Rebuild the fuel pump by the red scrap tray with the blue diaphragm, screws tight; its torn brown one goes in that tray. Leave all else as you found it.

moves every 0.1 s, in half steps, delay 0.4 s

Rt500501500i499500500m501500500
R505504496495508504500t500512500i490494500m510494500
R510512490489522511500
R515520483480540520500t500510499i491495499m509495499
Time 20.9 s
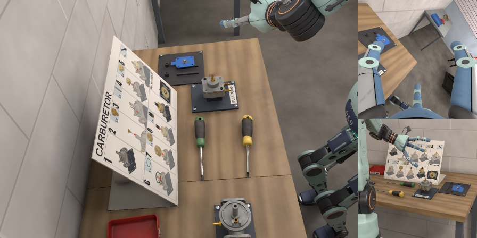C551 R532637451473546585591484538142t500418647i571541647m429541647e621567422

R523528477471556528500t500507499i491495499m509495499
R529532475466566532500t500506500i490495500m510495500
R529532475468570533500t500505500i490494500m510494500
R523534474472572532500t500506500i489494500m511494500
R519534475478574530500t500507500i490494500m510494500
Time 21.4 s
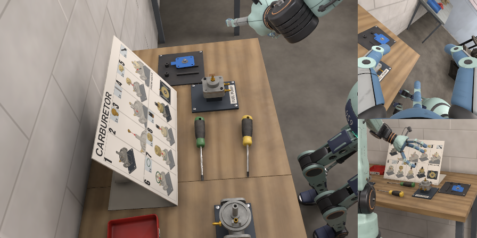C551 R535641448486553584598498518121t500431647i559534647m441534647e618567421

R516534475481578528500t500508500i490494500m510494500
R514532476484580525500t500509500i490494500m510494500
R513532477487580523500t500509500i490494500m510494500
R510532477490580520500t500509500i490494500m510494500
R505532478495582517500t500511500i495497500m505497500
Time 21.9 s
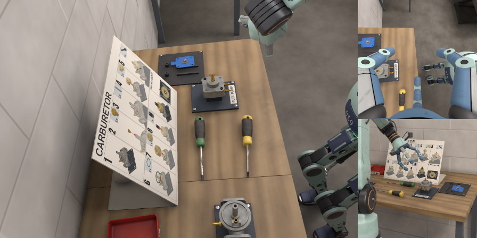C551 R543651441518574565583525449091t500441646i544526647m456525647e610569420

R504532479497582512500t500512500i496497500m504497500
R502534480497584510500t500512500i496498500m504498500
R501532479499584508500t500503500i494497499m506497499
R498532478501584504500t500512496i481489493m519489493
R495532481503582500500t500505499i494497498m506497498
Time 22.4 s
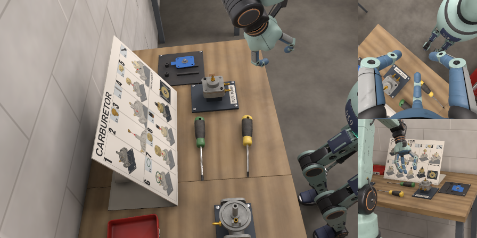C551 R546660433541585533517529406061t500457647i531518647m469518647e601573420

R492532481505584496500t500514496i488493495m512493495
R491532479503584495500t500497502i510506503m490506503
R490532480503584490500
R490532480503582488500i511506504m489506504
R485532481503582485500
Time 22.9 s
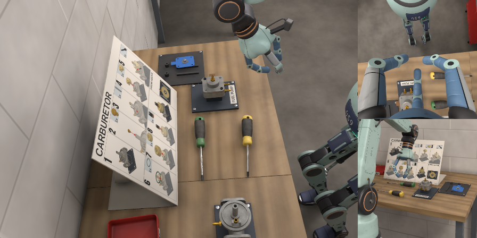C551 R546670426549587496442529424032t500470645i519511643m481511643e593576424

R482532481504582479500
R482532481501580476500
R480532480500580477500
R480532480500580474500
R477532480498580471500
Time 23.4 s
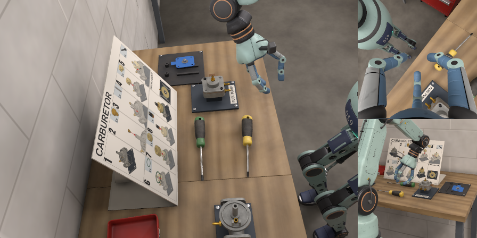C551 R542679420542582461409541489049t500468646i528516647m472516647e588579429

R474532480495578468500
R471532479494576467500
R471530479491574466500
R472530481490572467500
R476524486492560473500
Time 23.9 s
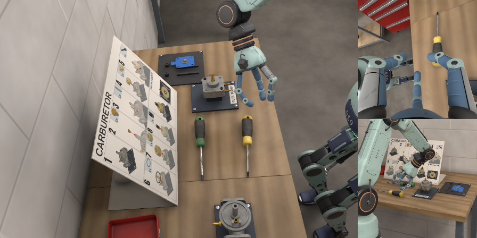C551 R535687413522573435440562550049t500467646i528516647m472516647e583583434

R484518490495544481500
R492510493497524490500
R498504497500508497500
hold
hold
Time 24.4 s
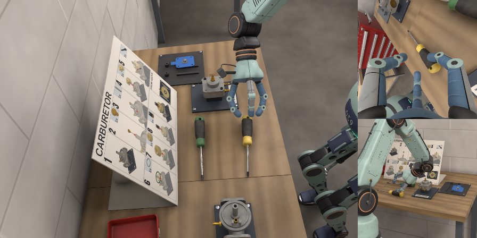C551 R527695408496565424500576565049t500467646i528516647m472516647e580586437

R499516486500502500500i499499500m501499500
R499532470500506500500t500505499i493496498m507496498
R500538464500508500500t500502500i498499500m502499500
R500536467500508500500t500506499i493496498m507496498
R500532477t500500501i502501501m498501501
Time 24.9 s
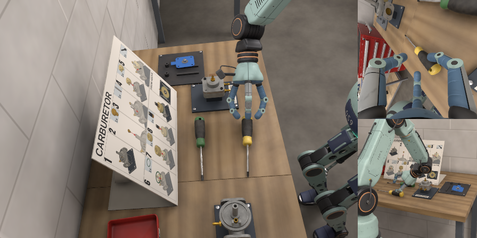C551 R526696407492565424506576564049t500467646i528516647m472516647e580586437

R499524488
R498522494
R499520496t500499500
R500514497
Ri501505501m499505501
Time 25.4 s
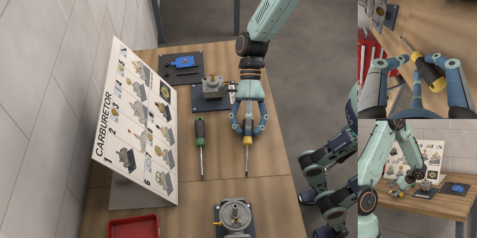C551 R526706399489564424510576564039t500471646i524513646m476513646e575589434

Ri502506502
Ri502507502m498507502
R499506496t500504500i498505502m502505502
R499500496t500505499i495502500m505502500
R499496496t500510497i488498497m512498497
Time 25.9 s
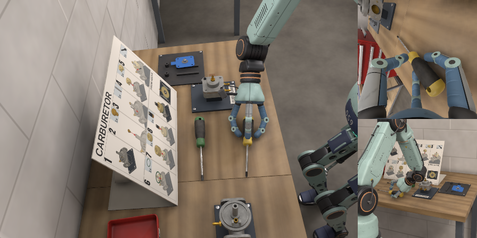C551 R526708399488564424510576564040t500470647i525510645m475510645e573591434

Rt500514494i481493492m519492492
R500500500t500515494i480490490m520490490
Rt500507497i485494493m516493493
Rt500508497i481493491m519492491
R500498500
R500486500
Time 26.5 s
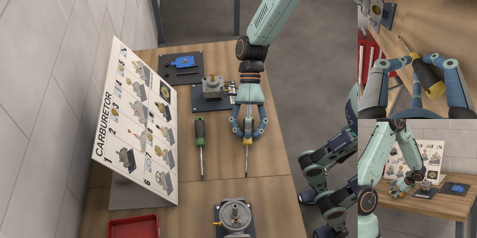C551 R526708398489565425510576564026t500481644i520509645m480509645e573591434

R500472500
R500468500m519493490
R501472502
R501482502
R500494500
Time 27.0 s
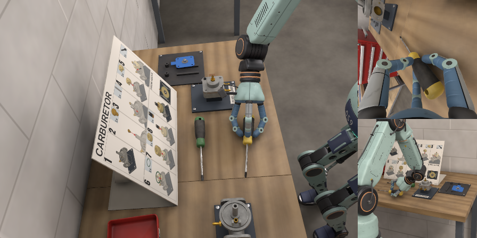C551 R526706398489564424510576564024t500483643i519508644m480508645e574590434

Ri481494491
hold
R500498500m519494491
R496488501510500500500
R492476503523500497500
R490462503535500496500
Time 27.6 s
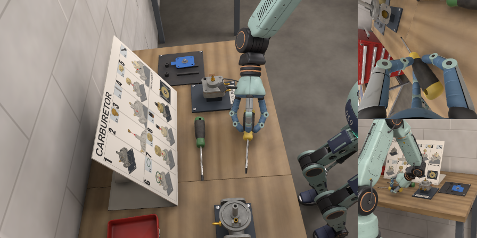C551 R526701399489565424510576564024t500482643i519508644m480508645e578587433

R485454504541498493500
R484452505545498493500
R484454505546498494500
R484454505545500495500
R484456505546500494500
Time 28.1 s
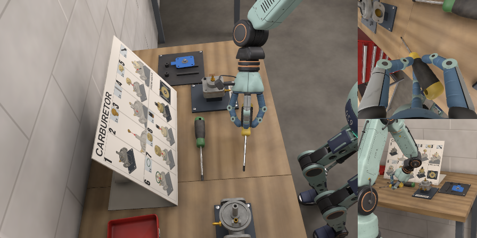C551 R524695400490578439512562578024t500483643i519508644m480509645e585581429

R482460506549498492500i481495491
R481462508555498489500
R478464507564500490500m520494490
R475468507569500491500
R472482509575498489500
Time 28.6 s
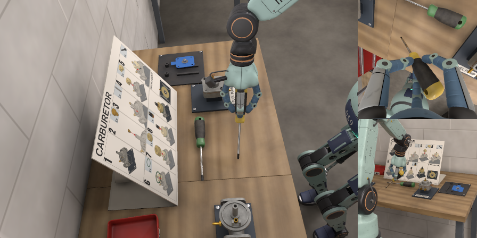C551 R520683402496597478513523597024t500483643i519508644m480509645e595575422

R472498509578498489500i480495491
R475518507569498491500
R482532506557498491500
R489532506536500494500
R495526504519500498500
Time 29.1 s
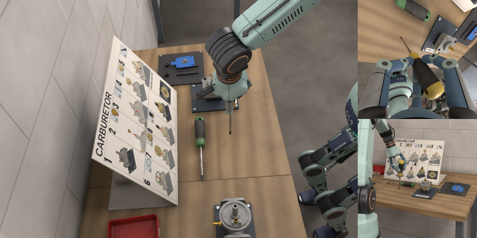C551 R513675406504592540511460591024t500483643i519508644m481509645e587581411

R500514500502500499500m520495491
R500510497490500500500t500505497m520493490
R500510497483500501500m520492490
R499512498477500500500
R500512500473500501500t500505498i480493490
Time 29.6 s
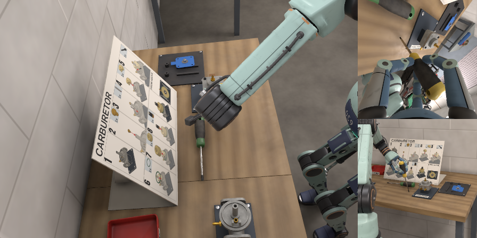C551 R509680408507571570509429570023t500484643i519510645m481510645e574595398

R500510500471500502500m519493491
R500510500471500502500m518493492
R500510500471500502500i481494491m518494492
R500512500473500501500
R500510503473500501500i482495492
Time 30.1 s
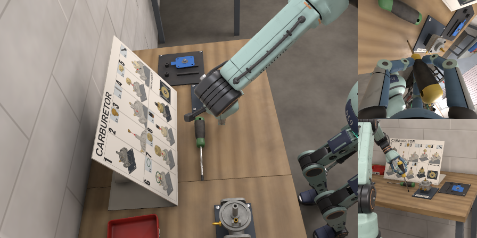C551 R508680406506582557510443582022t500484642i518509644m482510644e576592402

R504506518468500502500t500506497
R506502536464500503500i483495493
R507502545462500504500m517496494
R507504541467500503500
R504508525478500502500
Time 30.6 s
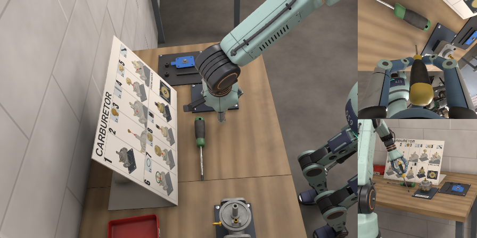C551 R508681405504593535511465593021t500484643i517509643m482508643e580587408

hold
R501510502i483494493
hold
R501512502t500504498i486496495m514497495
R501516504494500499500t500501500i490498498m510500498
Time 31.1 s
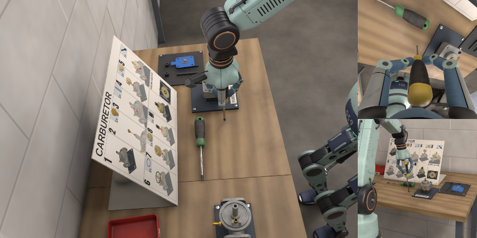C551 R509680413501599511511489599021t500484643i517509643m483509643e586581417

R502522509492500499500t500498500i494500499m506501499
R501526512490500500500t500496501i496501500m503502500
R501522512488500501500t500496501i499501500m500502501
R503522510488500501500t500497501i500501501m498503502
R503520510491500502500i503501501m497501502
Rt500501500i502499501m500498500
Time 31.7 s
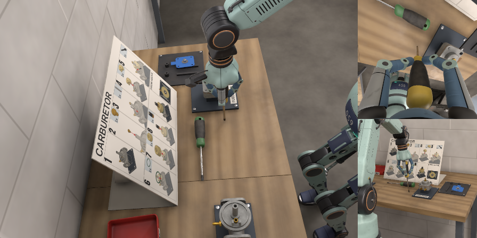C551 R509681414501600508511492599020t500483643i517509644m484509644e586581418

R501512502497500500500t500500501i501499501m500498500
Rt500499501
Rt500499501
Rt500503500i496498499m504498499
Rt500512495i485492492m515491492
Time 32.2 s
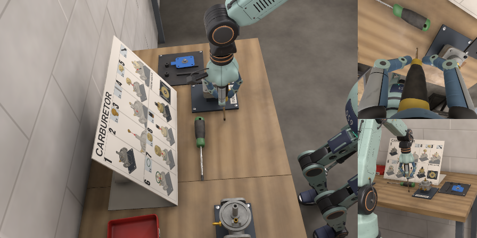C551 R509684416499600501511499599027t500478645i518511645m482511645e586580421

Rt500521489i474486483m526485483
Rt500525485i471483477m530482476
R503510500m529482477
Ri472485478
Rm527481478
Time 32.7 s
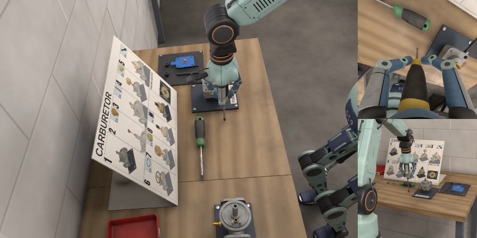C551 R509684416499600500511500599021t500480645i515508644m484510645e586581421

R500500500500500500500i471485478
Rt500524486
hold
R500500500
hold
hold
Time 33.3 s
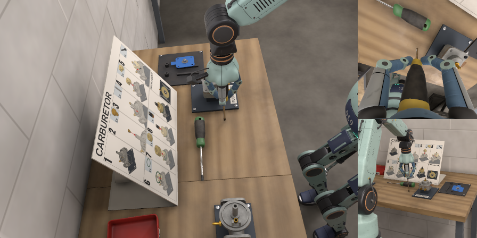C551 R509684416499600500511500599019t500481645i515508644m486510644e586580421

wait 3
R500492500
R498468501499500498500
R498440504499506498500m527480478
R498416517500522500500
R500414536500542500500
R500438564500568500500
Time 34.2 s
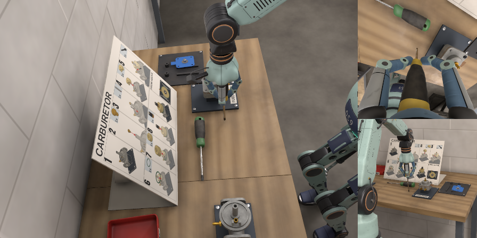C551 R509683416499600500511500599019t500481645i514508644m486510644e587580421

R497470586500588497500
R496490598500600497500
R499500590502598499500
R501504553503580500500
R501504517503556500500
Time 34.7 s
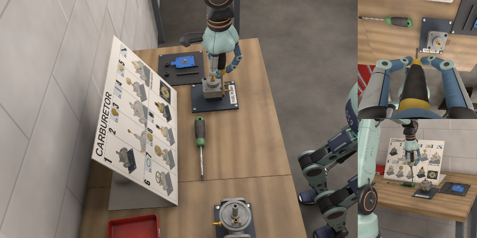C551 R509664427499600500550501587019t500481645i514508644m485509645e593577423

R501502502502528499500
R500500500500508500500
hold
Ri473485479m528480477
R499502493
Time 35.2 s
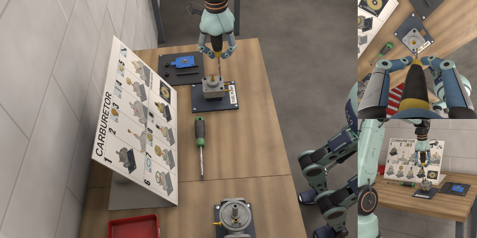C551 R509664442500600500595500532019t500481645i514508644m485509645e591577428

R501508476
R502510468
R501510476
R501510494
R500512500
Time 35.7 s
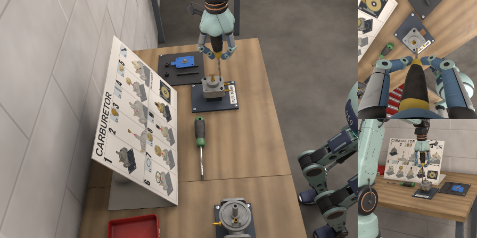C551 R509665441500600500595500531019t500481645i514508644m485509645e591577428

R500512500500486500500
R499508498500442500500
R497510500500404500500
R497510500500388500500
R498510497500382500500
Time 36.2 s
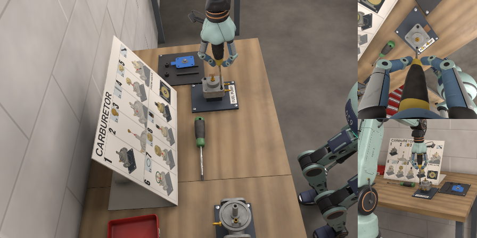C551 R509668437500600500595500532019t500481645i514508644m485509645e591577427

R498510497500384500500
R499510498499384498500
R499510498499386498500
R500510497500400500500
R502510499500442500500i474484480
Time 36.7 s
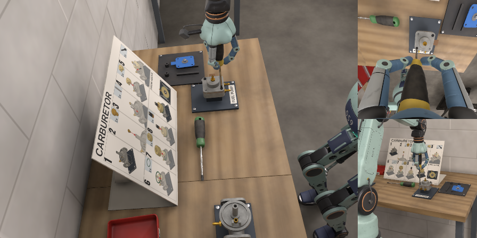C551 R508668436499600500531500595019t500481645i514508644m485509645e591578427

hold
hold
R500508500500456500500
R502508499500412500500
R503508498500398500500
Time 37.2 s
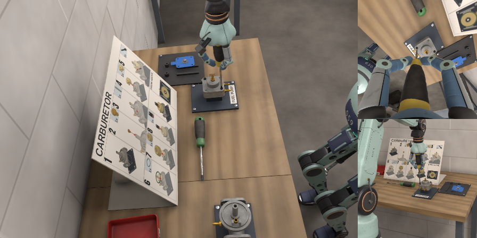C551 R509668436500600500454500589019t500481645i514508644m485508644e590578427

R502508499500396500500
R503508500500396500500
R503508500500396500500
R503508500500396500500
R501508502500396500500
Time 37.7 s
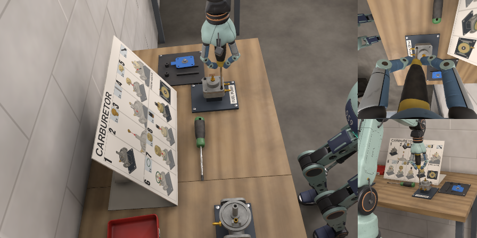C551 R509668435500600500411500545019t500481645i514507644m485508644e591577427

R502508503500398500500
R502508503500398500500
R502508503500394500500
R501508504500396500500
R501508504500396500500
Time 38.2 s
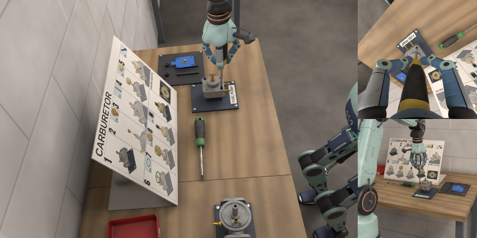C551 R510668435500600500412500452019t500481645i514507644m485508644e591577426

R500508503498394501500
R498508504498396501500
R498506504500404500500
R498498501500440500500
R500492500500486500500
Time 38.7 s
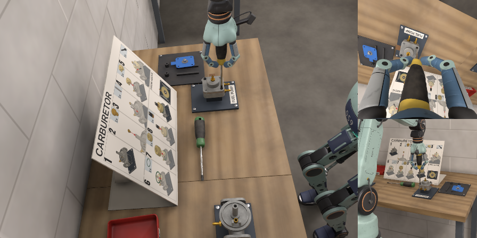C551 R510668436500600500492500400019t500481645i514507644m485509644e592577427

R500492500501544502500
R500496497501592502500
R501500494502614499500
R499500496502618499500
R498500497500616500500
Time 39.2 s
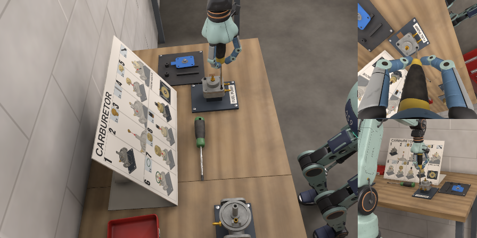C551 R510667437500600500540500408019t500481645i514508644m485509644e592577427

R499500498500616500500
R499500498500614500500
R496500498500618500500i474484480m528480476
R497500500500616500500
R497500500502616499500
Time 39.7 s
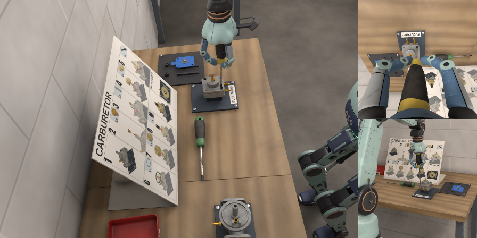C551 R510667436500600500439500421019t500481645i514508644m485509644e592577426

R497498500502616499500
R496500501500618500500
R497500502500616500500
R498500504500616500500
R500500503500616500500
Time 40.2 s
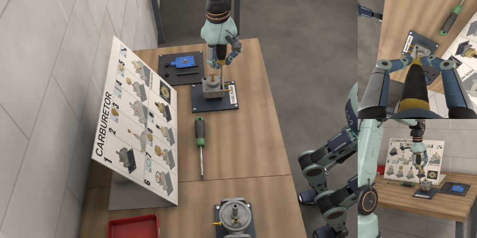C551 R509667435500600500402500520019t500481645i514507644m485509644e591577426

R500500503500618500500
R500500503502616499500
R500500503502616499500
R500500503500616500500
R502500503500618500500
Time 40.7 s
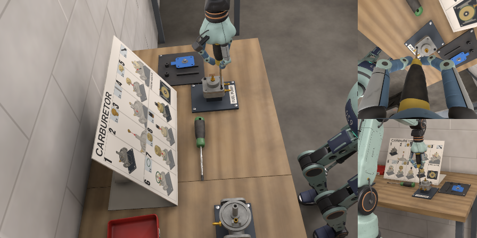C551 R508667436500600500474500597019t500481645i514507644m485509644e591577427

R504498502502618499500
R504500502502610499500
R501508502500566500500
R500512500500524500500
R500510500
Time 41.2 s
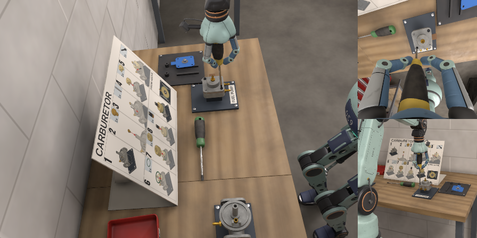C551 R509667437500600499575500566019t500481645i514507644m485509644e591577427

hold
hold
R497508500500450500500
R496508498500400500500
R498508497500382500500
R498508497500382500500
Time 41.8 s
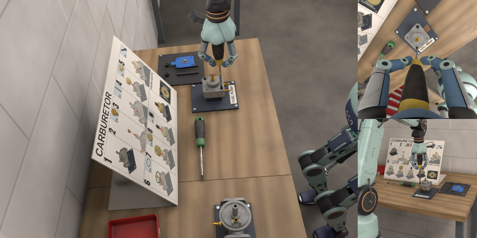C551 R509668437500600500595500530019t500481645i514507644m485509644e591577427

R498508497500382500500
R499508496500380500500
R500508497498380501500t500525485i475484481m528479476
R500508497499382498500
R500508497499382498500
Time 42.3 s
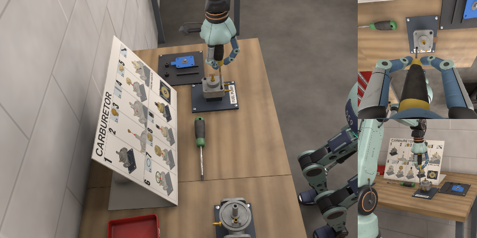C551 R509668437500600500545500590019t500481645i514507644m485508644e591578427

R500508497500382500500
R504508499500380500500
R504508499500382500500
R503508500500380500500
R503508500499380498500
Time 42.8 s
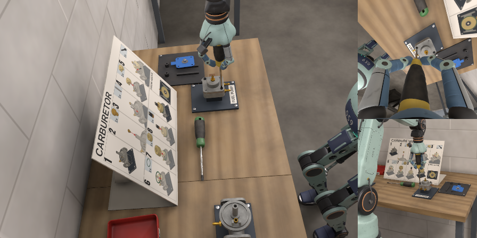C551 R509668436500600500440500580019t500481645i514507644m485508644e590578427

R504508502499384498500
R502508503500382500500
R502508503500380500500
R502508503500378500500
R501508504500382500500
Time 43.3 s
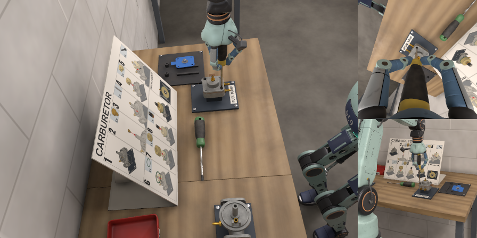C551 R510668435500600500402500481019t500481645i514507644m485508644e591577426

R499508506500382500500
R499508506500380500500
R498506504500388500500
R498498501500430500500
R498492501500480500500
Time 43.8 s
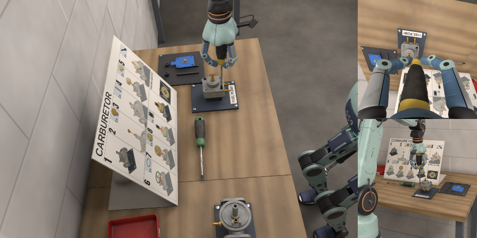C551 R510668436500600500473500404019t500481645i514507644m485508644e592577427

R500492500501544502500
R502496496501592502500
R502500496502612499500
R499500496502618499500
R498500497500618500500
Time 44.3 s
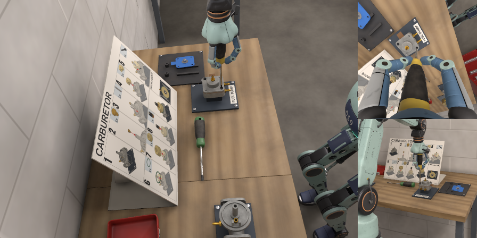C551 R510667437500600500544500410019t500481645i514507644m485508644e592577427

R498500497500618500500
R499500498502616499500
R497500500502616499500
R497500500500616500500
R497500500500616500500
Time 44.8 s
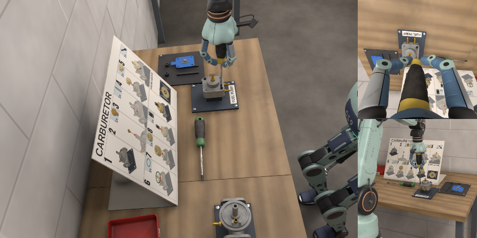C551 R510667436500600500448500415019t500481645i514507644m485508644e592577426

R496500501500618500500
R496498501500618500500
R497498502502618499500
R498500501502616499500
R498502501500616500500
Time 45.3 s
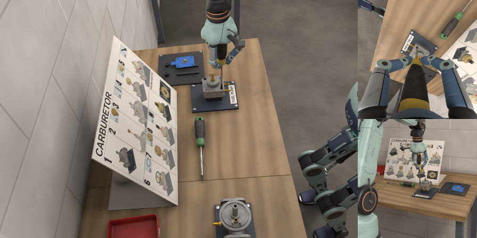C551 R509667435500600500400500508019t500481645i514507644m485508644e591577426

R500500503500614500500
R501500504502616499500
R501500504502618499500
R500500503500616500500
R501500502501618502500
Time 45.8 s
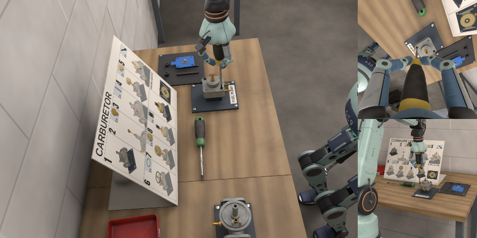C551 R508667436500600500463500593019t500481645i514507644m485508644e591578427

R504498502502616499500
R504500502502610499500
R501508502500566500500
R500512500500524500500t499526485i476484482m529480476
R500510500
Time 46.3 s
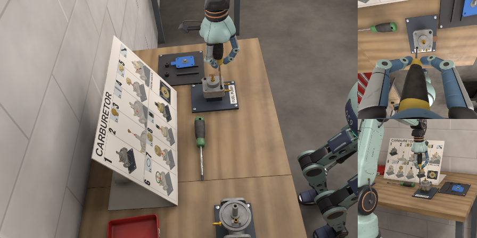C551 R508667437500600500567501574019t500481645i514507644m485508644e591577427

hold
hold
R497508500500450500500
R496508498500400500500
R496508498500384500500
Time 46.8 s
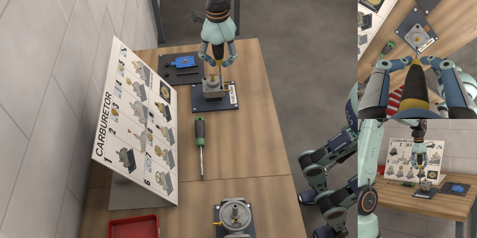C551 R509668437500600500595500530019t500481645i514507644m485508644e591577427

R498508497500380500500
R498508497498382501500
R498508497498380501500
R500508497500382500500
R500508497500384500500
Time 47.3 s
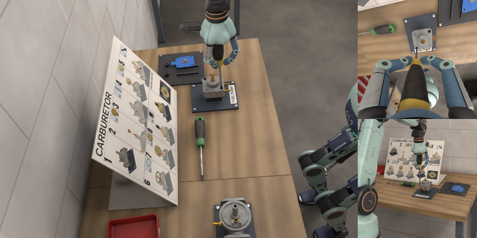C551 R509668437500600500554500584019t500481645i514507644m485508644e591578427

R500508497500382500500
R502508496500380500500
R503508498500380500500
R503508500500382500500
R503508500499382498500
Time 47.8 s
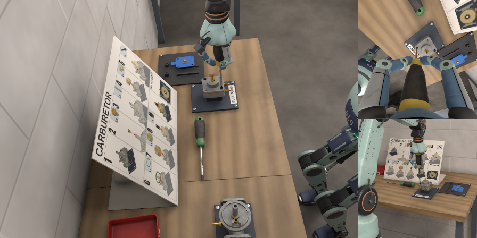C551 R509668436500600500449500586019t500481645i514507644m485508644e591578427

R503508500499380498500
R504508502500382500500
R504508502500382500500
R502508503500380500500
R501508504500382500500
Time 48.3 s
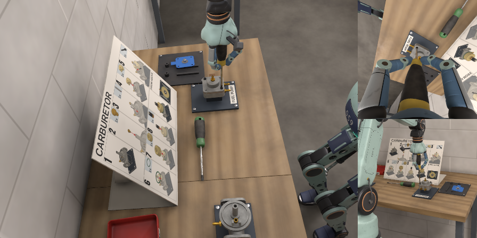C551 R509668435500600500400500491019t500481645i514507644m485508644e591577426

R501508504500382500500
R501508504500382500500
R498508504500382500500
R498506504500388500500
R500498503500428500500
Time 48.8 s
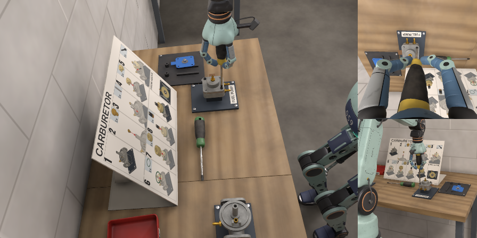C551 R510668436500600500463500407019t500481645i515507644m485508644e592577427

R498492501500480500500
R499492498503544500500
R500498497503592500500
R502500496500614500500
R500500497500616500500
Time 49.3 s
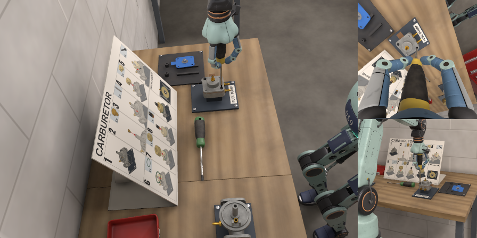C551 R510667437500600500545500411019t500481645i514507644m485508644e592577427

R499500498500618500500
R498500497500614500500
R498500497502618499500
R498500497502618499500t499526484i476486482m528479475
R496498498500616500500
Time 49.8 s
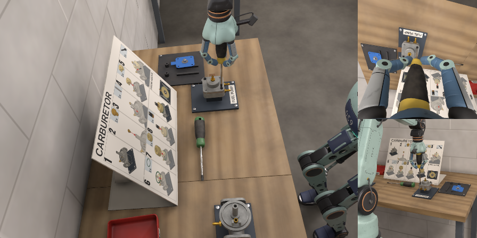C551 R510667436500600500458500409019t500481645i514507644m485508644e592577427

R497498500500616500500
R497500502500616500500
R497500502500616500500
R497500502500614500500
R498500501500616500500
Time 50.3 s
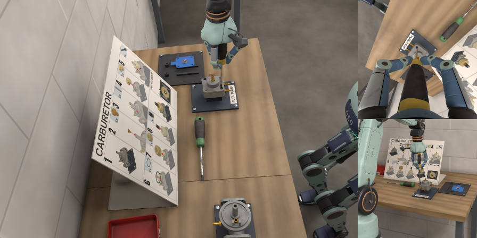C551 R509667435500600500400500498019t500481645i514507644m485508644e592577426

R498500501502616499500
R500500503502614499500
R500500503500618500500
R501500504500616500500
R501500504502616499500
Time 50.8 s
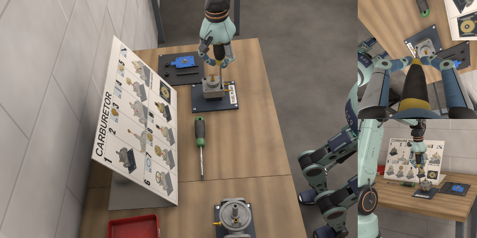C551 R509667436500600500453500588019t500481645i514507644m485508644e591577427

R502500503502614499500
R501498502502616499500
R503500500500606500500
R503508500501566502500
R501512502
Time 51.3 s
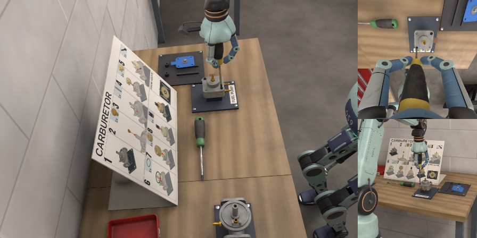C551 R508667437500600500559500581019t500481645i514507644m485508644e591578427

R500510500
R498508501500500500500
hold
hold
R497508500500450500500
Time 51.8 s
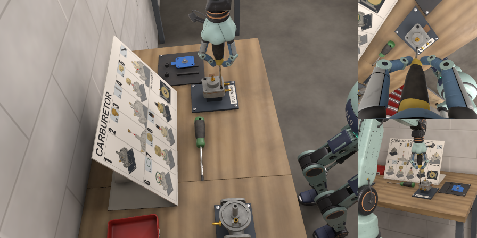C551 R509668437499600500595501531019t500481645i514507644m485508644e591577427

R496508498500400500500
R495508497500382500500
R498508497500380500500
R498508497500382500500
R499508496498382501500t499526484i477485483
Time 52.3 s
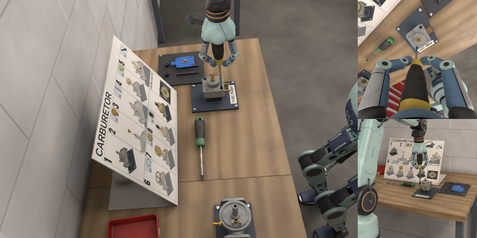C551 R509668437500600500585500553019t500481645i514507644m485508644e591577427

R500508497498380501500
R500508497500382500500
R500508497500380500500
R500508497500382500500
R502508499500380500500
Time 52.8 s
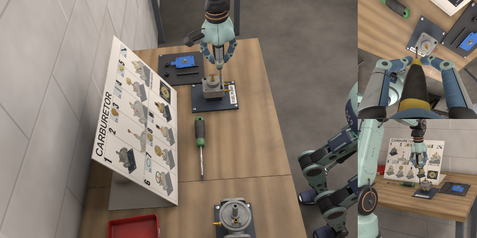C551 R509668436500600500491500600019t500481645i514507644m485508644e591578427

R502508499499380498500
R503508500499380498500
R503508500500380500500
R504508502500380500500
R504508502500382500500
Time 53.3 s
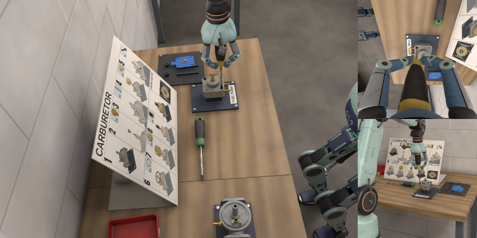C551 R509668435500600500407500536019t500481645i514507644m485508644e591577426

R502508503500380500500
R501508504500382500500
R501508504500380500500
R501508504500382500500
R499508506500380500500
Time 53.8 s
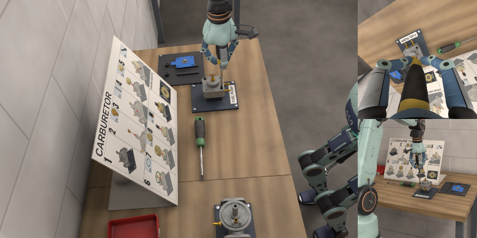C551 R510667436500600500426500432019t500481645i514507644m485508644e592577426

R498506504500388500500
R497498502500430500500
R498492501500482500500
R500492500500544500500
R500496497503592500500
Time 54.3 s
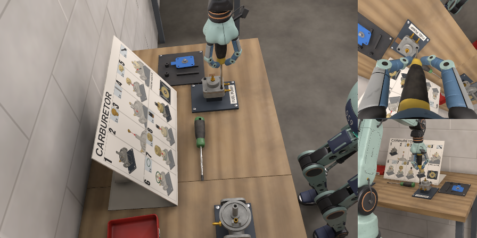C551 R510667437500600500527500404019t500481645i514507644m485508644e592577427

R502500496503612500500
R499500496500616500500
R498500497500616500500
R498500497502618499500
R498500497500616500500
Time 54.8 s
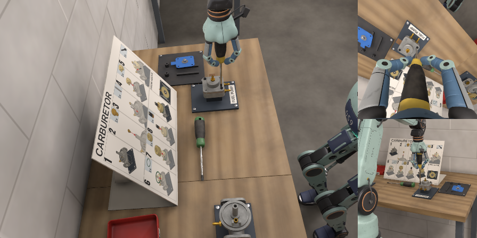C551 R510666436500600501501501400019t500481645i514507644m485508644e592577427

R499500498500616500500
R497500500500616500500
R496500501500616500500
R496500501500616500500
R497498500500618500500
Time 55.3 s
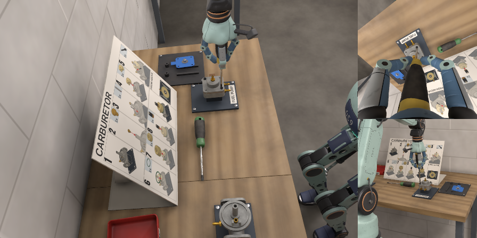C551 R510666435500600500411500455019t500481645i514507644m485508644e592577426

R498498501500614500500
R498500504502614499500
R498500504502618499500t499526484i477484483m529480475
R500500503500616500500
R500500503500616500500
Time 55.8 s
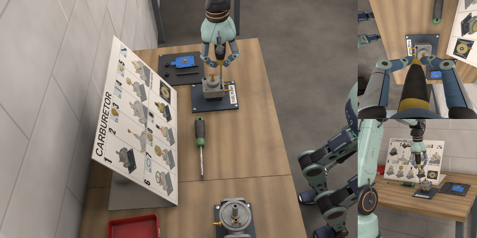C551 R509666435500600500420500560019t500481645i514507644m485508644e591577426

R500500503500616500500
R500500503500618500500
R502500503502616499500
R504500502502614499500
R504500502502608499500
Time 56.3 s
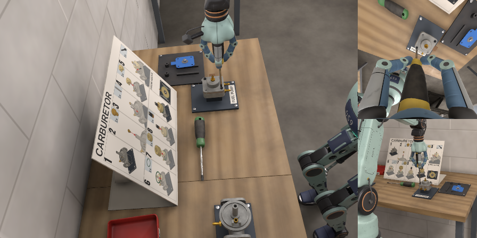C551 R508666436500600500518500598019t500481645i515507645m485508644e591577427

R501506502500568500500
R500512500
R500510500
hold
hold
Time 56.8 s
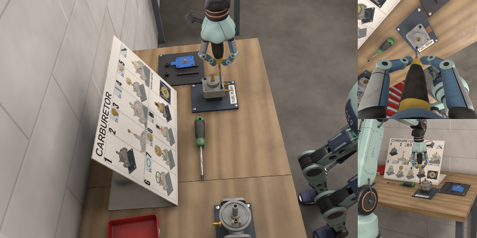C551 R509667437500600500594500535019t500481645i515507645m485508644e591577427

R497508500500450500500
R496508498500402500500
R496508498500386500500
R498508497500382500500
R498508497498378501500
R499508496498378501500
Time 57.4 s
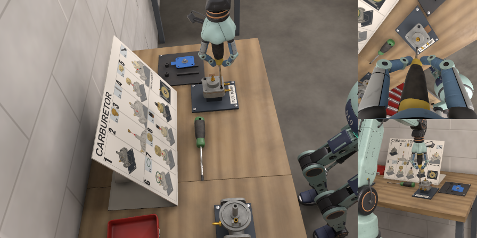C551 R509667437500600500589500545019t500481645i515507645m485508644e591577427

R499508496500380500500
R500508497500384500500
R500508497500380500500
R503508498498380501500
R503508498498380501500t499526484i477486484
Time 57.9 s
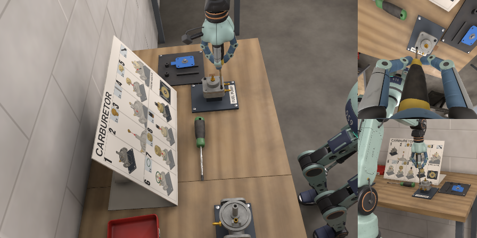C551 R509667436500600500501500600019t500481645i514507645m485508644e591578427

R502508499500382500500
R502508499500382500500
R503508500500380500500
R502508503500382500500
R502508503499382498500
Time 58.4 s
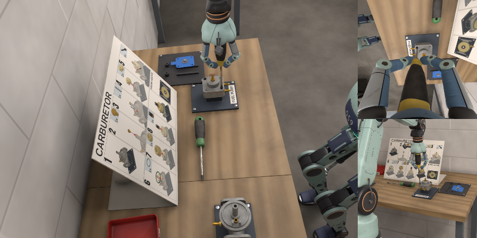C551 R509667436499600500411500545019t500481645i514507645m485508644e591577427

R502508503500380500500
R502508503500380500500
R501508504500380500500
R498508504500382500500
R500508503500382500500
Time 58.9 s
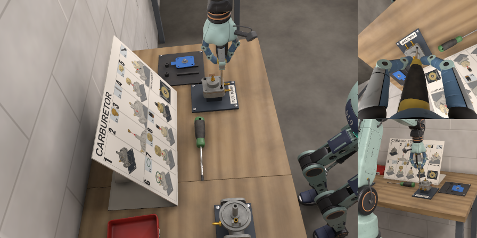C551 R510667436500600500419500441019t500481645i514507645m485508644e592577427

R500506503500388500500
R500498503500428500500
R498492501500482500500
R499492498500544500500
R500496497502592499500
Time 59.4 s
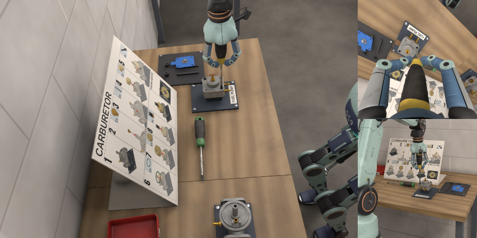C551 R510667436500600500517500401019t500481645i514507645m485508644e592577427

R500500497502614499500
R500500497502618499500
R499500496500618500500
R499500496500614500500
R498500497502616499500
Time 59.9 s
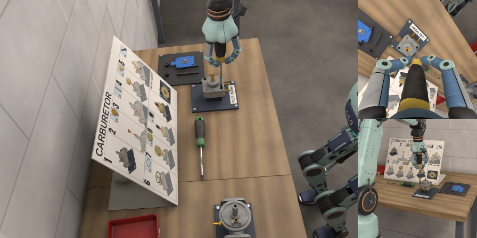C551 R510666436500600500512500401019t500481645i514507645m485508644e592577427

R496500498502616499500
R497500500500616500500
R497500500500618500500
R496498501502618499500
R496498501502616499500
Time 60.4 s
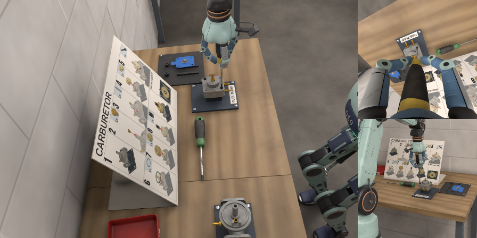C551 R510666436500600500416500445019t500481645i514507645m485508644e592577426

R497500502500616500500
R498500504501616502500
R500500503502616499500
R500500503500616500500
R500500503500616500500
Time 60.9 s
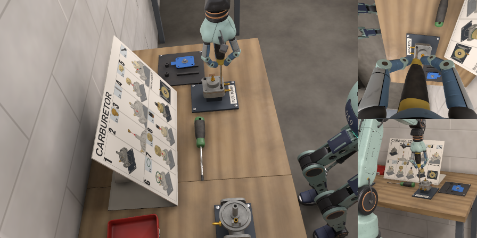C551 R509666435501600500414501551019t500481645i514507645m485508644e591577427

R501500504502618499500
R501500504502618499500
R501500502502618499500
R503500500500616500500
R504500502501610502500
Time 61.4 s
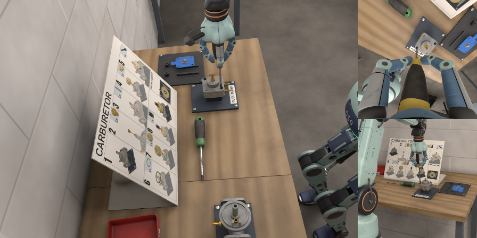C551 R508666436500600499506501600019t500481645i514507645m485508644e591577427

R502506503502568499500
R500512500
R499510498500502500500
R500508500
hold
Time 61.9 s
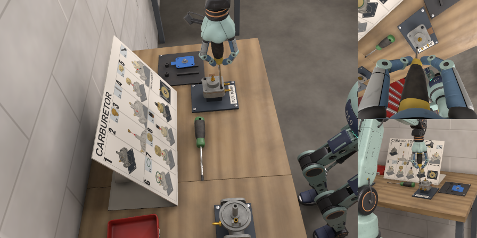C551 R509666437500600500592501540019t500481645i514507645m485508644e592577427

hold
R497508500500452500500
R496508498500404500500
R496508498500386500500
R498508497500386500500
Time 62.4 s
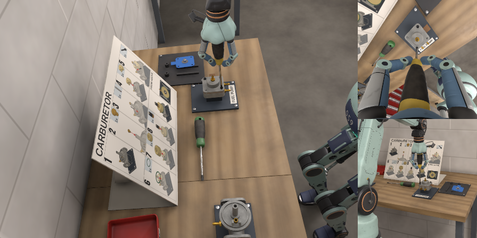C551 R509667437500600500595500531019t500481645i514507645m485508644e591577427

R498508497498384501500
R499508498498386501500
R500508497500384500500t499526484i477485483m528479474
R499508496500386500500
R500508497500386500500
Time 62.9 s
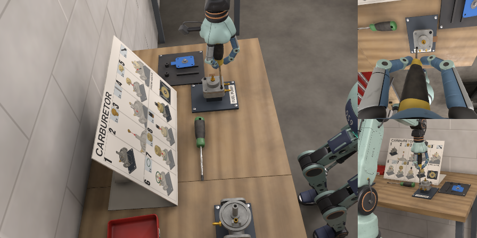C551 R509667437500600500547500588019t500481645i514507645m485508644e591578427

R503508498500386500500
R503508498500384500500
R502508499500384500500
R503508500499384498500
R503508500499384498500
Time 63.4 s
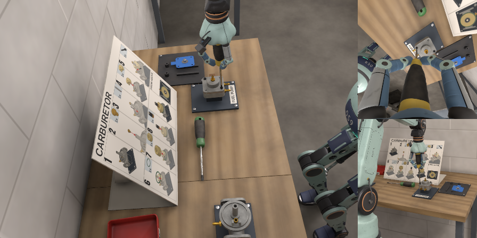C551 R509667436500600500445500583019t500481645i514507645m485508644e591578427

R503508500500384500500
R504508502500386500500
R502508503500386500500
R502508503500386500500
R501508504499384498500
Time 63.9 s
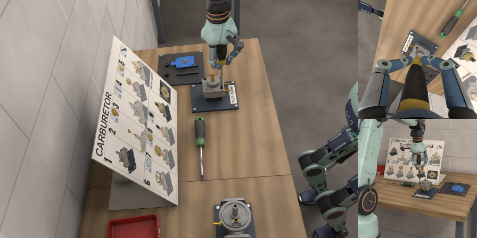C551 R509667435500600500400500490019t500481645i514507645m485508644e591577426

R501508504499384498500
R500508503500384500500
R500508503500384500500
R498508504500384500500
R498508504500384500500
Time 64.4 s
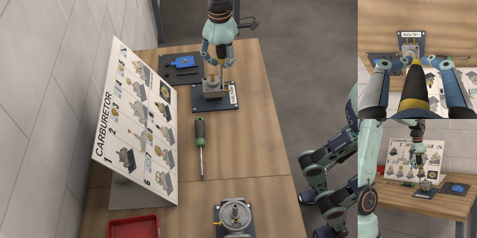C551 R510667436500600500461500408019t500481645i514507645m485508644e592577427

R497506502498384501500
R497506502498392501500
R497508502500434500500
R498508501500476500500
R500506500500494500500
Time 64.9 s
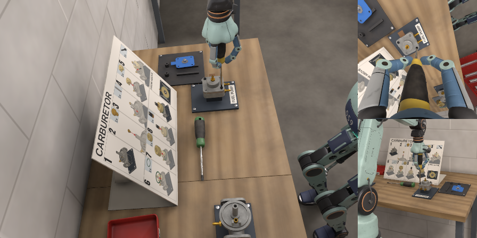C551 R510667437500600500562500421019t500481645i514507645m485508644e592577427

hold
hold
R500500500
R500494500
R499488498
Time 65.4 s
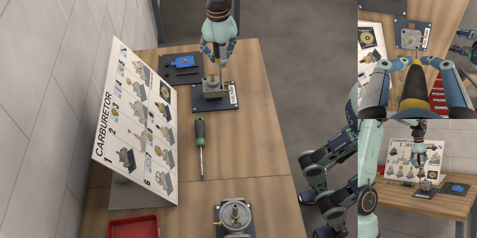C551 R510667437500600500592500462019t500481645i514507645m485508644e592577427

R500482500501502502500
R498466501500518500500
R498454501500538500500
R497460502502568499500
R494472505502592499500
R491486505500604500500
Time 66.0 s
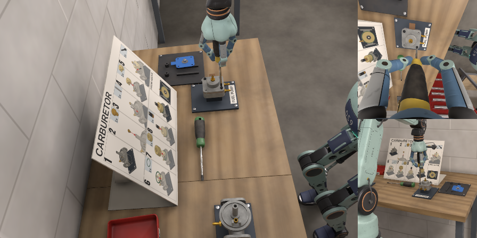C551 R510665437500600500592500461019t500481645i514507645m485508644e592577427

R491494505500608500500
R489498506502606499500
R489500506502606499500
R490500503500606500500
R490498503500606500500
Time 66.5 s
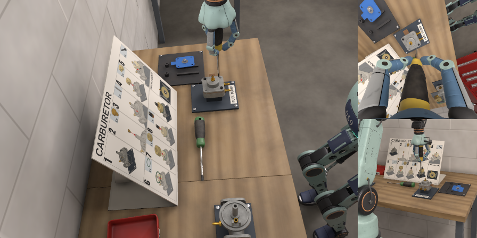C551 R508656438500600500546500411019t500481645i514507645m485508644e593576427

R488500504500606500500
R487502506500606500500
R487500506500606500500
R487500506502608499500
R488500507502608499500
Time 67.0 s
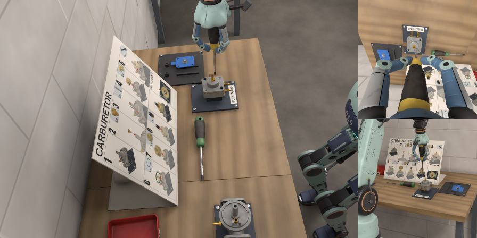C551 R506656439500600500449500414019t500481645i514507645m485508644e590578428

R488500507500608500500
R486498508500606500500
R486500508500606500500
R486500508500606500500
R487500510502606499500
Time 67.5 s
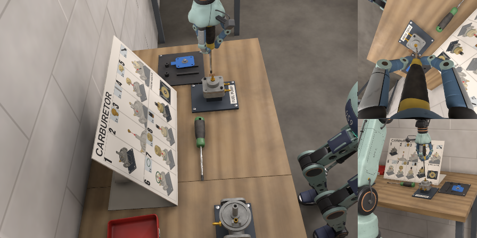C551 R502656441501600500400501498019t500481645i514507645m485508644e587580429

R489500511502606499500
R490500510501606502500
R490498510501606502500
R490500510500606500500
R490508510502604499500
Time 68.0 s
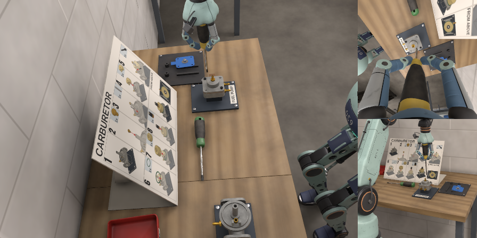C551 R498656443500600500446501584019t500481645i514507645m485508644e583582430

R492516509502606499500
R495520507500604500500
R497524505500604500500
R498522504500586500500
R500518503500562500500
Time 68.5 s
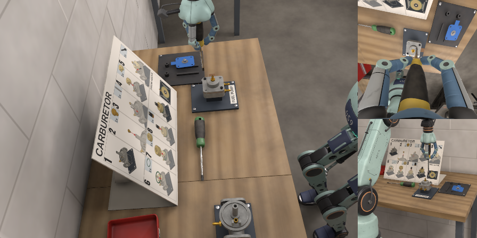C551 R495657446500600500543500590019t500481645i514507645m485508644e580584431

R501510502502534499500
hold
Rt499526484m528480476
Rt499526484
R503502500t499527484m528480475
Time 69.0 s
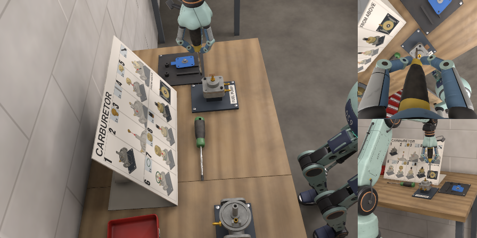C551 R494662448500600499596500528019t500481645i514507645m485508644e579586432

R509512505t499527484
R516520513t499527484
R511518511t499526484
R504512505t499526484
R500512500t499527484
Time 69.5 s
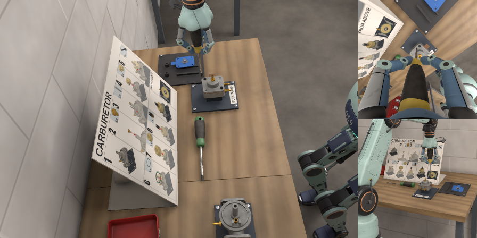C551 R495663448500600500597500523019t500481645i514507645m485508644e579586432

R499510498500492500500t499527484
R499508498498452501500t499527484
R497510500498410501500t499526484
R497510500500390500500t499526484
R496510498500384500500t499526484
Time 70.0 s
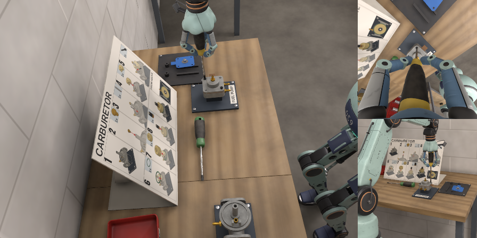C551 R497668450500600500597500524019t500481645i514507645m485508644e580585432

R496510498500386500500t499526484
R498510497500386500500t499526484
R498510497500384500500t499526484
R499510498500392500500t499527484
R499510498500434500500t499526484
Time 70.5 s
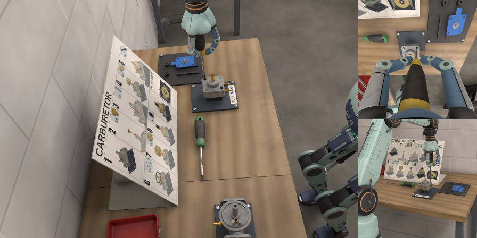C551 R496668449500600500542500591019t500481645i514507645m485508644e579586432

R498510501500474500500t499526485
R498510501t499526484
Rt499526484
R498508501500494500500t499526484
R500508500500458500500t499526484
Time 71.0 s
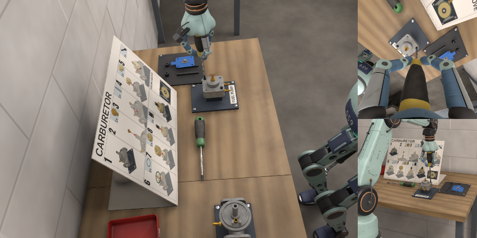C551 R496668448500600500461500592019t500481645i514507645m485508644e579586432

R500508497500418500500t499526484
R500508497500400500500t499526484
R502508499500396500500t499527484
R502508499500396500500t499526484
R500508500500396500500t499526484
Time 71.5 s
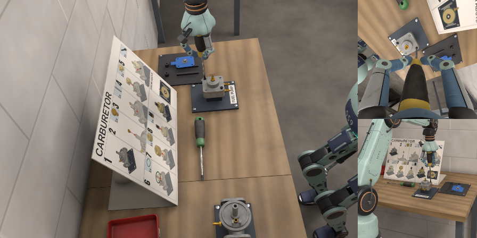C551 R496668448500600500441500581019t500481645i514507645m485508644e579586432

R501508502498396501500t499526484
R503508500498396501500t499526485
R503508500500396500500t499526485m528480476
R501508502500396500500t499526484
R501508502500396500500t499527484
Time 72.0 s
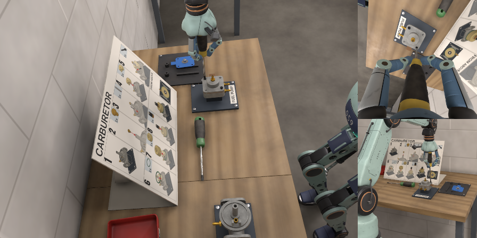C551 R497668448500600500400500496019t500480645i514507645m485508644e579585432

R501508502500398500500t499527484
R500508503498398501500t499527484
R500508503498398501500t499526484
R500508503500396500500t499526484i477485483
R500506503500402500500t499526484
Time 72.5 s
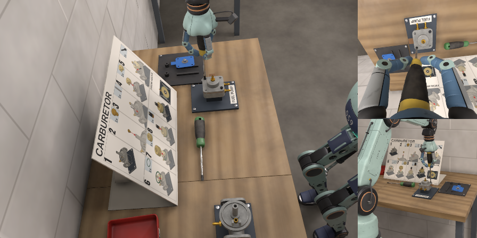C551 R497668448500600500448500414019t500481645i514507645m485508644e580585432

R498498501498440501500t499527484
R498492501500488500500t499527484
R499492498500546500500t499526484
R500496497500592500500t499527484
R500500497500614500500t499527484
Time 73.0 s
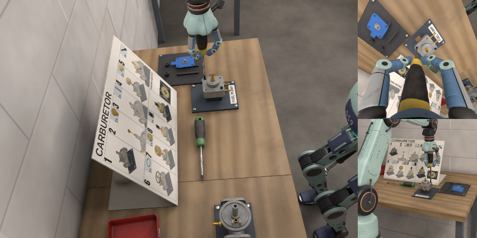C551 R498668449500600500536500407019t500481645i514507645m485508644e580585432

R498500497500614500500t499527484
R498500497502616499500t499527484
R499500498502618499500t499527484
R497500500500614500500t499527484
R497500500500616500500t499527484
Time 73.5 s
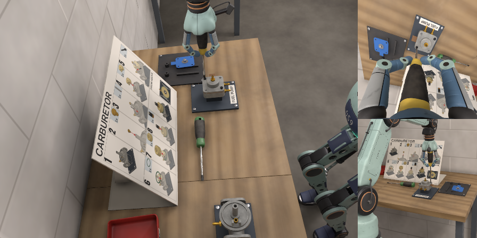C551 R497667448500600500472500404019t500481645i514507645m485508644e581584432

R497500500502616499500t499527484
R496500501502618499500t499527484
R497500502500616500500t499527484
R497498502500616500500t499527484
R498498501500616500500t499527484
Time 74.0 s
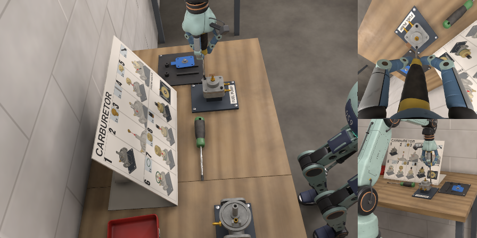C551 R497667448500600500401500483019t500481645i514507645m485508644e580585432

R500500503500618500500t499527484
R501500504502618499500t499527484
R501500504502618499500t499527484
R500500503500616500500t499527484
R501500502500616500500t499527484
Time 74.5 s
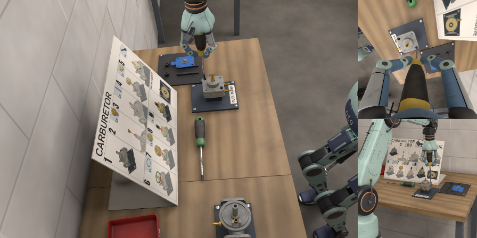C551 R496667448500600500440500580019t500481645i514507645m485508644e579586432

R502500503502616499500t499527484
R502500503502614499500t499527484
R503500500500616500500t499527484
R504500499500610500500t499527484
R503506500502568499500t499527484
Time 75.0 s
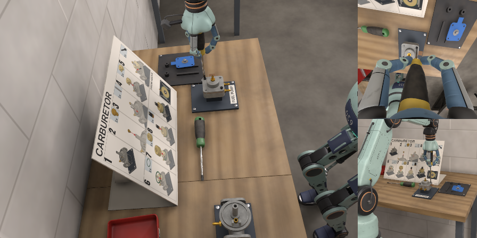C551 R496667449500600500546500589019t500481645i514507645m485508644e579586432

R500512500502522499500t499527484
R499510498t499526484
R500508500500500500500t499527484
Rt499527484
Rt499527484
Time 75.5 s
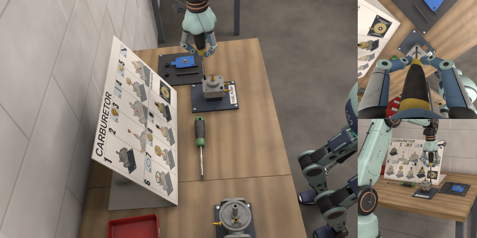C551 R497668450500600500597500524019t500481645i514507645m485508644e580585432

R500508500500490500500t499527484
R497508500500450500500t499527484
R497508500500406500500t499527484
R496508498500384500500t499527484
R496508498500382500500t499527484
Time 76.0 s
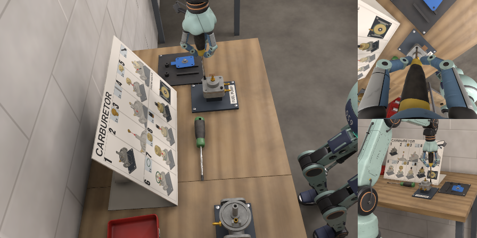C551 R497668450500600500597500524019t500481645i514507645m485508644e580585432

R496508498500380500500t499527484
R498508497500382500500t499527484
R499508498499380498500t499527484
R499508498499380498500t499527484
R499508498498382501500t499527484
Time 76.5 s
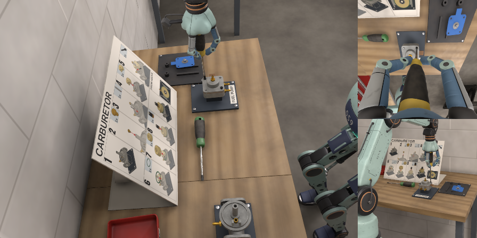C551 R496668449500600500541500591019t500481645i514507645m485508644e579586432

R500508497498380501500t499526484
R502508499500380500500t499526484
R502508499500380500500t499527483
R502508499500380500500t499527484
R502508499500382500500t499526484
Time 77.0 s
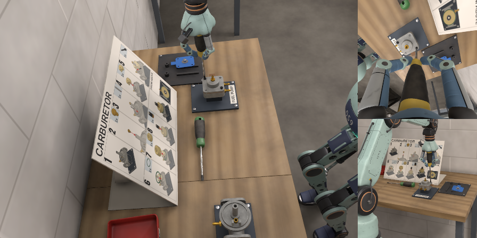C551 R496668448500600500437500577019t500481645i514507645m485508644e579586432

R503508500500380500500t499526484
R501508502498382501500t499527484
R501508502498382501500t499527483
R502508503500382500500t499526484
R501508502500380500500t499526484
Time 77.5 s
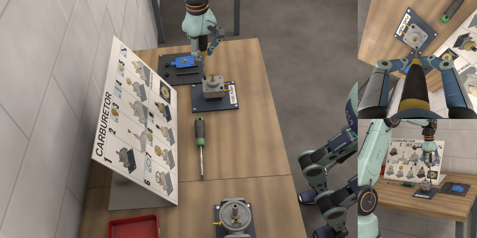C551 R497668448500600500403500477019t500481645i514507645m485508644e580585432

R500508503498380501500t499527483
R501508504498382501500t499527484
R500506503500390500500t499526484
R498498501500430500500t499527484
R498492501500482500500t499527483
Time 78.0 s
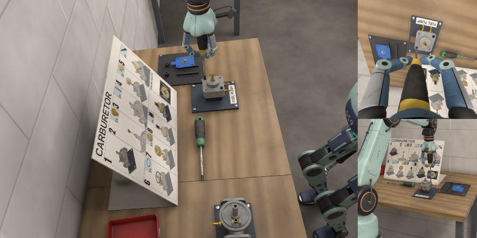C551 R497668448500600500477500403019t500480645i514507645m485508644e580585432

R500492500500542500500t499527484
R500496497500592500500t499527484
R499500496500614500500t499527483
R498500497500616500500t499527483
R499500498502616499500t499527483
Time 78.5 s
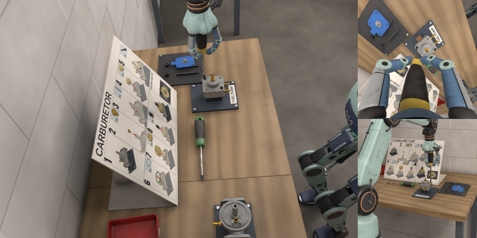C551 R497667449500600500533500405019t500481645i514507645m485508644e580585432

R497500500502616499500t499527484
R496500498500618500500t499527484
R496500498500618500500t499527484
R497500500502616499500t499527483
R498500501502616499500t499527483
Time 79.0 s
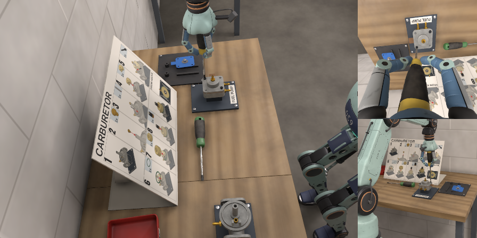C551 R497667448500600500434500425019t500481645i514507645m485508644e580585432

R497500502500616500500t499527483
R497498502500618500500t499527484
R498498504500616500500t499527484i477486483
R500500503502616499500t499527484
R500500503502618499500t499527483
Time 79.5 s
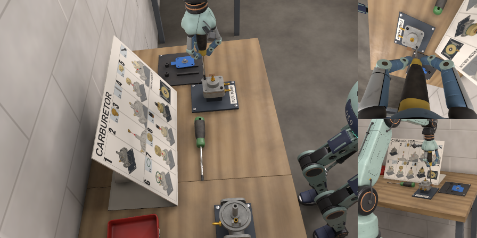C551 R496667448500600500404500527019t500481645i514507645m485508644e580585432

R500500503500618500500t499527483
R501500504500616500500t499527483
R502500503502614499500t499527483
R501500502502614499500t499527483
R503500500502616499500t499527483
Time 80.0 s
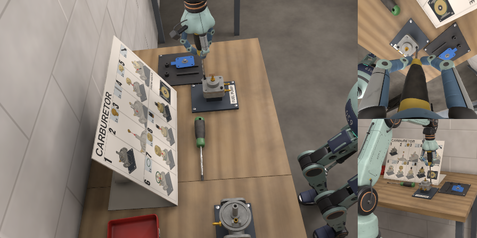C551 R496667449500600500482500598019t500481645i514507645m485508644e579586432

R504500502500618500500t499527483
R504500502501610502500t499527483
R503506500502568499500t499527483
R500512497502522499500t499527483
R499510498t499526484
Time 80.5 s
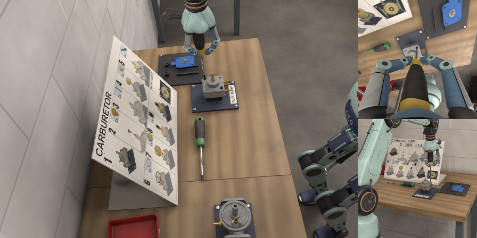C551 R496667449500600500579500561019t500481645i514507645m485508644e579586432

Rt499527483
Rt499527483
Rt499527483
R500508500500492500500t498527483
R498508501500450500500t498527484
R497508500499406498500t498527484i478485483
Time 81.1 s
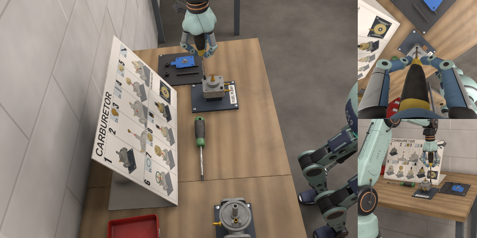C551 R497668449500600500597500523019t500481645i514507645m485508644e580585432

R496508498499386498500t498527483
R496508498498380501500t498526484
R497508500498382501500t498527483
R499508498500382500500t498527484
R498508497500380500500t498526484
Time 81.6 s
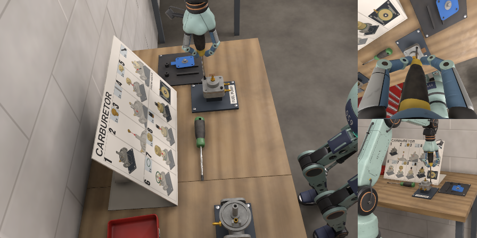C551 R496668449500600500577500564019t500481645i514507645m485508644e579585432

R498508497500380500500t498526484
R499508498500380500500t498527484
R500508497500382500500t498527484
R502508499500380500500t498526484
R502508499500382500500t498526484
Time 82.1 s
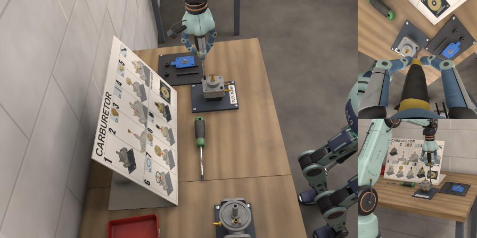C551 R496668449500600500475500597019t500481645i514507645m485508644e579586432

R502508499500382500500t498526484
R501508502500380500500t498526484
R501508502500382500500t498526484
R501508502500380500500t498526484
R501508502500380500500t498526484
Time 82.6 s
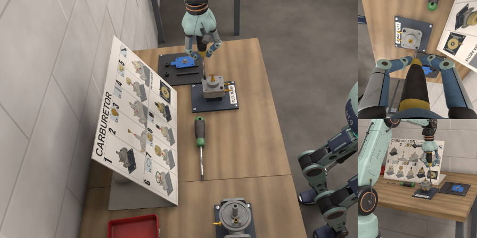C551 R496668448500600500402500521019t500481645i514507645m485508644e580585432

R502508503500380500500t498526484
R501508504498382501500t498526484
R501508504498380501500t498527483
R500508503500382500500t498527484
R500506503500390500500t498527484
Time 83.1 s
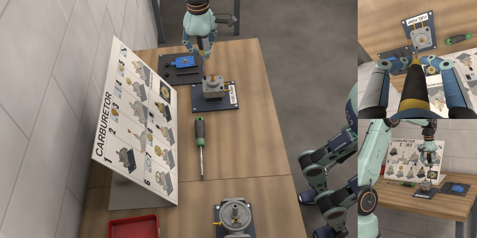C551 R497668448500600500437500422019t500481645i515507645m485508644e580585432

R498498501500428500500t498526484
R498492501500482500500t498526484
R499492498500544500500t498527484
R500496497500592500500t498527483
R500500497500612500500t498527484
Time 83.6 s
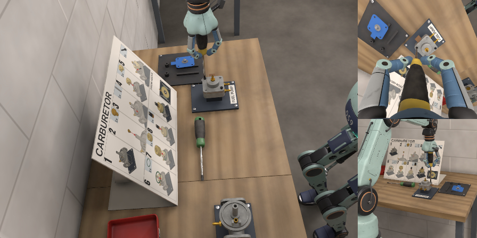C551 R498668449500600500535500406019t500481645i514507645m485508644e580585432

R499500498500616500500t498527484
R498500497502616499500t498527484
R496500498502618499500t498527484
R497500500500616500500t498527484
R497500500500616500500t498527483
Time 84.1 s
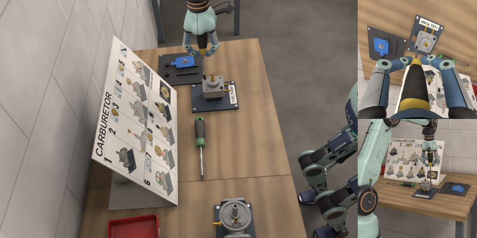C551 R497667448500600500472500404019t500481645i514507645m485508644e581584432

R497500500502616499500t498527483
R496500501502616499500t498527483
R497500502500616500500t498527484
R500500503500618500500t498527484
R500498503500616500500t498527483
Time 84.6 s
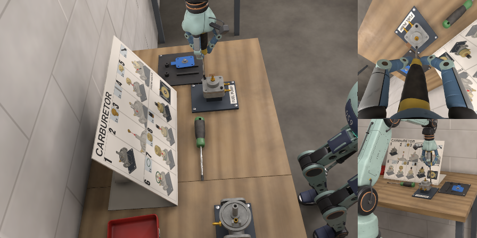C551 R497667448500600500402500483019t500481645i514507645m485508644e580585432

R497498502502618499500t498527483
R498500504502618499500t498527483
R500502503500616500500t498527484
R502500503500616500500t498527484
R502498503502614499500t498527484
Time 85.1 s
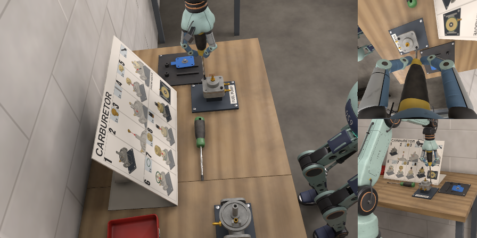C551 R496666448500600500441500581019t500481645i514507645m485508644e579585432

R501500502502614499500t498527483
R503500500500616500500t498527483
R504500502500616500500t498527483
R504500502502608499500t498527484
R502506499502568499500t498527484
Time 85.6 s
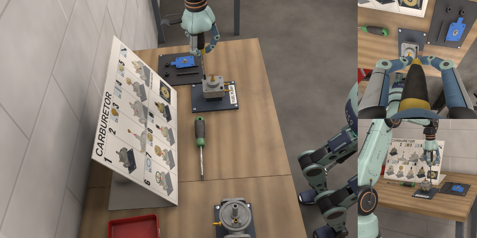C551 R496666449500600500546500589019t500481645i514507645m485508644e579586432

R500512497t498527483
R500510500t498527483i477486483
R500508500500500500500t498527483
Rt498527483
Rt498527483
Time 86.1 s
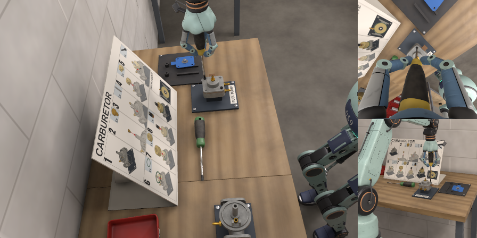C551 R497667450500600500597500524019t500481645i515507645m485508644e580585432

R500508500500490500500t498527483
R497508500500450500500t498527483
R497508500500406500500t498527483
R497508500500386500500t498527483
R496508498500382500500t498527483
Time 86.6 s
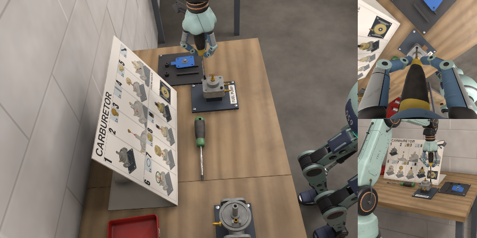C551 R497668450500600500597500524019t500481645i514507645m485508644e580585432

R496508498499382498500t498527484
R497508500499380498500t498527483
R499508498498380501500t498527483
R500508497498380501500t498526484
R500508497500382500500t498527484
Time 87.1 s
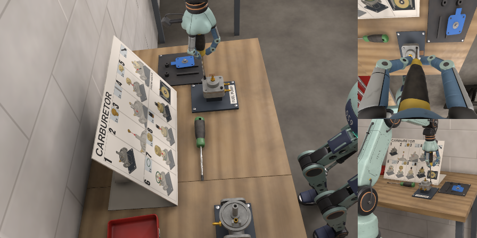C551 R496668449500600500541500591019t500481645i514507645m485508644e579585432

R499508498500380500500t498527483i478485483
R500508497500380500500t498527483
R502508499500380500500t498526484
R502508499500382500500t498526484
R502508499500382500500t498526484
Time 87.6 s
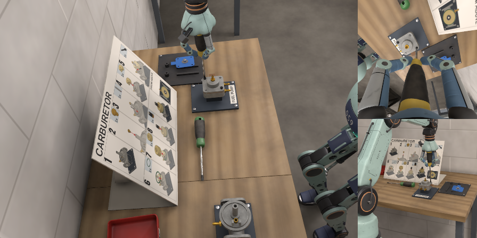C551 R496668448500600500437500578019t500481645i514507645m485508644e579586432

R501508502500382500500t498526484
R501508502498382501500t498526484
R502508503498382501500t498526484
R502508503500378500500t498526484
R501508502500380500500t498527483
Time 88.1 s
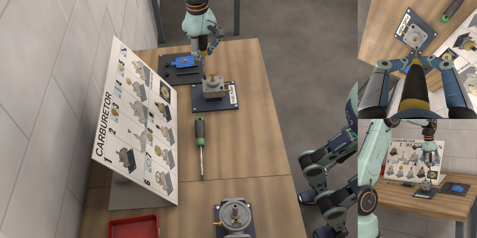C551 R497667448500600500403500477019t500481645i514507645m485508644e580585432

R500508503500382500500t498527483
R501508504498382501500t498526484
R498506504498388501500t498527484
R500498503500430500500t498527483
R498492501500482500500t498527483
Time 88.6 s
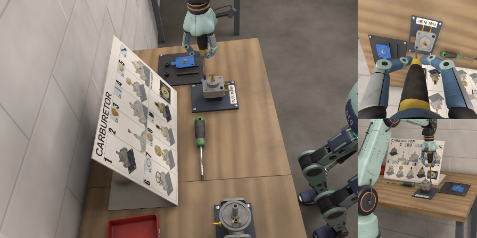C551 R498667448500600500476500403019t500481645i515507645m485508644e580585432

R499492498500542500500t498527483
R500496497500592500500t498527483
R500500497500614500500t498527484
R498500497502616499500t498527484
R498500497502616499500t498527483
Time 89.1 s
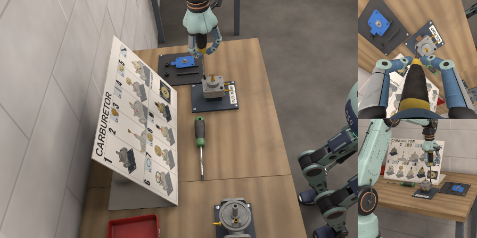C551 R497666449500600500533500406019t500481645i515507645m485508644e581585432

R499500498500616500500t498527483i477486483
R497500500500614500500t498527483
R497500500502616499500t498527483
R496500501502618499500t498527483
R496500501500616500500t498527483
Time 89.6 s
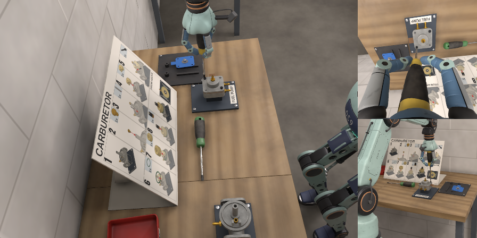C551 R497666448500600500433500426019t500481645i515507645m485508644e580585432

R498500501500614500500t498527483
R498498501500616500500t498527483
R497498502500616500500t498527483
R498500504502616499500t498527483
R501500504502618499500t498527483
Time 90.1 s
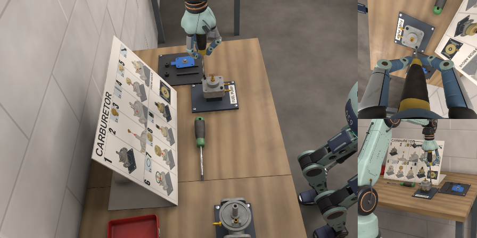C551 R496667448500600500404500527019t500481645i514507645m485508644e580585432

R500500503500616500500t498527483
R501500502500616500500t498527483
R502500503502614499500t498527483
R502500503502616499500t498527483
R501500502500616500500t498527483
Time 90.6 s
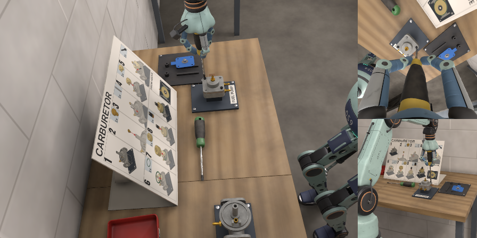C551 R496666449500600500482500598019t500481645i514507645m485508644e579586432

R503500500500616500500t498527483
R503500500502610499500t498527483
R503506500502566499500t498527483
R502512499500524500500t498527483
R500510500t498527483
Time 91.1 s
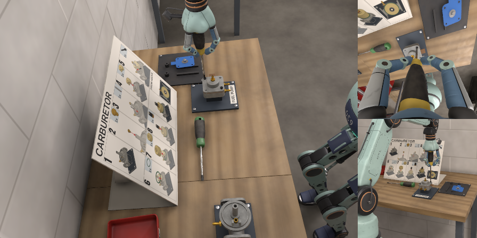C551 R496667449500600499580501560019t500481645i514507645m485508644e580585433

Rt498527483
Rt498527483
Rt498527483
R500508500500492500500t498527483
R497508500500450500500t498527483
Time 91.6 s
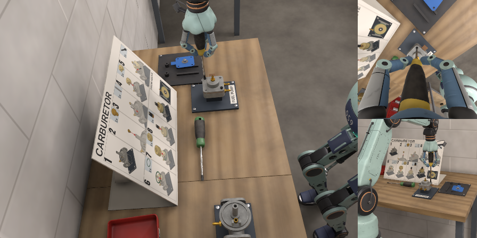C551 R497667450500600500597500523019t500481645i514507645m485508644e580585432

R496508498500406500500t498527483i478485483
R496508498500386500500t498527483
R496508498500380500500t498527483
R496508498500380500500t498527483
R498508497500382500500t498527483
R499508498498382501500t498527484
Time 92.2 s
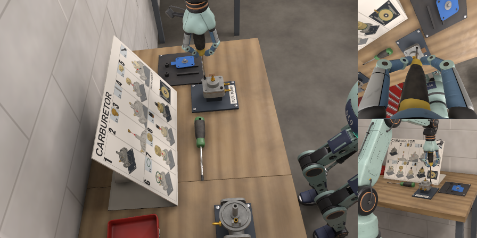C551 R496667449500600500577500564019t500481645i514507645m485508644e580585432

R499508498498382501500t498527483
R499508498500380500500t498527483
R500508497500380500500t498526484
R500508497500380500500t498526484
R502508499500382500500t498527484
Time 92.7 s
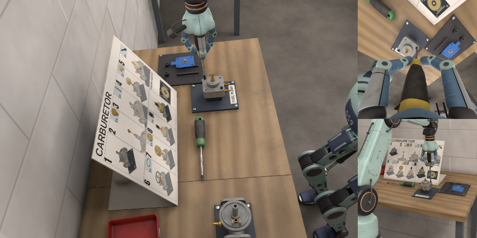C551 R496667449500600500476500597019t500481645i514507644m485508644e579586432

R502508499500382500500t498526484
R502508499500380500500t498526484
R501508502500380500500t498526484
R501508502498382501500t498527484
R501508502498380501500t498526484
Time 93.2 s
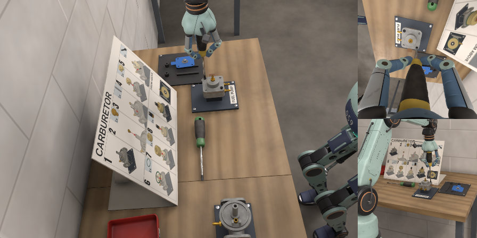C551 R496667448500600500402500522019t500481645i514507645m485508644e579585432

R502508503500380500500t498526484
R501508502500380500500t498526484
R500508503498382501500t498527483
R501508504498382501500t498526484
R500506503500388500500t498526484
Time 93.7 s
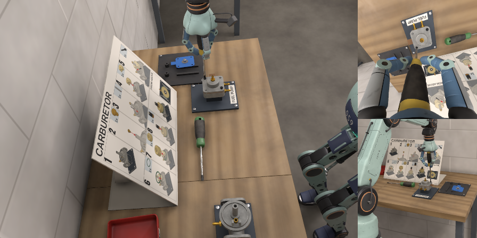C551 R497667448500600500437500422019t500481645i515507645m485508644e580585432

R498498501500430500500t498527483
R498490501500482500500t498527483
R500492500500544500500t498526484
R500498497500592500500t498527484
R499502496500614500500t498527483
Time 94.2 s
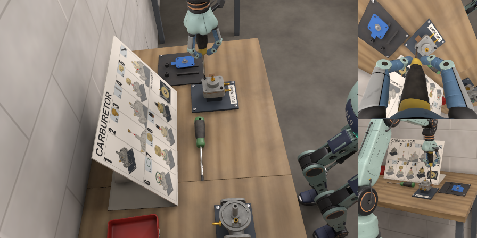C551 R498667449500600500535500406019t500481645i515507645m485508644e581585432

R498500497500618500500t498527483
R499500498502616499500t498527483
R497500500502618499500t498527484
R496500498500614500500t498526484
R497498500500616500500t498527483
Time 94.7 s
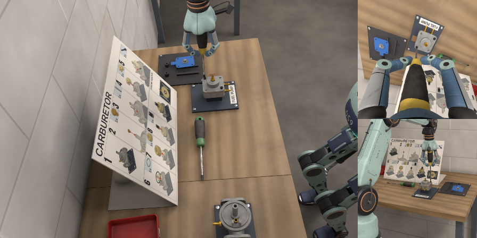C551 R497666448500600500472500404019t500481645i515507645m485508644e581584432

R497498500500616500500t498527483i477486483
R496500501500614500500t498527483
R497500502502614499500t498527483
R497500502502618499500t498527483i478486483
R498500501500616500500t498527483
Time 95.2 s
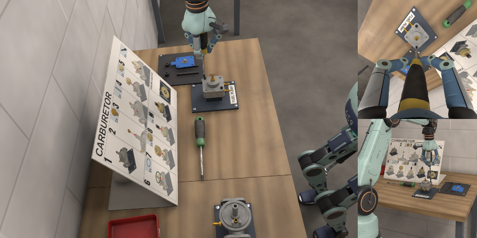C551 R497666448500600500401500484019t500481645i514507645m485508644e580585432

R500500503500616500500t498527483
R501500504500616500500t498527483
R501500504502616499500t498527483
R501500504502616499500t498527483
R501500502500616500500t498527483
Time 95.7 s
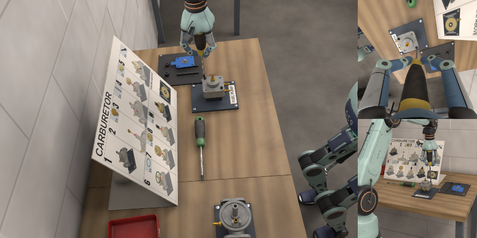C551 R496666448500600500441500581019t500481645i514507645m485508644e579585432

R501500502500618500500t498527483
R504498502502618499500t498527483
R504498502502616499500t498527483
R503500500502610499500t498527483
R502508499500568500500t498527483
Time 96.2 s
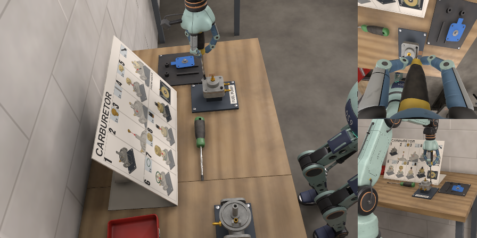C551 R496666449500600499546501589019t500481645i514507645m485508644e579585432

R500514500t498527483
R500510500t498527483m529479476
Rt498527483
Rt498527483
Rt498527483
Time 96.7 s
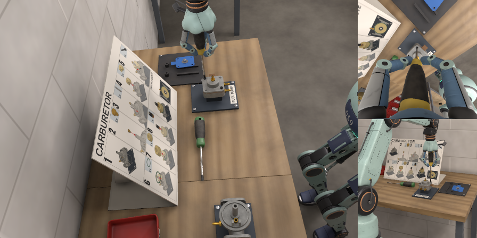C551 R497667450500600500597500523019t500481645i514507645m485508644e580585432

R499508498500492500500t498527483
R497508500500452500500t498527483
R497508500500408500500t498527483m529479475
R496508498500388500500t498527483
R496508498500386500500t498527483
R496508498500386500500t498527483
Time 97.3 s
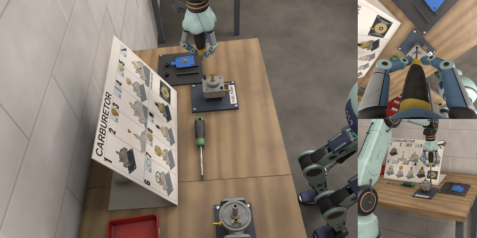C551 R497667450500600500595500530019t500481645i514507644m485508645e580585432

R499508498500384500500t498527483
R499508498500384500500t498527483
R499508498500386500500t498526484
R499508498499386498500t498526484
R499508498499384498500t498526484
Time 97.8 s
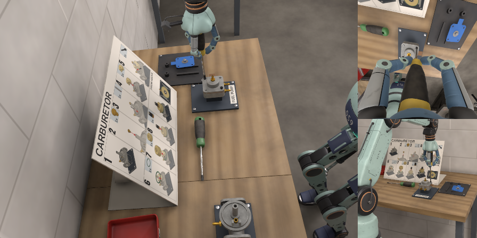C551 R496667449500600500523500597019t500481645i514507644m485508645e579586432

R500508497500386500500t498527483
R502508499498384501500t498526484
R502508499498386501500t498526484
R503508500500384500500t498526484m529480475
R503508500500384500500t498526484
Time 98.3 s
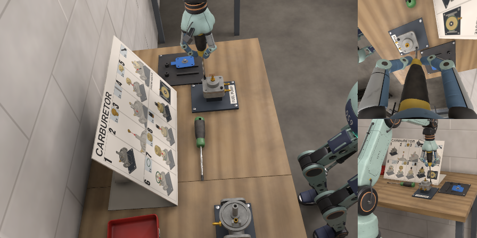C551 R496667448500600500426500567019t500481645i514507644m485508644e579586432

R503508500500384500500t498527483
R501508502500386500500t498527483
R501508502498384501500t498527483
R501508502498386501500t498526484i478485484
R501508502500386500500t498526484
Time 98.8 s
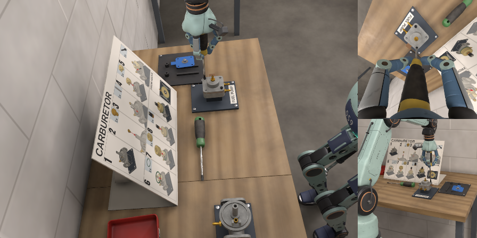C551 R497667448500600500406500467019t500481645i514507644m485508644e580585432

R500508503500384500500t498526484
R500508503498384501500t498527483
R499508506498384501500t498527483
R498506504500386500500t498526484
R497506502500386500500t498527483
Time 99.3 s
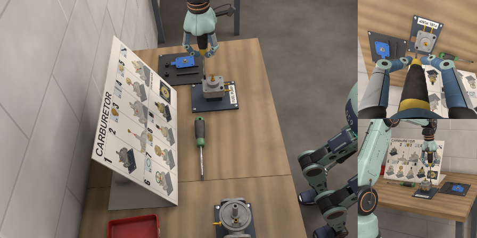C551 R498667448500600500484500401019t500481645i514507644m485508644e580585432

R497506502498392501500t498527483
R500506503498432501500t498527483
R498506501500474500500t498527483
Rt498527483
R500506500t498527483
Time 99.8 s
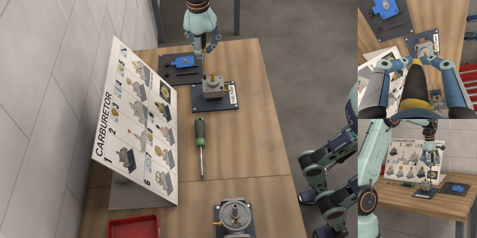C551 R497667449500600500578500438019t500481645i515507645m485508644e580585432

Rt498523487i480487486m524482481
R500500500t498517491i487491491m517485487
R500494500t499513494i491494495m511487492
R498490501t499510496i494496497m508489494
R500482500500500500500t499508497i496497498m506491496
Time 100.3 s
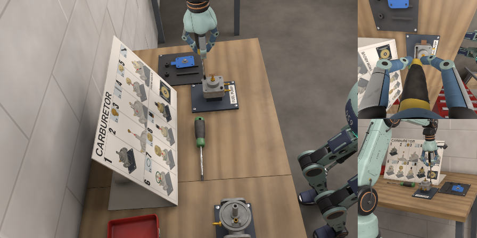C551 R497667449500600500589500455019t500481645i515507645m485508644e580585432

R502472496499506498500t499507497i498497498m506494496
R504462489495518497500t499506497i499498498m505495497
R508454478488542494500t499505497m504496497
R515448468483564491500t499505498i499499499m504497497
R517446461480574488500i500499500
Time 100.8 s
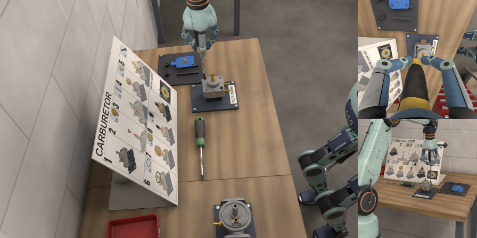C551 R497664449500600500589500454021t500479646i515508645m483507645e581584432

R518448458479578486500m504497498
R518456458481578482500m503497498
R517466461483576478500i499500500
R517472461481576476500t500506498i498499500m504496498
R517476461483578475500
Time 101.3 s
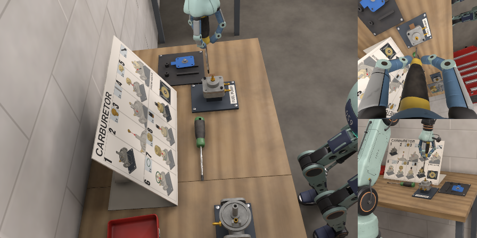C551 R501651441504599485554485417023t500479646i517508645m483509645e583583432

R517484461485576471500m505496498
R517492461485574468500
R517498461484574467500
R517504461484574464500
R517510461485572461500
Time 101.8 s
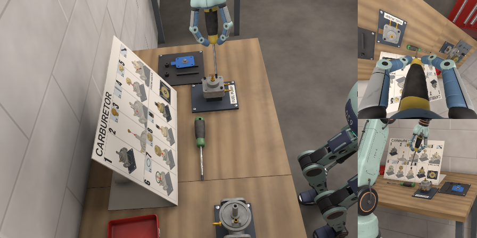C551 R506642429505594465480467408023t500479646i516508645m483509645e587580432

R517516461486570460500
R517524464488568459500
R517530464487568457500
R517534464488568456500
R517538464487566454500
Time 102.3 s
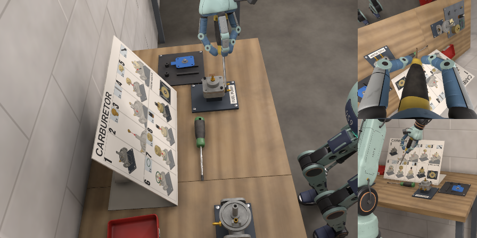C551 R511643417505586448417475451023t500479646i516508646m483509646e591577431

R516544462487564454500
R516550462487564451500
R519556462488564449500
R517560464488564449500
R517566464488562449500
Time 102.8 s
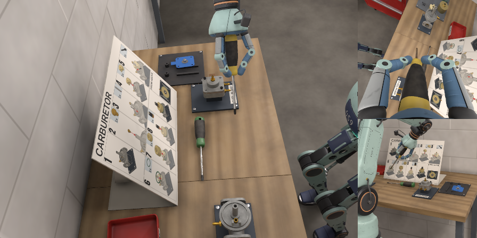C551 R515652406501577436402513514023t500480646i516508646m483509646e595575429

R517572464486560447500
R517580464488560446500
R517582464488560446500
R515574468487554451500
R513564474491544459500t500504498i498500499
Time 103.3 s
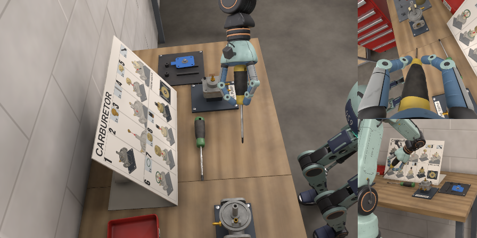C551 R520669396495569428443558559023t500480646i516508646m483509646e594576428

R510552484495526474500
R503540495497512490500
R501536504t500503499i499500500m504497498
R501536512i499500500m503498499
R502532516
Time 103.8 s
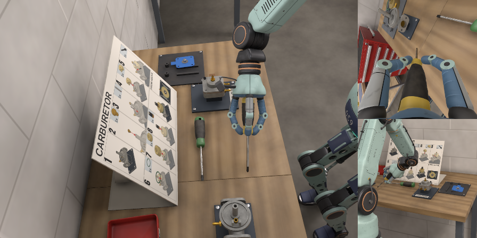C551 R524689387489564424506577564023t500480646i516509646m483509646e586581427

R504536518t500505498i498499499m504498499
R502536516t500506498i496497498m506497498
R503536513m506496497
R500534510503500500500m506495497
R501530507
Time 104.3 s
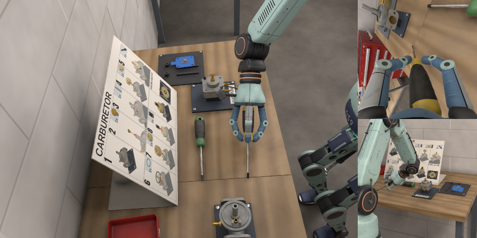C551 R524699389488563424510577563023t500479646i516509646m483509646e579586429

R501518504
hold
Rt500503499i495498498m506498497
hold
Rt500502499i496498498m504499498
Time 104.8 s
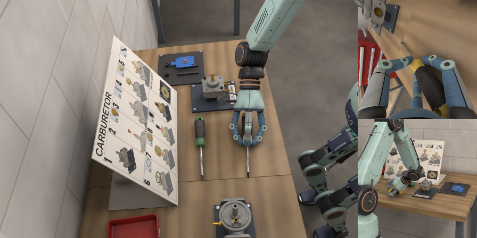C551 R525708392488564424510577564021t500481646i516509646m484509646e573591431

Rt500501500i499499500m501499500
Rt500499500i501501500m499500500
R500498500t500497500i503502500m497501500
R500496500t500500499i501500500m499500500
R500496500t500498500i502501500m498501500
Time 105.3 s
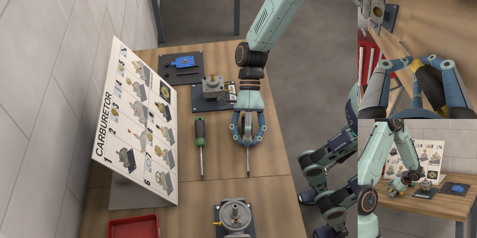C551 R525708392488564424510576564021t500481646i516508645m484508645e572591431

R501492502t500491500i508505500m491505500
R502478509t500490501i511507500m489507500
R502460519t500492501m490507501
R499442531505490503500i504503501m496503501
R491428543512478509500t500498500m500501500
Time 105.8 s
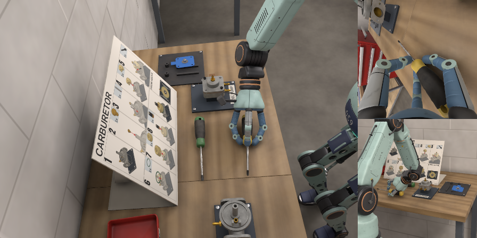C551 R525708392488565424510576564027t500478646i519510646m481510646e573591431

R478422553521462514500m501500500
R469426560528450519500t500499500
R464434564532442521500
R462440568536436523500
R460452569539434523500
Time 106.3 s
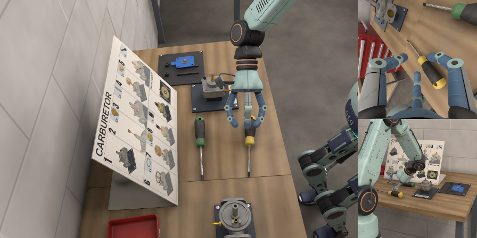C551 R524693400494569428498572569049t500468646i528516647m471516647e581584432

R460464572538434526500
R462478571538434526500
R463490570538432526500
R465506566537436524500
R467516562536440523500
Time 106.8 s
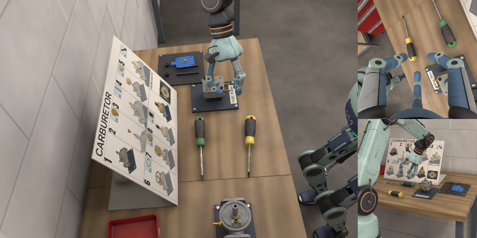C551 R514677420511589456444542571049t500468646i528516647m472516647e584582431

R474516548526454517500
R482514532519468511500
R491510515511484507500
hold
hold
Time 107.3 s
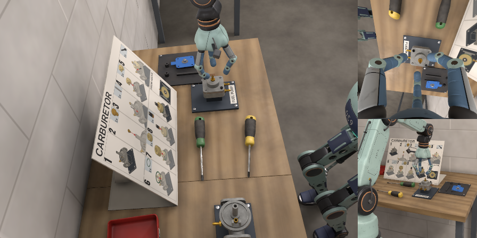C551 R505677439504600494406506534049t500468646i528516647m472516647e582583430

hold
R500500500
R500512500
R500532500
R502544499
R502544499
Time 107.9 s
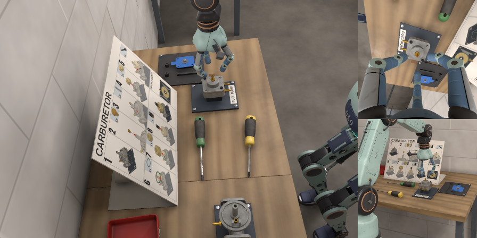C551 R503678442500600500403500525049t500468646i528516647m472516647e583583430

R503542500
R500536500
R500526500
hold
hold
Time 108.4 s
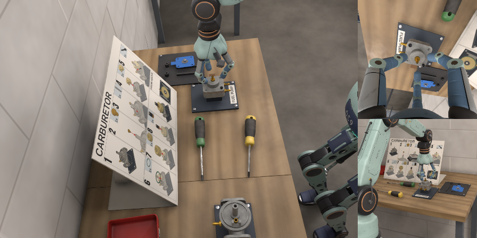C551 R503686442500600500403500525049t500468646i528516647m472516647e580585430

hold
Rt500505500i495497500m504497500
hold
Rt500505500m504497500
Rt500505500i495497500m505498500
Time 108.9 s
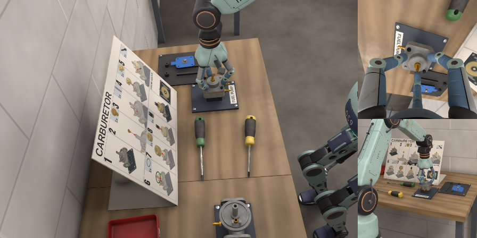C551 R503692442500600500403500525049t500468646i528516647m472516647e578586430

Rt500505500i495497500m505498500
Rt500499500i499500500m505498500
Rt500504498i494497497m505497498
Rt500510496i487492494m512493494
Rt500512495i485491493m513492493
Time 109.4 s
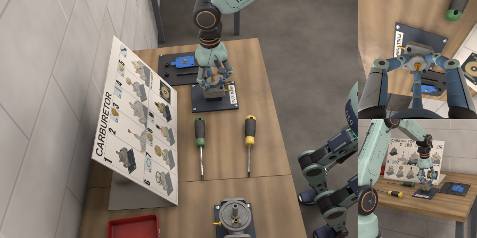C551 R503692442500600500403500525037t500474647i523514647m477513647e578586430

hold
Rt500511496
R500496500
R500492500
R500484500
R500474500
R500466500
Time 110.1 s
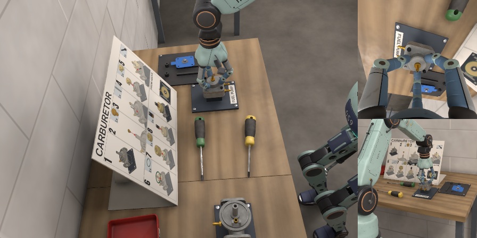C551 R503692442500600500403500525035t500475646i522513647m478512646e578586430

R500464500t500512495i484490492m514492493
R500468500t500514495i482489491m516491492
R500480500t500515494i480488490m518490491
R500492500
hold
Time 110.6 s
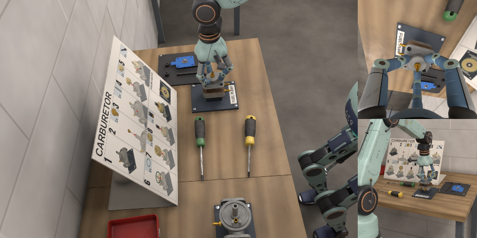C551 R503687442500600500403500525035t500475646i522513647m478512646e580585430

Ri481488490
hold
R503498510
R509494528
R520496551
R526502571
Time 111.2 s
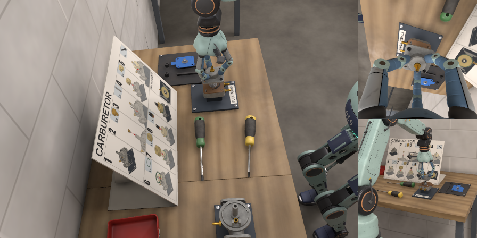C551 R503682442500600500403500525034t500475646i522513646m479512646e582584430

R529516582
R530534583
R529550579
R526562571
R523568561
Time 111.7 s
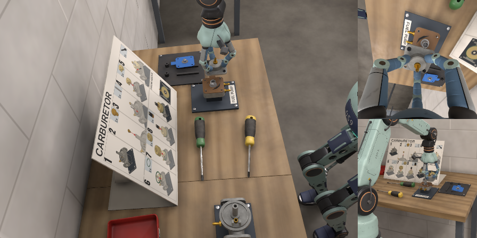C551 R507682453500600500403500525034t500475646i522513646m479512646e583583433

R517564545
R511552524
R506540511
R501528502
R499522498
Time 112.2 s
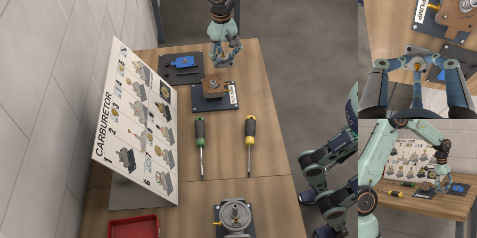C551 R514696474500600500403500525034t500475646i522513646m479512646e580586442

R499514498t500508497i490494496m509495496
Rt500501500i499500500m501500500
Rt500498500i502501500m498501500
Rt500496500i503502500m497502500
R500502500t500494500i505502500m495503500
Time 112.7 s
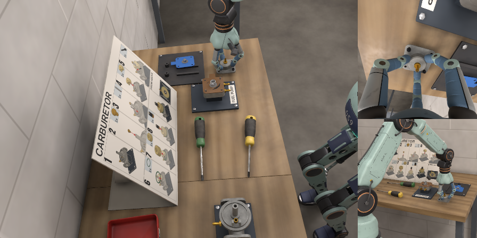C551 R516707477500600500403500525034t500475646i522513646m479512646e576590446

Rt500495500i504502500m495503500
Rm497502500
hold
hold
hold
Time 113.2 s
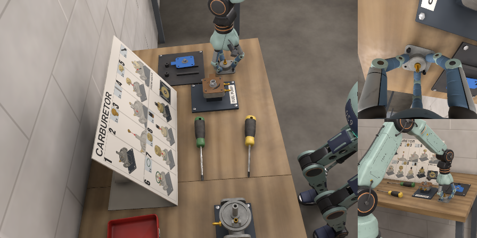C551 R516707477500600500403500524042t500471646i526515647m475514646e576591446

R500480500
R499456498t500505500i495498500m504498500
R496436485t500510500
R489424470t500504500i495498500m504498500
R482422451t500504500i496497500m504498500
R475428436t500502500i496497500m504498500
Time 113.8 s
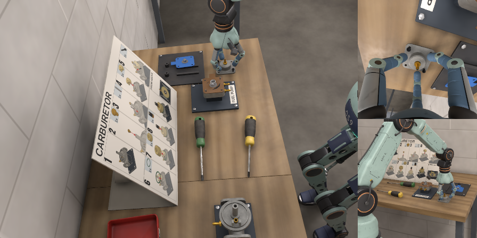C551 R516704477500600500403500525049t500468646i528516647m472516646e577590445

R472438423t500503500m504498500
R470450417t500504499i495497498m505497499
R468470418t500501500i499500500m501499500
R470486420
R476498435i501501501
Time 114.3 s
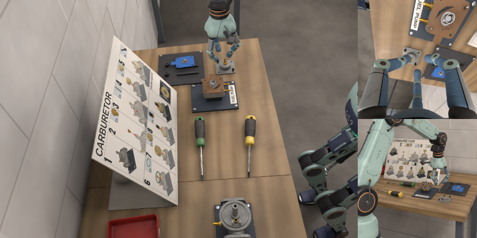C551 R511684465500600500403500525033t500476646i521512647m478513646e584583438

R485506458
R492504481
hold
R500500500
hold
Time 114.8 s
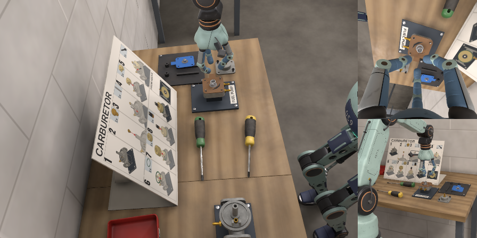C551 R504679444500600501403500525029t500478646i520512647m480511646e583582430

R500504500
R500520500
R500538500
R499546498
R499544498
R500540500
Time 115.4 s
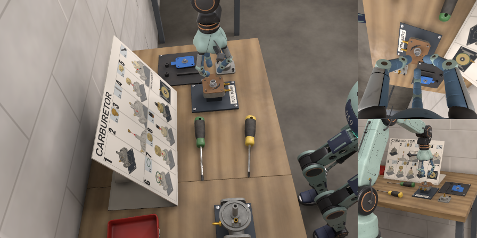C551 R503680443500600500403500525029t500478646i520512647m480511646e582583430

R500532500
R500518500
hold
hold
Rt500504500i495497500m504498500
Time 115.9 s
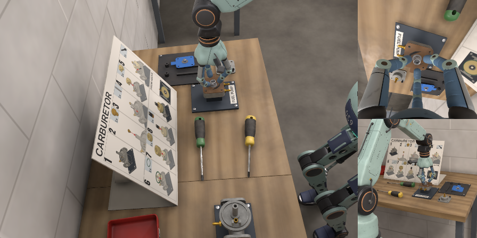C551 R503692442500600500403500525029t500478646i520512647m480511646e578586430

hold
Rt500504500i495497500
Rt500504500i495497499m504498500
Rt500504500i495497499m504498500
Rt500504500i496497500m504498500
Ri499499500m504498500
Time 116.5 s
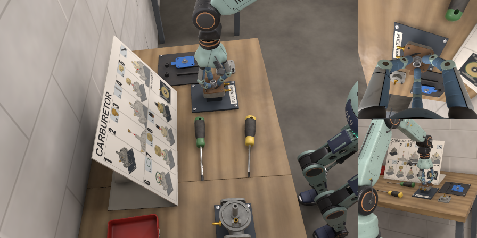C551 R503693442500600500403500525023t500481646i517510647m483510646e577587430

Rt500502499i497498499m502498499
Rt500505497i493496496m506496496
Rt500507496i490494494m509495494
Rt500506497i493496495m507496496
R500498500t500505498i493496496
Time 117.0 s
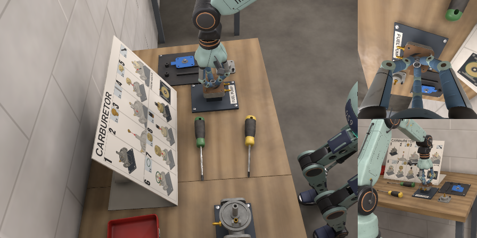C551 R503693442500600500403500525014t500485647i512507647m486508647e577587430

R500494500
R500486500
R500478500
R500472500
R500472500
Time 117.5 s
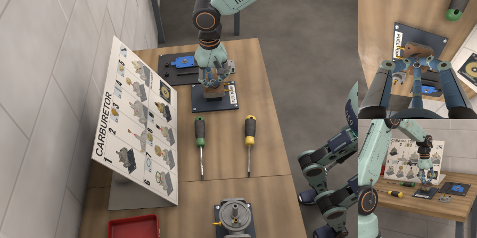C551 R503693442500600500403500525013t500485646i512507646m487507646e577587430

R500482500
hold
R500498500
hold
R500498497
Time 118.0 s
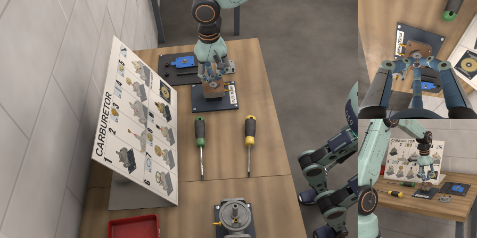C551 R503687442500600500403500525013t500485646i512507646m487507646e580585430

R504494479
R507492457
R510500431
R513518413
R513540413
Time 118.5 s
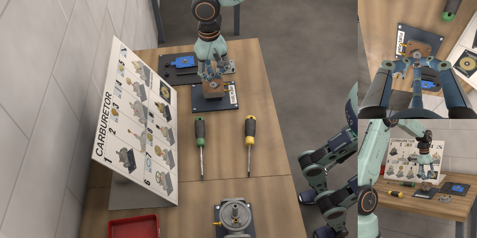C551 R503686442500600500403500525013t500485646i512507646m487507646e580585430

R512560419
R509568437
R505570455t500507497i492495496m507496497
R504556479t500508496i491494495m508495496
R502540493t500507497i492495496
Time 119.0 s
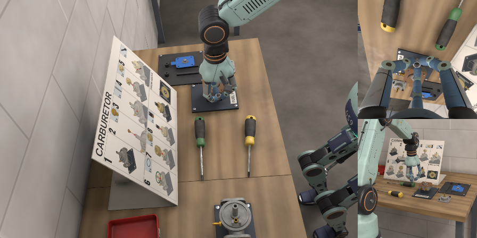C551 R506691421500600500403500525013t500485646i512507646m487507646e581584423

R502528499
R500520500t500505498i494496497m506496497
R501510502t500502499i498498499m502499499
Rt500499500i501500500m499501500
Rt500497500i503502500m497502500
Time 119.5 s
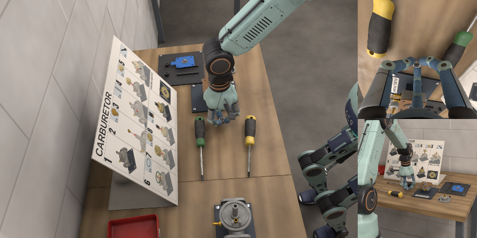C551 R507706413500600500403500525012t500485646i511507646m487507646e575589419

Rt500495500i504503500m496502500
Rt500493500i507504500m494503500
Rt500495500i505503500m496502500
hold
hold
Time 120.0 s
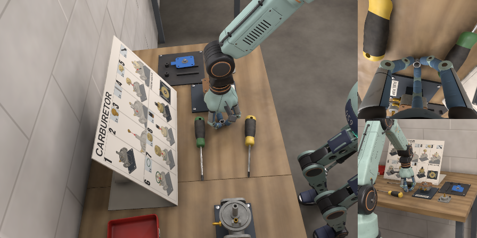C551 R508708413500600500403500525017t500483646i514508646m485509646e574590419

hold
R498482501
R498460501t500504500i497498500m503498500
R498440514
R497428528t500501500i499499500m501500500
R494422541t500504499i495497498m505497498
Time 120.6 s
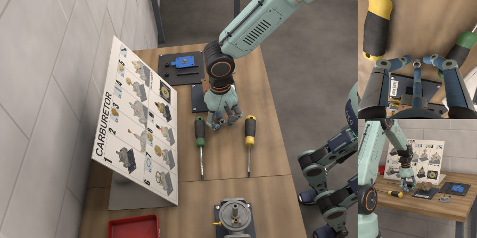C551 R508708413500600500403500525029t500477646i519511646m481511646e574590419

R491422550t500501499i498499499m502499499
R490430559t500505499i495497498m505497498
R490440569t500498501i502501501m498501501
R490466574t500501500i499499500m501499500
R489490573t500498501i503502502m497502502
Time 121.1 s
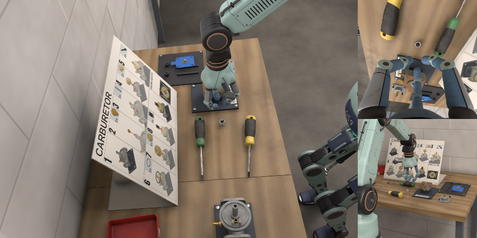C551 R506689420500600500403500524020t500482646i515509645m485509645e581584421

R490508559t500502499i498499499m502499499
R494514538t500499501i501501501m499501501
R498510517
hold
hold
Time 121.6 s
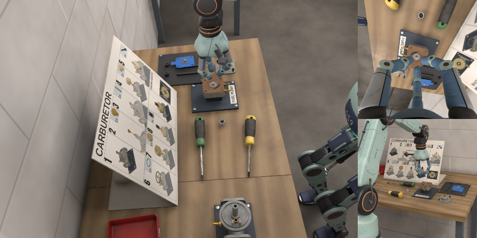C551 R504679439500600500403500525019t500482646i515508646m485509646e583582428

R500520500
R498540501
R499546498
R500544500
R500540500
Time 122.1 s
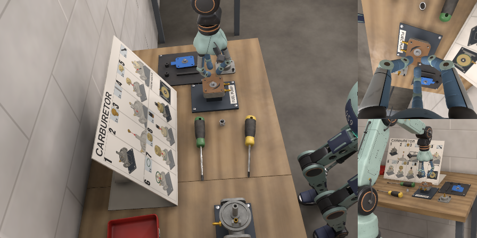C551 R503681442500600500403500525020t500481647i515509646m485509646e582583430

R500534500
R500518500
hold
Rt500505500i496498500m504498500
R500504500
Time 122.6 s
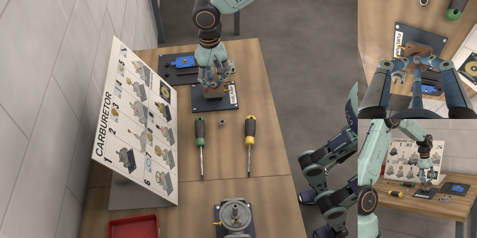C551 R503693442500600500403500525020t500481647i515509646m485509646e578587430

Rt500505500i496497500m504497500
Rt500505500i496497500m504497500
Rt500505500i496497500m501499500
Rt500501499i498499499m501499499
Rt500504497i494497496m506497496
Rt500507496i490494494m510494494
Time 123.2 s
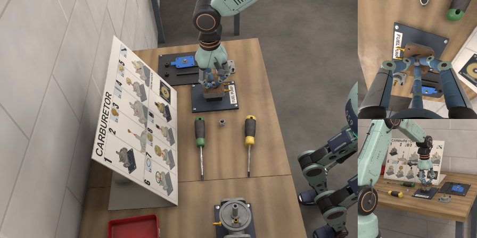C551 R503694442500600500403500525012t500486647i512507646m488507646e577587430

Rt500509496i489494494m511494494
R500500500
R500492500
R500482500
R500472500
R500466500
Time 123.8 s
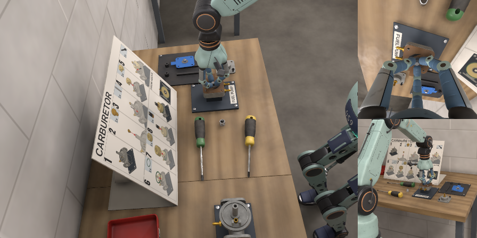C551 R503694442500600500403500525010t500488646i511506646m488506646e577587430

R500474500
R500488500
hold
hold
R495480491
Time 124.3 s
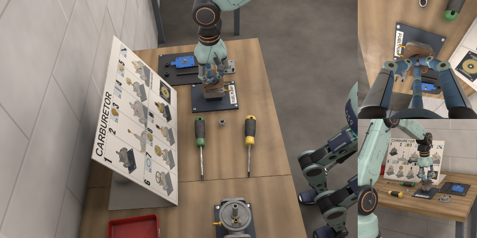C551 R503689442500600500403500525009t500489646i511507647m488507646e579585430

R490460477498500504500
R484438464498500507500
R483422455495500507500
R480414452495500507500
R479414450496500508500
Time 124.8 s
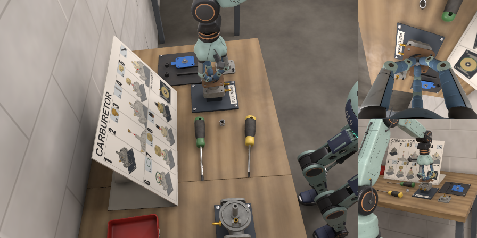C551 R503685442500600500403500525009t500489646i511507647m488507646e580585430

R478412449495500509500
R476412447495500509500
R475418443495500509500
R473424440495500509500
R471426434493500511500
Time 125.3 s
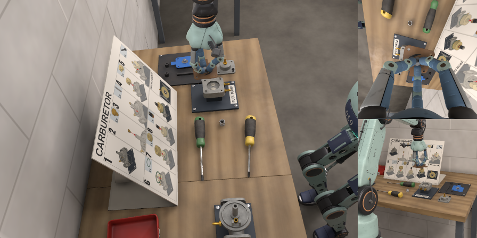C551 R498664430493600497403494525009t500489646i511507647m488507646e586580426

R470428429493500511500
R469434428493498511500
R467440426493498513500
R465452420493500513500
R463462414491500515500
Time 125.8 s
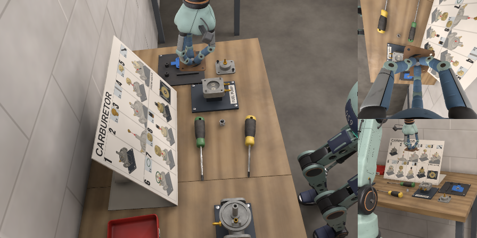C551 R490641413484598492404487525009t500489646i511507647m488507646e587580422

R461476409491500515500
R461488409491500515500
R459504410491500515500
R459522410491500515500
R462536413492500516500
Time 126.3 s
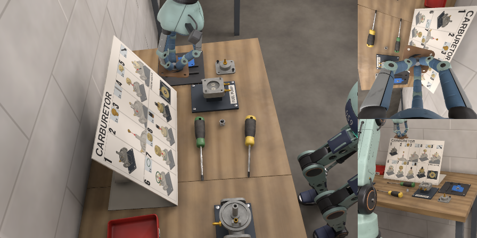C551 R481626391473595485406477526009t500489646i511507647m488507646e582584415

R464544416492500516500
R468554424491500515500
R469568428493500513500
R471574431494500512500
R471578431493500511500
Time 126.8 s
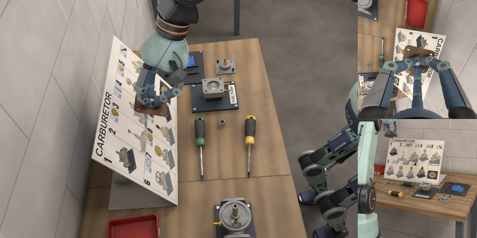C551 R470629365460589478410467528009t500489646i511507647m488507646e575591406

R472580438493500511500
R473584440494500512500
R475588446494500512500
R478592449495498509500
R477592452495500509500
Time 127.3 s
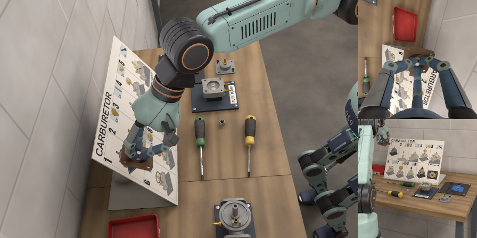C551 R461646345451583473414459531009t500489646i511507647m488507646e571598398

R478592453495500509500
R480594452496500508500
R478594453496500508500
R482586461496500508500
R488574471497500505500
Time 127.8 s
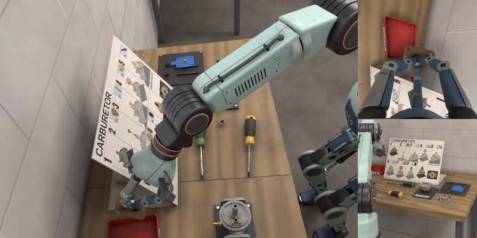C551 R454670329443576469418453533009t500489646i511507647m488507646e565610390

R495556484
R499538496
R501526502
R500518503t500507496
R498510501t500503498i493496496m507496496
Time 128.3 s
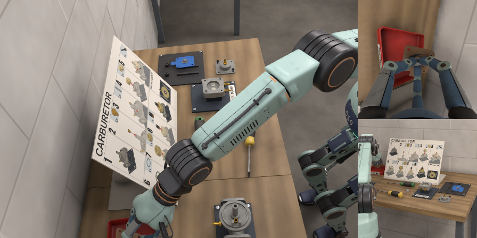C551 R449694317439572466421449534009t500489646i511507647m488507646e560628382

R500504500t500497499i500500498m500500498
Rt500492501i505503500m495503500
Rt500492501i506504500m494503500
Rt500494501
Rt500498500
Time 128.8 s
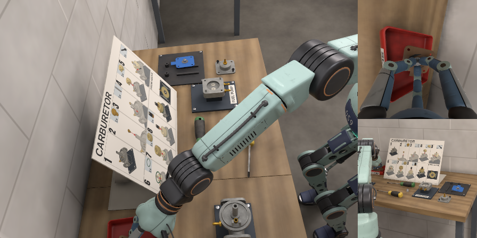C551 R449701317438571466421449535009t500489646i511507647m488507646e559632381

hold
hold
hold
R505478503
R513456507
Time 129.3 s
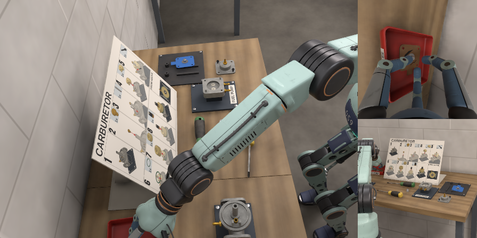C551 R449701317438571466421449535024t500480646i517510646m483510646e559631381

R532442515501498502500t500503499i496497499m504498499
R554438524503494500500t500502500i498499500m502499500
R574438529506492498500t500503499i497498499m503498499
R584446533506490498500t500499501i501501501m499501501
R587450533505490496500t500499501i501500501m499501501
R587450536506490495500
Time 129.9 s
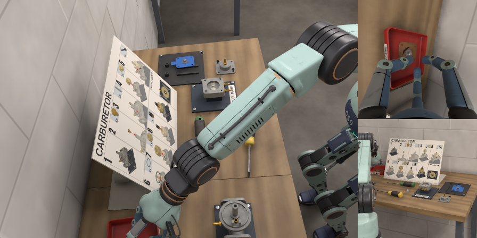C551 R454691319438571466421448533021t500481646i516509646m484509646e562622383

R586450542508488497500
R584454548509486495500
R577458559511484494500
R572462568512480496500
R565466576512478496500
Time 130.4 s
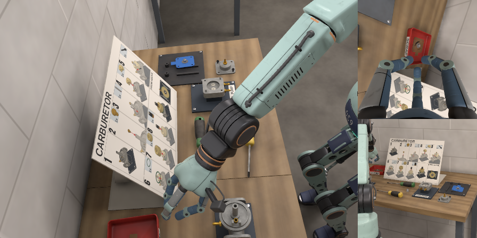C551 R477676329443573464418447523021t500481647i516509647m484509647e577595393

R560470583512478496500
R551478590513476494500
R541484595515474493500
R531488600515472493500
R522494602515472493500
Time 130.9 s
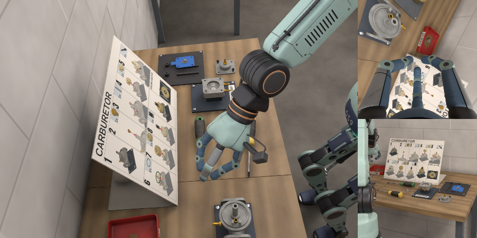C551 R497666347451578462415448503021t500481647i516509647m484509647e594578407

R515502606516472495500
R505508606516474495500
R497512606516474495500
R490516607516472495500
R483520605515472496500
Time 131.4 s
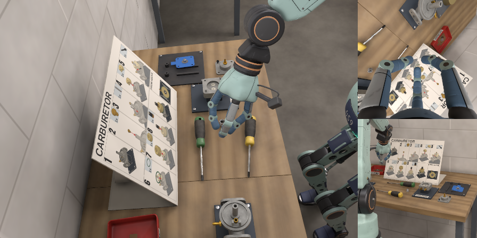C551 R507662374464585463415453475021t500481647i516509647m484509647e605571418

R479524606515474496500
R475526601515474496500
R473528598515474496500
R470528598515476496500
R467530597515476496500
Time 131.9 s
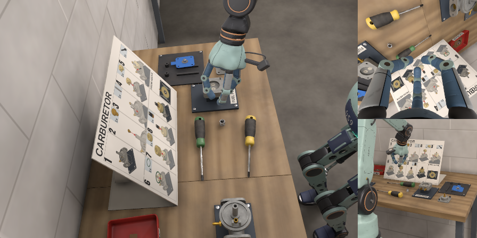C551 R506667404476591467423462448021t500481647i516509647m484509647e601573423

R467532594515478496500
R464534597516478498500
R463534593514476499500
R463534593513476497500
R462534594515476496500
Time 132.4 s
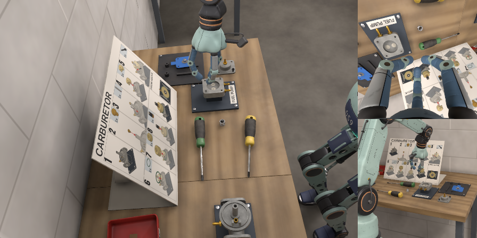C551 R498675431487596475437473427021t500481647i516509647m484509647e586580430

R463534593515478496500
R465534594514478499500
R466532596514476499500
R471528592513476497500
R477524587513478497500
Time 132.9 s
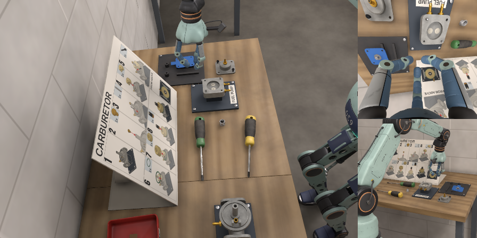C551 R488684458495599486455485412021t500481647i516509647m484509647e571594440

R485520568512484499500
R489512544507490499500
R493506523506494501500
hold
hold
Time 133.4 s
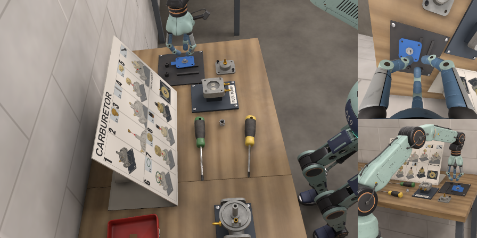C551 R480692483500600497475497403021t500481647i516509647m484509647e560612451

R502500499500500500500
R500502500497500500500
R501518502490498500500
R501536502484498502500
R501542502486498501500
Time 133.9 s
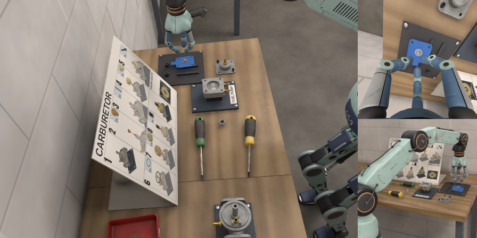C551 R479693488500600500479500402021t500481647i516509647m484509647e558617454

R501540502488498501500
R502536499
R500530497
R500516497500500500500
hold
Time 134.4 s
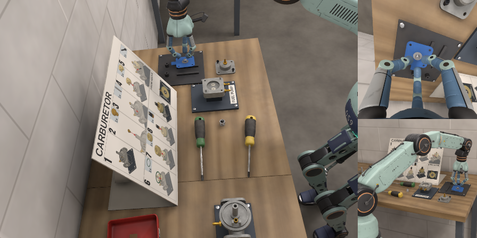C551 R480701488500600490481490402021t500481647i516509647m484509647e557621457

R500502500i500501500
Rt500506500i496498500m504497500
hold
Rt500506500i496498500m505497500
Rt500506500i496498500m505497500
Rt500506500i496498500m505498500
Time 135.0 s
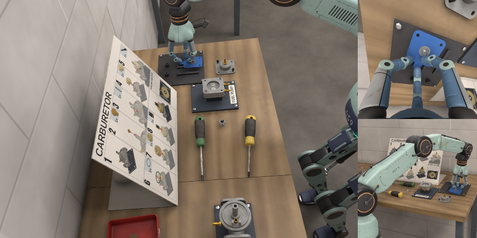C551 R480706487499599489481489403021t500481647i515509646m484509647e557623458

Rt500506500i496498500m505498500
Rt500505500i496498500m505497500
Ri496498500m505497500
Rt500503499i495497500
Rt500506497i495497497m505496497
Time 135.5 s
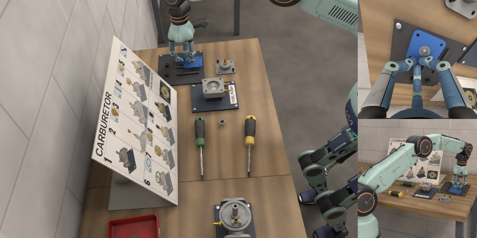C551 R480706487499599489481489403005t500491647i510506647m490505647e557623458

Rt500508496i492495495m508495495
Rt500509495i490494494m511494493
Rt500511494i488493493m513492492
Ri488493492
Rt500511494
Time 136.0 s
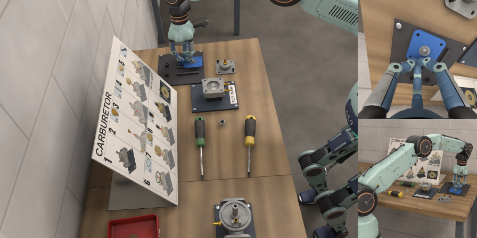C551 R480705487499599489481489403000t500493648i507504648m493504648e557623458

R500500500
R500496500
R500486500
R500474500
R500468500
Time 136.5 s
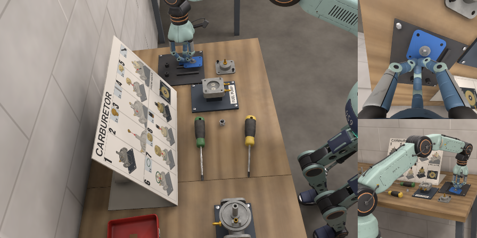C551 R480706487499599489481489403000t500494647i506504647m494504647e557623458

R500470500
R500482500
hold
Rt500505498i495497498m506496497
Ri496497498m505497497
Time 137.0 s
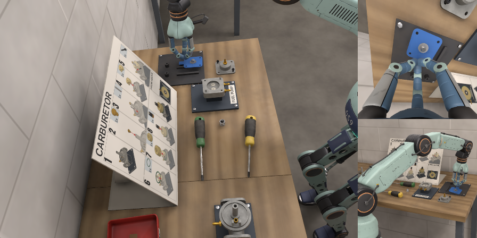C551 R480701487499599489481489402000t500494647i506504647m494504647e557622458

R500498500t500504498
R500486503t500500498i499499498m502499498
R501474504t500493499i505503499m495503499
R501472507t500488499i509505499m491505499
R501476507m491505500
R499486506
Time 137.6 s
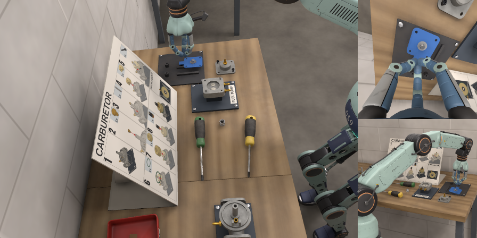C551 R480698487499599489481489403000t500494648i507505647m494505648e558621458

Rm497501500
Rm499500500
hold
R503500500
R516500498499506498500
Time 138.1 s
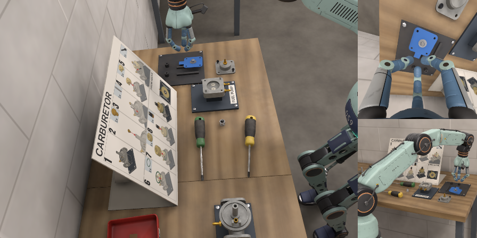C551 R480692489499599489481489403019t500482647i515509646m485509647e558621458

R529500495498510497500
R535498496496512495500
R530498496498512497500
R516500498
R506500498499502498500
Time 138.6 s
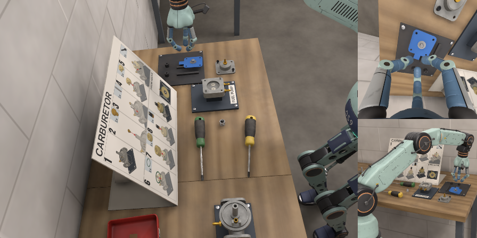C551 R482692489499599488478488403021t500481647i516510646m484509647e559619458

hold
hold
R502522499
R500542497
R499548493500500503500
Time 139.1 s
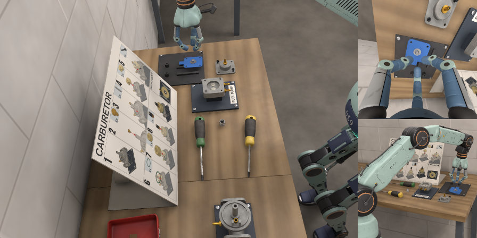C551 R487692488501599486471487405021t500481647i516510646m484509647e563612457

R499544493
R501538494
R499532496
R499518498
hold
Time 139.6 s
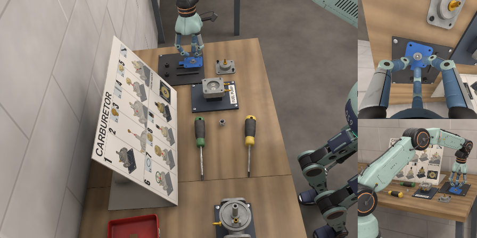C551 R487700487500599486471486405021t500481647i516510646m484509647e562614457

Rt500505500i497498500m504498500
hold
Rt500505500i497498500m504497500
Rt500505500i497498500m504497500
Rt500505500i497498500
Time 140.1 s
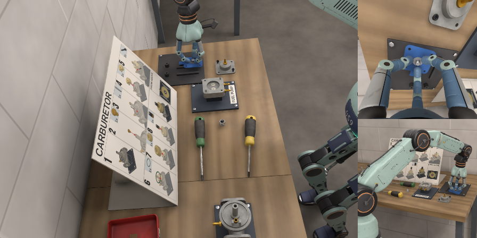C551 R487706486499599486472486405021t500482647i516509646m485509646e561615457

Rt500505500i501500500m499500500
Rt500502498i497499498m503498498
Rt500505497i493496496m507495496
Rt500507495i489493494m512493493
Ri488493494
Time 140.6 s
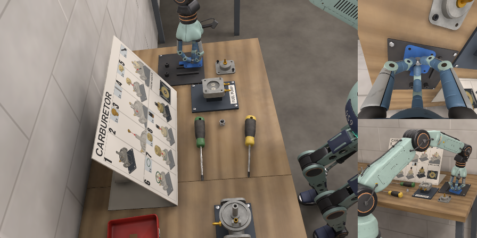C551 R487706486499599486472486405010t500489647i513508647m489507647e561615457

hold
R500500500
R500496500
R500486500
R500476500
R500468500
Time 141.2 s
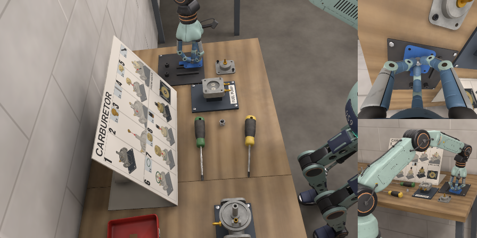C551 R487706486499599486472486405009t500490646i513507646m488506646e561615457

R500468500
R500480500
hold
hold
R504486486502514499500
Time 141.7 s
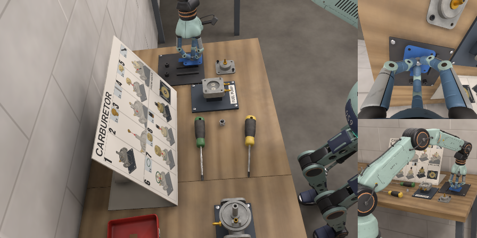C551 R487701486499599486471486405009t500490646i513507647m488506646e562613457

R511468471502530499500
R518452455503544498500
R524444443503556495500
R523448436503564495500
R523456436505566493500
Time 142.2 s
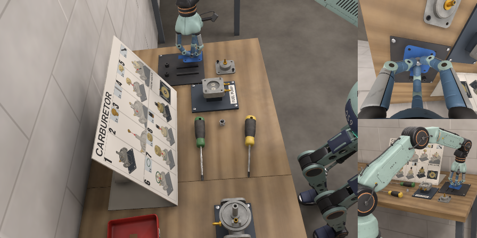C551 R487697485499599486467487406009t500490646i513507647m488506646e563611456

R523466436505564493500
R523478436503566495500
R523490439503564495500
R521498440503562495500
R523508439503562495500
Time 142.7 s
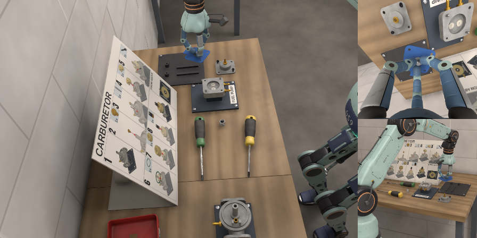C551 R493684470496600491424492435009t500490646i513507647m488506646e572594444

R521518440505560496500
R519522447505556496500
R517526454502548496500
R511530471500530497500
R504530489502512499500
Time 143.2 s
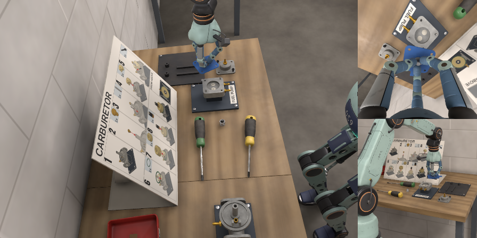C551 R500682453497600497400497491009t500490646i513507647m488506646e579586434

R502518499
R500506500
hold
hold
R499506498
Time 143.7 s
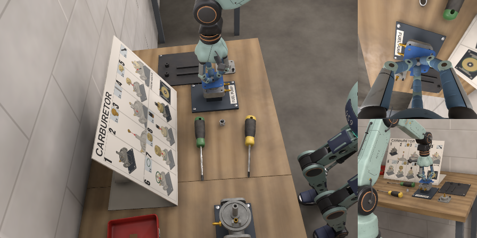C551 R503689443499600501403499525009t500490646i513507647m488506646e579585430

R500512497500502500500
R502514499
R500512500
R500512500
R500510500
R500506500
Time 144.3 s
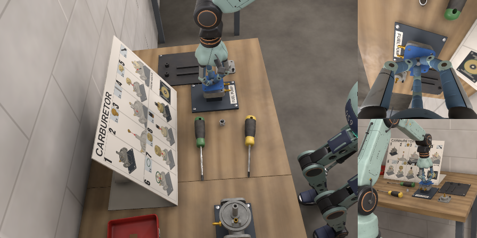C551 R503691442499600501403499526009t500490646i513507647m488506646e579586430

R500504500
hold
hold
R500500500
hold
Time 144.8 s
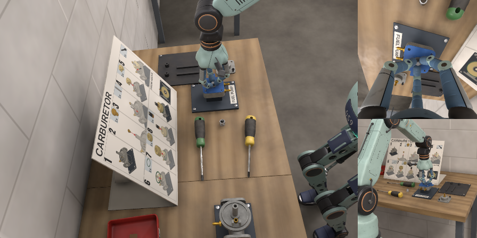C551 R503694442499600501404499526009t500490646i513507646m488506646e578587430

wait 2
Rt500507497i489495494m511495494
Rt500501499i494498497m506498497
Rt500494500i501501499m498502499
Rt500491501i504503500m495504500
Rt500491501i504504501m494504501
Rt500495501i504503501
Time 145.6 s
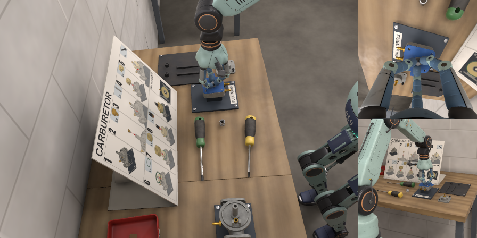C551 R503694442499600501404499526009t500490646i513507646m488506646e578586430

hold
Rm499500500
R500494500
R499478498
R501460492t500497500i502501500m498502500
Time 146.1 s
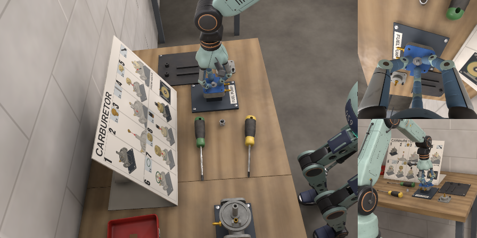C551 R503694442499600501404499526023t500480647i517510647m483510647e578587430

R505442473
R506438452t500498500
R508448433499498498500
R511472423
R511512420499498498500
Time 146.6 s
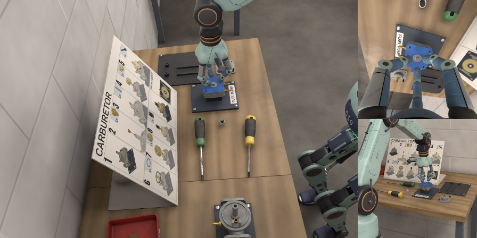C551 R504688441499600501404499526027t500478647i518511647m482510647e580585429

R510546429
R507562444
R506562459
R505548473
R504532482
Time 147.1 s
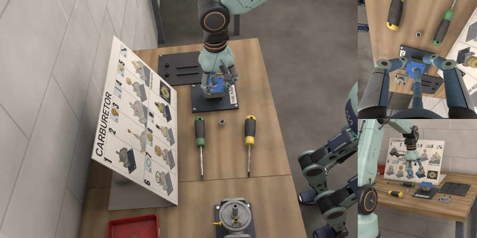C551 R506682422500600501403499525029t500477647i519511647m481511647e585581423

R501514492
hold
hold
R501520504
R501540504
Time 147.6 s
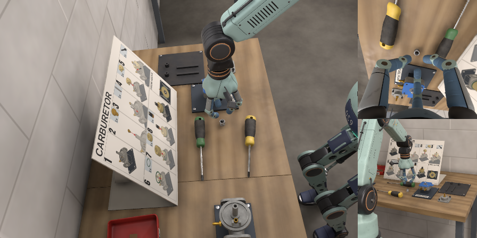C551 R507694413500600500403500525029t500477647i519511647m481511647e581584419

R501546504
R501544502
R501538502
R501530502
R500518500
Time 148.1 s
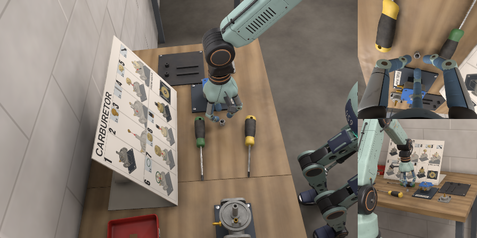C551 R507700413500600500403500525029t500477647i519511647m481511647e579586419

hold
hold
Rt500506500i495497500m504497500
hold
Rt500506500m505497500
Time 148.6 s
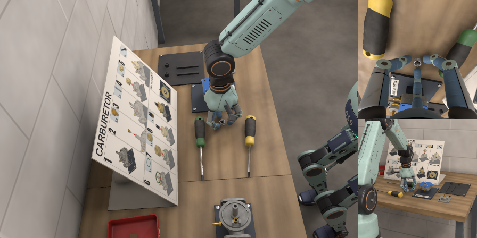C551 R508708413500600500403500525029t500477647i519511647m481511647e574590419

Rt500506500i495497500m505497500
Rt500506500i495497500m505497500
Rt500506500i495497500m505497500
Rt500503498i496498498m504498498
Rt500506496i492495495m508495495
Rt500509494i488493492m512493492
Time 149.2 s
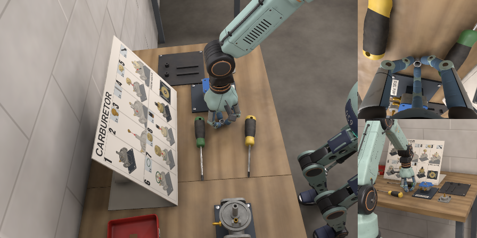C551 R508708413500600500403500525017t500484647i514508647m486508647e574590419

hold
hold
R500498500t500508496m511494494
R500494500
R500486500
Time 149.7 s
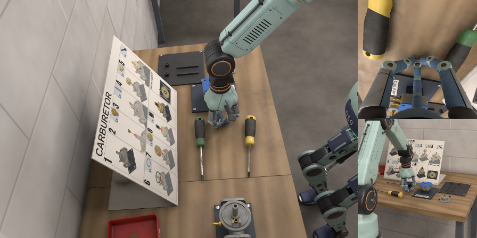C551 R508708413500600500403500525012t500487646i512507647m487507647e574590419

R500476500
R500470500
R500472500
R500484500
R500494500
R500500500499500498500
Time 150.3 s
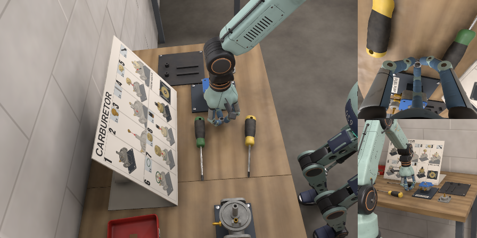C551 R508705413500600500403500525012t500487646i512507646m487507646e576588419

hold
hold
R499482511
R497464525
R493448543
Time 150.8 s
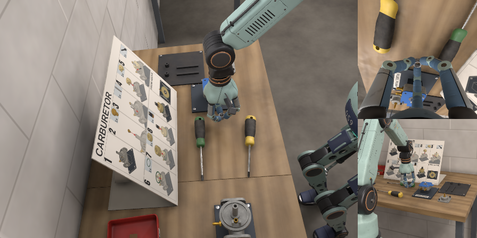C551 R508701413500600500403500525012t500487646i512507646m487507646e578587419

R490438559
R487442571
R486456580
R486478582
R490502574
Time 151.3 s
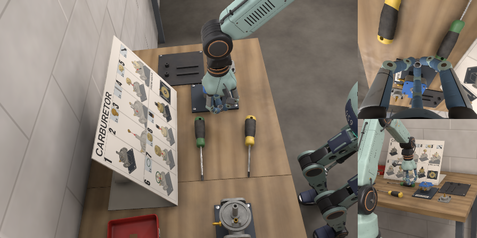C551 R507694419500600500403500525012t500487646i512507646m487507646e580585422

R492520547
R495528519
R500518503
hold
hold
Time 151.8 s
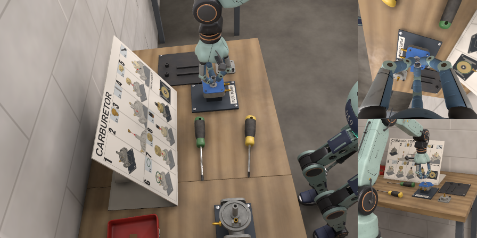C551 R504685440500600499403501525012t500487646i512507646m487507646e581584429

hold
R498508501
R498514501500498500500
R500514500
R502512499
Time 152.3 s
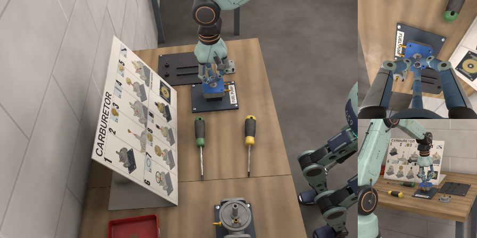C551 R503689442500600500403500525012t500487646i512507646m487507646e579586430

R502512499
R500516500
Rt500507497i490492494
hold
hold
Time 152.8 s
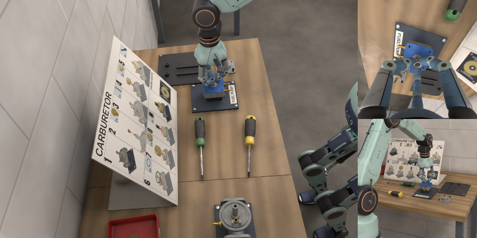C551 R503691443500600500403500524012t500487646i512507646m487507646e578586430

R500500500
hold
Ri491493495m513493493
hold
R500500500
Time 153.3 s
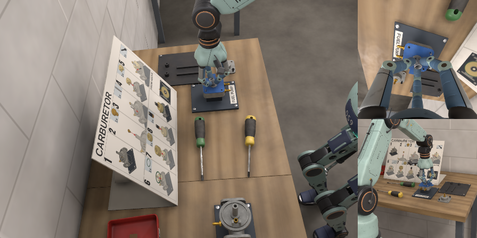C551 R503692443500600500403500524012t500487646i512508646m486508647e577587430

hold
hold
hold
R500500500
hold
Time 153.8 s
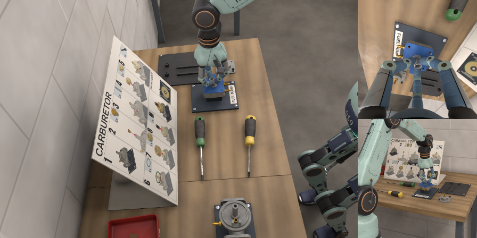C551 R503692443500600500403500524012t500487646i512507646m487508646e578587430

hold
hold
Rt500506497i491495496m510494495
Rt500502499i497498498m504498498
Rt500499500i501500500m499500500
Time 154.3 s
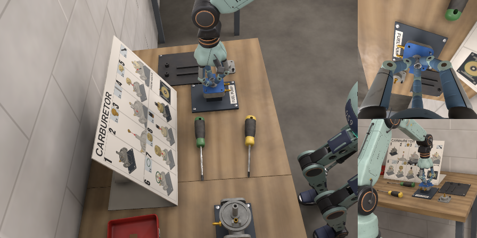C551 R503692443500600500403500524012t500487646i512507646m487507646e578587430

Rt500497500i502501500m497502500
Rt500495500i504502500m496502500
Rt500493500i506504500m494503500
Ri505503500m496502500
Ri503502500
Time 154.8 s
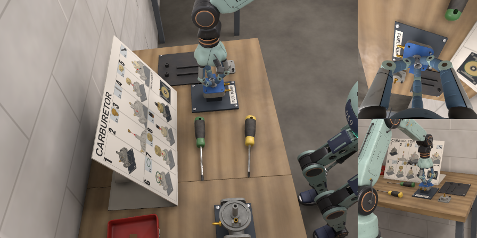C551 R503692443500600500403500524015t500485647i514507647m486508647e578587430

R500498500
R500486500
R502468503t500495500i504503500m496503500
R510448523t500490500i509505500m491505500
R519434546i508505500m492505500
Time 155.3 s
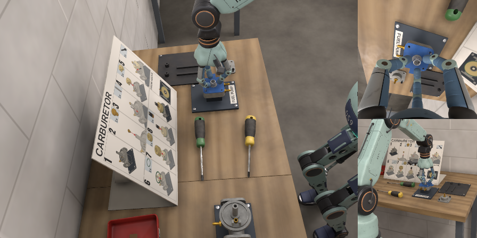C551 R503692443500600500403500524028t500478647i519511646m481511647e578587430

R526440571
R530462583500502500500
R532498586
R531534585
R527558573
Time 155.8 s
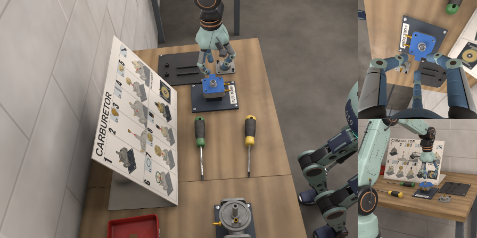C551 R506679450500600500403500524046t500469647i527515646m473515647e583583431

R521568560
R516560543
R511544527
R506522513
hold
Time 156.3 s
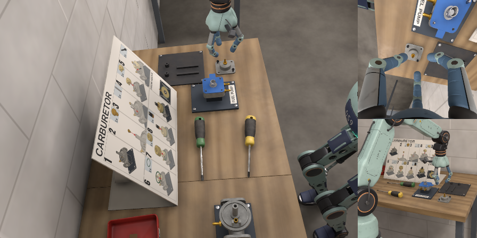C551 R514685472500600499403500525049t500468647i528516646m472516647e585582439

hold
R497520500
R497540500
R500546500
R500544500
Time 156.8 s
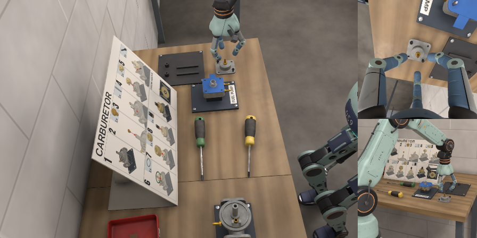C551 R516693477500600500403500525049t500468647i528516646m472516647e582585443

R499538498
R500532500
R500516500
hold
hold
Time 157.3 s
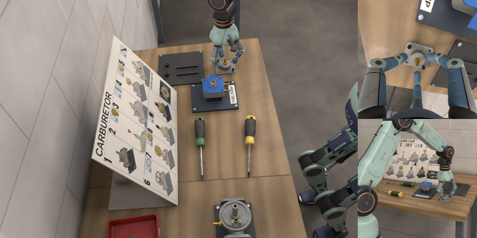C551 R516704477500600500403500525049t500468647i528516646m472516647e578589445

R500500500t500505500i496498500m504497500
hold
Rt500505500i496498500m504498500
Rt500505500i496498500m504498500
Rt500505500i496498500m504498500
Rt500499500i500499500m504498500
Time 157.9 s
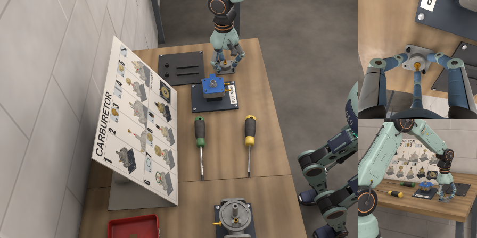C551 R515707477500600500403500525047t500469647i527516646m473516647e576591446

Rt500505498i493496497m507496497
Rt500511495i486492493m514492493
Rt500515494i483490492m516491492
Ri484491493m515491493
R500494500t500513495
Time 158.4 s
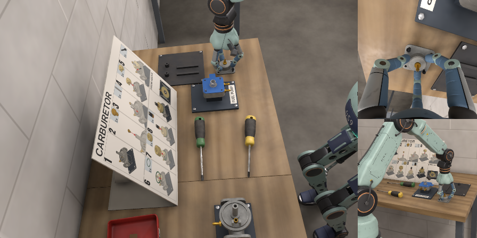C551 R515707477500600500403500525038t500473647i524514647m477513647e576591446

R500484500
R500474500t500513495i484490493m515491493
R500468500
R500468500t500514494i483489492m516490492
R500480500t500515494i482489491m517490491
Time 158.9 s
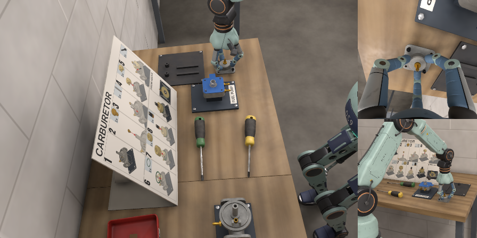C551 R515706477500600500403500525034t500475646i522513646m479512646e576590445

hold
hold
hold
hold
R494484487
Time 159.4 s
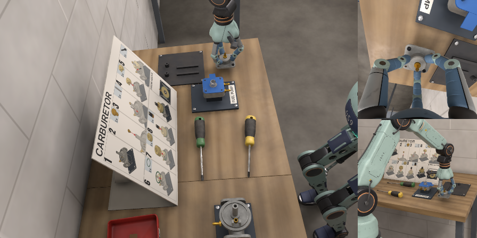C551 R516699477500600500403500525034t500475646i522513646m479512646e579588444

R489464470
R483448450
R476438435
R471442421
R468454414
R468476411
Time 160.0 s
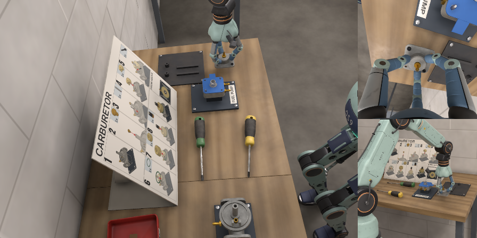C551 R514696474500600500403500525034t500475646i522513646m479512646e581586442

R468494414
R477514439
R487528467
R496530488
R499526498i483488492m517490492
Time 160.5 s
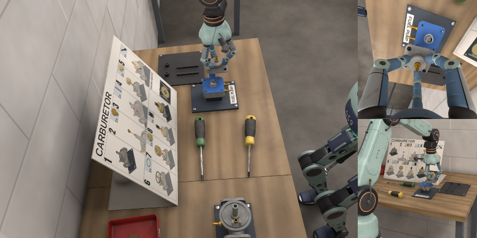C551 R506682452500600500403500525034t500475646i522513646m479512646e583583433

R500514500
hold
hold
hold
R500504500
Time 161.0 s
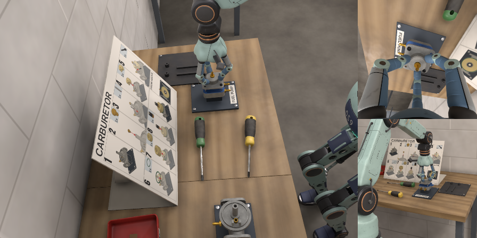C551 R503688443500600500403500525034t500475646i522513646m479512646e579586430

R502508499500502500500
R502508499
R500506500
R500508500
R500510500
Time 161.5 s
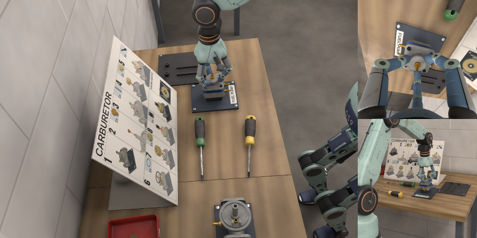C551 R503689443500600500403500525034t500475646i523513646m479512646e579586430

R500508500
hold
hold
Rt500508497i490494496m508495496
Rt500499500i499500500m501500500
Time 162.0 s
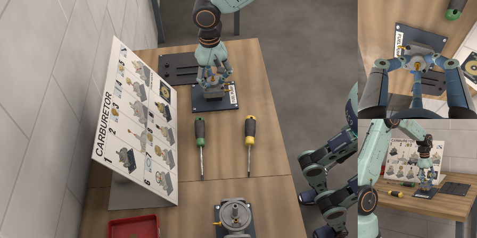C551 R503692443500600500403500526034t500475646i523513646m479512646e578587430

Rt500498500i502501500m498501500
Rt500496500i504502500m497502500
R500502500t500495500i505502500m495503500
Rt500495500i504502500m495503500
Ri502501500
hold
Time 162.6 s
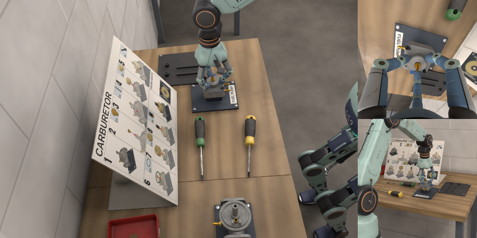C551 R503692442500600500403500526037t500473646i524514647m478513646e578587430

R498490501
R498472501
R505456496500510500500t500510500i491495500m509495500
R514448486500528500500t500503499i495498499m504497499
R520458480500544500500t500503500i497499500m502498500
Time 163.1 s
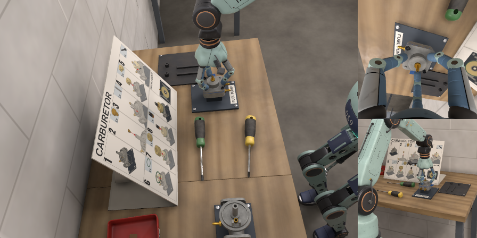C551 R503692442500600500403500526049t500468646i528516647m472516646e578587430

R524486476502556499500t500504500i496498500m503498500
R521506478502552499500t500503501
R516516485500538500500t500504500
R511516491499522498500i496498499m503498499
Rt500509497i489494495m510494496
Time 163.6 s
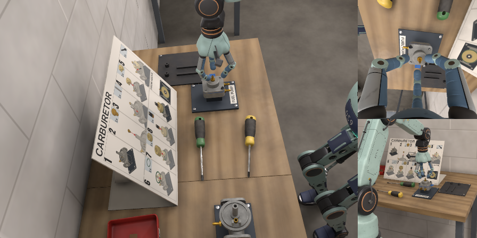C551 R506681440500600500410500544038t500472646i523513646m477513646e584582429

R500502500500502500500t500502499i497498499m503499499
Rt500506498i493496497m507496497
Rt500497502i506503503m496503503
R500506500
R499520498
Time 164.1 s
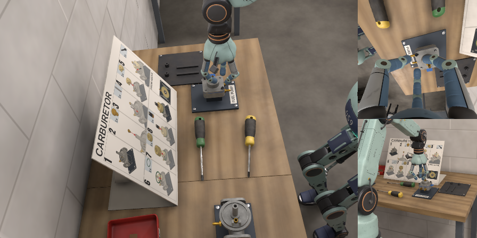C551 R510684436501600500428500569025t500479646i517510645m482510645e586581427

R499528498
R500530500t500499500m499500500
R500526500
R500522500
R500514500
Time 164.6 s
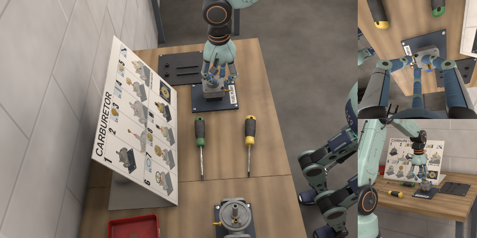C551 R509686436500600500428500569026t500479647i518510646m482511647e585581427

R500506500
hold
Rt500505500i496498500m505498500
hold
Rt500505500i495498500m505497500
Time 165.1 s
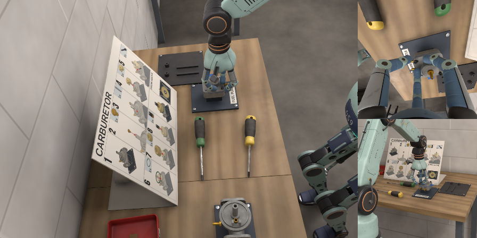C551 R509693436500600500428500569028t500478647i519511647m481511647e582583428

Rt500505500i495498500m505497500
Rt500505500i496497500
Rt500503499i496497498m504497498
Rt500505498i494496497m506496497
Rt500501500i499500500m500499500
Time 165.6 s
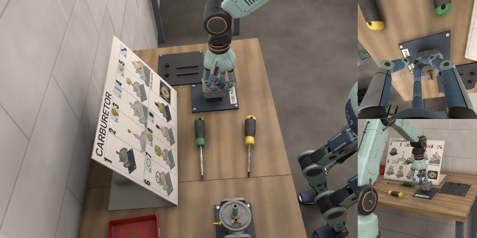C551 R509693436500600500428500569019t500483647i516509647m485509647e582583428

Rt500499501
Rt500500499i500501500m501500500
Rt500502499i498499499m503499499
Rt500500499i500500499m501500499
Rt500497501i503501501m497502500
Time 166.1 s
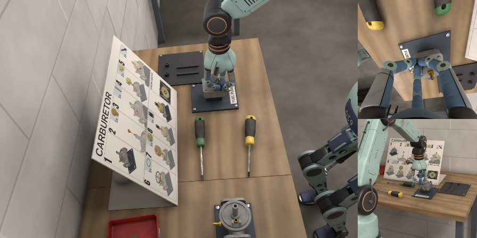C551 R509693436500600500428500569008t500488646i510506646m490505646e582583428

Rt500494501i506503501m494503501
Rm495503501
hold
Rt500495500i505503500m495503500
R500494500
R500488500
R500480500
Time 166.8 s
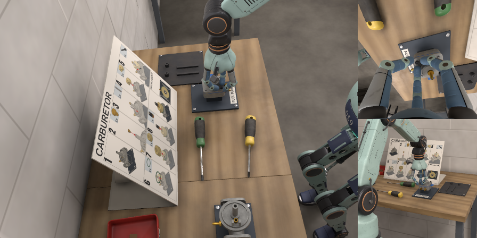C551 R509693436500600500428500569017t500483646i514508646m486508646e582583428

R500472500
R500466500
R500466500
R500480500
hold
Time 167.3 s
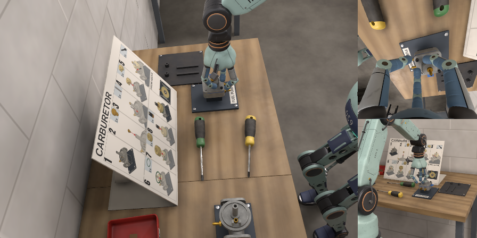C551 R509689436500600500428500569027t500478646i519511646m481511646e583582427

hold
R502496493493506498500t500493500i506503500m494503500
R509492485486514496500t500489500i509505500m491506500
R519504470473528491500
R528518455459542487500
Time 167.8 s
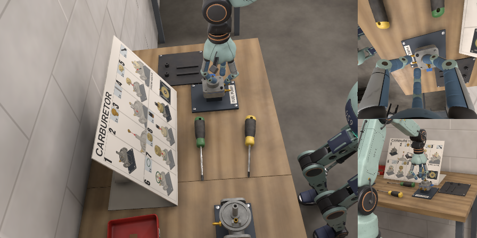C551 R509684436500600500428500569027t500478646i519511646m481511646e586581427

R533526448452550484500
R535528444451552483500m499500500
R537530443448554482500
R537528443449552484500
R536528446452550484500
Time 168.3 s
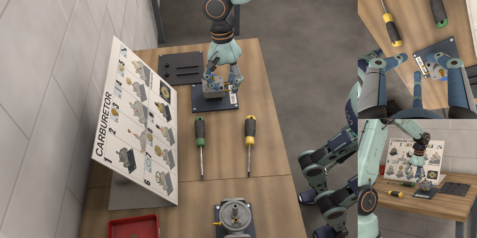C551 R514686427505597475449524582048t500468646i527516646m473516646e585581429

R533526451455546485500
R526520465466536489500
R517512476477524493500
R510506487488512497500
hold
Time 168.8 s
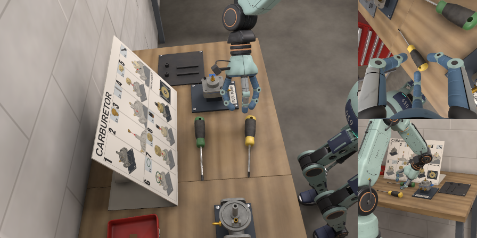C551 R524693411496575433496566575048t500467646i528516646m472516646e584582434

R500502500
hold
hold
hold
R503516488t500502500i498499500m502499500
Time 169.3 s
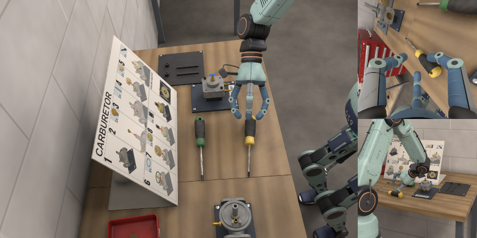C551 R527695406488564424510577563048t500467646i528516646m472516646e582584436

R505532473t500504499i495497499m505497499
R504536469t500501500i499499500m502499500
R502536473t500504499i495497499m505497499
R501530482500502500500t500500501i501501501m499501501
R500524490
R501522494
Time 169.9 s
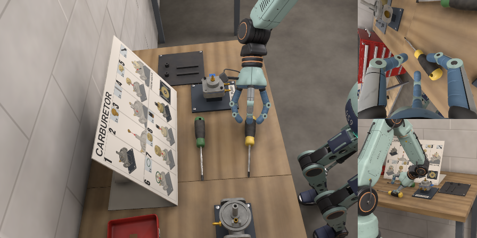C551 R528699403488564424510577563045t500469646i526515646m474515646e580585435

R500520497
R500512497m499500500
hold
Ri501503501m499503501
Ri501504501m498504501
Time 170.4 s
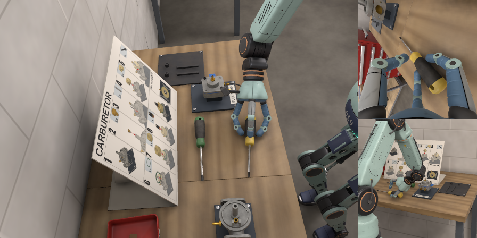C551 R528707399487564424510577563043t500470647i525515646m475515647e575589434

Rt500504500i497501501m502501501
R499502498t500506498i495499499m506499499
Rt500511496i488495496m512495496
Rt500515494i482491492m519491492
R500502500t500514494i480490490m519490490
Rt500507498i484494493m516493493
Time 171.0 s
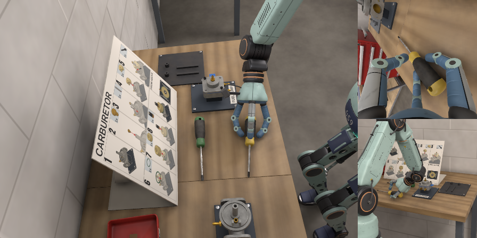C551 R528708399487564424510577563041t500471647i525512646m475512646e574590434

Rt500508497i481492491m519492491
R500498500
R500486500i481493491m519492490
R500472500
R500468500t500508496
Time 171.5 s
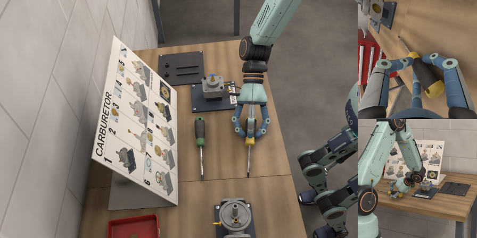C551 R528708398487564424510577563025t500482643i520509645m480509645e574591434

R500472500
R500482500
hold
hold
hold
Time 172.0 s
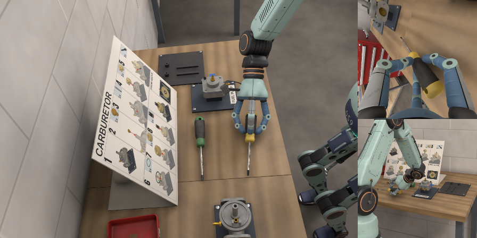C551 R528703399487564424510577563024t500483643i520508645m481509645e577588433

R497496502500486513500m519493491
R492492506501472527500
R485488510502458542500
R480484510502448554500
R479484512501444560500i481494491
R477484513503440562500
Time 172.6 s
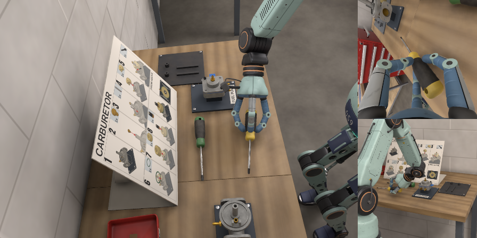C551 R527701399488564424505577564024t500483643i520508645m481509645e578586433

R477482513501440563500
R479480512500442561500
R479476512500440561500
R479472512498440562500
R477468513495440562500
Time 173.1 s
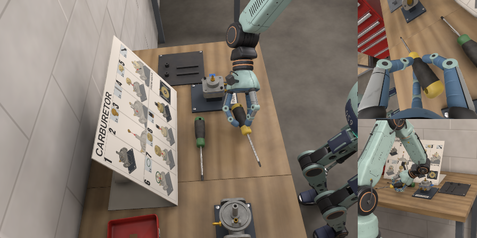C551 R522697402495561421439561551024t500483643i520509645m481509645e576589435

R477464513495440562500
R479462512495440562500
R477462510496440559500i480494491
R476464511496438559500
R476466511494438561500
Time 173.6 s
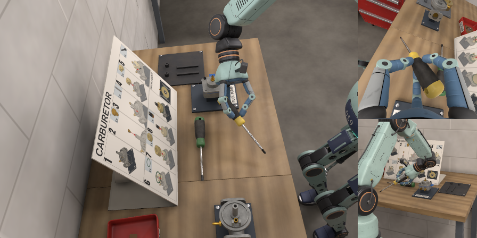C551 R517690405505560420401511502024t500483643i520509645m481509645e573591437

R477468510491436560500
R479472512490436559500m519494491
R477482513490436559500
R476492511491438556500i480495491
R477504510490438551500
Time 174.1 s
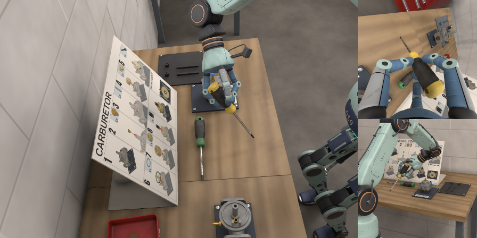C551 R511680408516563424426456449024t500483643i520509645m480509645e572593437

R480510510489442547500
R483512508492458535500
R491512505496474521500
R497516502499488511500m520494491
R500518500
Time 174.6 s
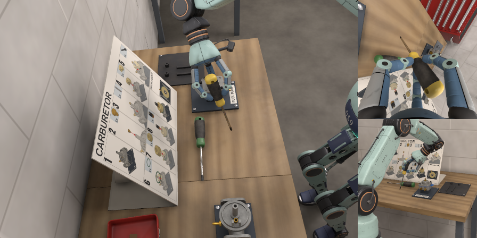C551 R505676412526568431498429430024t500483643i520509645m480509645e566599437

R500512503505500503500
R498508504511500504500m520493490
R498508501517500505500t500506497
R500510500522500508500i480493490
R501508502523500510500
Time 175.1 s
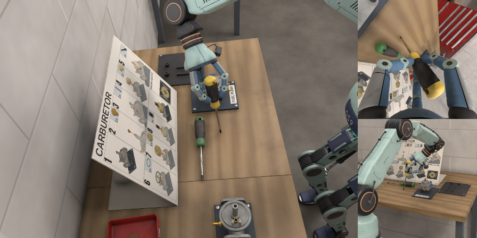C551 R502680413528570434528429436024t500484643i519510645m481510645e563602437

R501508502526502510500i481493491m519493491
R501510502527502509500
R501510502526500510500
R498508501524500511500i482494492m518494492
R502508499526500510500
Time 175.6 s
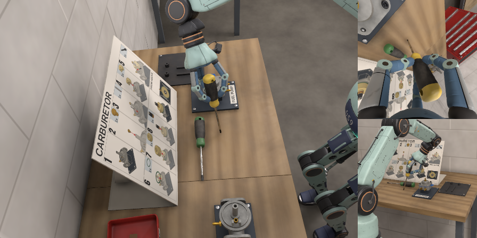C551 R502680415523581446533441426022t500484643i519510644m481509644e567598434

R509504483529502511500m517495493
R516498465533502512500i483494493
R519500460533500512500t500507496
R517504464530500512500
R510506477519500508500
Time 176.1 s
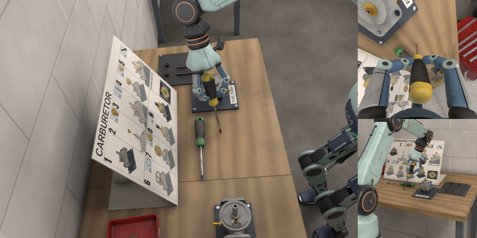C551 R501681417514593466537463415021t500484643i518509643m482508643e573591429

Ri484494493m516496494
R500510500502502499500
hold
R502512499t500505498i487495495m514497496
R502516493506500501500t500502499i491498497m509500498
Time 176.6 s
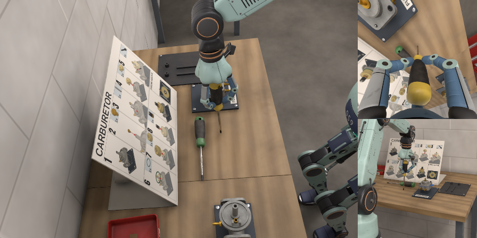C551 R505679409503599490540489409021t500484643i518509643m483508643e582583420

R503522485510500503500t500499501i494499500m506502500
R505526483510500503500t500497501i497500500m504502500
R506524488508502504500t500496502i499501501m501502501
R505522491508502504500t500497501i501501501m499502501
R504518492508500504500i502502501m497501501
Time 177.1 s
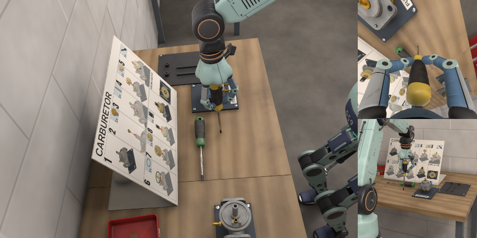C551 R505680409503600491540491409021t500484643i518509643m483509644e582583420

R502514493t500501500i501500501m498499501
Rt500499501i499500500m500498500
R500512500i499500500
hold
hold
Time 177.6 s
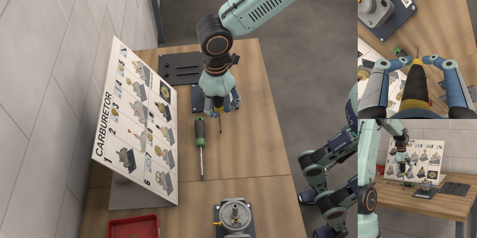C551 R506684405500600499540499408026t500479644i518511645m483512645e583583417

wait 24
Rt500503499i497498499m503498499
Rt500511495i486492493m514492493
Rt500521490i475485484m525485484
Rt500524486i470482477m530483477
hold
R500500500500500500500
Rm529485478
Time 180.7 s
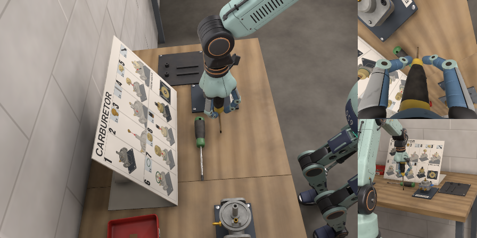C551 R506684405499600500540500408022t500481645i517510645m484509645e583583417

Ri474480479
Rt500523486i475479479
hold
Rt500519489i481481484m523488484
Rt500516492i485483488m519490488
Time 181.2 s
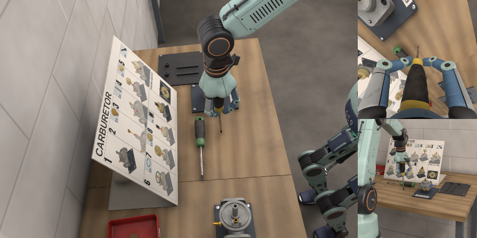C551 R506684405499600500540500409018t500482644i513511644m486508644e583583417

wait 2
R498492501
R497472500502500499500
R498446501502498499500
R501422507500494500500t500517491i484483488m519491488
R499414521499486498500t500520489i481481485m522489485
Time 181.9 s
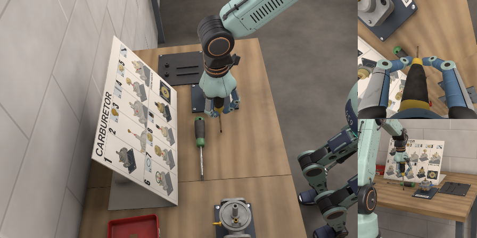C551 R506684405499600499540500408019t500481645i514510644m486508644e583583417

R501422543499476498500t500523487i478479481m525487482
R500444564500468500500t500525485i475478478m527485479
R500474581500460500500
R500492594500454500500
R501502598500454500500
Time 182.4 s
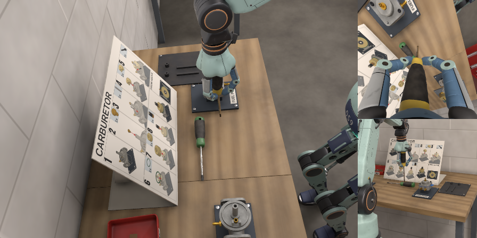C551 R505666408500600500548500412019t500481645i515510645m487508644e588580418

R501504586500454500500
R502506552501456502500
R502504522503466500500
R499500506502482499500
R498500501i475478477m525485480
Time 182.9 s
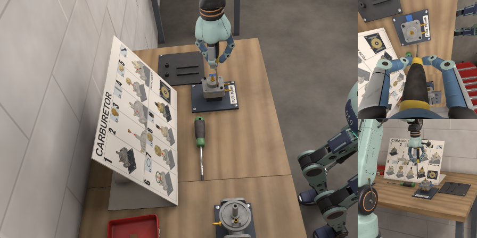C551 R505661432500600499578499437018t500481645i515509645m487508644e590578425

hold
hold
R514512489
R525522480
R519518485
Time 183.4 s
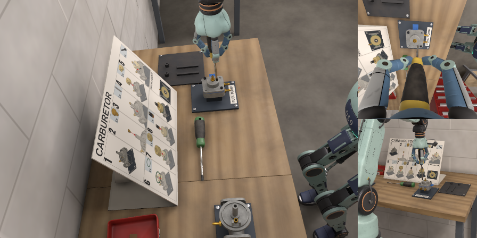C551 R505662437501600500589499455018t500481645i515509644m487508644e589578427

R506512495
R500512500
R498512501500508500500t500526484i475477478m524485481
R497508502500550500500
R497508502500592500500
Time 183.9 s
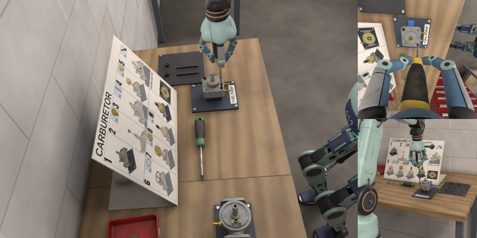C551 R509665434500600500589500455018t500481645i515509644m487508644e591577426

R495508504502612499500
R494508505502614499500
R495508507502616499500
R498508507500616500500
R499508506500616500500
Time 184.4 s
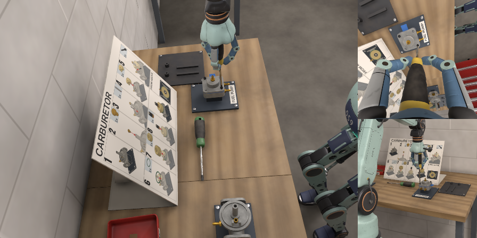C551 R508667435500600500560500420018t500481645i515509644m487508644e591577426

R499508506500610500500m523485482
R500508503500566500500
R498508501500522500500
hold
hold
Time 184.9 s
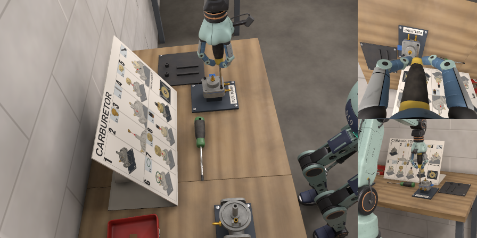C551 R508667437500600500457500410018t500481645i515509644m488508644e590578427

R501508502500544500500i475477477m522485483
R502508503500588500500
R504508505500604500500
R504508505500606500500
R504508502500604500500
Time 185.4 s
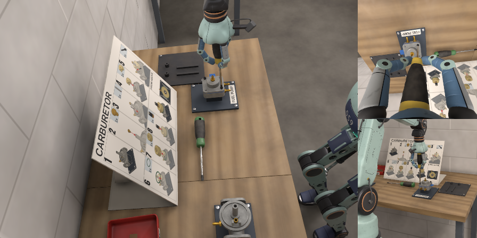C551 R508667437500600500437500423018t500481645i515508644m488508644e590578427

R506508501502602499500
R506508501502604499500
R504508499500606500500
R504508499500604500500m521485484
R503508498500602500500
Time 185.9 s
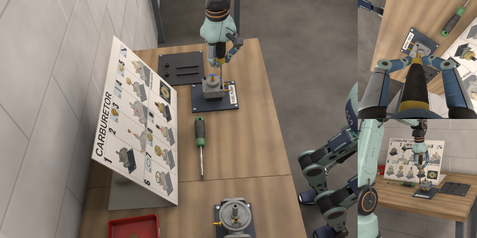C551 R509667438500600500400500508018t500481645i515508644m488507644e591577427

R505508496500606500500
R503508495502606499500
R501508494502604499500
R501508494502604499500
R501508494500604500500
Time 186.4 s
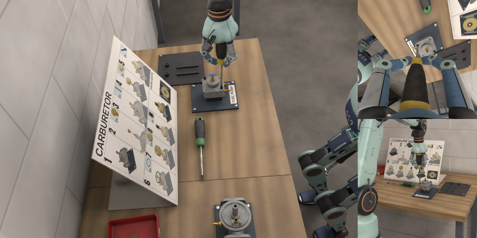C551 R510667438500600500451500587018t500481645i515508644m487507644e592577427

R499506496500598500500
R499498496502562499500
R499492498502514499500
R500492503500454500500
R499496506498406501500
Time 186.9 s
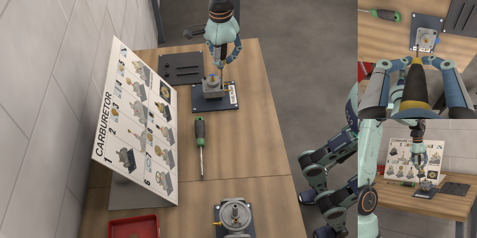C551 R511667436500600500545500589018t500481645i515508644m487507644e593576427

R499500506498388501500m520485484
R498500507498384501500
R497500505500384500500
R497500505500382500500
R495500504498382501500
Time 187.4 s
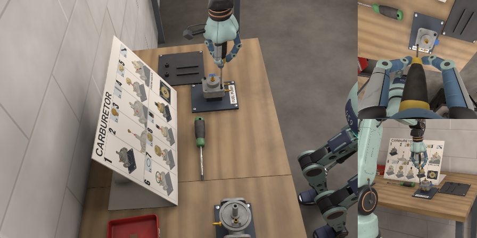C551 R511666437500600500516500599018t500481645i515508644m487507644e593576427

R494500502498384501500
R494500502500384500500
R493500501500386500500t501526483m519486485
R493498498498386501500
R495500497498386501500
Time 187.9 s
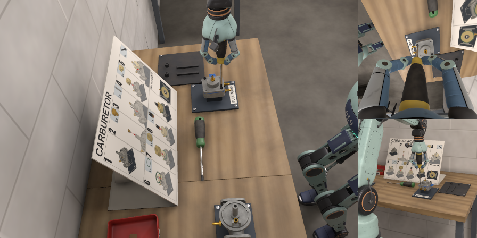C551 R510666438500600500419500558018t500481645i515508644m487507644e592577427

R496500495500384500500
R496500495500384500500
R498500494500384500500
R499500493500384500500
R499500493500384500500
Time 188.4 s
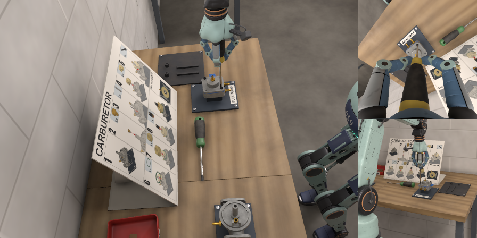C551 R508666438500600500411499454018t500481645i515508644m487507644e591577427

R502500493498384501500
R503498495498384501500
R505498496500382500500
R505500496500384500500t501527483i476476477m518486486
R505502496498392501500
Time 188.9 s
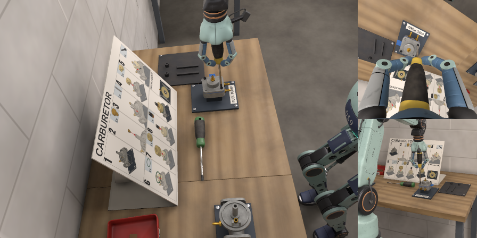C551 R508666436500600500501500400018t500481645i515508644m487507644e590578427

R504508499500434500500
R503512500500476500500
R500510500
hold
hold
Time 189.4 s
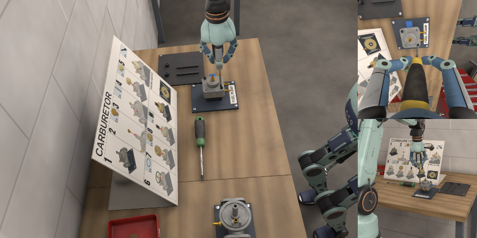C551 R509667435500600500587500450018t500481645i515508644m487507644e591577426

R496508501500550500500
R494508502500600500500
R494508505502618499500
R494508505502618499500
R495508507500620500500
R496508508500622500500t501527483m517486487
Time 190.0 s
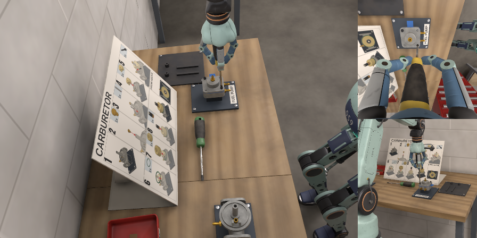C551 R509667435500600500582500443018t500481645i515508644m487507644e591577426

R498508507500618500500
R499508506502620499500
R502508506502618499500t501526484
R502508506500618500500
R504508505500618500500t501527483
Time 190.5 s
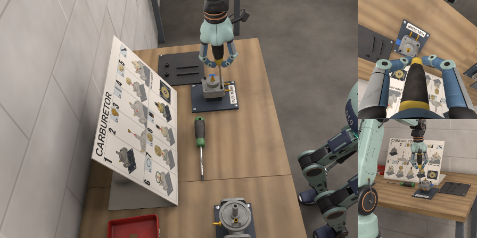C551 R508667436500600500485500401018t500481645i515508644m487507644e590578427

R505508503502618499500t501526484
R505508503502620499500
R507508502500620500500t501527484m516486488
R507508499500620500500
R506508498502620499500
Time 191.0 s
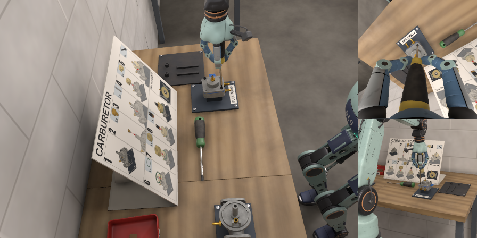C551 R508667438500600500405500468018t500481645i515508644m487507644e590578427

R505508496502620499500
R505508496502622499500
R503508495502620499500
R502508493500618500500
R501508494500616500500
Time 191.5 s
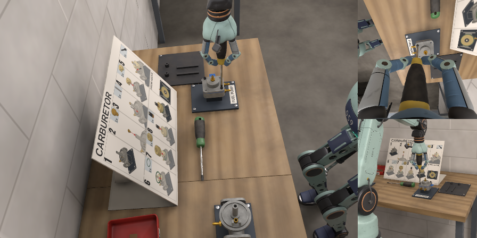C551 R510667438500600500429500571018t500481645i515508644m487507644e592577427

R499506493502612499500t501527483
R499498496502572499500
R499492498500518500500
R500492503500456500500
R499496506500408500500
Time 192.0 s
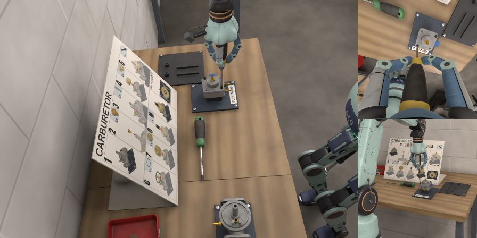C551 R511667436500600500532500595018t500481645i515508644m487507644e593576427

R499500506498386501500
R498502507498384501500
R497500505500386500500
R495500504500384500500
R495500504500384500500
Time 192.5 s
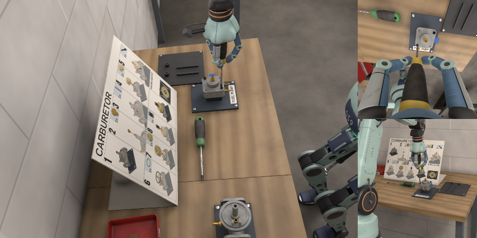C551 R511666436500600500528500596018t500481645i515508644m487507644e593576427

R495500504498382501500
R494498502497382500500t501527483m515486488
R493498501500384500500
R493500498500384500500
R495500497500386500500
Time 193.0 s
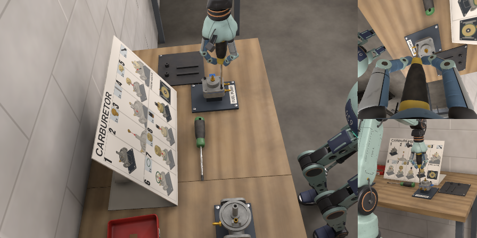C551 R510667438500600500427500568018t500481645i515508644m487507644e592577427

R496500495500384500500
R496500495498384501500
R498500494498382501500
R499500493500384500500
R501500492500384500500
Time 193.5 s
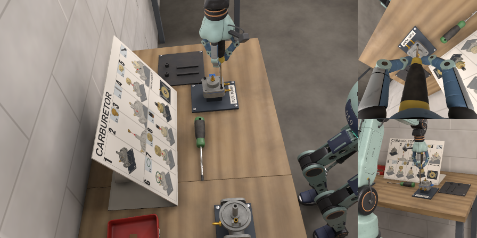C551 R508666438500600500407500464018t500481645i515508644m487507644e591578427

R502500493500384500500
R503500495500384500500
R503500495498382501500t501527483i476475476m514486489
R505498496498384501500
R506500498500394500500
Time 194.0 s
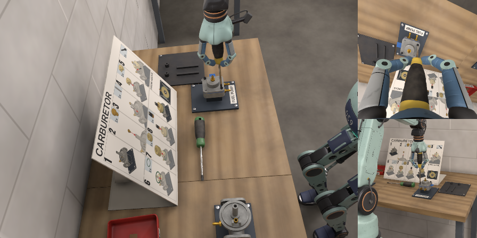C551 R508666436500600500491500400018t500481645i515508644m487507644e590578427

R504508499500434500500
R500512500500476500500
R498510501
Rt501527482m514487489
Rt501527483
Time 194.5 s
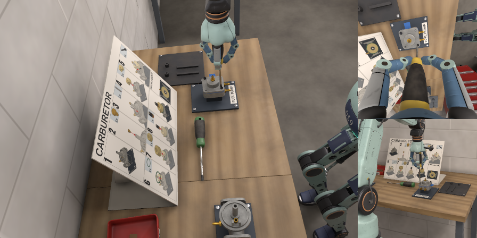C551 R509667435500600500584500445018t500480645i515508644m487506644e591577426

Rt501527483
R498508501500510500500t501527483
R496508501500550500500t501527483
R494508502500594500500t501527483
R494508505500614500500t501527483m514487490
R494508505500620500500t501527483
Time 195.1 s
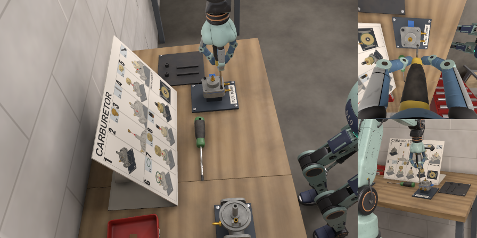C551 R509667435500600500589500454018t500481645i515508644m487507644e591577426

R497508505502616499500t501527483
R497508505502620499500t501527483
R498508507500620500500t501527483
R499508508500620500500t501527483
R501508507502620499500t501527483m513487490
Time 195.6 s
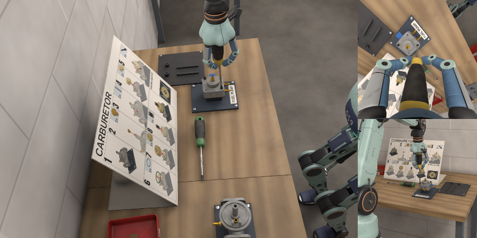C551 R508667435500600500519500402018t500481645i515508644m487507644e590578427

R502508506502618499500t501527483
R504508505503620500500t501527483
R505508503503618500500t501527483
R507508502500618500500t501527483
R507508502500618500500t501527483
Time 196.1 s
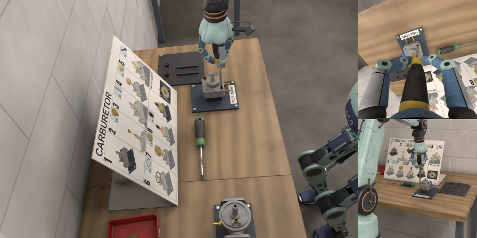C551 R508668437500600500420500440018t500481645i515508644m487507644e590578427

R506508501502620499500t501527483
R506508498502618499500t501527483
R505508496502618499500t501527483
R505508496502618499500t501527483
R503508495500620500500t501527483
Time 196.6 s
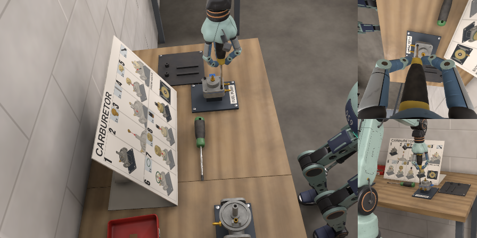C551 R510668438500600500411500545018t500481645i515508644m487507644e591577427

R502508493500620500500t501527483
R501508494502622499500t501527483
R499506493502610499500t501527483
R499498496500570500500t501527483
R499490498500520500500t501527483
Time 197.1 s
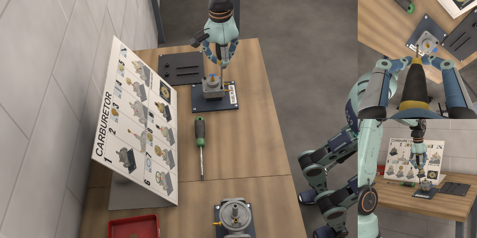C551 R511668437500600500500500600018t500481645i515508644m486507644e592577427

R500492503500456500500t501527483
R501498504500406500500t501527483
R499502506498390501500t501527483m513487490
R498500507498386501500t502527483
R497500505500382500500t502527483
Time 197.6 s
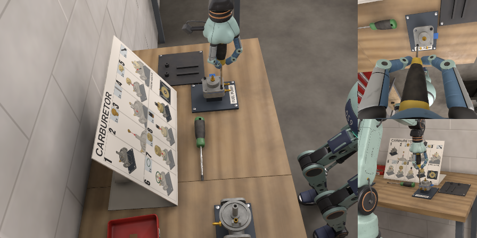C551 R511666436500600500554500584018t500480645i515508644m487506644e593576426

R495500504500384500500t502527483
R495500504500382500500t502527483
R495498504500384500500t502527483
R494498502498386501500t502527483i475475476
R493500501497386500500t502527483
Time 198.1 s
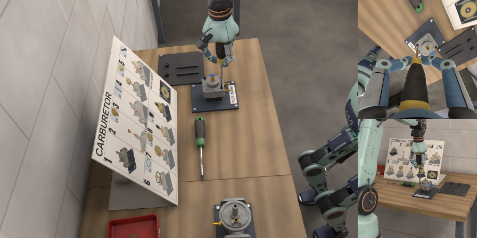C551 R510667437500600500452500588018t500480645i515508644m486506644e593576427

R493500498500382500500t502527483
R495500497500382500500t502527483
R496500495500384500500t502527483
R496500495500382500500t502527483
R498500494498382501500t502527483
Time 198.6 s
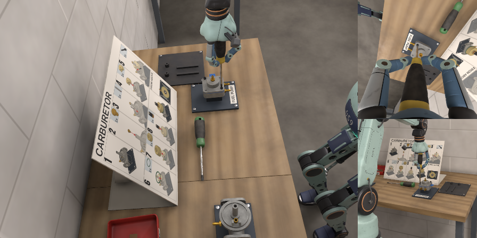C551 R509667438500600500400500497018t500480645i515508644m486506644e591577427

R499500493498384501500t502527483
R499500493500382500500t502527483
R502500493500384500500t502527483
R503500495500384500500t502527483
R503498495500386500500t502527483m512487491
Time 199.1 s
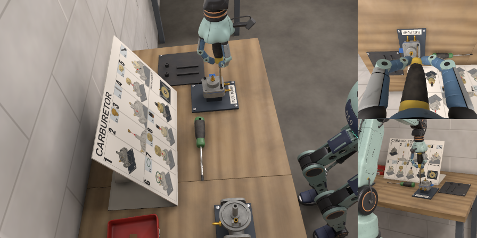C551 R508667437500600500459500409018t500480645i515508644m486506644e590578427

R505500496500382500500t502527483
R506502498498392501500t502527483
R504506499498432501500t502527483
R502512499500478500500t502527483
Rt502527483
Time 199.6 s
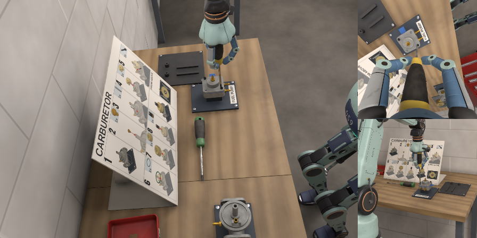C551 R508667435500600500563500422019t500480645i515508644m486506645e591578426

R498508501t502527483
Rt502527483
Rt502527483
R497508500500510500500t502527483
R496508501500550500500t502527483
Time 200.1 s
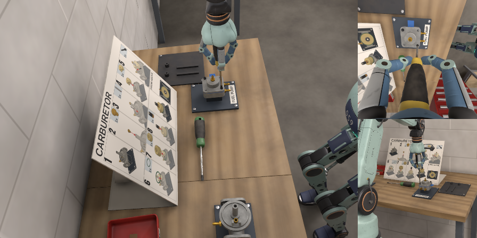C551 R509668435500600500589500455018t500481645i515508644m486506645e591577426

R494508502500594500500t502527483
R492508503500614500500t502527483
R494508505500616500500t502527483
R495508507500618500500t502527483
R496508508500620500500t502527483
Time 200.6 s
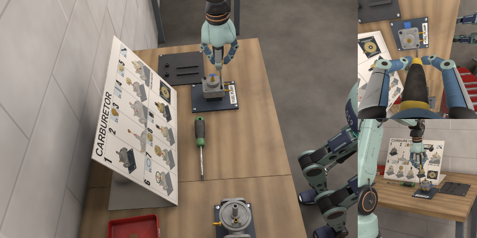C551 R509668435500600500574500433018t500481645i515508644m486506645e591577426

R498508507502618499500t502527483
R499508506502618499500t502527483
R501508507503618500500t502527483
R503508508501620502500t502527483
R505508506500618500500t502527483m512488491
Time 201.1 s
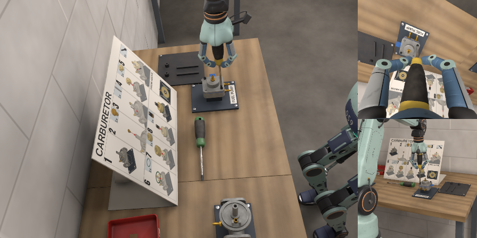C551 R508668436500600500474500403018t500481645i515508644m486506645e590578427

R504508505502618499500t502527483
R504508502502620499500t502527483
R506508501502620499500t502527483
R506508501502620499500t502527483
R507508499502616499500t502527483
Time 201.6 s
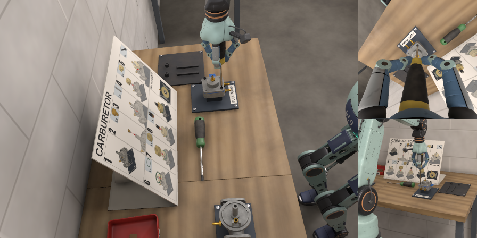C551 R509668438500600500402500480018t500481645i515508644m486506645e590578427

R506508498500616500500t502527483
R505508496500618500500t502527483
R503508495502620499500t502527483
R502508493502618499500t502527483
R501508492502620499500t502527483
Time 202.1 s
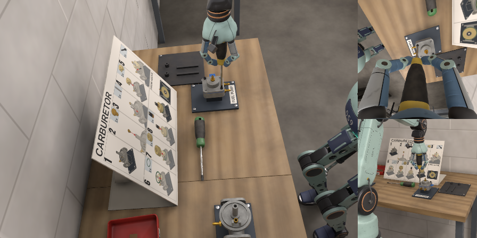C551 R510668438500600500438500579018t500481645i515508644m486506645e592577427

R499506493502612499500t502527483
R499498496500572500500t502527483
R499492498500518500500t502527483
R500492503500456500500t502527483
R499498506498408501500t502527483
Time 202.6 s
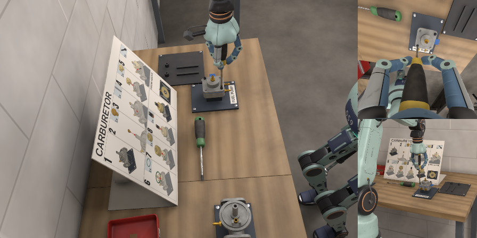C551 R511668436500600500542500591018t500481645i515508644m486506645e593576427

R499500506498390501500t502527483
R498500507500384500500t502527483
R497500505500382500500t502527483
R497500505500382500500t502527483
R495500504500382500500t502527483
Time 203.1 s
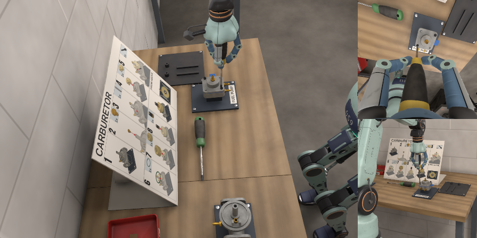C551 R511667437499600500517500598019t500480645i515508644m486506645e593576427

R494500502499384498500t502527483
R493500501499384498500t502527483
R493498501498384501500t502527483
R494498499498386501500t502527483
R495500497500384500500t502527483
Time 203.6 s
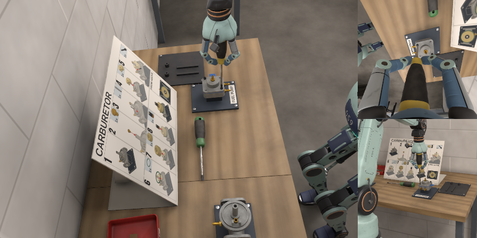C551 R510667438500600500419500559019t500480645i515508644m486506645e592577427

R496502495500384500500t502527483
R496500495498384501500t502527483
R498500494498384501500t502527483
R499500493500384500500t502527483
R501500492500382500500t502527483
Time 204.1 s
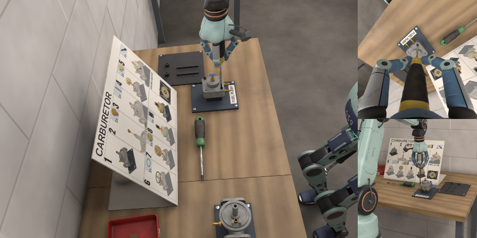C551 R508667437500600500411500454019t500480645i515508644m486506645e590578427

R502498493500384500500t502527483m513489491
R503498495500382500500t502527483
R505500496498386501500t502527483
R505500496498386501500t502527483
R506500498500392500500t502527483
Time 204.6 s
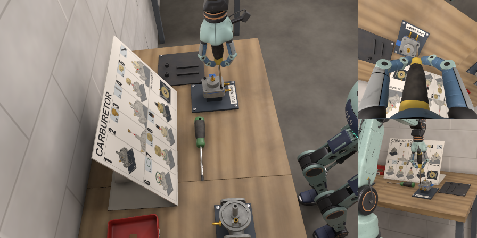C551 R508667436500600500503500400019t500480645i515508644m486506645e590578427

R504508499500432500500t502527483
R500514500500478500500t502527483
R498510501500496500500t502527482m513488490
Rt502528482
Rt502527483
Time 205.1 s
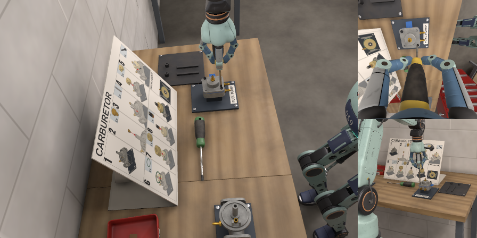C551 R509667435500600500587500451018t500480645i515508644m486506645e591577426

Rt502527483
R500508500500510500500t502527483
R496508501500550500500t502527483
R494508502500594500500t502527483
R492508503500616500500t502527483
R494508505500618500500t502527483
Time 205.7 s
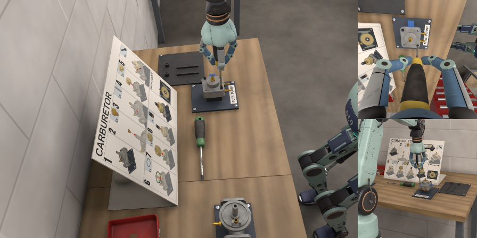C551 R509668435500600500589500454018t500481644i515508644m486506645e591577426

R495508507502618499500t502527483
R497508505502618499500t502527483
R498508507500622500500t502527483
R499508508501620502500t502527483
R501508507502618499500t502527483i474475475
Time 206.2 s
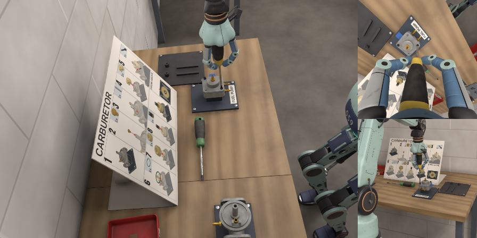C551 R508668435500600500519500402018t500481644i515508644m487506644e590578427

R502508506502618499500t502527483i475475476
R504508505500620500500t502527483i474475475
R507508505501618502500t502527483
R507508502502618499500t502527483
R506508501502618499500t502527483
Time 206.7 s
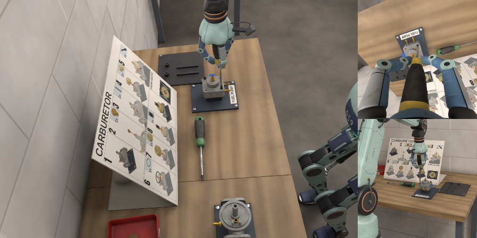C551 R508668437500600500420500440018t500481644i515508644m487506644e590578427

R506508501502620499500t502527483
R507508499502618499500t502527483
R506508498502618499500t502527483
R505508496502620499500t502527483
R503508495502620499500t502527483
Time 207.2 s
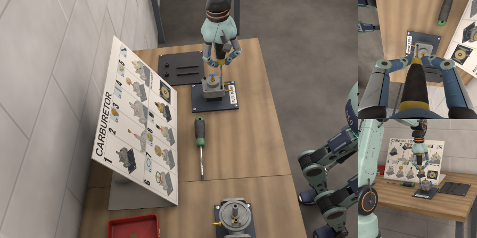C551 R509668438500600500411500545018t500481644i515508644m486506644e591577427

R502508493502620499500t502527483
R501508494502618499500t502527483
R499506493500610500500t502527483
R499498496500568500500t502527483
R499492498500516500500t502527483m513489490
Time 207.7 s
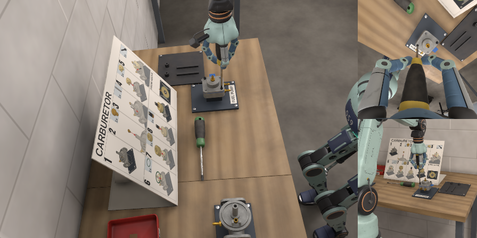C551 R511668437500600500501500600018t500481644i515508644m486506644e592577427

R500492503500456500500t502527483
R501496504500408500500t502527483
R499500506500388500500t502527483
R498502507498384501500t502527483
R497500505498384501500t502527483
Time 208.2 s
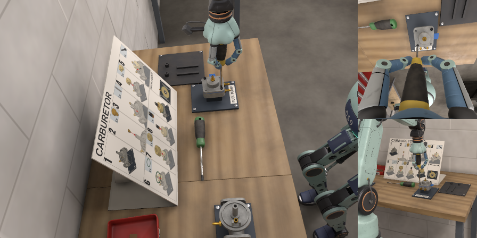C551 R511667436500600500554500584018t500480644i515508644m486506644e593576426

R497500505500384500500t502527483
R495500504500384500500t502527483
R494500502498386501500t502527483
R493498501498384501500t502527483
R493498501500384500500t502527483
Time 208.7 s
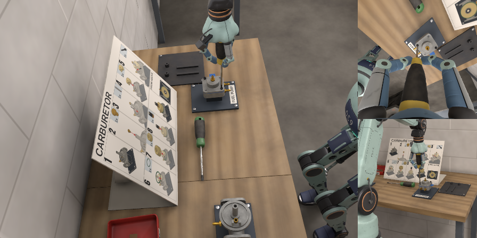C551 R510667437500600500452500588018t500480644i515508644m486506644e593576427

R493500498500386500500t502527483
R495500497500384500500t502527483
R496500495500384500500t502527483
R496500495500382500500t502527483
R498500494500384500500t502527483
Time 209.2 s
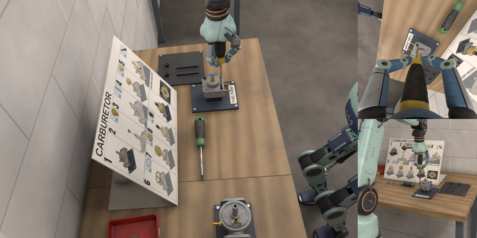C551 R509667438500600500400500496018t500480644i515508644m486506644e591577427

R499500493500384500500t502527483
R502500493498384501500t502527483
R502500493497384500500t502527483
R503500495500384500500t502527483
R503500495500386500500t502527483
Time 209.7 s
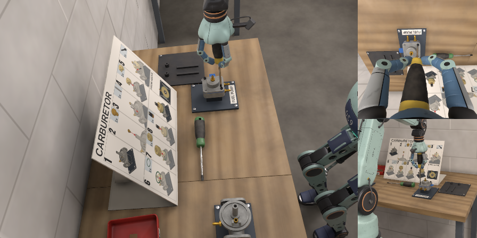C551 R508667436500600500459500409018t500480644i515508644m486506644e590578427

R505498496500386500500t502527483
R506500498498394501500t502527483
R504508499498432501500t502527483
R501512502t502527483
R498510501t502527483i475475476
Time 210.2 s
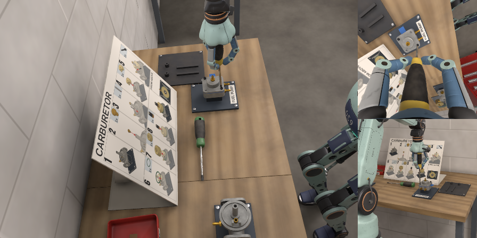C551 R508667435500600500563500423018t500480644i515508644m486506644e591578426

Rt502527483
Rt502527483
Rt502527483
R499508498500508500500t502527483
R497508500500542500500t502527483
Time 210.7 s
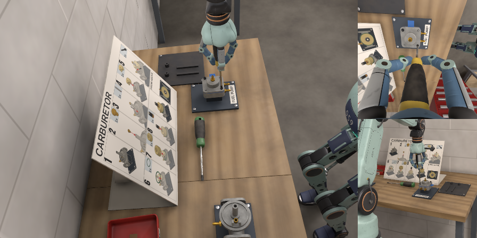C551 R509668435500600500589500455018t500481644i515508644m486507644e591577426

R494510502500580500500t502527483i474475475m513489491
R492510503500598500500t502527483
R494510505500602500500t502527483i475475476
R495510504500600500500t502527483
R497510505500600500500t502527483
R497510505502602499500t502527483i474475475
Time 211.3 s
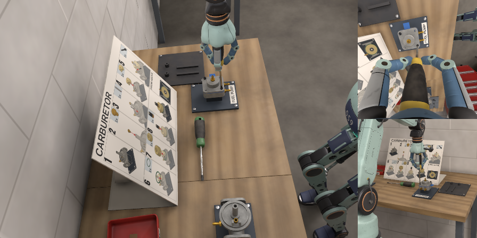C551 R509668435500600500571500430018t500481644i515508644m487507644e591578426

R498510507502602499500t502527483
R499510506500602500500t502527483i475475476
R501510507500602500500t502527483
R502510506500600500500t502527483i474475475
R501510504502598499500t502527483
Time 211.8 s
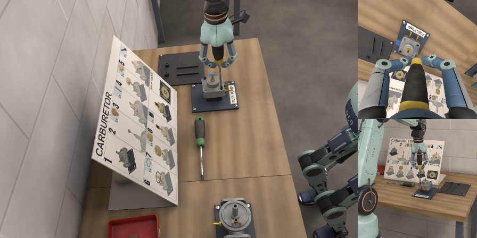C551 R508668436500600500485500401018t500481644i515508644m487507644e590578427

R502510503502590499500t502527483
R502510503502580499500t502527483
R504510502500574500500t502527483
R504510502500574500500t502527484
R504510502502576499500t502527483
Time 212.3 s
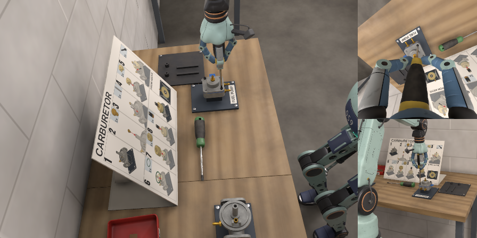C551 R508668437500600500411500454018t500481644i515508644m487507644e590578427

R503510500502574499500t502527483
R504510499502574499500t502527484i474475476
R504510499502574499500t502527483i474475475
R504510499500574500500t502527484
R503510498500576500500t502527484m512488491
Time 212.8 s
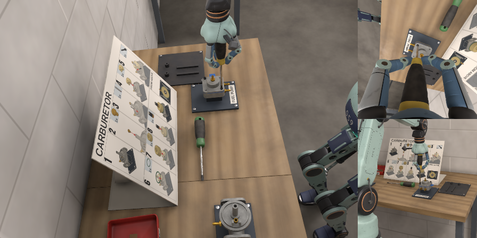C551 R509668438500600500403500523018t500481644i516508644m487507644e591577427

R503510498502576499500t502527483
R502510496502574499500t502527483
R502510496500576500500t502527483i474476476
R502510496500574500500t502527483m512487491
R498500501500488500500t502527483i474477476
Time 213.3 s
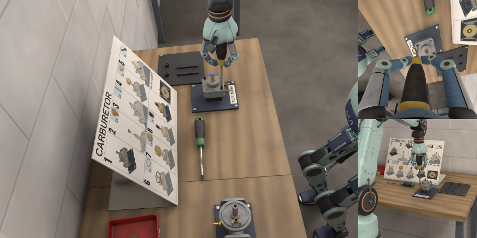C551 R510668438499600500440500580018t500481645i516507644m487507644e592577427

Rt502527483
Rt502527483
Rt502527483i473476475
Rt502527483
Rt502527483
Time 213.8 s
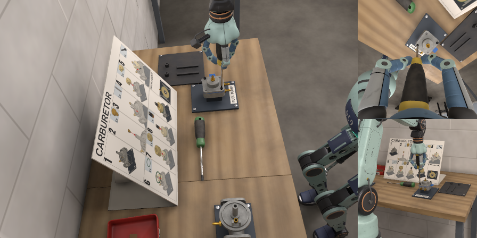C551 R511668437500600500477500597019t500480645i516507644m487507644e593577427

R499498498t502527483
R500494500t502527483
R500490500t502527483
R500484500500498500500t502527483
R497470502500488500500t502527483
R495458504500474500500t502527483
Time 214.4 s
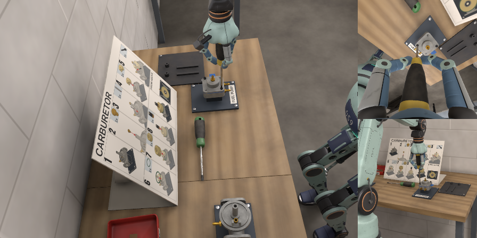C551 R511668437500600500472500596019t500480645i516507644m487506644e592577427

R491460507499442498500t502527483
R486470511499412498500t502527483
R481482515500398500500t502527483
R481492515500396500500t502527483
R481496512498396501500t502527483
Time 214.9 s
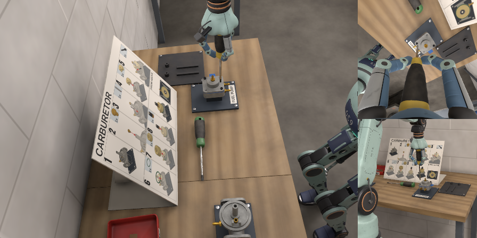C551 R510660438500600500457500590019t500480645i516507644m487506644e594576427

R480500510498396501500t502527483
R480502510500398500500t502527483
R479500509500396500500t502527483
R481500508500398500500t502527483
R483500508498396501500t502527483
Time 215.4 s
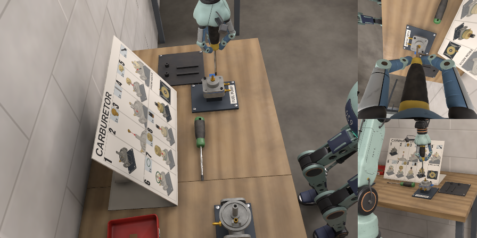C551 R505656441500600500401500516019t500480645i516507644m487506644e590578428

R485500507498396501500t502527483
R487500506501396502500t502527483
R487500506501396502500t502527483m512487490
R487500506498398501500t502527483
R488504507498396501500t502527483
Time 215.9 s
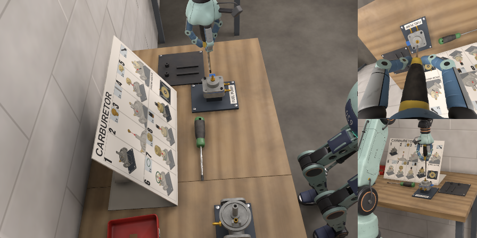C551 R500657444500600500432500426019t500480645i516507644m487506644e585581430

R489510506500396500500t502527483
R494516505500396500500t502527483
R497522502500400500500t502527483
R500520500500420500500t502527483
R502512499498442501500t502527483
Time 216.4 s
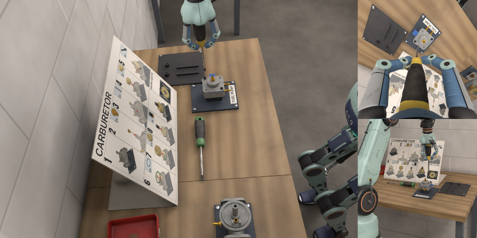C551 R496657446500600500525500403019t500480645i516507644m487506644e582584431

R502506499498468501500t502527483
Rt502527483
R502500499t502527483
Rt502527483
R501500502t502527483
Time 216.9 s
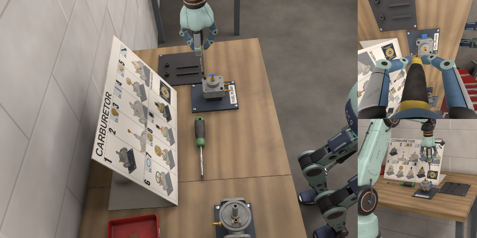C551 R496662446500600500584500446019t500480645i516507644m487506644e580585431

R504510505t502527483
R506520508t502527483
R505518506t502527483
R502514503t502527483
R500510500t502527483
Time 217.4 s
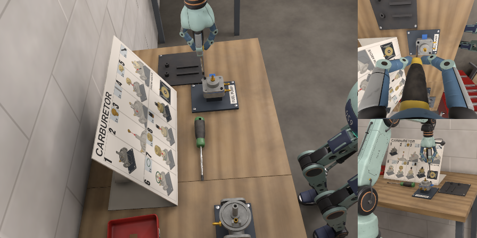C551 R496662446500600499585500447019t500480645i516507644m487506644e580585431

R500510500500506500500t502527483
R498510501502546499500t502527483
R496510501502592499500t502527483m512488491
R494508502500610500500t502527483
R495508504500616500500t502527483
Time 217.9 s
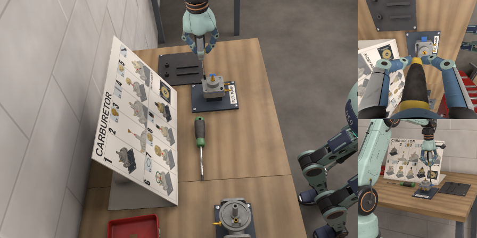C551 R497667447500600499584500447019t500480645i516507644m487506644e580585432

R495508507502618499500t502527483
R495508507500618497500t502527483
R498508507500614500500t502527483
R499510506500606500500t502527483
R500508503500566500500t502527483
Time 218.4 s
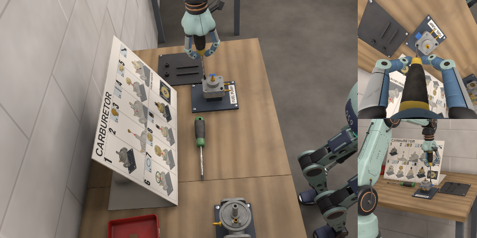C551 R496667448499600500512500401018t500480645i516507644m487506644e579585432

R498508501500524500500t502527483
Rt502527483
Rt502527483
R500508500499506498500t502527483
R500508503499544498500t502527483
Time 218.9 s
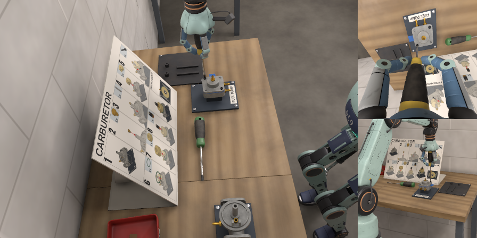C551 R495667449499600500434500425018t500480645i516507644m487506644e579586432

R501508504500584500500t502527483
R504508505500600500500t502527483
R504508505500602500500t502527483
R502508503502602499500t502527483
R504508502502602499500t502527483
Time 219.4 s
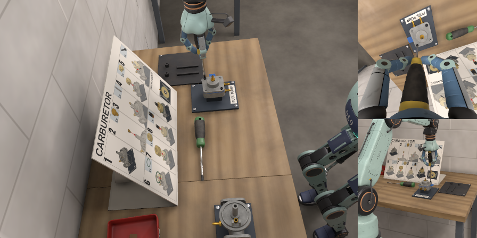C551 R495667449500600500418500443018t500480645i516507644m487506644e579586432

R504508502500604500500t502527483
R506508501500606500500t502527483
R504508499500602500500t502527483
R503508498500604500500t502527483i474476475
R503508498500604500500t502527483
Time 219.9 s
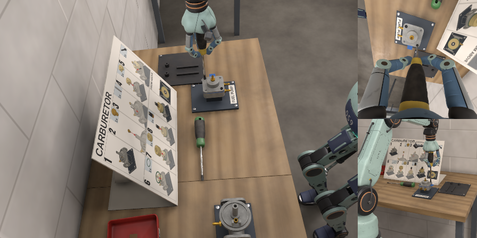C551 R497667450500600501406500535018t500480645i516507644m486506644e579585433

R505508496502604499500t502527483m512488491
R503508495502604499500t502527483
R501508494500604500500t502527483
R501508494500606500500t502527483
R499506496502598499500t502527483
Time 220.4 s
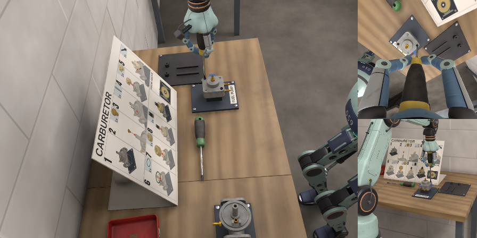C551 R498667450500600500477500597018t500480645i516507644m486506644e581585432

R499500496502560499500t502527483
R500492500500512500500t502527483
R500492503498454501500t502527483
R499496506498408501500t502527483
R498500507500388500500t502527483
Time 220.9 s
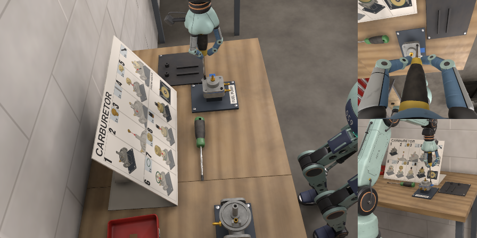C551 R498667448500600500563500577019t500480645i516507644m486506644e581584432

R497500505500384500500t502527483
R495500504498384501500t502527483
R495500504498384501500t502527483
R495500504500386500500t502527483
R494500502500384500500t502527483
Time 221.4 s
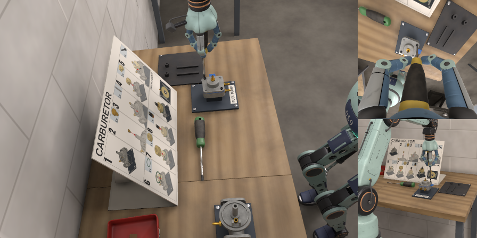C551 R498666449500600500503500600019t500480645i516507644m486506644e581584432

R494500499500382500500t502527483
R496500498498384501500t502527483
R495500497498384501500t502527483
R495500497500384500500t502527483
R496500495500384500500t502527483
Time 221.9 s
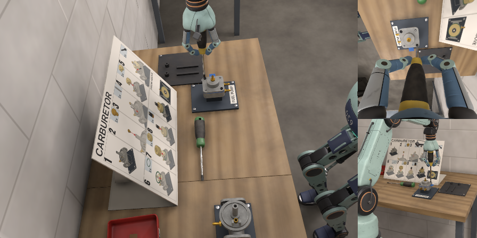C551 R497666450500600500412500547019t500480645i516507644m486506644e580585433

R498500494500382500500t502527483
R498500494500386500500t502527483
R501500494500386500500t502527483
R502500496498382501500t502527483
R503498495498382501500t502527483
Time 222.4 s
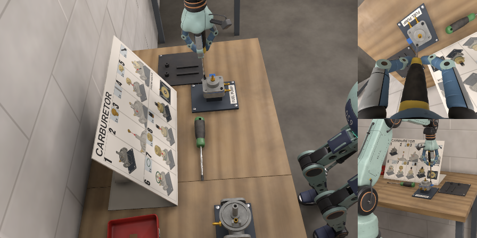C551 R495666449500600500419500441019t500480645i516507644m486506644e579586432

R503498495500384500500t502527483
R503500495500384500500t502527483
R505500496500384500500t502527483
R506500498500394500500t502527483
R504506499498432501500t502527483
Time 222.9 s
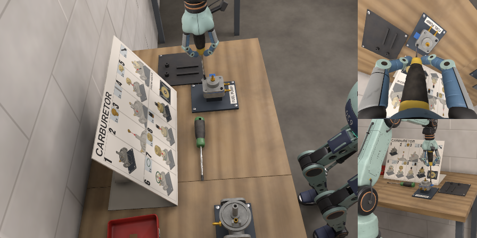C551 R496666448500600500516500401019t500480645i516507644m486506644e579585432

R501512502498478501500t502527483
R500510500500496500500t502527483
Rt502527483
Rt502527483
Rt502527483
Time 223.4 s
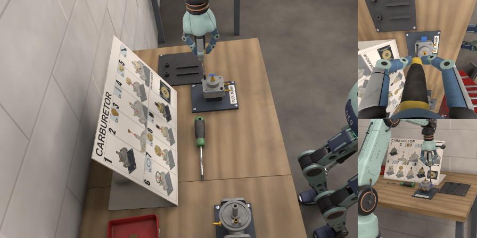C551 R497667447500600500585500447018t500480645i516507644m486506644e580585432

R498508501500510500500t502527483
R496508501500550500500t502527483
R494508502500594500500t502527483
R494508502500614500500t502527483
R494508505502620499500t502527483
R495508507500618497500t502527483
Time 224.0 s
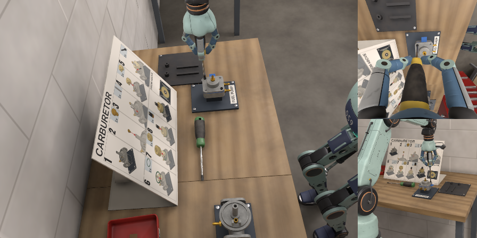C551 R497667447500600500584500445018t500480645i516507644m486506644e580585431

R495508507500620500500t502527483
R498508507500618500500t502527483
R499508506500618500500t502527483
R501508507502618499500t502527483
R502508506502618499500t502527483
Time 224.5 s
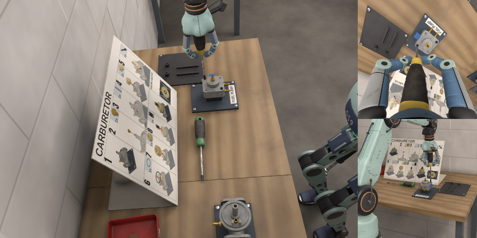C551 R495667448500600500499500400018t500480645i516507644m486506644e579586432

R502508506500620500500t502527483
R504508505500620500500t502527483
R505508503500618500500t502527483
R504508502500618500500t502527483
R506508501500620500500t502527483
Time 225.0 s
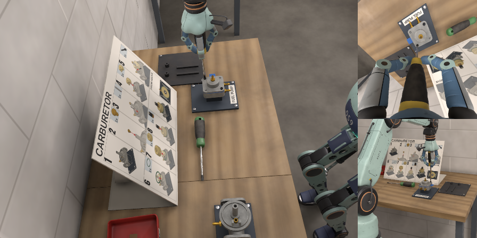C551 R495667449500600501410500456018t500480645i516507644m486506644e579586432

R504508499500620500500t502527483
R506508498500620500500t502527483
R505508496502618499500t502527483
R502508496502620499500t502527483
R501508494500620500500t502527483
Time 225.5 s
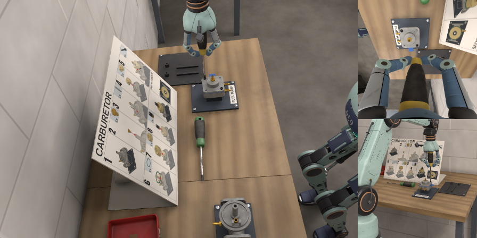C551 R497667450500600500420500561018t500480645i516507644m486506644e580585433

R501508494500618500500t502527483
R501506494500610500500t502527483
R499500496500570500500t502527483
R499492498500518500500t502527483
R500492503500456500500t502527484
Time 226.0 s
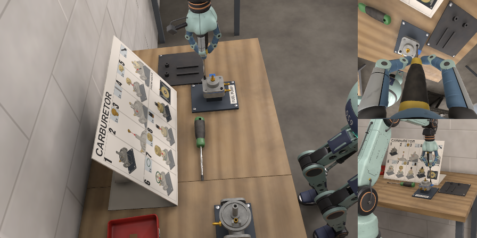C551 R498667449500600500520500598018t500480645i516507644m486506644e581584432

R499496506500408500500t502527483m512489492
R498500507500386500500t502527483
R497500505498382501500t502527483
R497500505498384501500t502527483
R495500504498382501500t502527483
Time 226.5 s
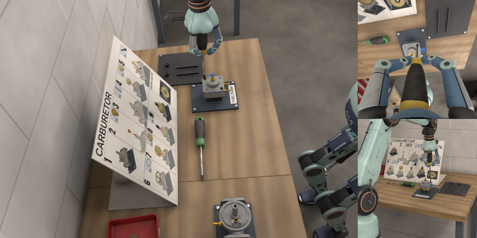C551 R498666449500600500554500584019t500480645i516507644m486506644e581584432

R494500502500384500500t502527483m512489491
R494500502500382500500t502527483
R494500499500382500500t502527483
R494500499498382501500t502527483
R495500497498382501500t502527483
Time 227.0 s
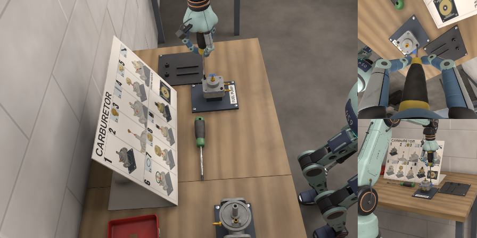C551 R497666450500600500450500587019t500480645i516507644m486506644e581585432

R495500497500386500500t502527483
R496500495500384500500t502527483
R498500494500382500500t502527483
R498500494500384500500t502527483
R501500494500384500500t502527483
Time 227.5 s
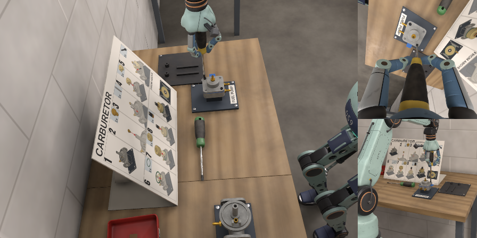C551 R496667450500600500400500494019t500480645i516507644m486506644e579585433

R503500495500384500500t502527483
R503498495498384501500t502527483
R503498495498384501500t502527483
R505500496500384500500t502527483
R505500496500384500500t502527483
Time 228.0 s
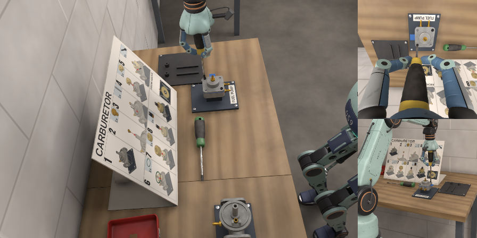C551 R495667448500600500462500408019t500480645i516507644m486506644e579586432

R506500498500390500500t502527483
R503506500500434500500t502527483
R500512500500478500500t502527483
R500510500t502527483
R500508500t502527483
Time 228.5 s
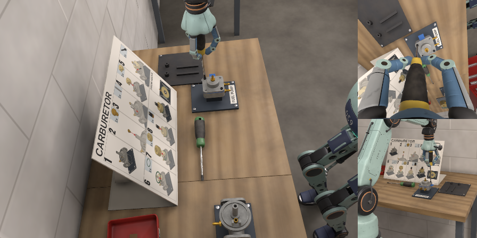C551 R496667447500600500566500425019t500480645i516507644m486506644e580585432

Rt502527483
Rt502527483
R498508501500510500500t502527483
R496508501500550500500t502527483
R494508502500594500500t502527483
R494508502500616500500t502527483
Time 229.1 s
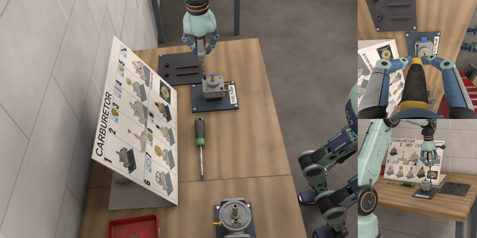C551 R497667447500600500585500448018t500480645i516507644m486506644e580585431

R494508505500620500500t502527483
R495508507500618500500t502527484
R497508505502618499500t502527483
R497508505502618499500t502527483
R498508507500620500500t502527484
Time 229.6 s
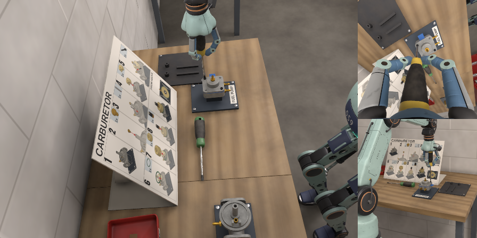C551 R496667447500600500542500409018t500480645i516507644m486506644e580585432

R501508507500620500500t502527484
R502508506500618500500t502527484
R502508506500620500500t502527484
R504508505500620500500t502527484
R505508503500620500500t502527483
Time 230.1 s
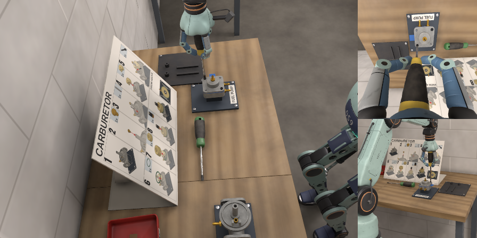C551 R495667449500600500438500422018t500480645i516507644m486506644e579586432

R505508503500618500500t502527483
R506508501500618500500t502527484
R504508499500620500500t502527484
R503508498500618500500t502527484
R505508496502616499500t502527483
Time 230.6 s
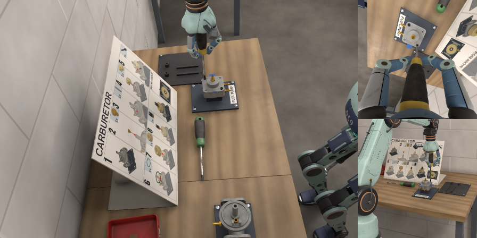C551 R496668450500600500402500522018t500480645i516507644m486506644e580585433

R503508495502618499500t502527483
R502508496500618500500t502527484
R501508494500618500500t502527484
R501508494500610500500t502527484
R499500496500572500500t502527484
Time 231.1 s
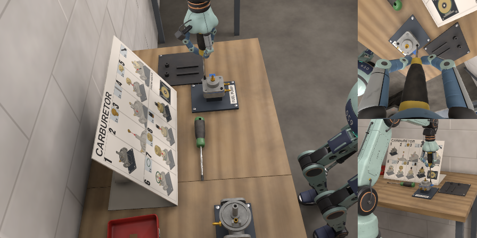C551 R498668450500600500476500597018t500480645i516507644m486506644e581585432

R499492498500518500500t502527483
R500492503500456500500t502527483
R499498506500408500500t502527483
R498502507500390500500t502527483
R497500505498384501500t502527483
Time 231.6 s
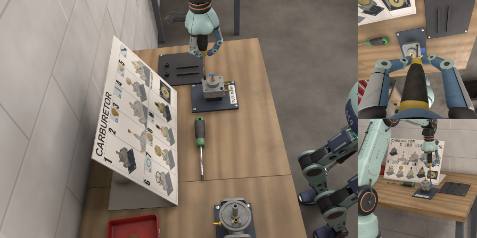C551 R498667448500600500565500576019t500480645i516507644m486506644e581584432

R497498505498384501500t502527483
R495500504500384500500t502527483
R494500502500382500500t502527483
R494500502498386501500t502527483
R496500501498384501500t502527483
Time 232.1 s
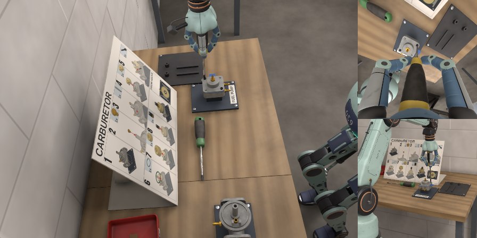C551 R498667450500600500491500600019t500480645i516507644m486506644e581584432

R494500499500382500500t502527483
R495498497500384500500t502527483
R493498495500384500500t502527483
R496500495500386500500t502527483
R498502494500384500500t502527483
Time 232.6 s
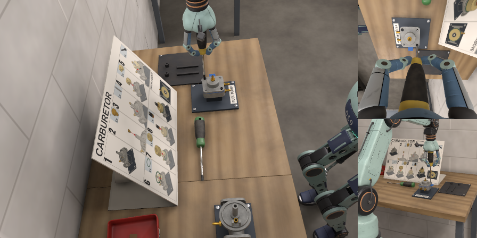C551 R497667450500600500407500537019t500480645i516507644m486506644e580585433

R501500494500384500500t502527483
R501500494500382500500t502527483
R501500494497384500500t502527483
R503500495497384500500t502527483
R503500495500384500500t502527483
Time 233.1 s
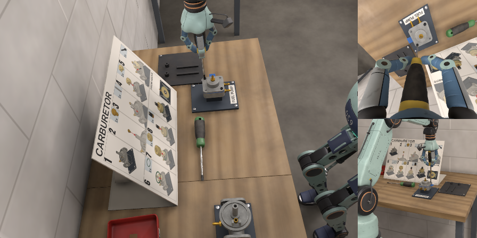C551 R495667449500600500425500434019t500480645i516507644m486506644e579586432

R505498496501384502500t502527483
R505498496498382501500t502527483
R506500498498392501500t502527483
R503508500500434500500t502527483
R502512499t502527483
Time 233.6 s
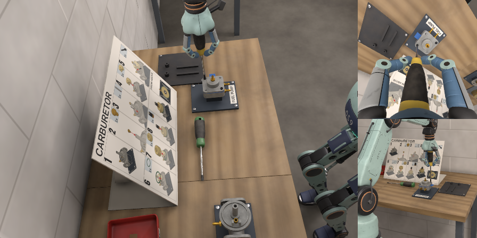C551 R496667448500600500526500404019t500480645i516507644m486506644e579586432

R500510500t502527483m512490492
Rt502527484
Rt502527483
Rt502527483
R500508500500508500500t502527483
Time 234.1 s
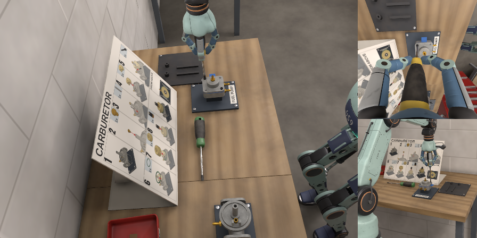C551 R497668447500600500585500447018t500480645i516507644m486506644e580585432

R497508500500550500500t502527483
R494508502500594500500t502527483
R492508503500612500500t502527483
R494508505502618499500t502528483
R497508505500620497500t502528483i474476476
R497508505500620500500t502527483i474476475
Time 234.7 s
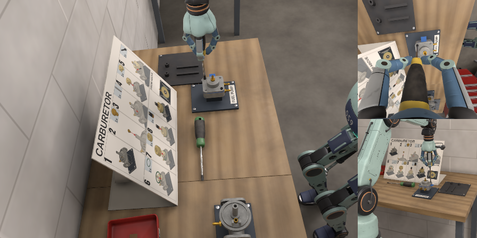C551 R497668447500600500576500434018t500480645i516507644m486506644e580585432

R498508507500618500500t502527483
R498508507500618500500t502527484
R499508506502618499500t502527483
R502508506502618499500t502527483
R502508506500618500500t502527483
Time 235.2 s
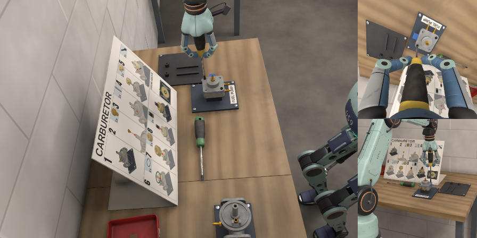C551 R495668448500600500477500403018t500480645i516507644m486506644e579586432

R504508505500620500500t502527484
R505508503500620500500t502527484
R505508503500620500500t502527483
R506508501500620500500t502527483
R504508499500618500500t502527484
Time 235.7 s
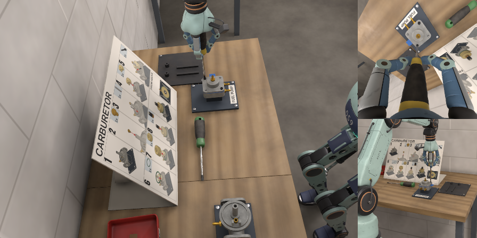C551 R496668450500600500403500477018t500480645i516507644m486506644e579586432

R503508498502618499500t502527484
R505508496502620499500t502527484
R503508495500620500500t502527483
R502508496500620500500t502527484
R501508494502618499500t502527483
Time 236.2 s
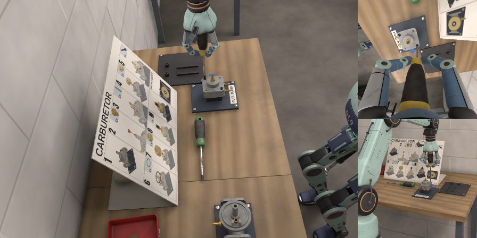C551 R497668450500600500436500577018t500480645i516507644m486506644e580585433

R499508493502610499500t502527483
R499500496500570500500t502527483
R500492500500518500500t502527483
R500492503500456500500t502527483
R499498506500408500500t502527483
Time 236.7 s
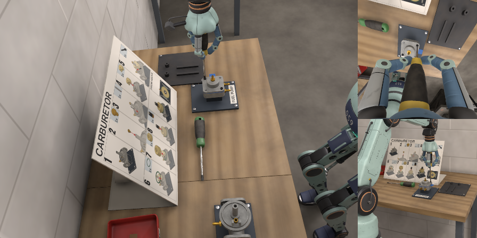C551 R498668449500600500541500591018t500480645i516507644m486506644e581584432

R498500507498388501500t502527483
R498500507498384501500t502527483
R497500505498384501500t502527483
R495500504500384500500t502527483
R494500502500384500500t502527483
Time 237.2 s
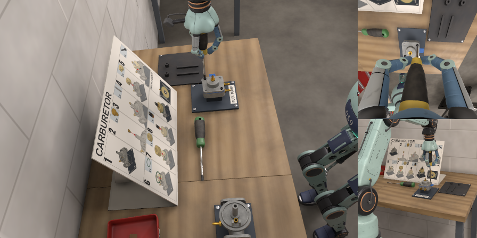C551 R498667449500600500535500593019t500480645i516507644m486506644e581584432

R494500499498382501500t502527483
R494498499498384501500t502527483
R494498499500386500500t502527483
R495500497500386500500t502527483
R495500497500384500500t502527483
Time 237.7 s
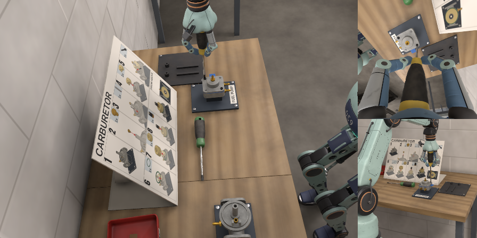C551 R497667450500600500432500573019t500480645i516507644m486506644e580585433

R496500495500384500500t502527483
R498500494498382501500t502527483
R498500494498384501500t502527483
R501500494500384500500t502527483
R502500493500384500500t502527483
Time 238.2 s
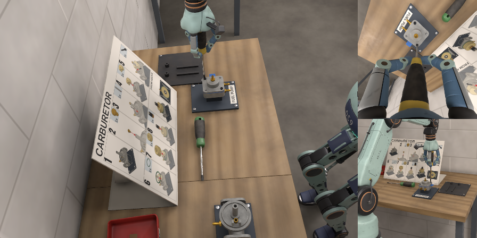C551 R496667450500600500404500472019t500480645i516507644m486506644e579586432

R503500495500382500500t502527483
R505500496500382500500t502527483
R505500496498386501500t502527483
R505498496498382501500t502527483
R504500499500390500500t502527483
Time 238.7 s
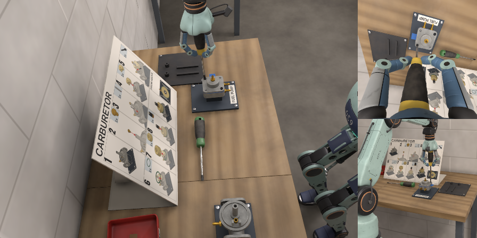C551 R495667448500600500482500402019t500480645i516507644m486506644e579586432

R503506500500434500500t502527483
R502512499500476500500t502527483
R500510500t502527483
R500508500t502527484
Rt502527483
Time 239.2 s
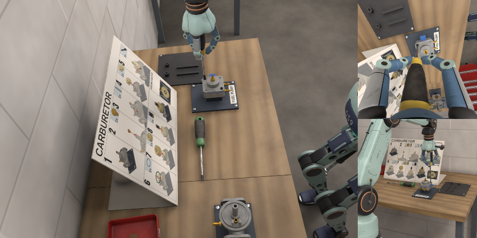C551 R497667447500600500579500439019t500480645i516507644m486506644e580585432

Rt502527483
R498508501500510500500t502527483
R496508501500550500500t502527483
R494508502500594500500t502527483
R494508502500614500500t502528483
R495508504500620500500t502528483i474476476
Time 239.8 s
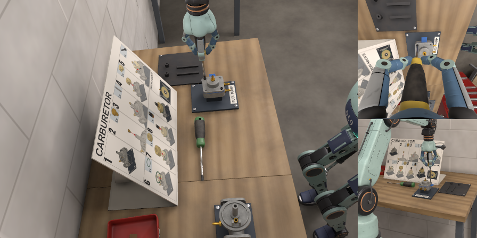C551 R497668447500600500585500447018t500480644i516507644m486506644e580585431

R495508507500622500500t502527483i474476475
R495508507499618498500t502527483
R497508505500618497500t502527483
R498508507502618499500t502527484
R501508507500620500500t502527484
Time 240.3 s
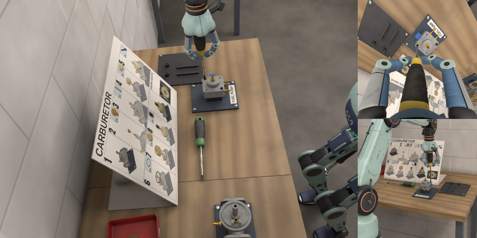C551 R496668448499600500511500401018t500480645i516507644m486506644e579585432

R502508506500618500500t502527483
R504508505500618500500t502527484
R504508505500618500500t502527484
R505508503502620499500t502527484
R504508502502618499500t502527484
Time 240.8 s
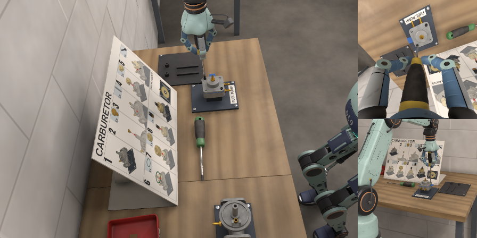C551 R495668449500600500415500447018t500480645i516507644m486506644e579586432

R506508501500620500500t502527483
R506508501500618500500t502527484
R504508499502618499500t502527484
R505508496502618499500t502527484
R503508495500618500500t502527484
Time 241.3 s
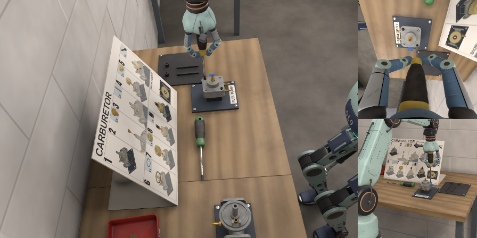C551 R497668450500600500415500552018t500480645i516507644m486506644e579585433

R503508495500618500500t502527484
R501508494502618499500t502527483m512489491
R499506493502610499500t502527483
R499500496502568499500t502527483
R500492500500516500500t502527483
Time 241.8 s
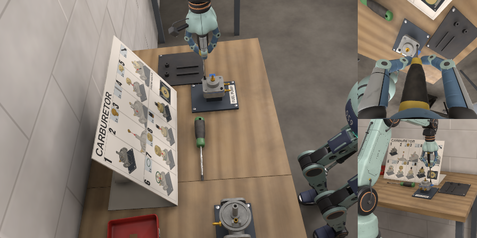C551 R498668449500600500509500600018t500480645i516507644m486506644e581584432

R500492503500456500500t502527483
R499496506500408500500t502527484
R498500507498388501500t502527484
R498500507498384501500t502527484
R497500505500384500500t502527483
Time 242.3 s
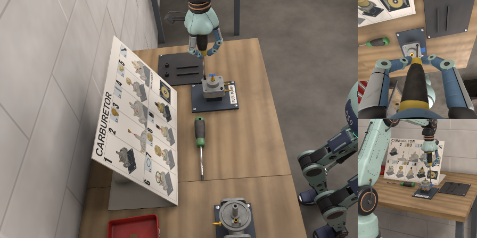C551 R498667449500600500561500580019t500480645i516507644m486506644e581584432

R494500502500384500500t502527483
R493500501498386501500t502527483
R494500502498384501500t502527483
R496500501500384500500t502527483
R494500499500386500500t502527483
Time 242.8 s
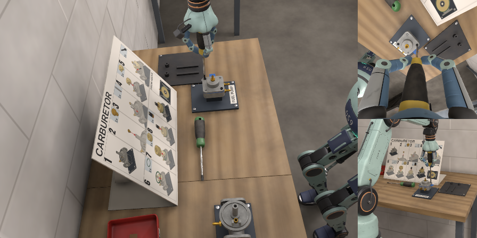C551 R498667450500600500459500591019t500480645i516507644m486506644e581584432

R495500497500382500500t502527483
R495500497500384500500t502527483
R496500495500384500500t502527483
R498500494498386501500t502527483
R499500493497386500500t502527483
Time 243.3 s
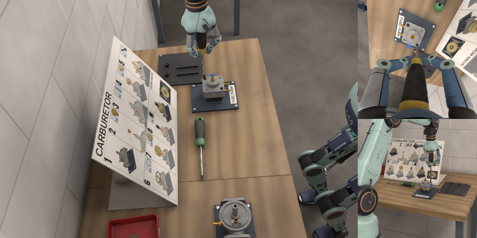C551 R496667450500600500400500505019t500480645i516507644m486506644e579585433

R501498494500386500500t502527483
R501500494500384500500t502527483
R503500495500384500500t502527483
R505500496500384500500t502527483
R505498496498382501500t502527483
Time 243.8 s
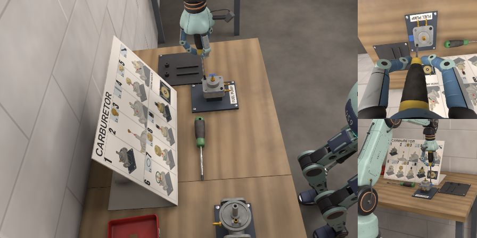C551 R495667449500600500452500413019t500480645i516507644m486506644e579586432

R505498496498384501500t502527483
R506500498500392500500t502527483
R504508499500432500500t502527483
R500514500500478500500t502527483
R500510500500496500500t502527484
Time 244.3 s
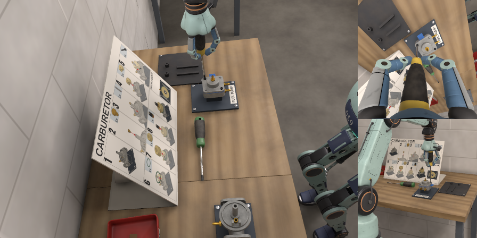C551 R496667447500600500556500417019t500480645i516507644m486506644e579585432

Rt502527483
Rt502527484
Rt502527484
R498508501500508500500t502527483
R497510500500544500500t502527483
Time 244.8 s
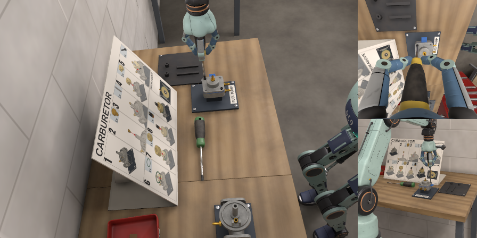C551 R497668447500600500585500448018t500480645i516507644m486506644e580585432

R496510501500580500500t502528483
R494510502500596500500t502527483
R495510504499600498500t502527483m512490492
R495510504499600498500t502527483
R495510504502600499500t502527484
R497510505502602499500t502527484i473476475
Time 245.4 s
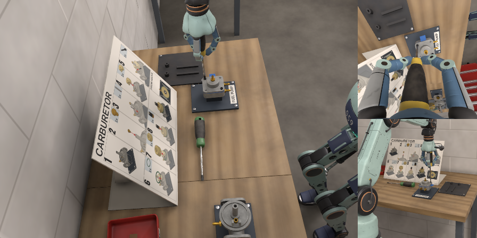C551 R496668447499600500565500424018t500480645i516507644m486506644e580585432

R497510505500600500500t502527483
R498510507500602500500t502527483
R501510507500602500500t502527484
R501510507500602500500t502527483i474476475
R501510504500600500500t502527483
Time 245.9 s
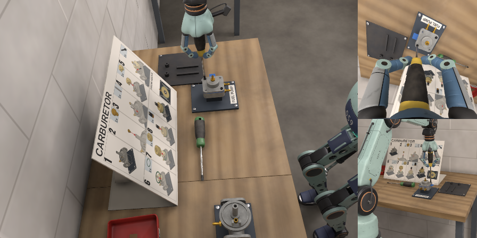C551 R495668448500600500477500403018t500480645i516507644m486506644e579586432

R501510504499590498500t502527483
R502510503499582498500t502527484i473476475
R502510503500576500500t502527484
R501510502502574499500t502527484
R503510500502574499500t502527484
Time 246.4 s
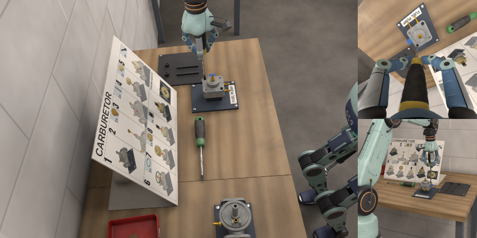C551 R496668450499600500408500460018t500480645i516507644m487506644e579586432

R503510500500576500500t502527484
R503510500500576500500t502527484
R503510500500576500500t502527483
R502510499500574500500t502527483
R503510498500576500500t502527483
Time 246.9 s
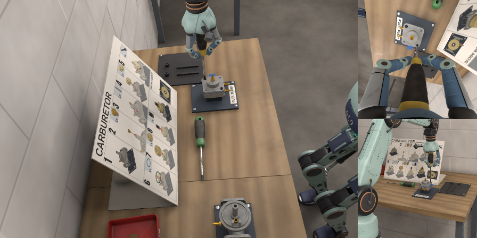C551 R496668450500600500405500531018t500480645i516507644m487506644e579586433

R503510498502576499500t502527483m512489492
R502510499502572499500t502527484
R500510497500554500500t502527484i474477476
R500510500500538500500t502527483i473477475
R498500501500488500500t502527483m511488491
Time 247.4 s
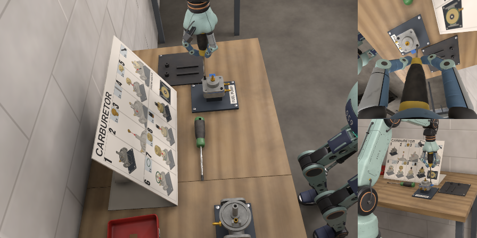C551 R498668450500600500446500584018t500480645i516507644m487507644e580585433

Rt502527483i473478476
R497502500500494500500t502527483i474478477
Rt502527483i473477475
Rt502527483
R500500500t502523487i480481483m508491494
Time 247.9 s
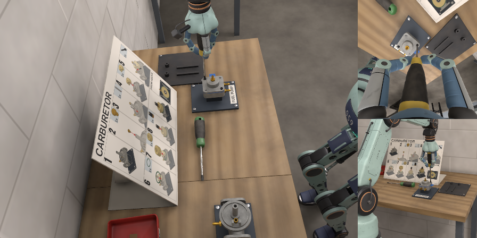C551 R498668450500600500476500597019t500480645i516506644m487506644e581585432

R500498500t501517491i485486489m503493497
R500494500t501513494i489489492m500495498
R498488501t501510496i492492495m499497499
R499476498t501508497i493494496m499500500
R504464492497502500500t501507497i495495496m500502500
R509450483493504501500t501506497i496495497m500502500
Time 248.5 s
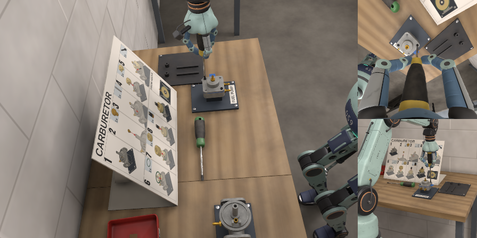C551 R498668450501600500473500596020t500480645i516507645m486506645e580585432

R514434466486506498500t501505498i496496497m499502500
R522422450479510499500i496497498m504500498
R526422439474512500500
R529430434470512498500t500506498i495496498m504499499
R532446424468514498500t500505499i496495498m500500501
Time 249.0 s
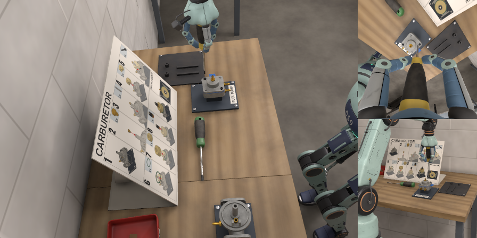C551 R499658447500600497475503597022t500480645i517509645m484507645e583583432

R536468416465516497500
R538498412462516497500
R537526415462516497500i496496498
R535552422465516497500
R531570430470514498500
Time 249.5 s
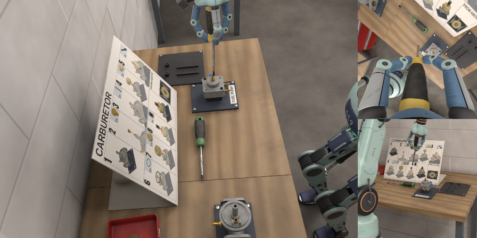C551 R507640428499596471487529595022t500480646i518509646m485508645e592577430

R527582438473514498500
R525588445476512499500
R523594451479510499500
R520598454482510499500
R519598457482508499500
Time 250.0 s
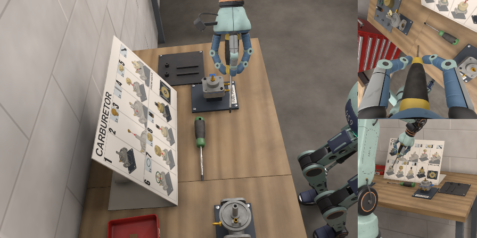C551 R516651405495582443500557582022t500480646i518509646m485508645e600573427

R519596462483508498500
R517586466486508498500
R513574472490506500500t501504498i495497498m500498499
R508556484493502501500
R505544496
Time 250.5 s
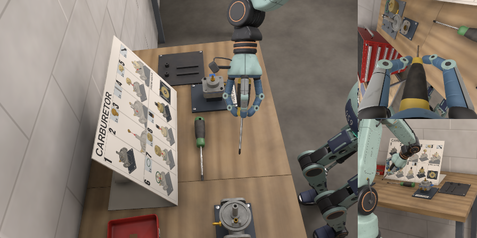C551 R522677392490570429508572569022t500480646i518510646m485508645e594576427

R502536506
R503534513
R504534518
R502536516i497497498m502501500
R501536514
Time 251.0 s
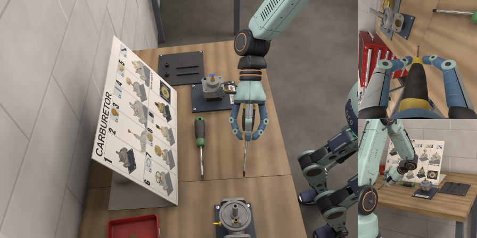C551 R524694387489564424510577563022t500480646i517510646m484507645e583583427

R500536513
R501534512t500502499i495495497
R501528507
R502514503i495497498m502498499
hold
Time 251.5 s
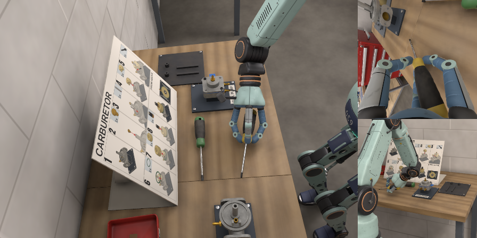C551 R525704391489564424510577563022t500482645i518511646m484509645e576588430

hold
Ri495500498m502497498
hold
Rt500502500i496500499
R500500500t500501500i499500500m501499500
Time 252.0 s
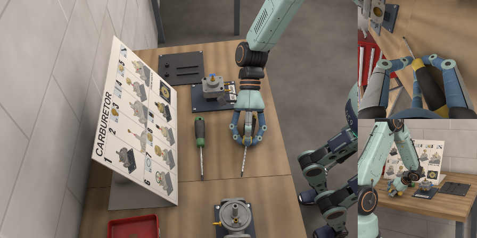C551 R525708392488564424510577563022t500481645i517509645m484508645e572591431

R500498500t500499500i501500501m500501501
R499496498t500497499i503501500m498502500
R500494500t500495500i505502500m496503500
R501482507t500490500i510506500m489507500
R502466516t500495501i507505501m492505501
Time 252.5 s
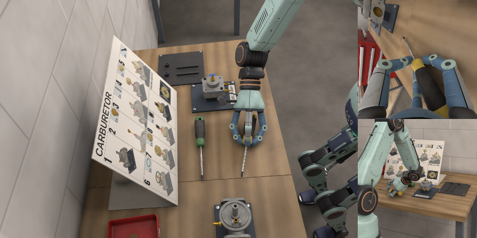C551 R525708392488564424510577564022t500480646i517509645m484508645e573591431

R510448520510500503500t500486501i514509501m485509501
R519434521522498508500t500476501i520512501m479513501
R533430510541492513500
R546434500560488519500m489507500
R545440495562488520500
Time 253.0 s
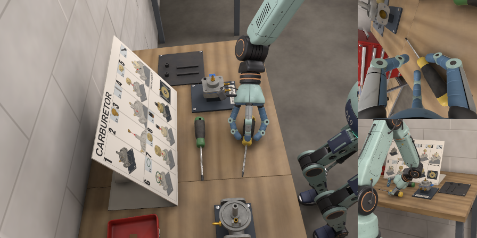C551 R525703394488565425510576564043t500472646i526515646m474514646e576589431

R538450496554490516500
R529460498544490514500
R523468497537492512500
R522474498533494510500
R519476498527496509500
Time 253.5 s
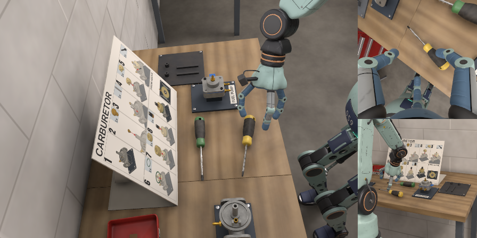C551 R535685397480589459495541591087t500448646i545526647m455526647e607570423

R513482500521496507500
R508488501515498506500
R506494501
R503498500503500500500
R500500500
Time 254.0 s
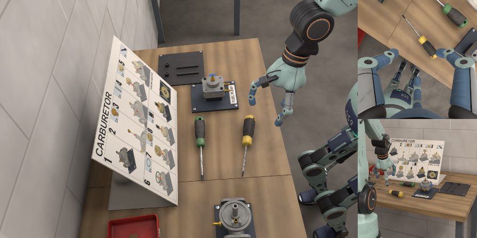C551 R541677397472595487486510599088t500448646i545526647m455526647e625566424

hold
hold
hold
hold
hold
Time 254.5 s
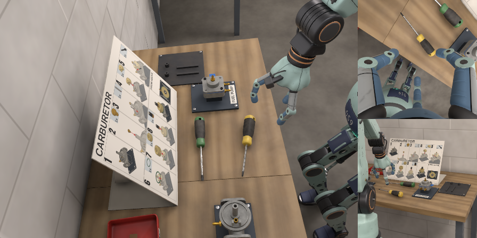C551 R542676397470595492485504599088t500448646i545526647m455526647e628566425

hold
hold
hold
hold
hold
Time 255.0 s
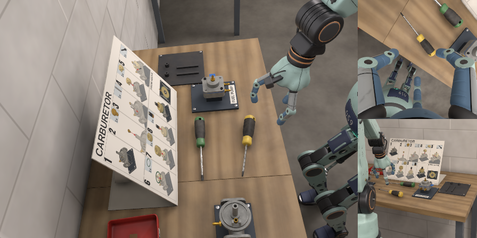C551 R542676397470595492486504599088t500448646i545526647m455526647e628566425

hold
hold
hold
hold
hold
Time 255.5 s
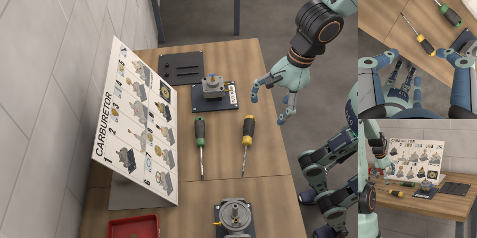C551 R542676397470595492486504599088t500448646i545526647m455526647e628566425

done
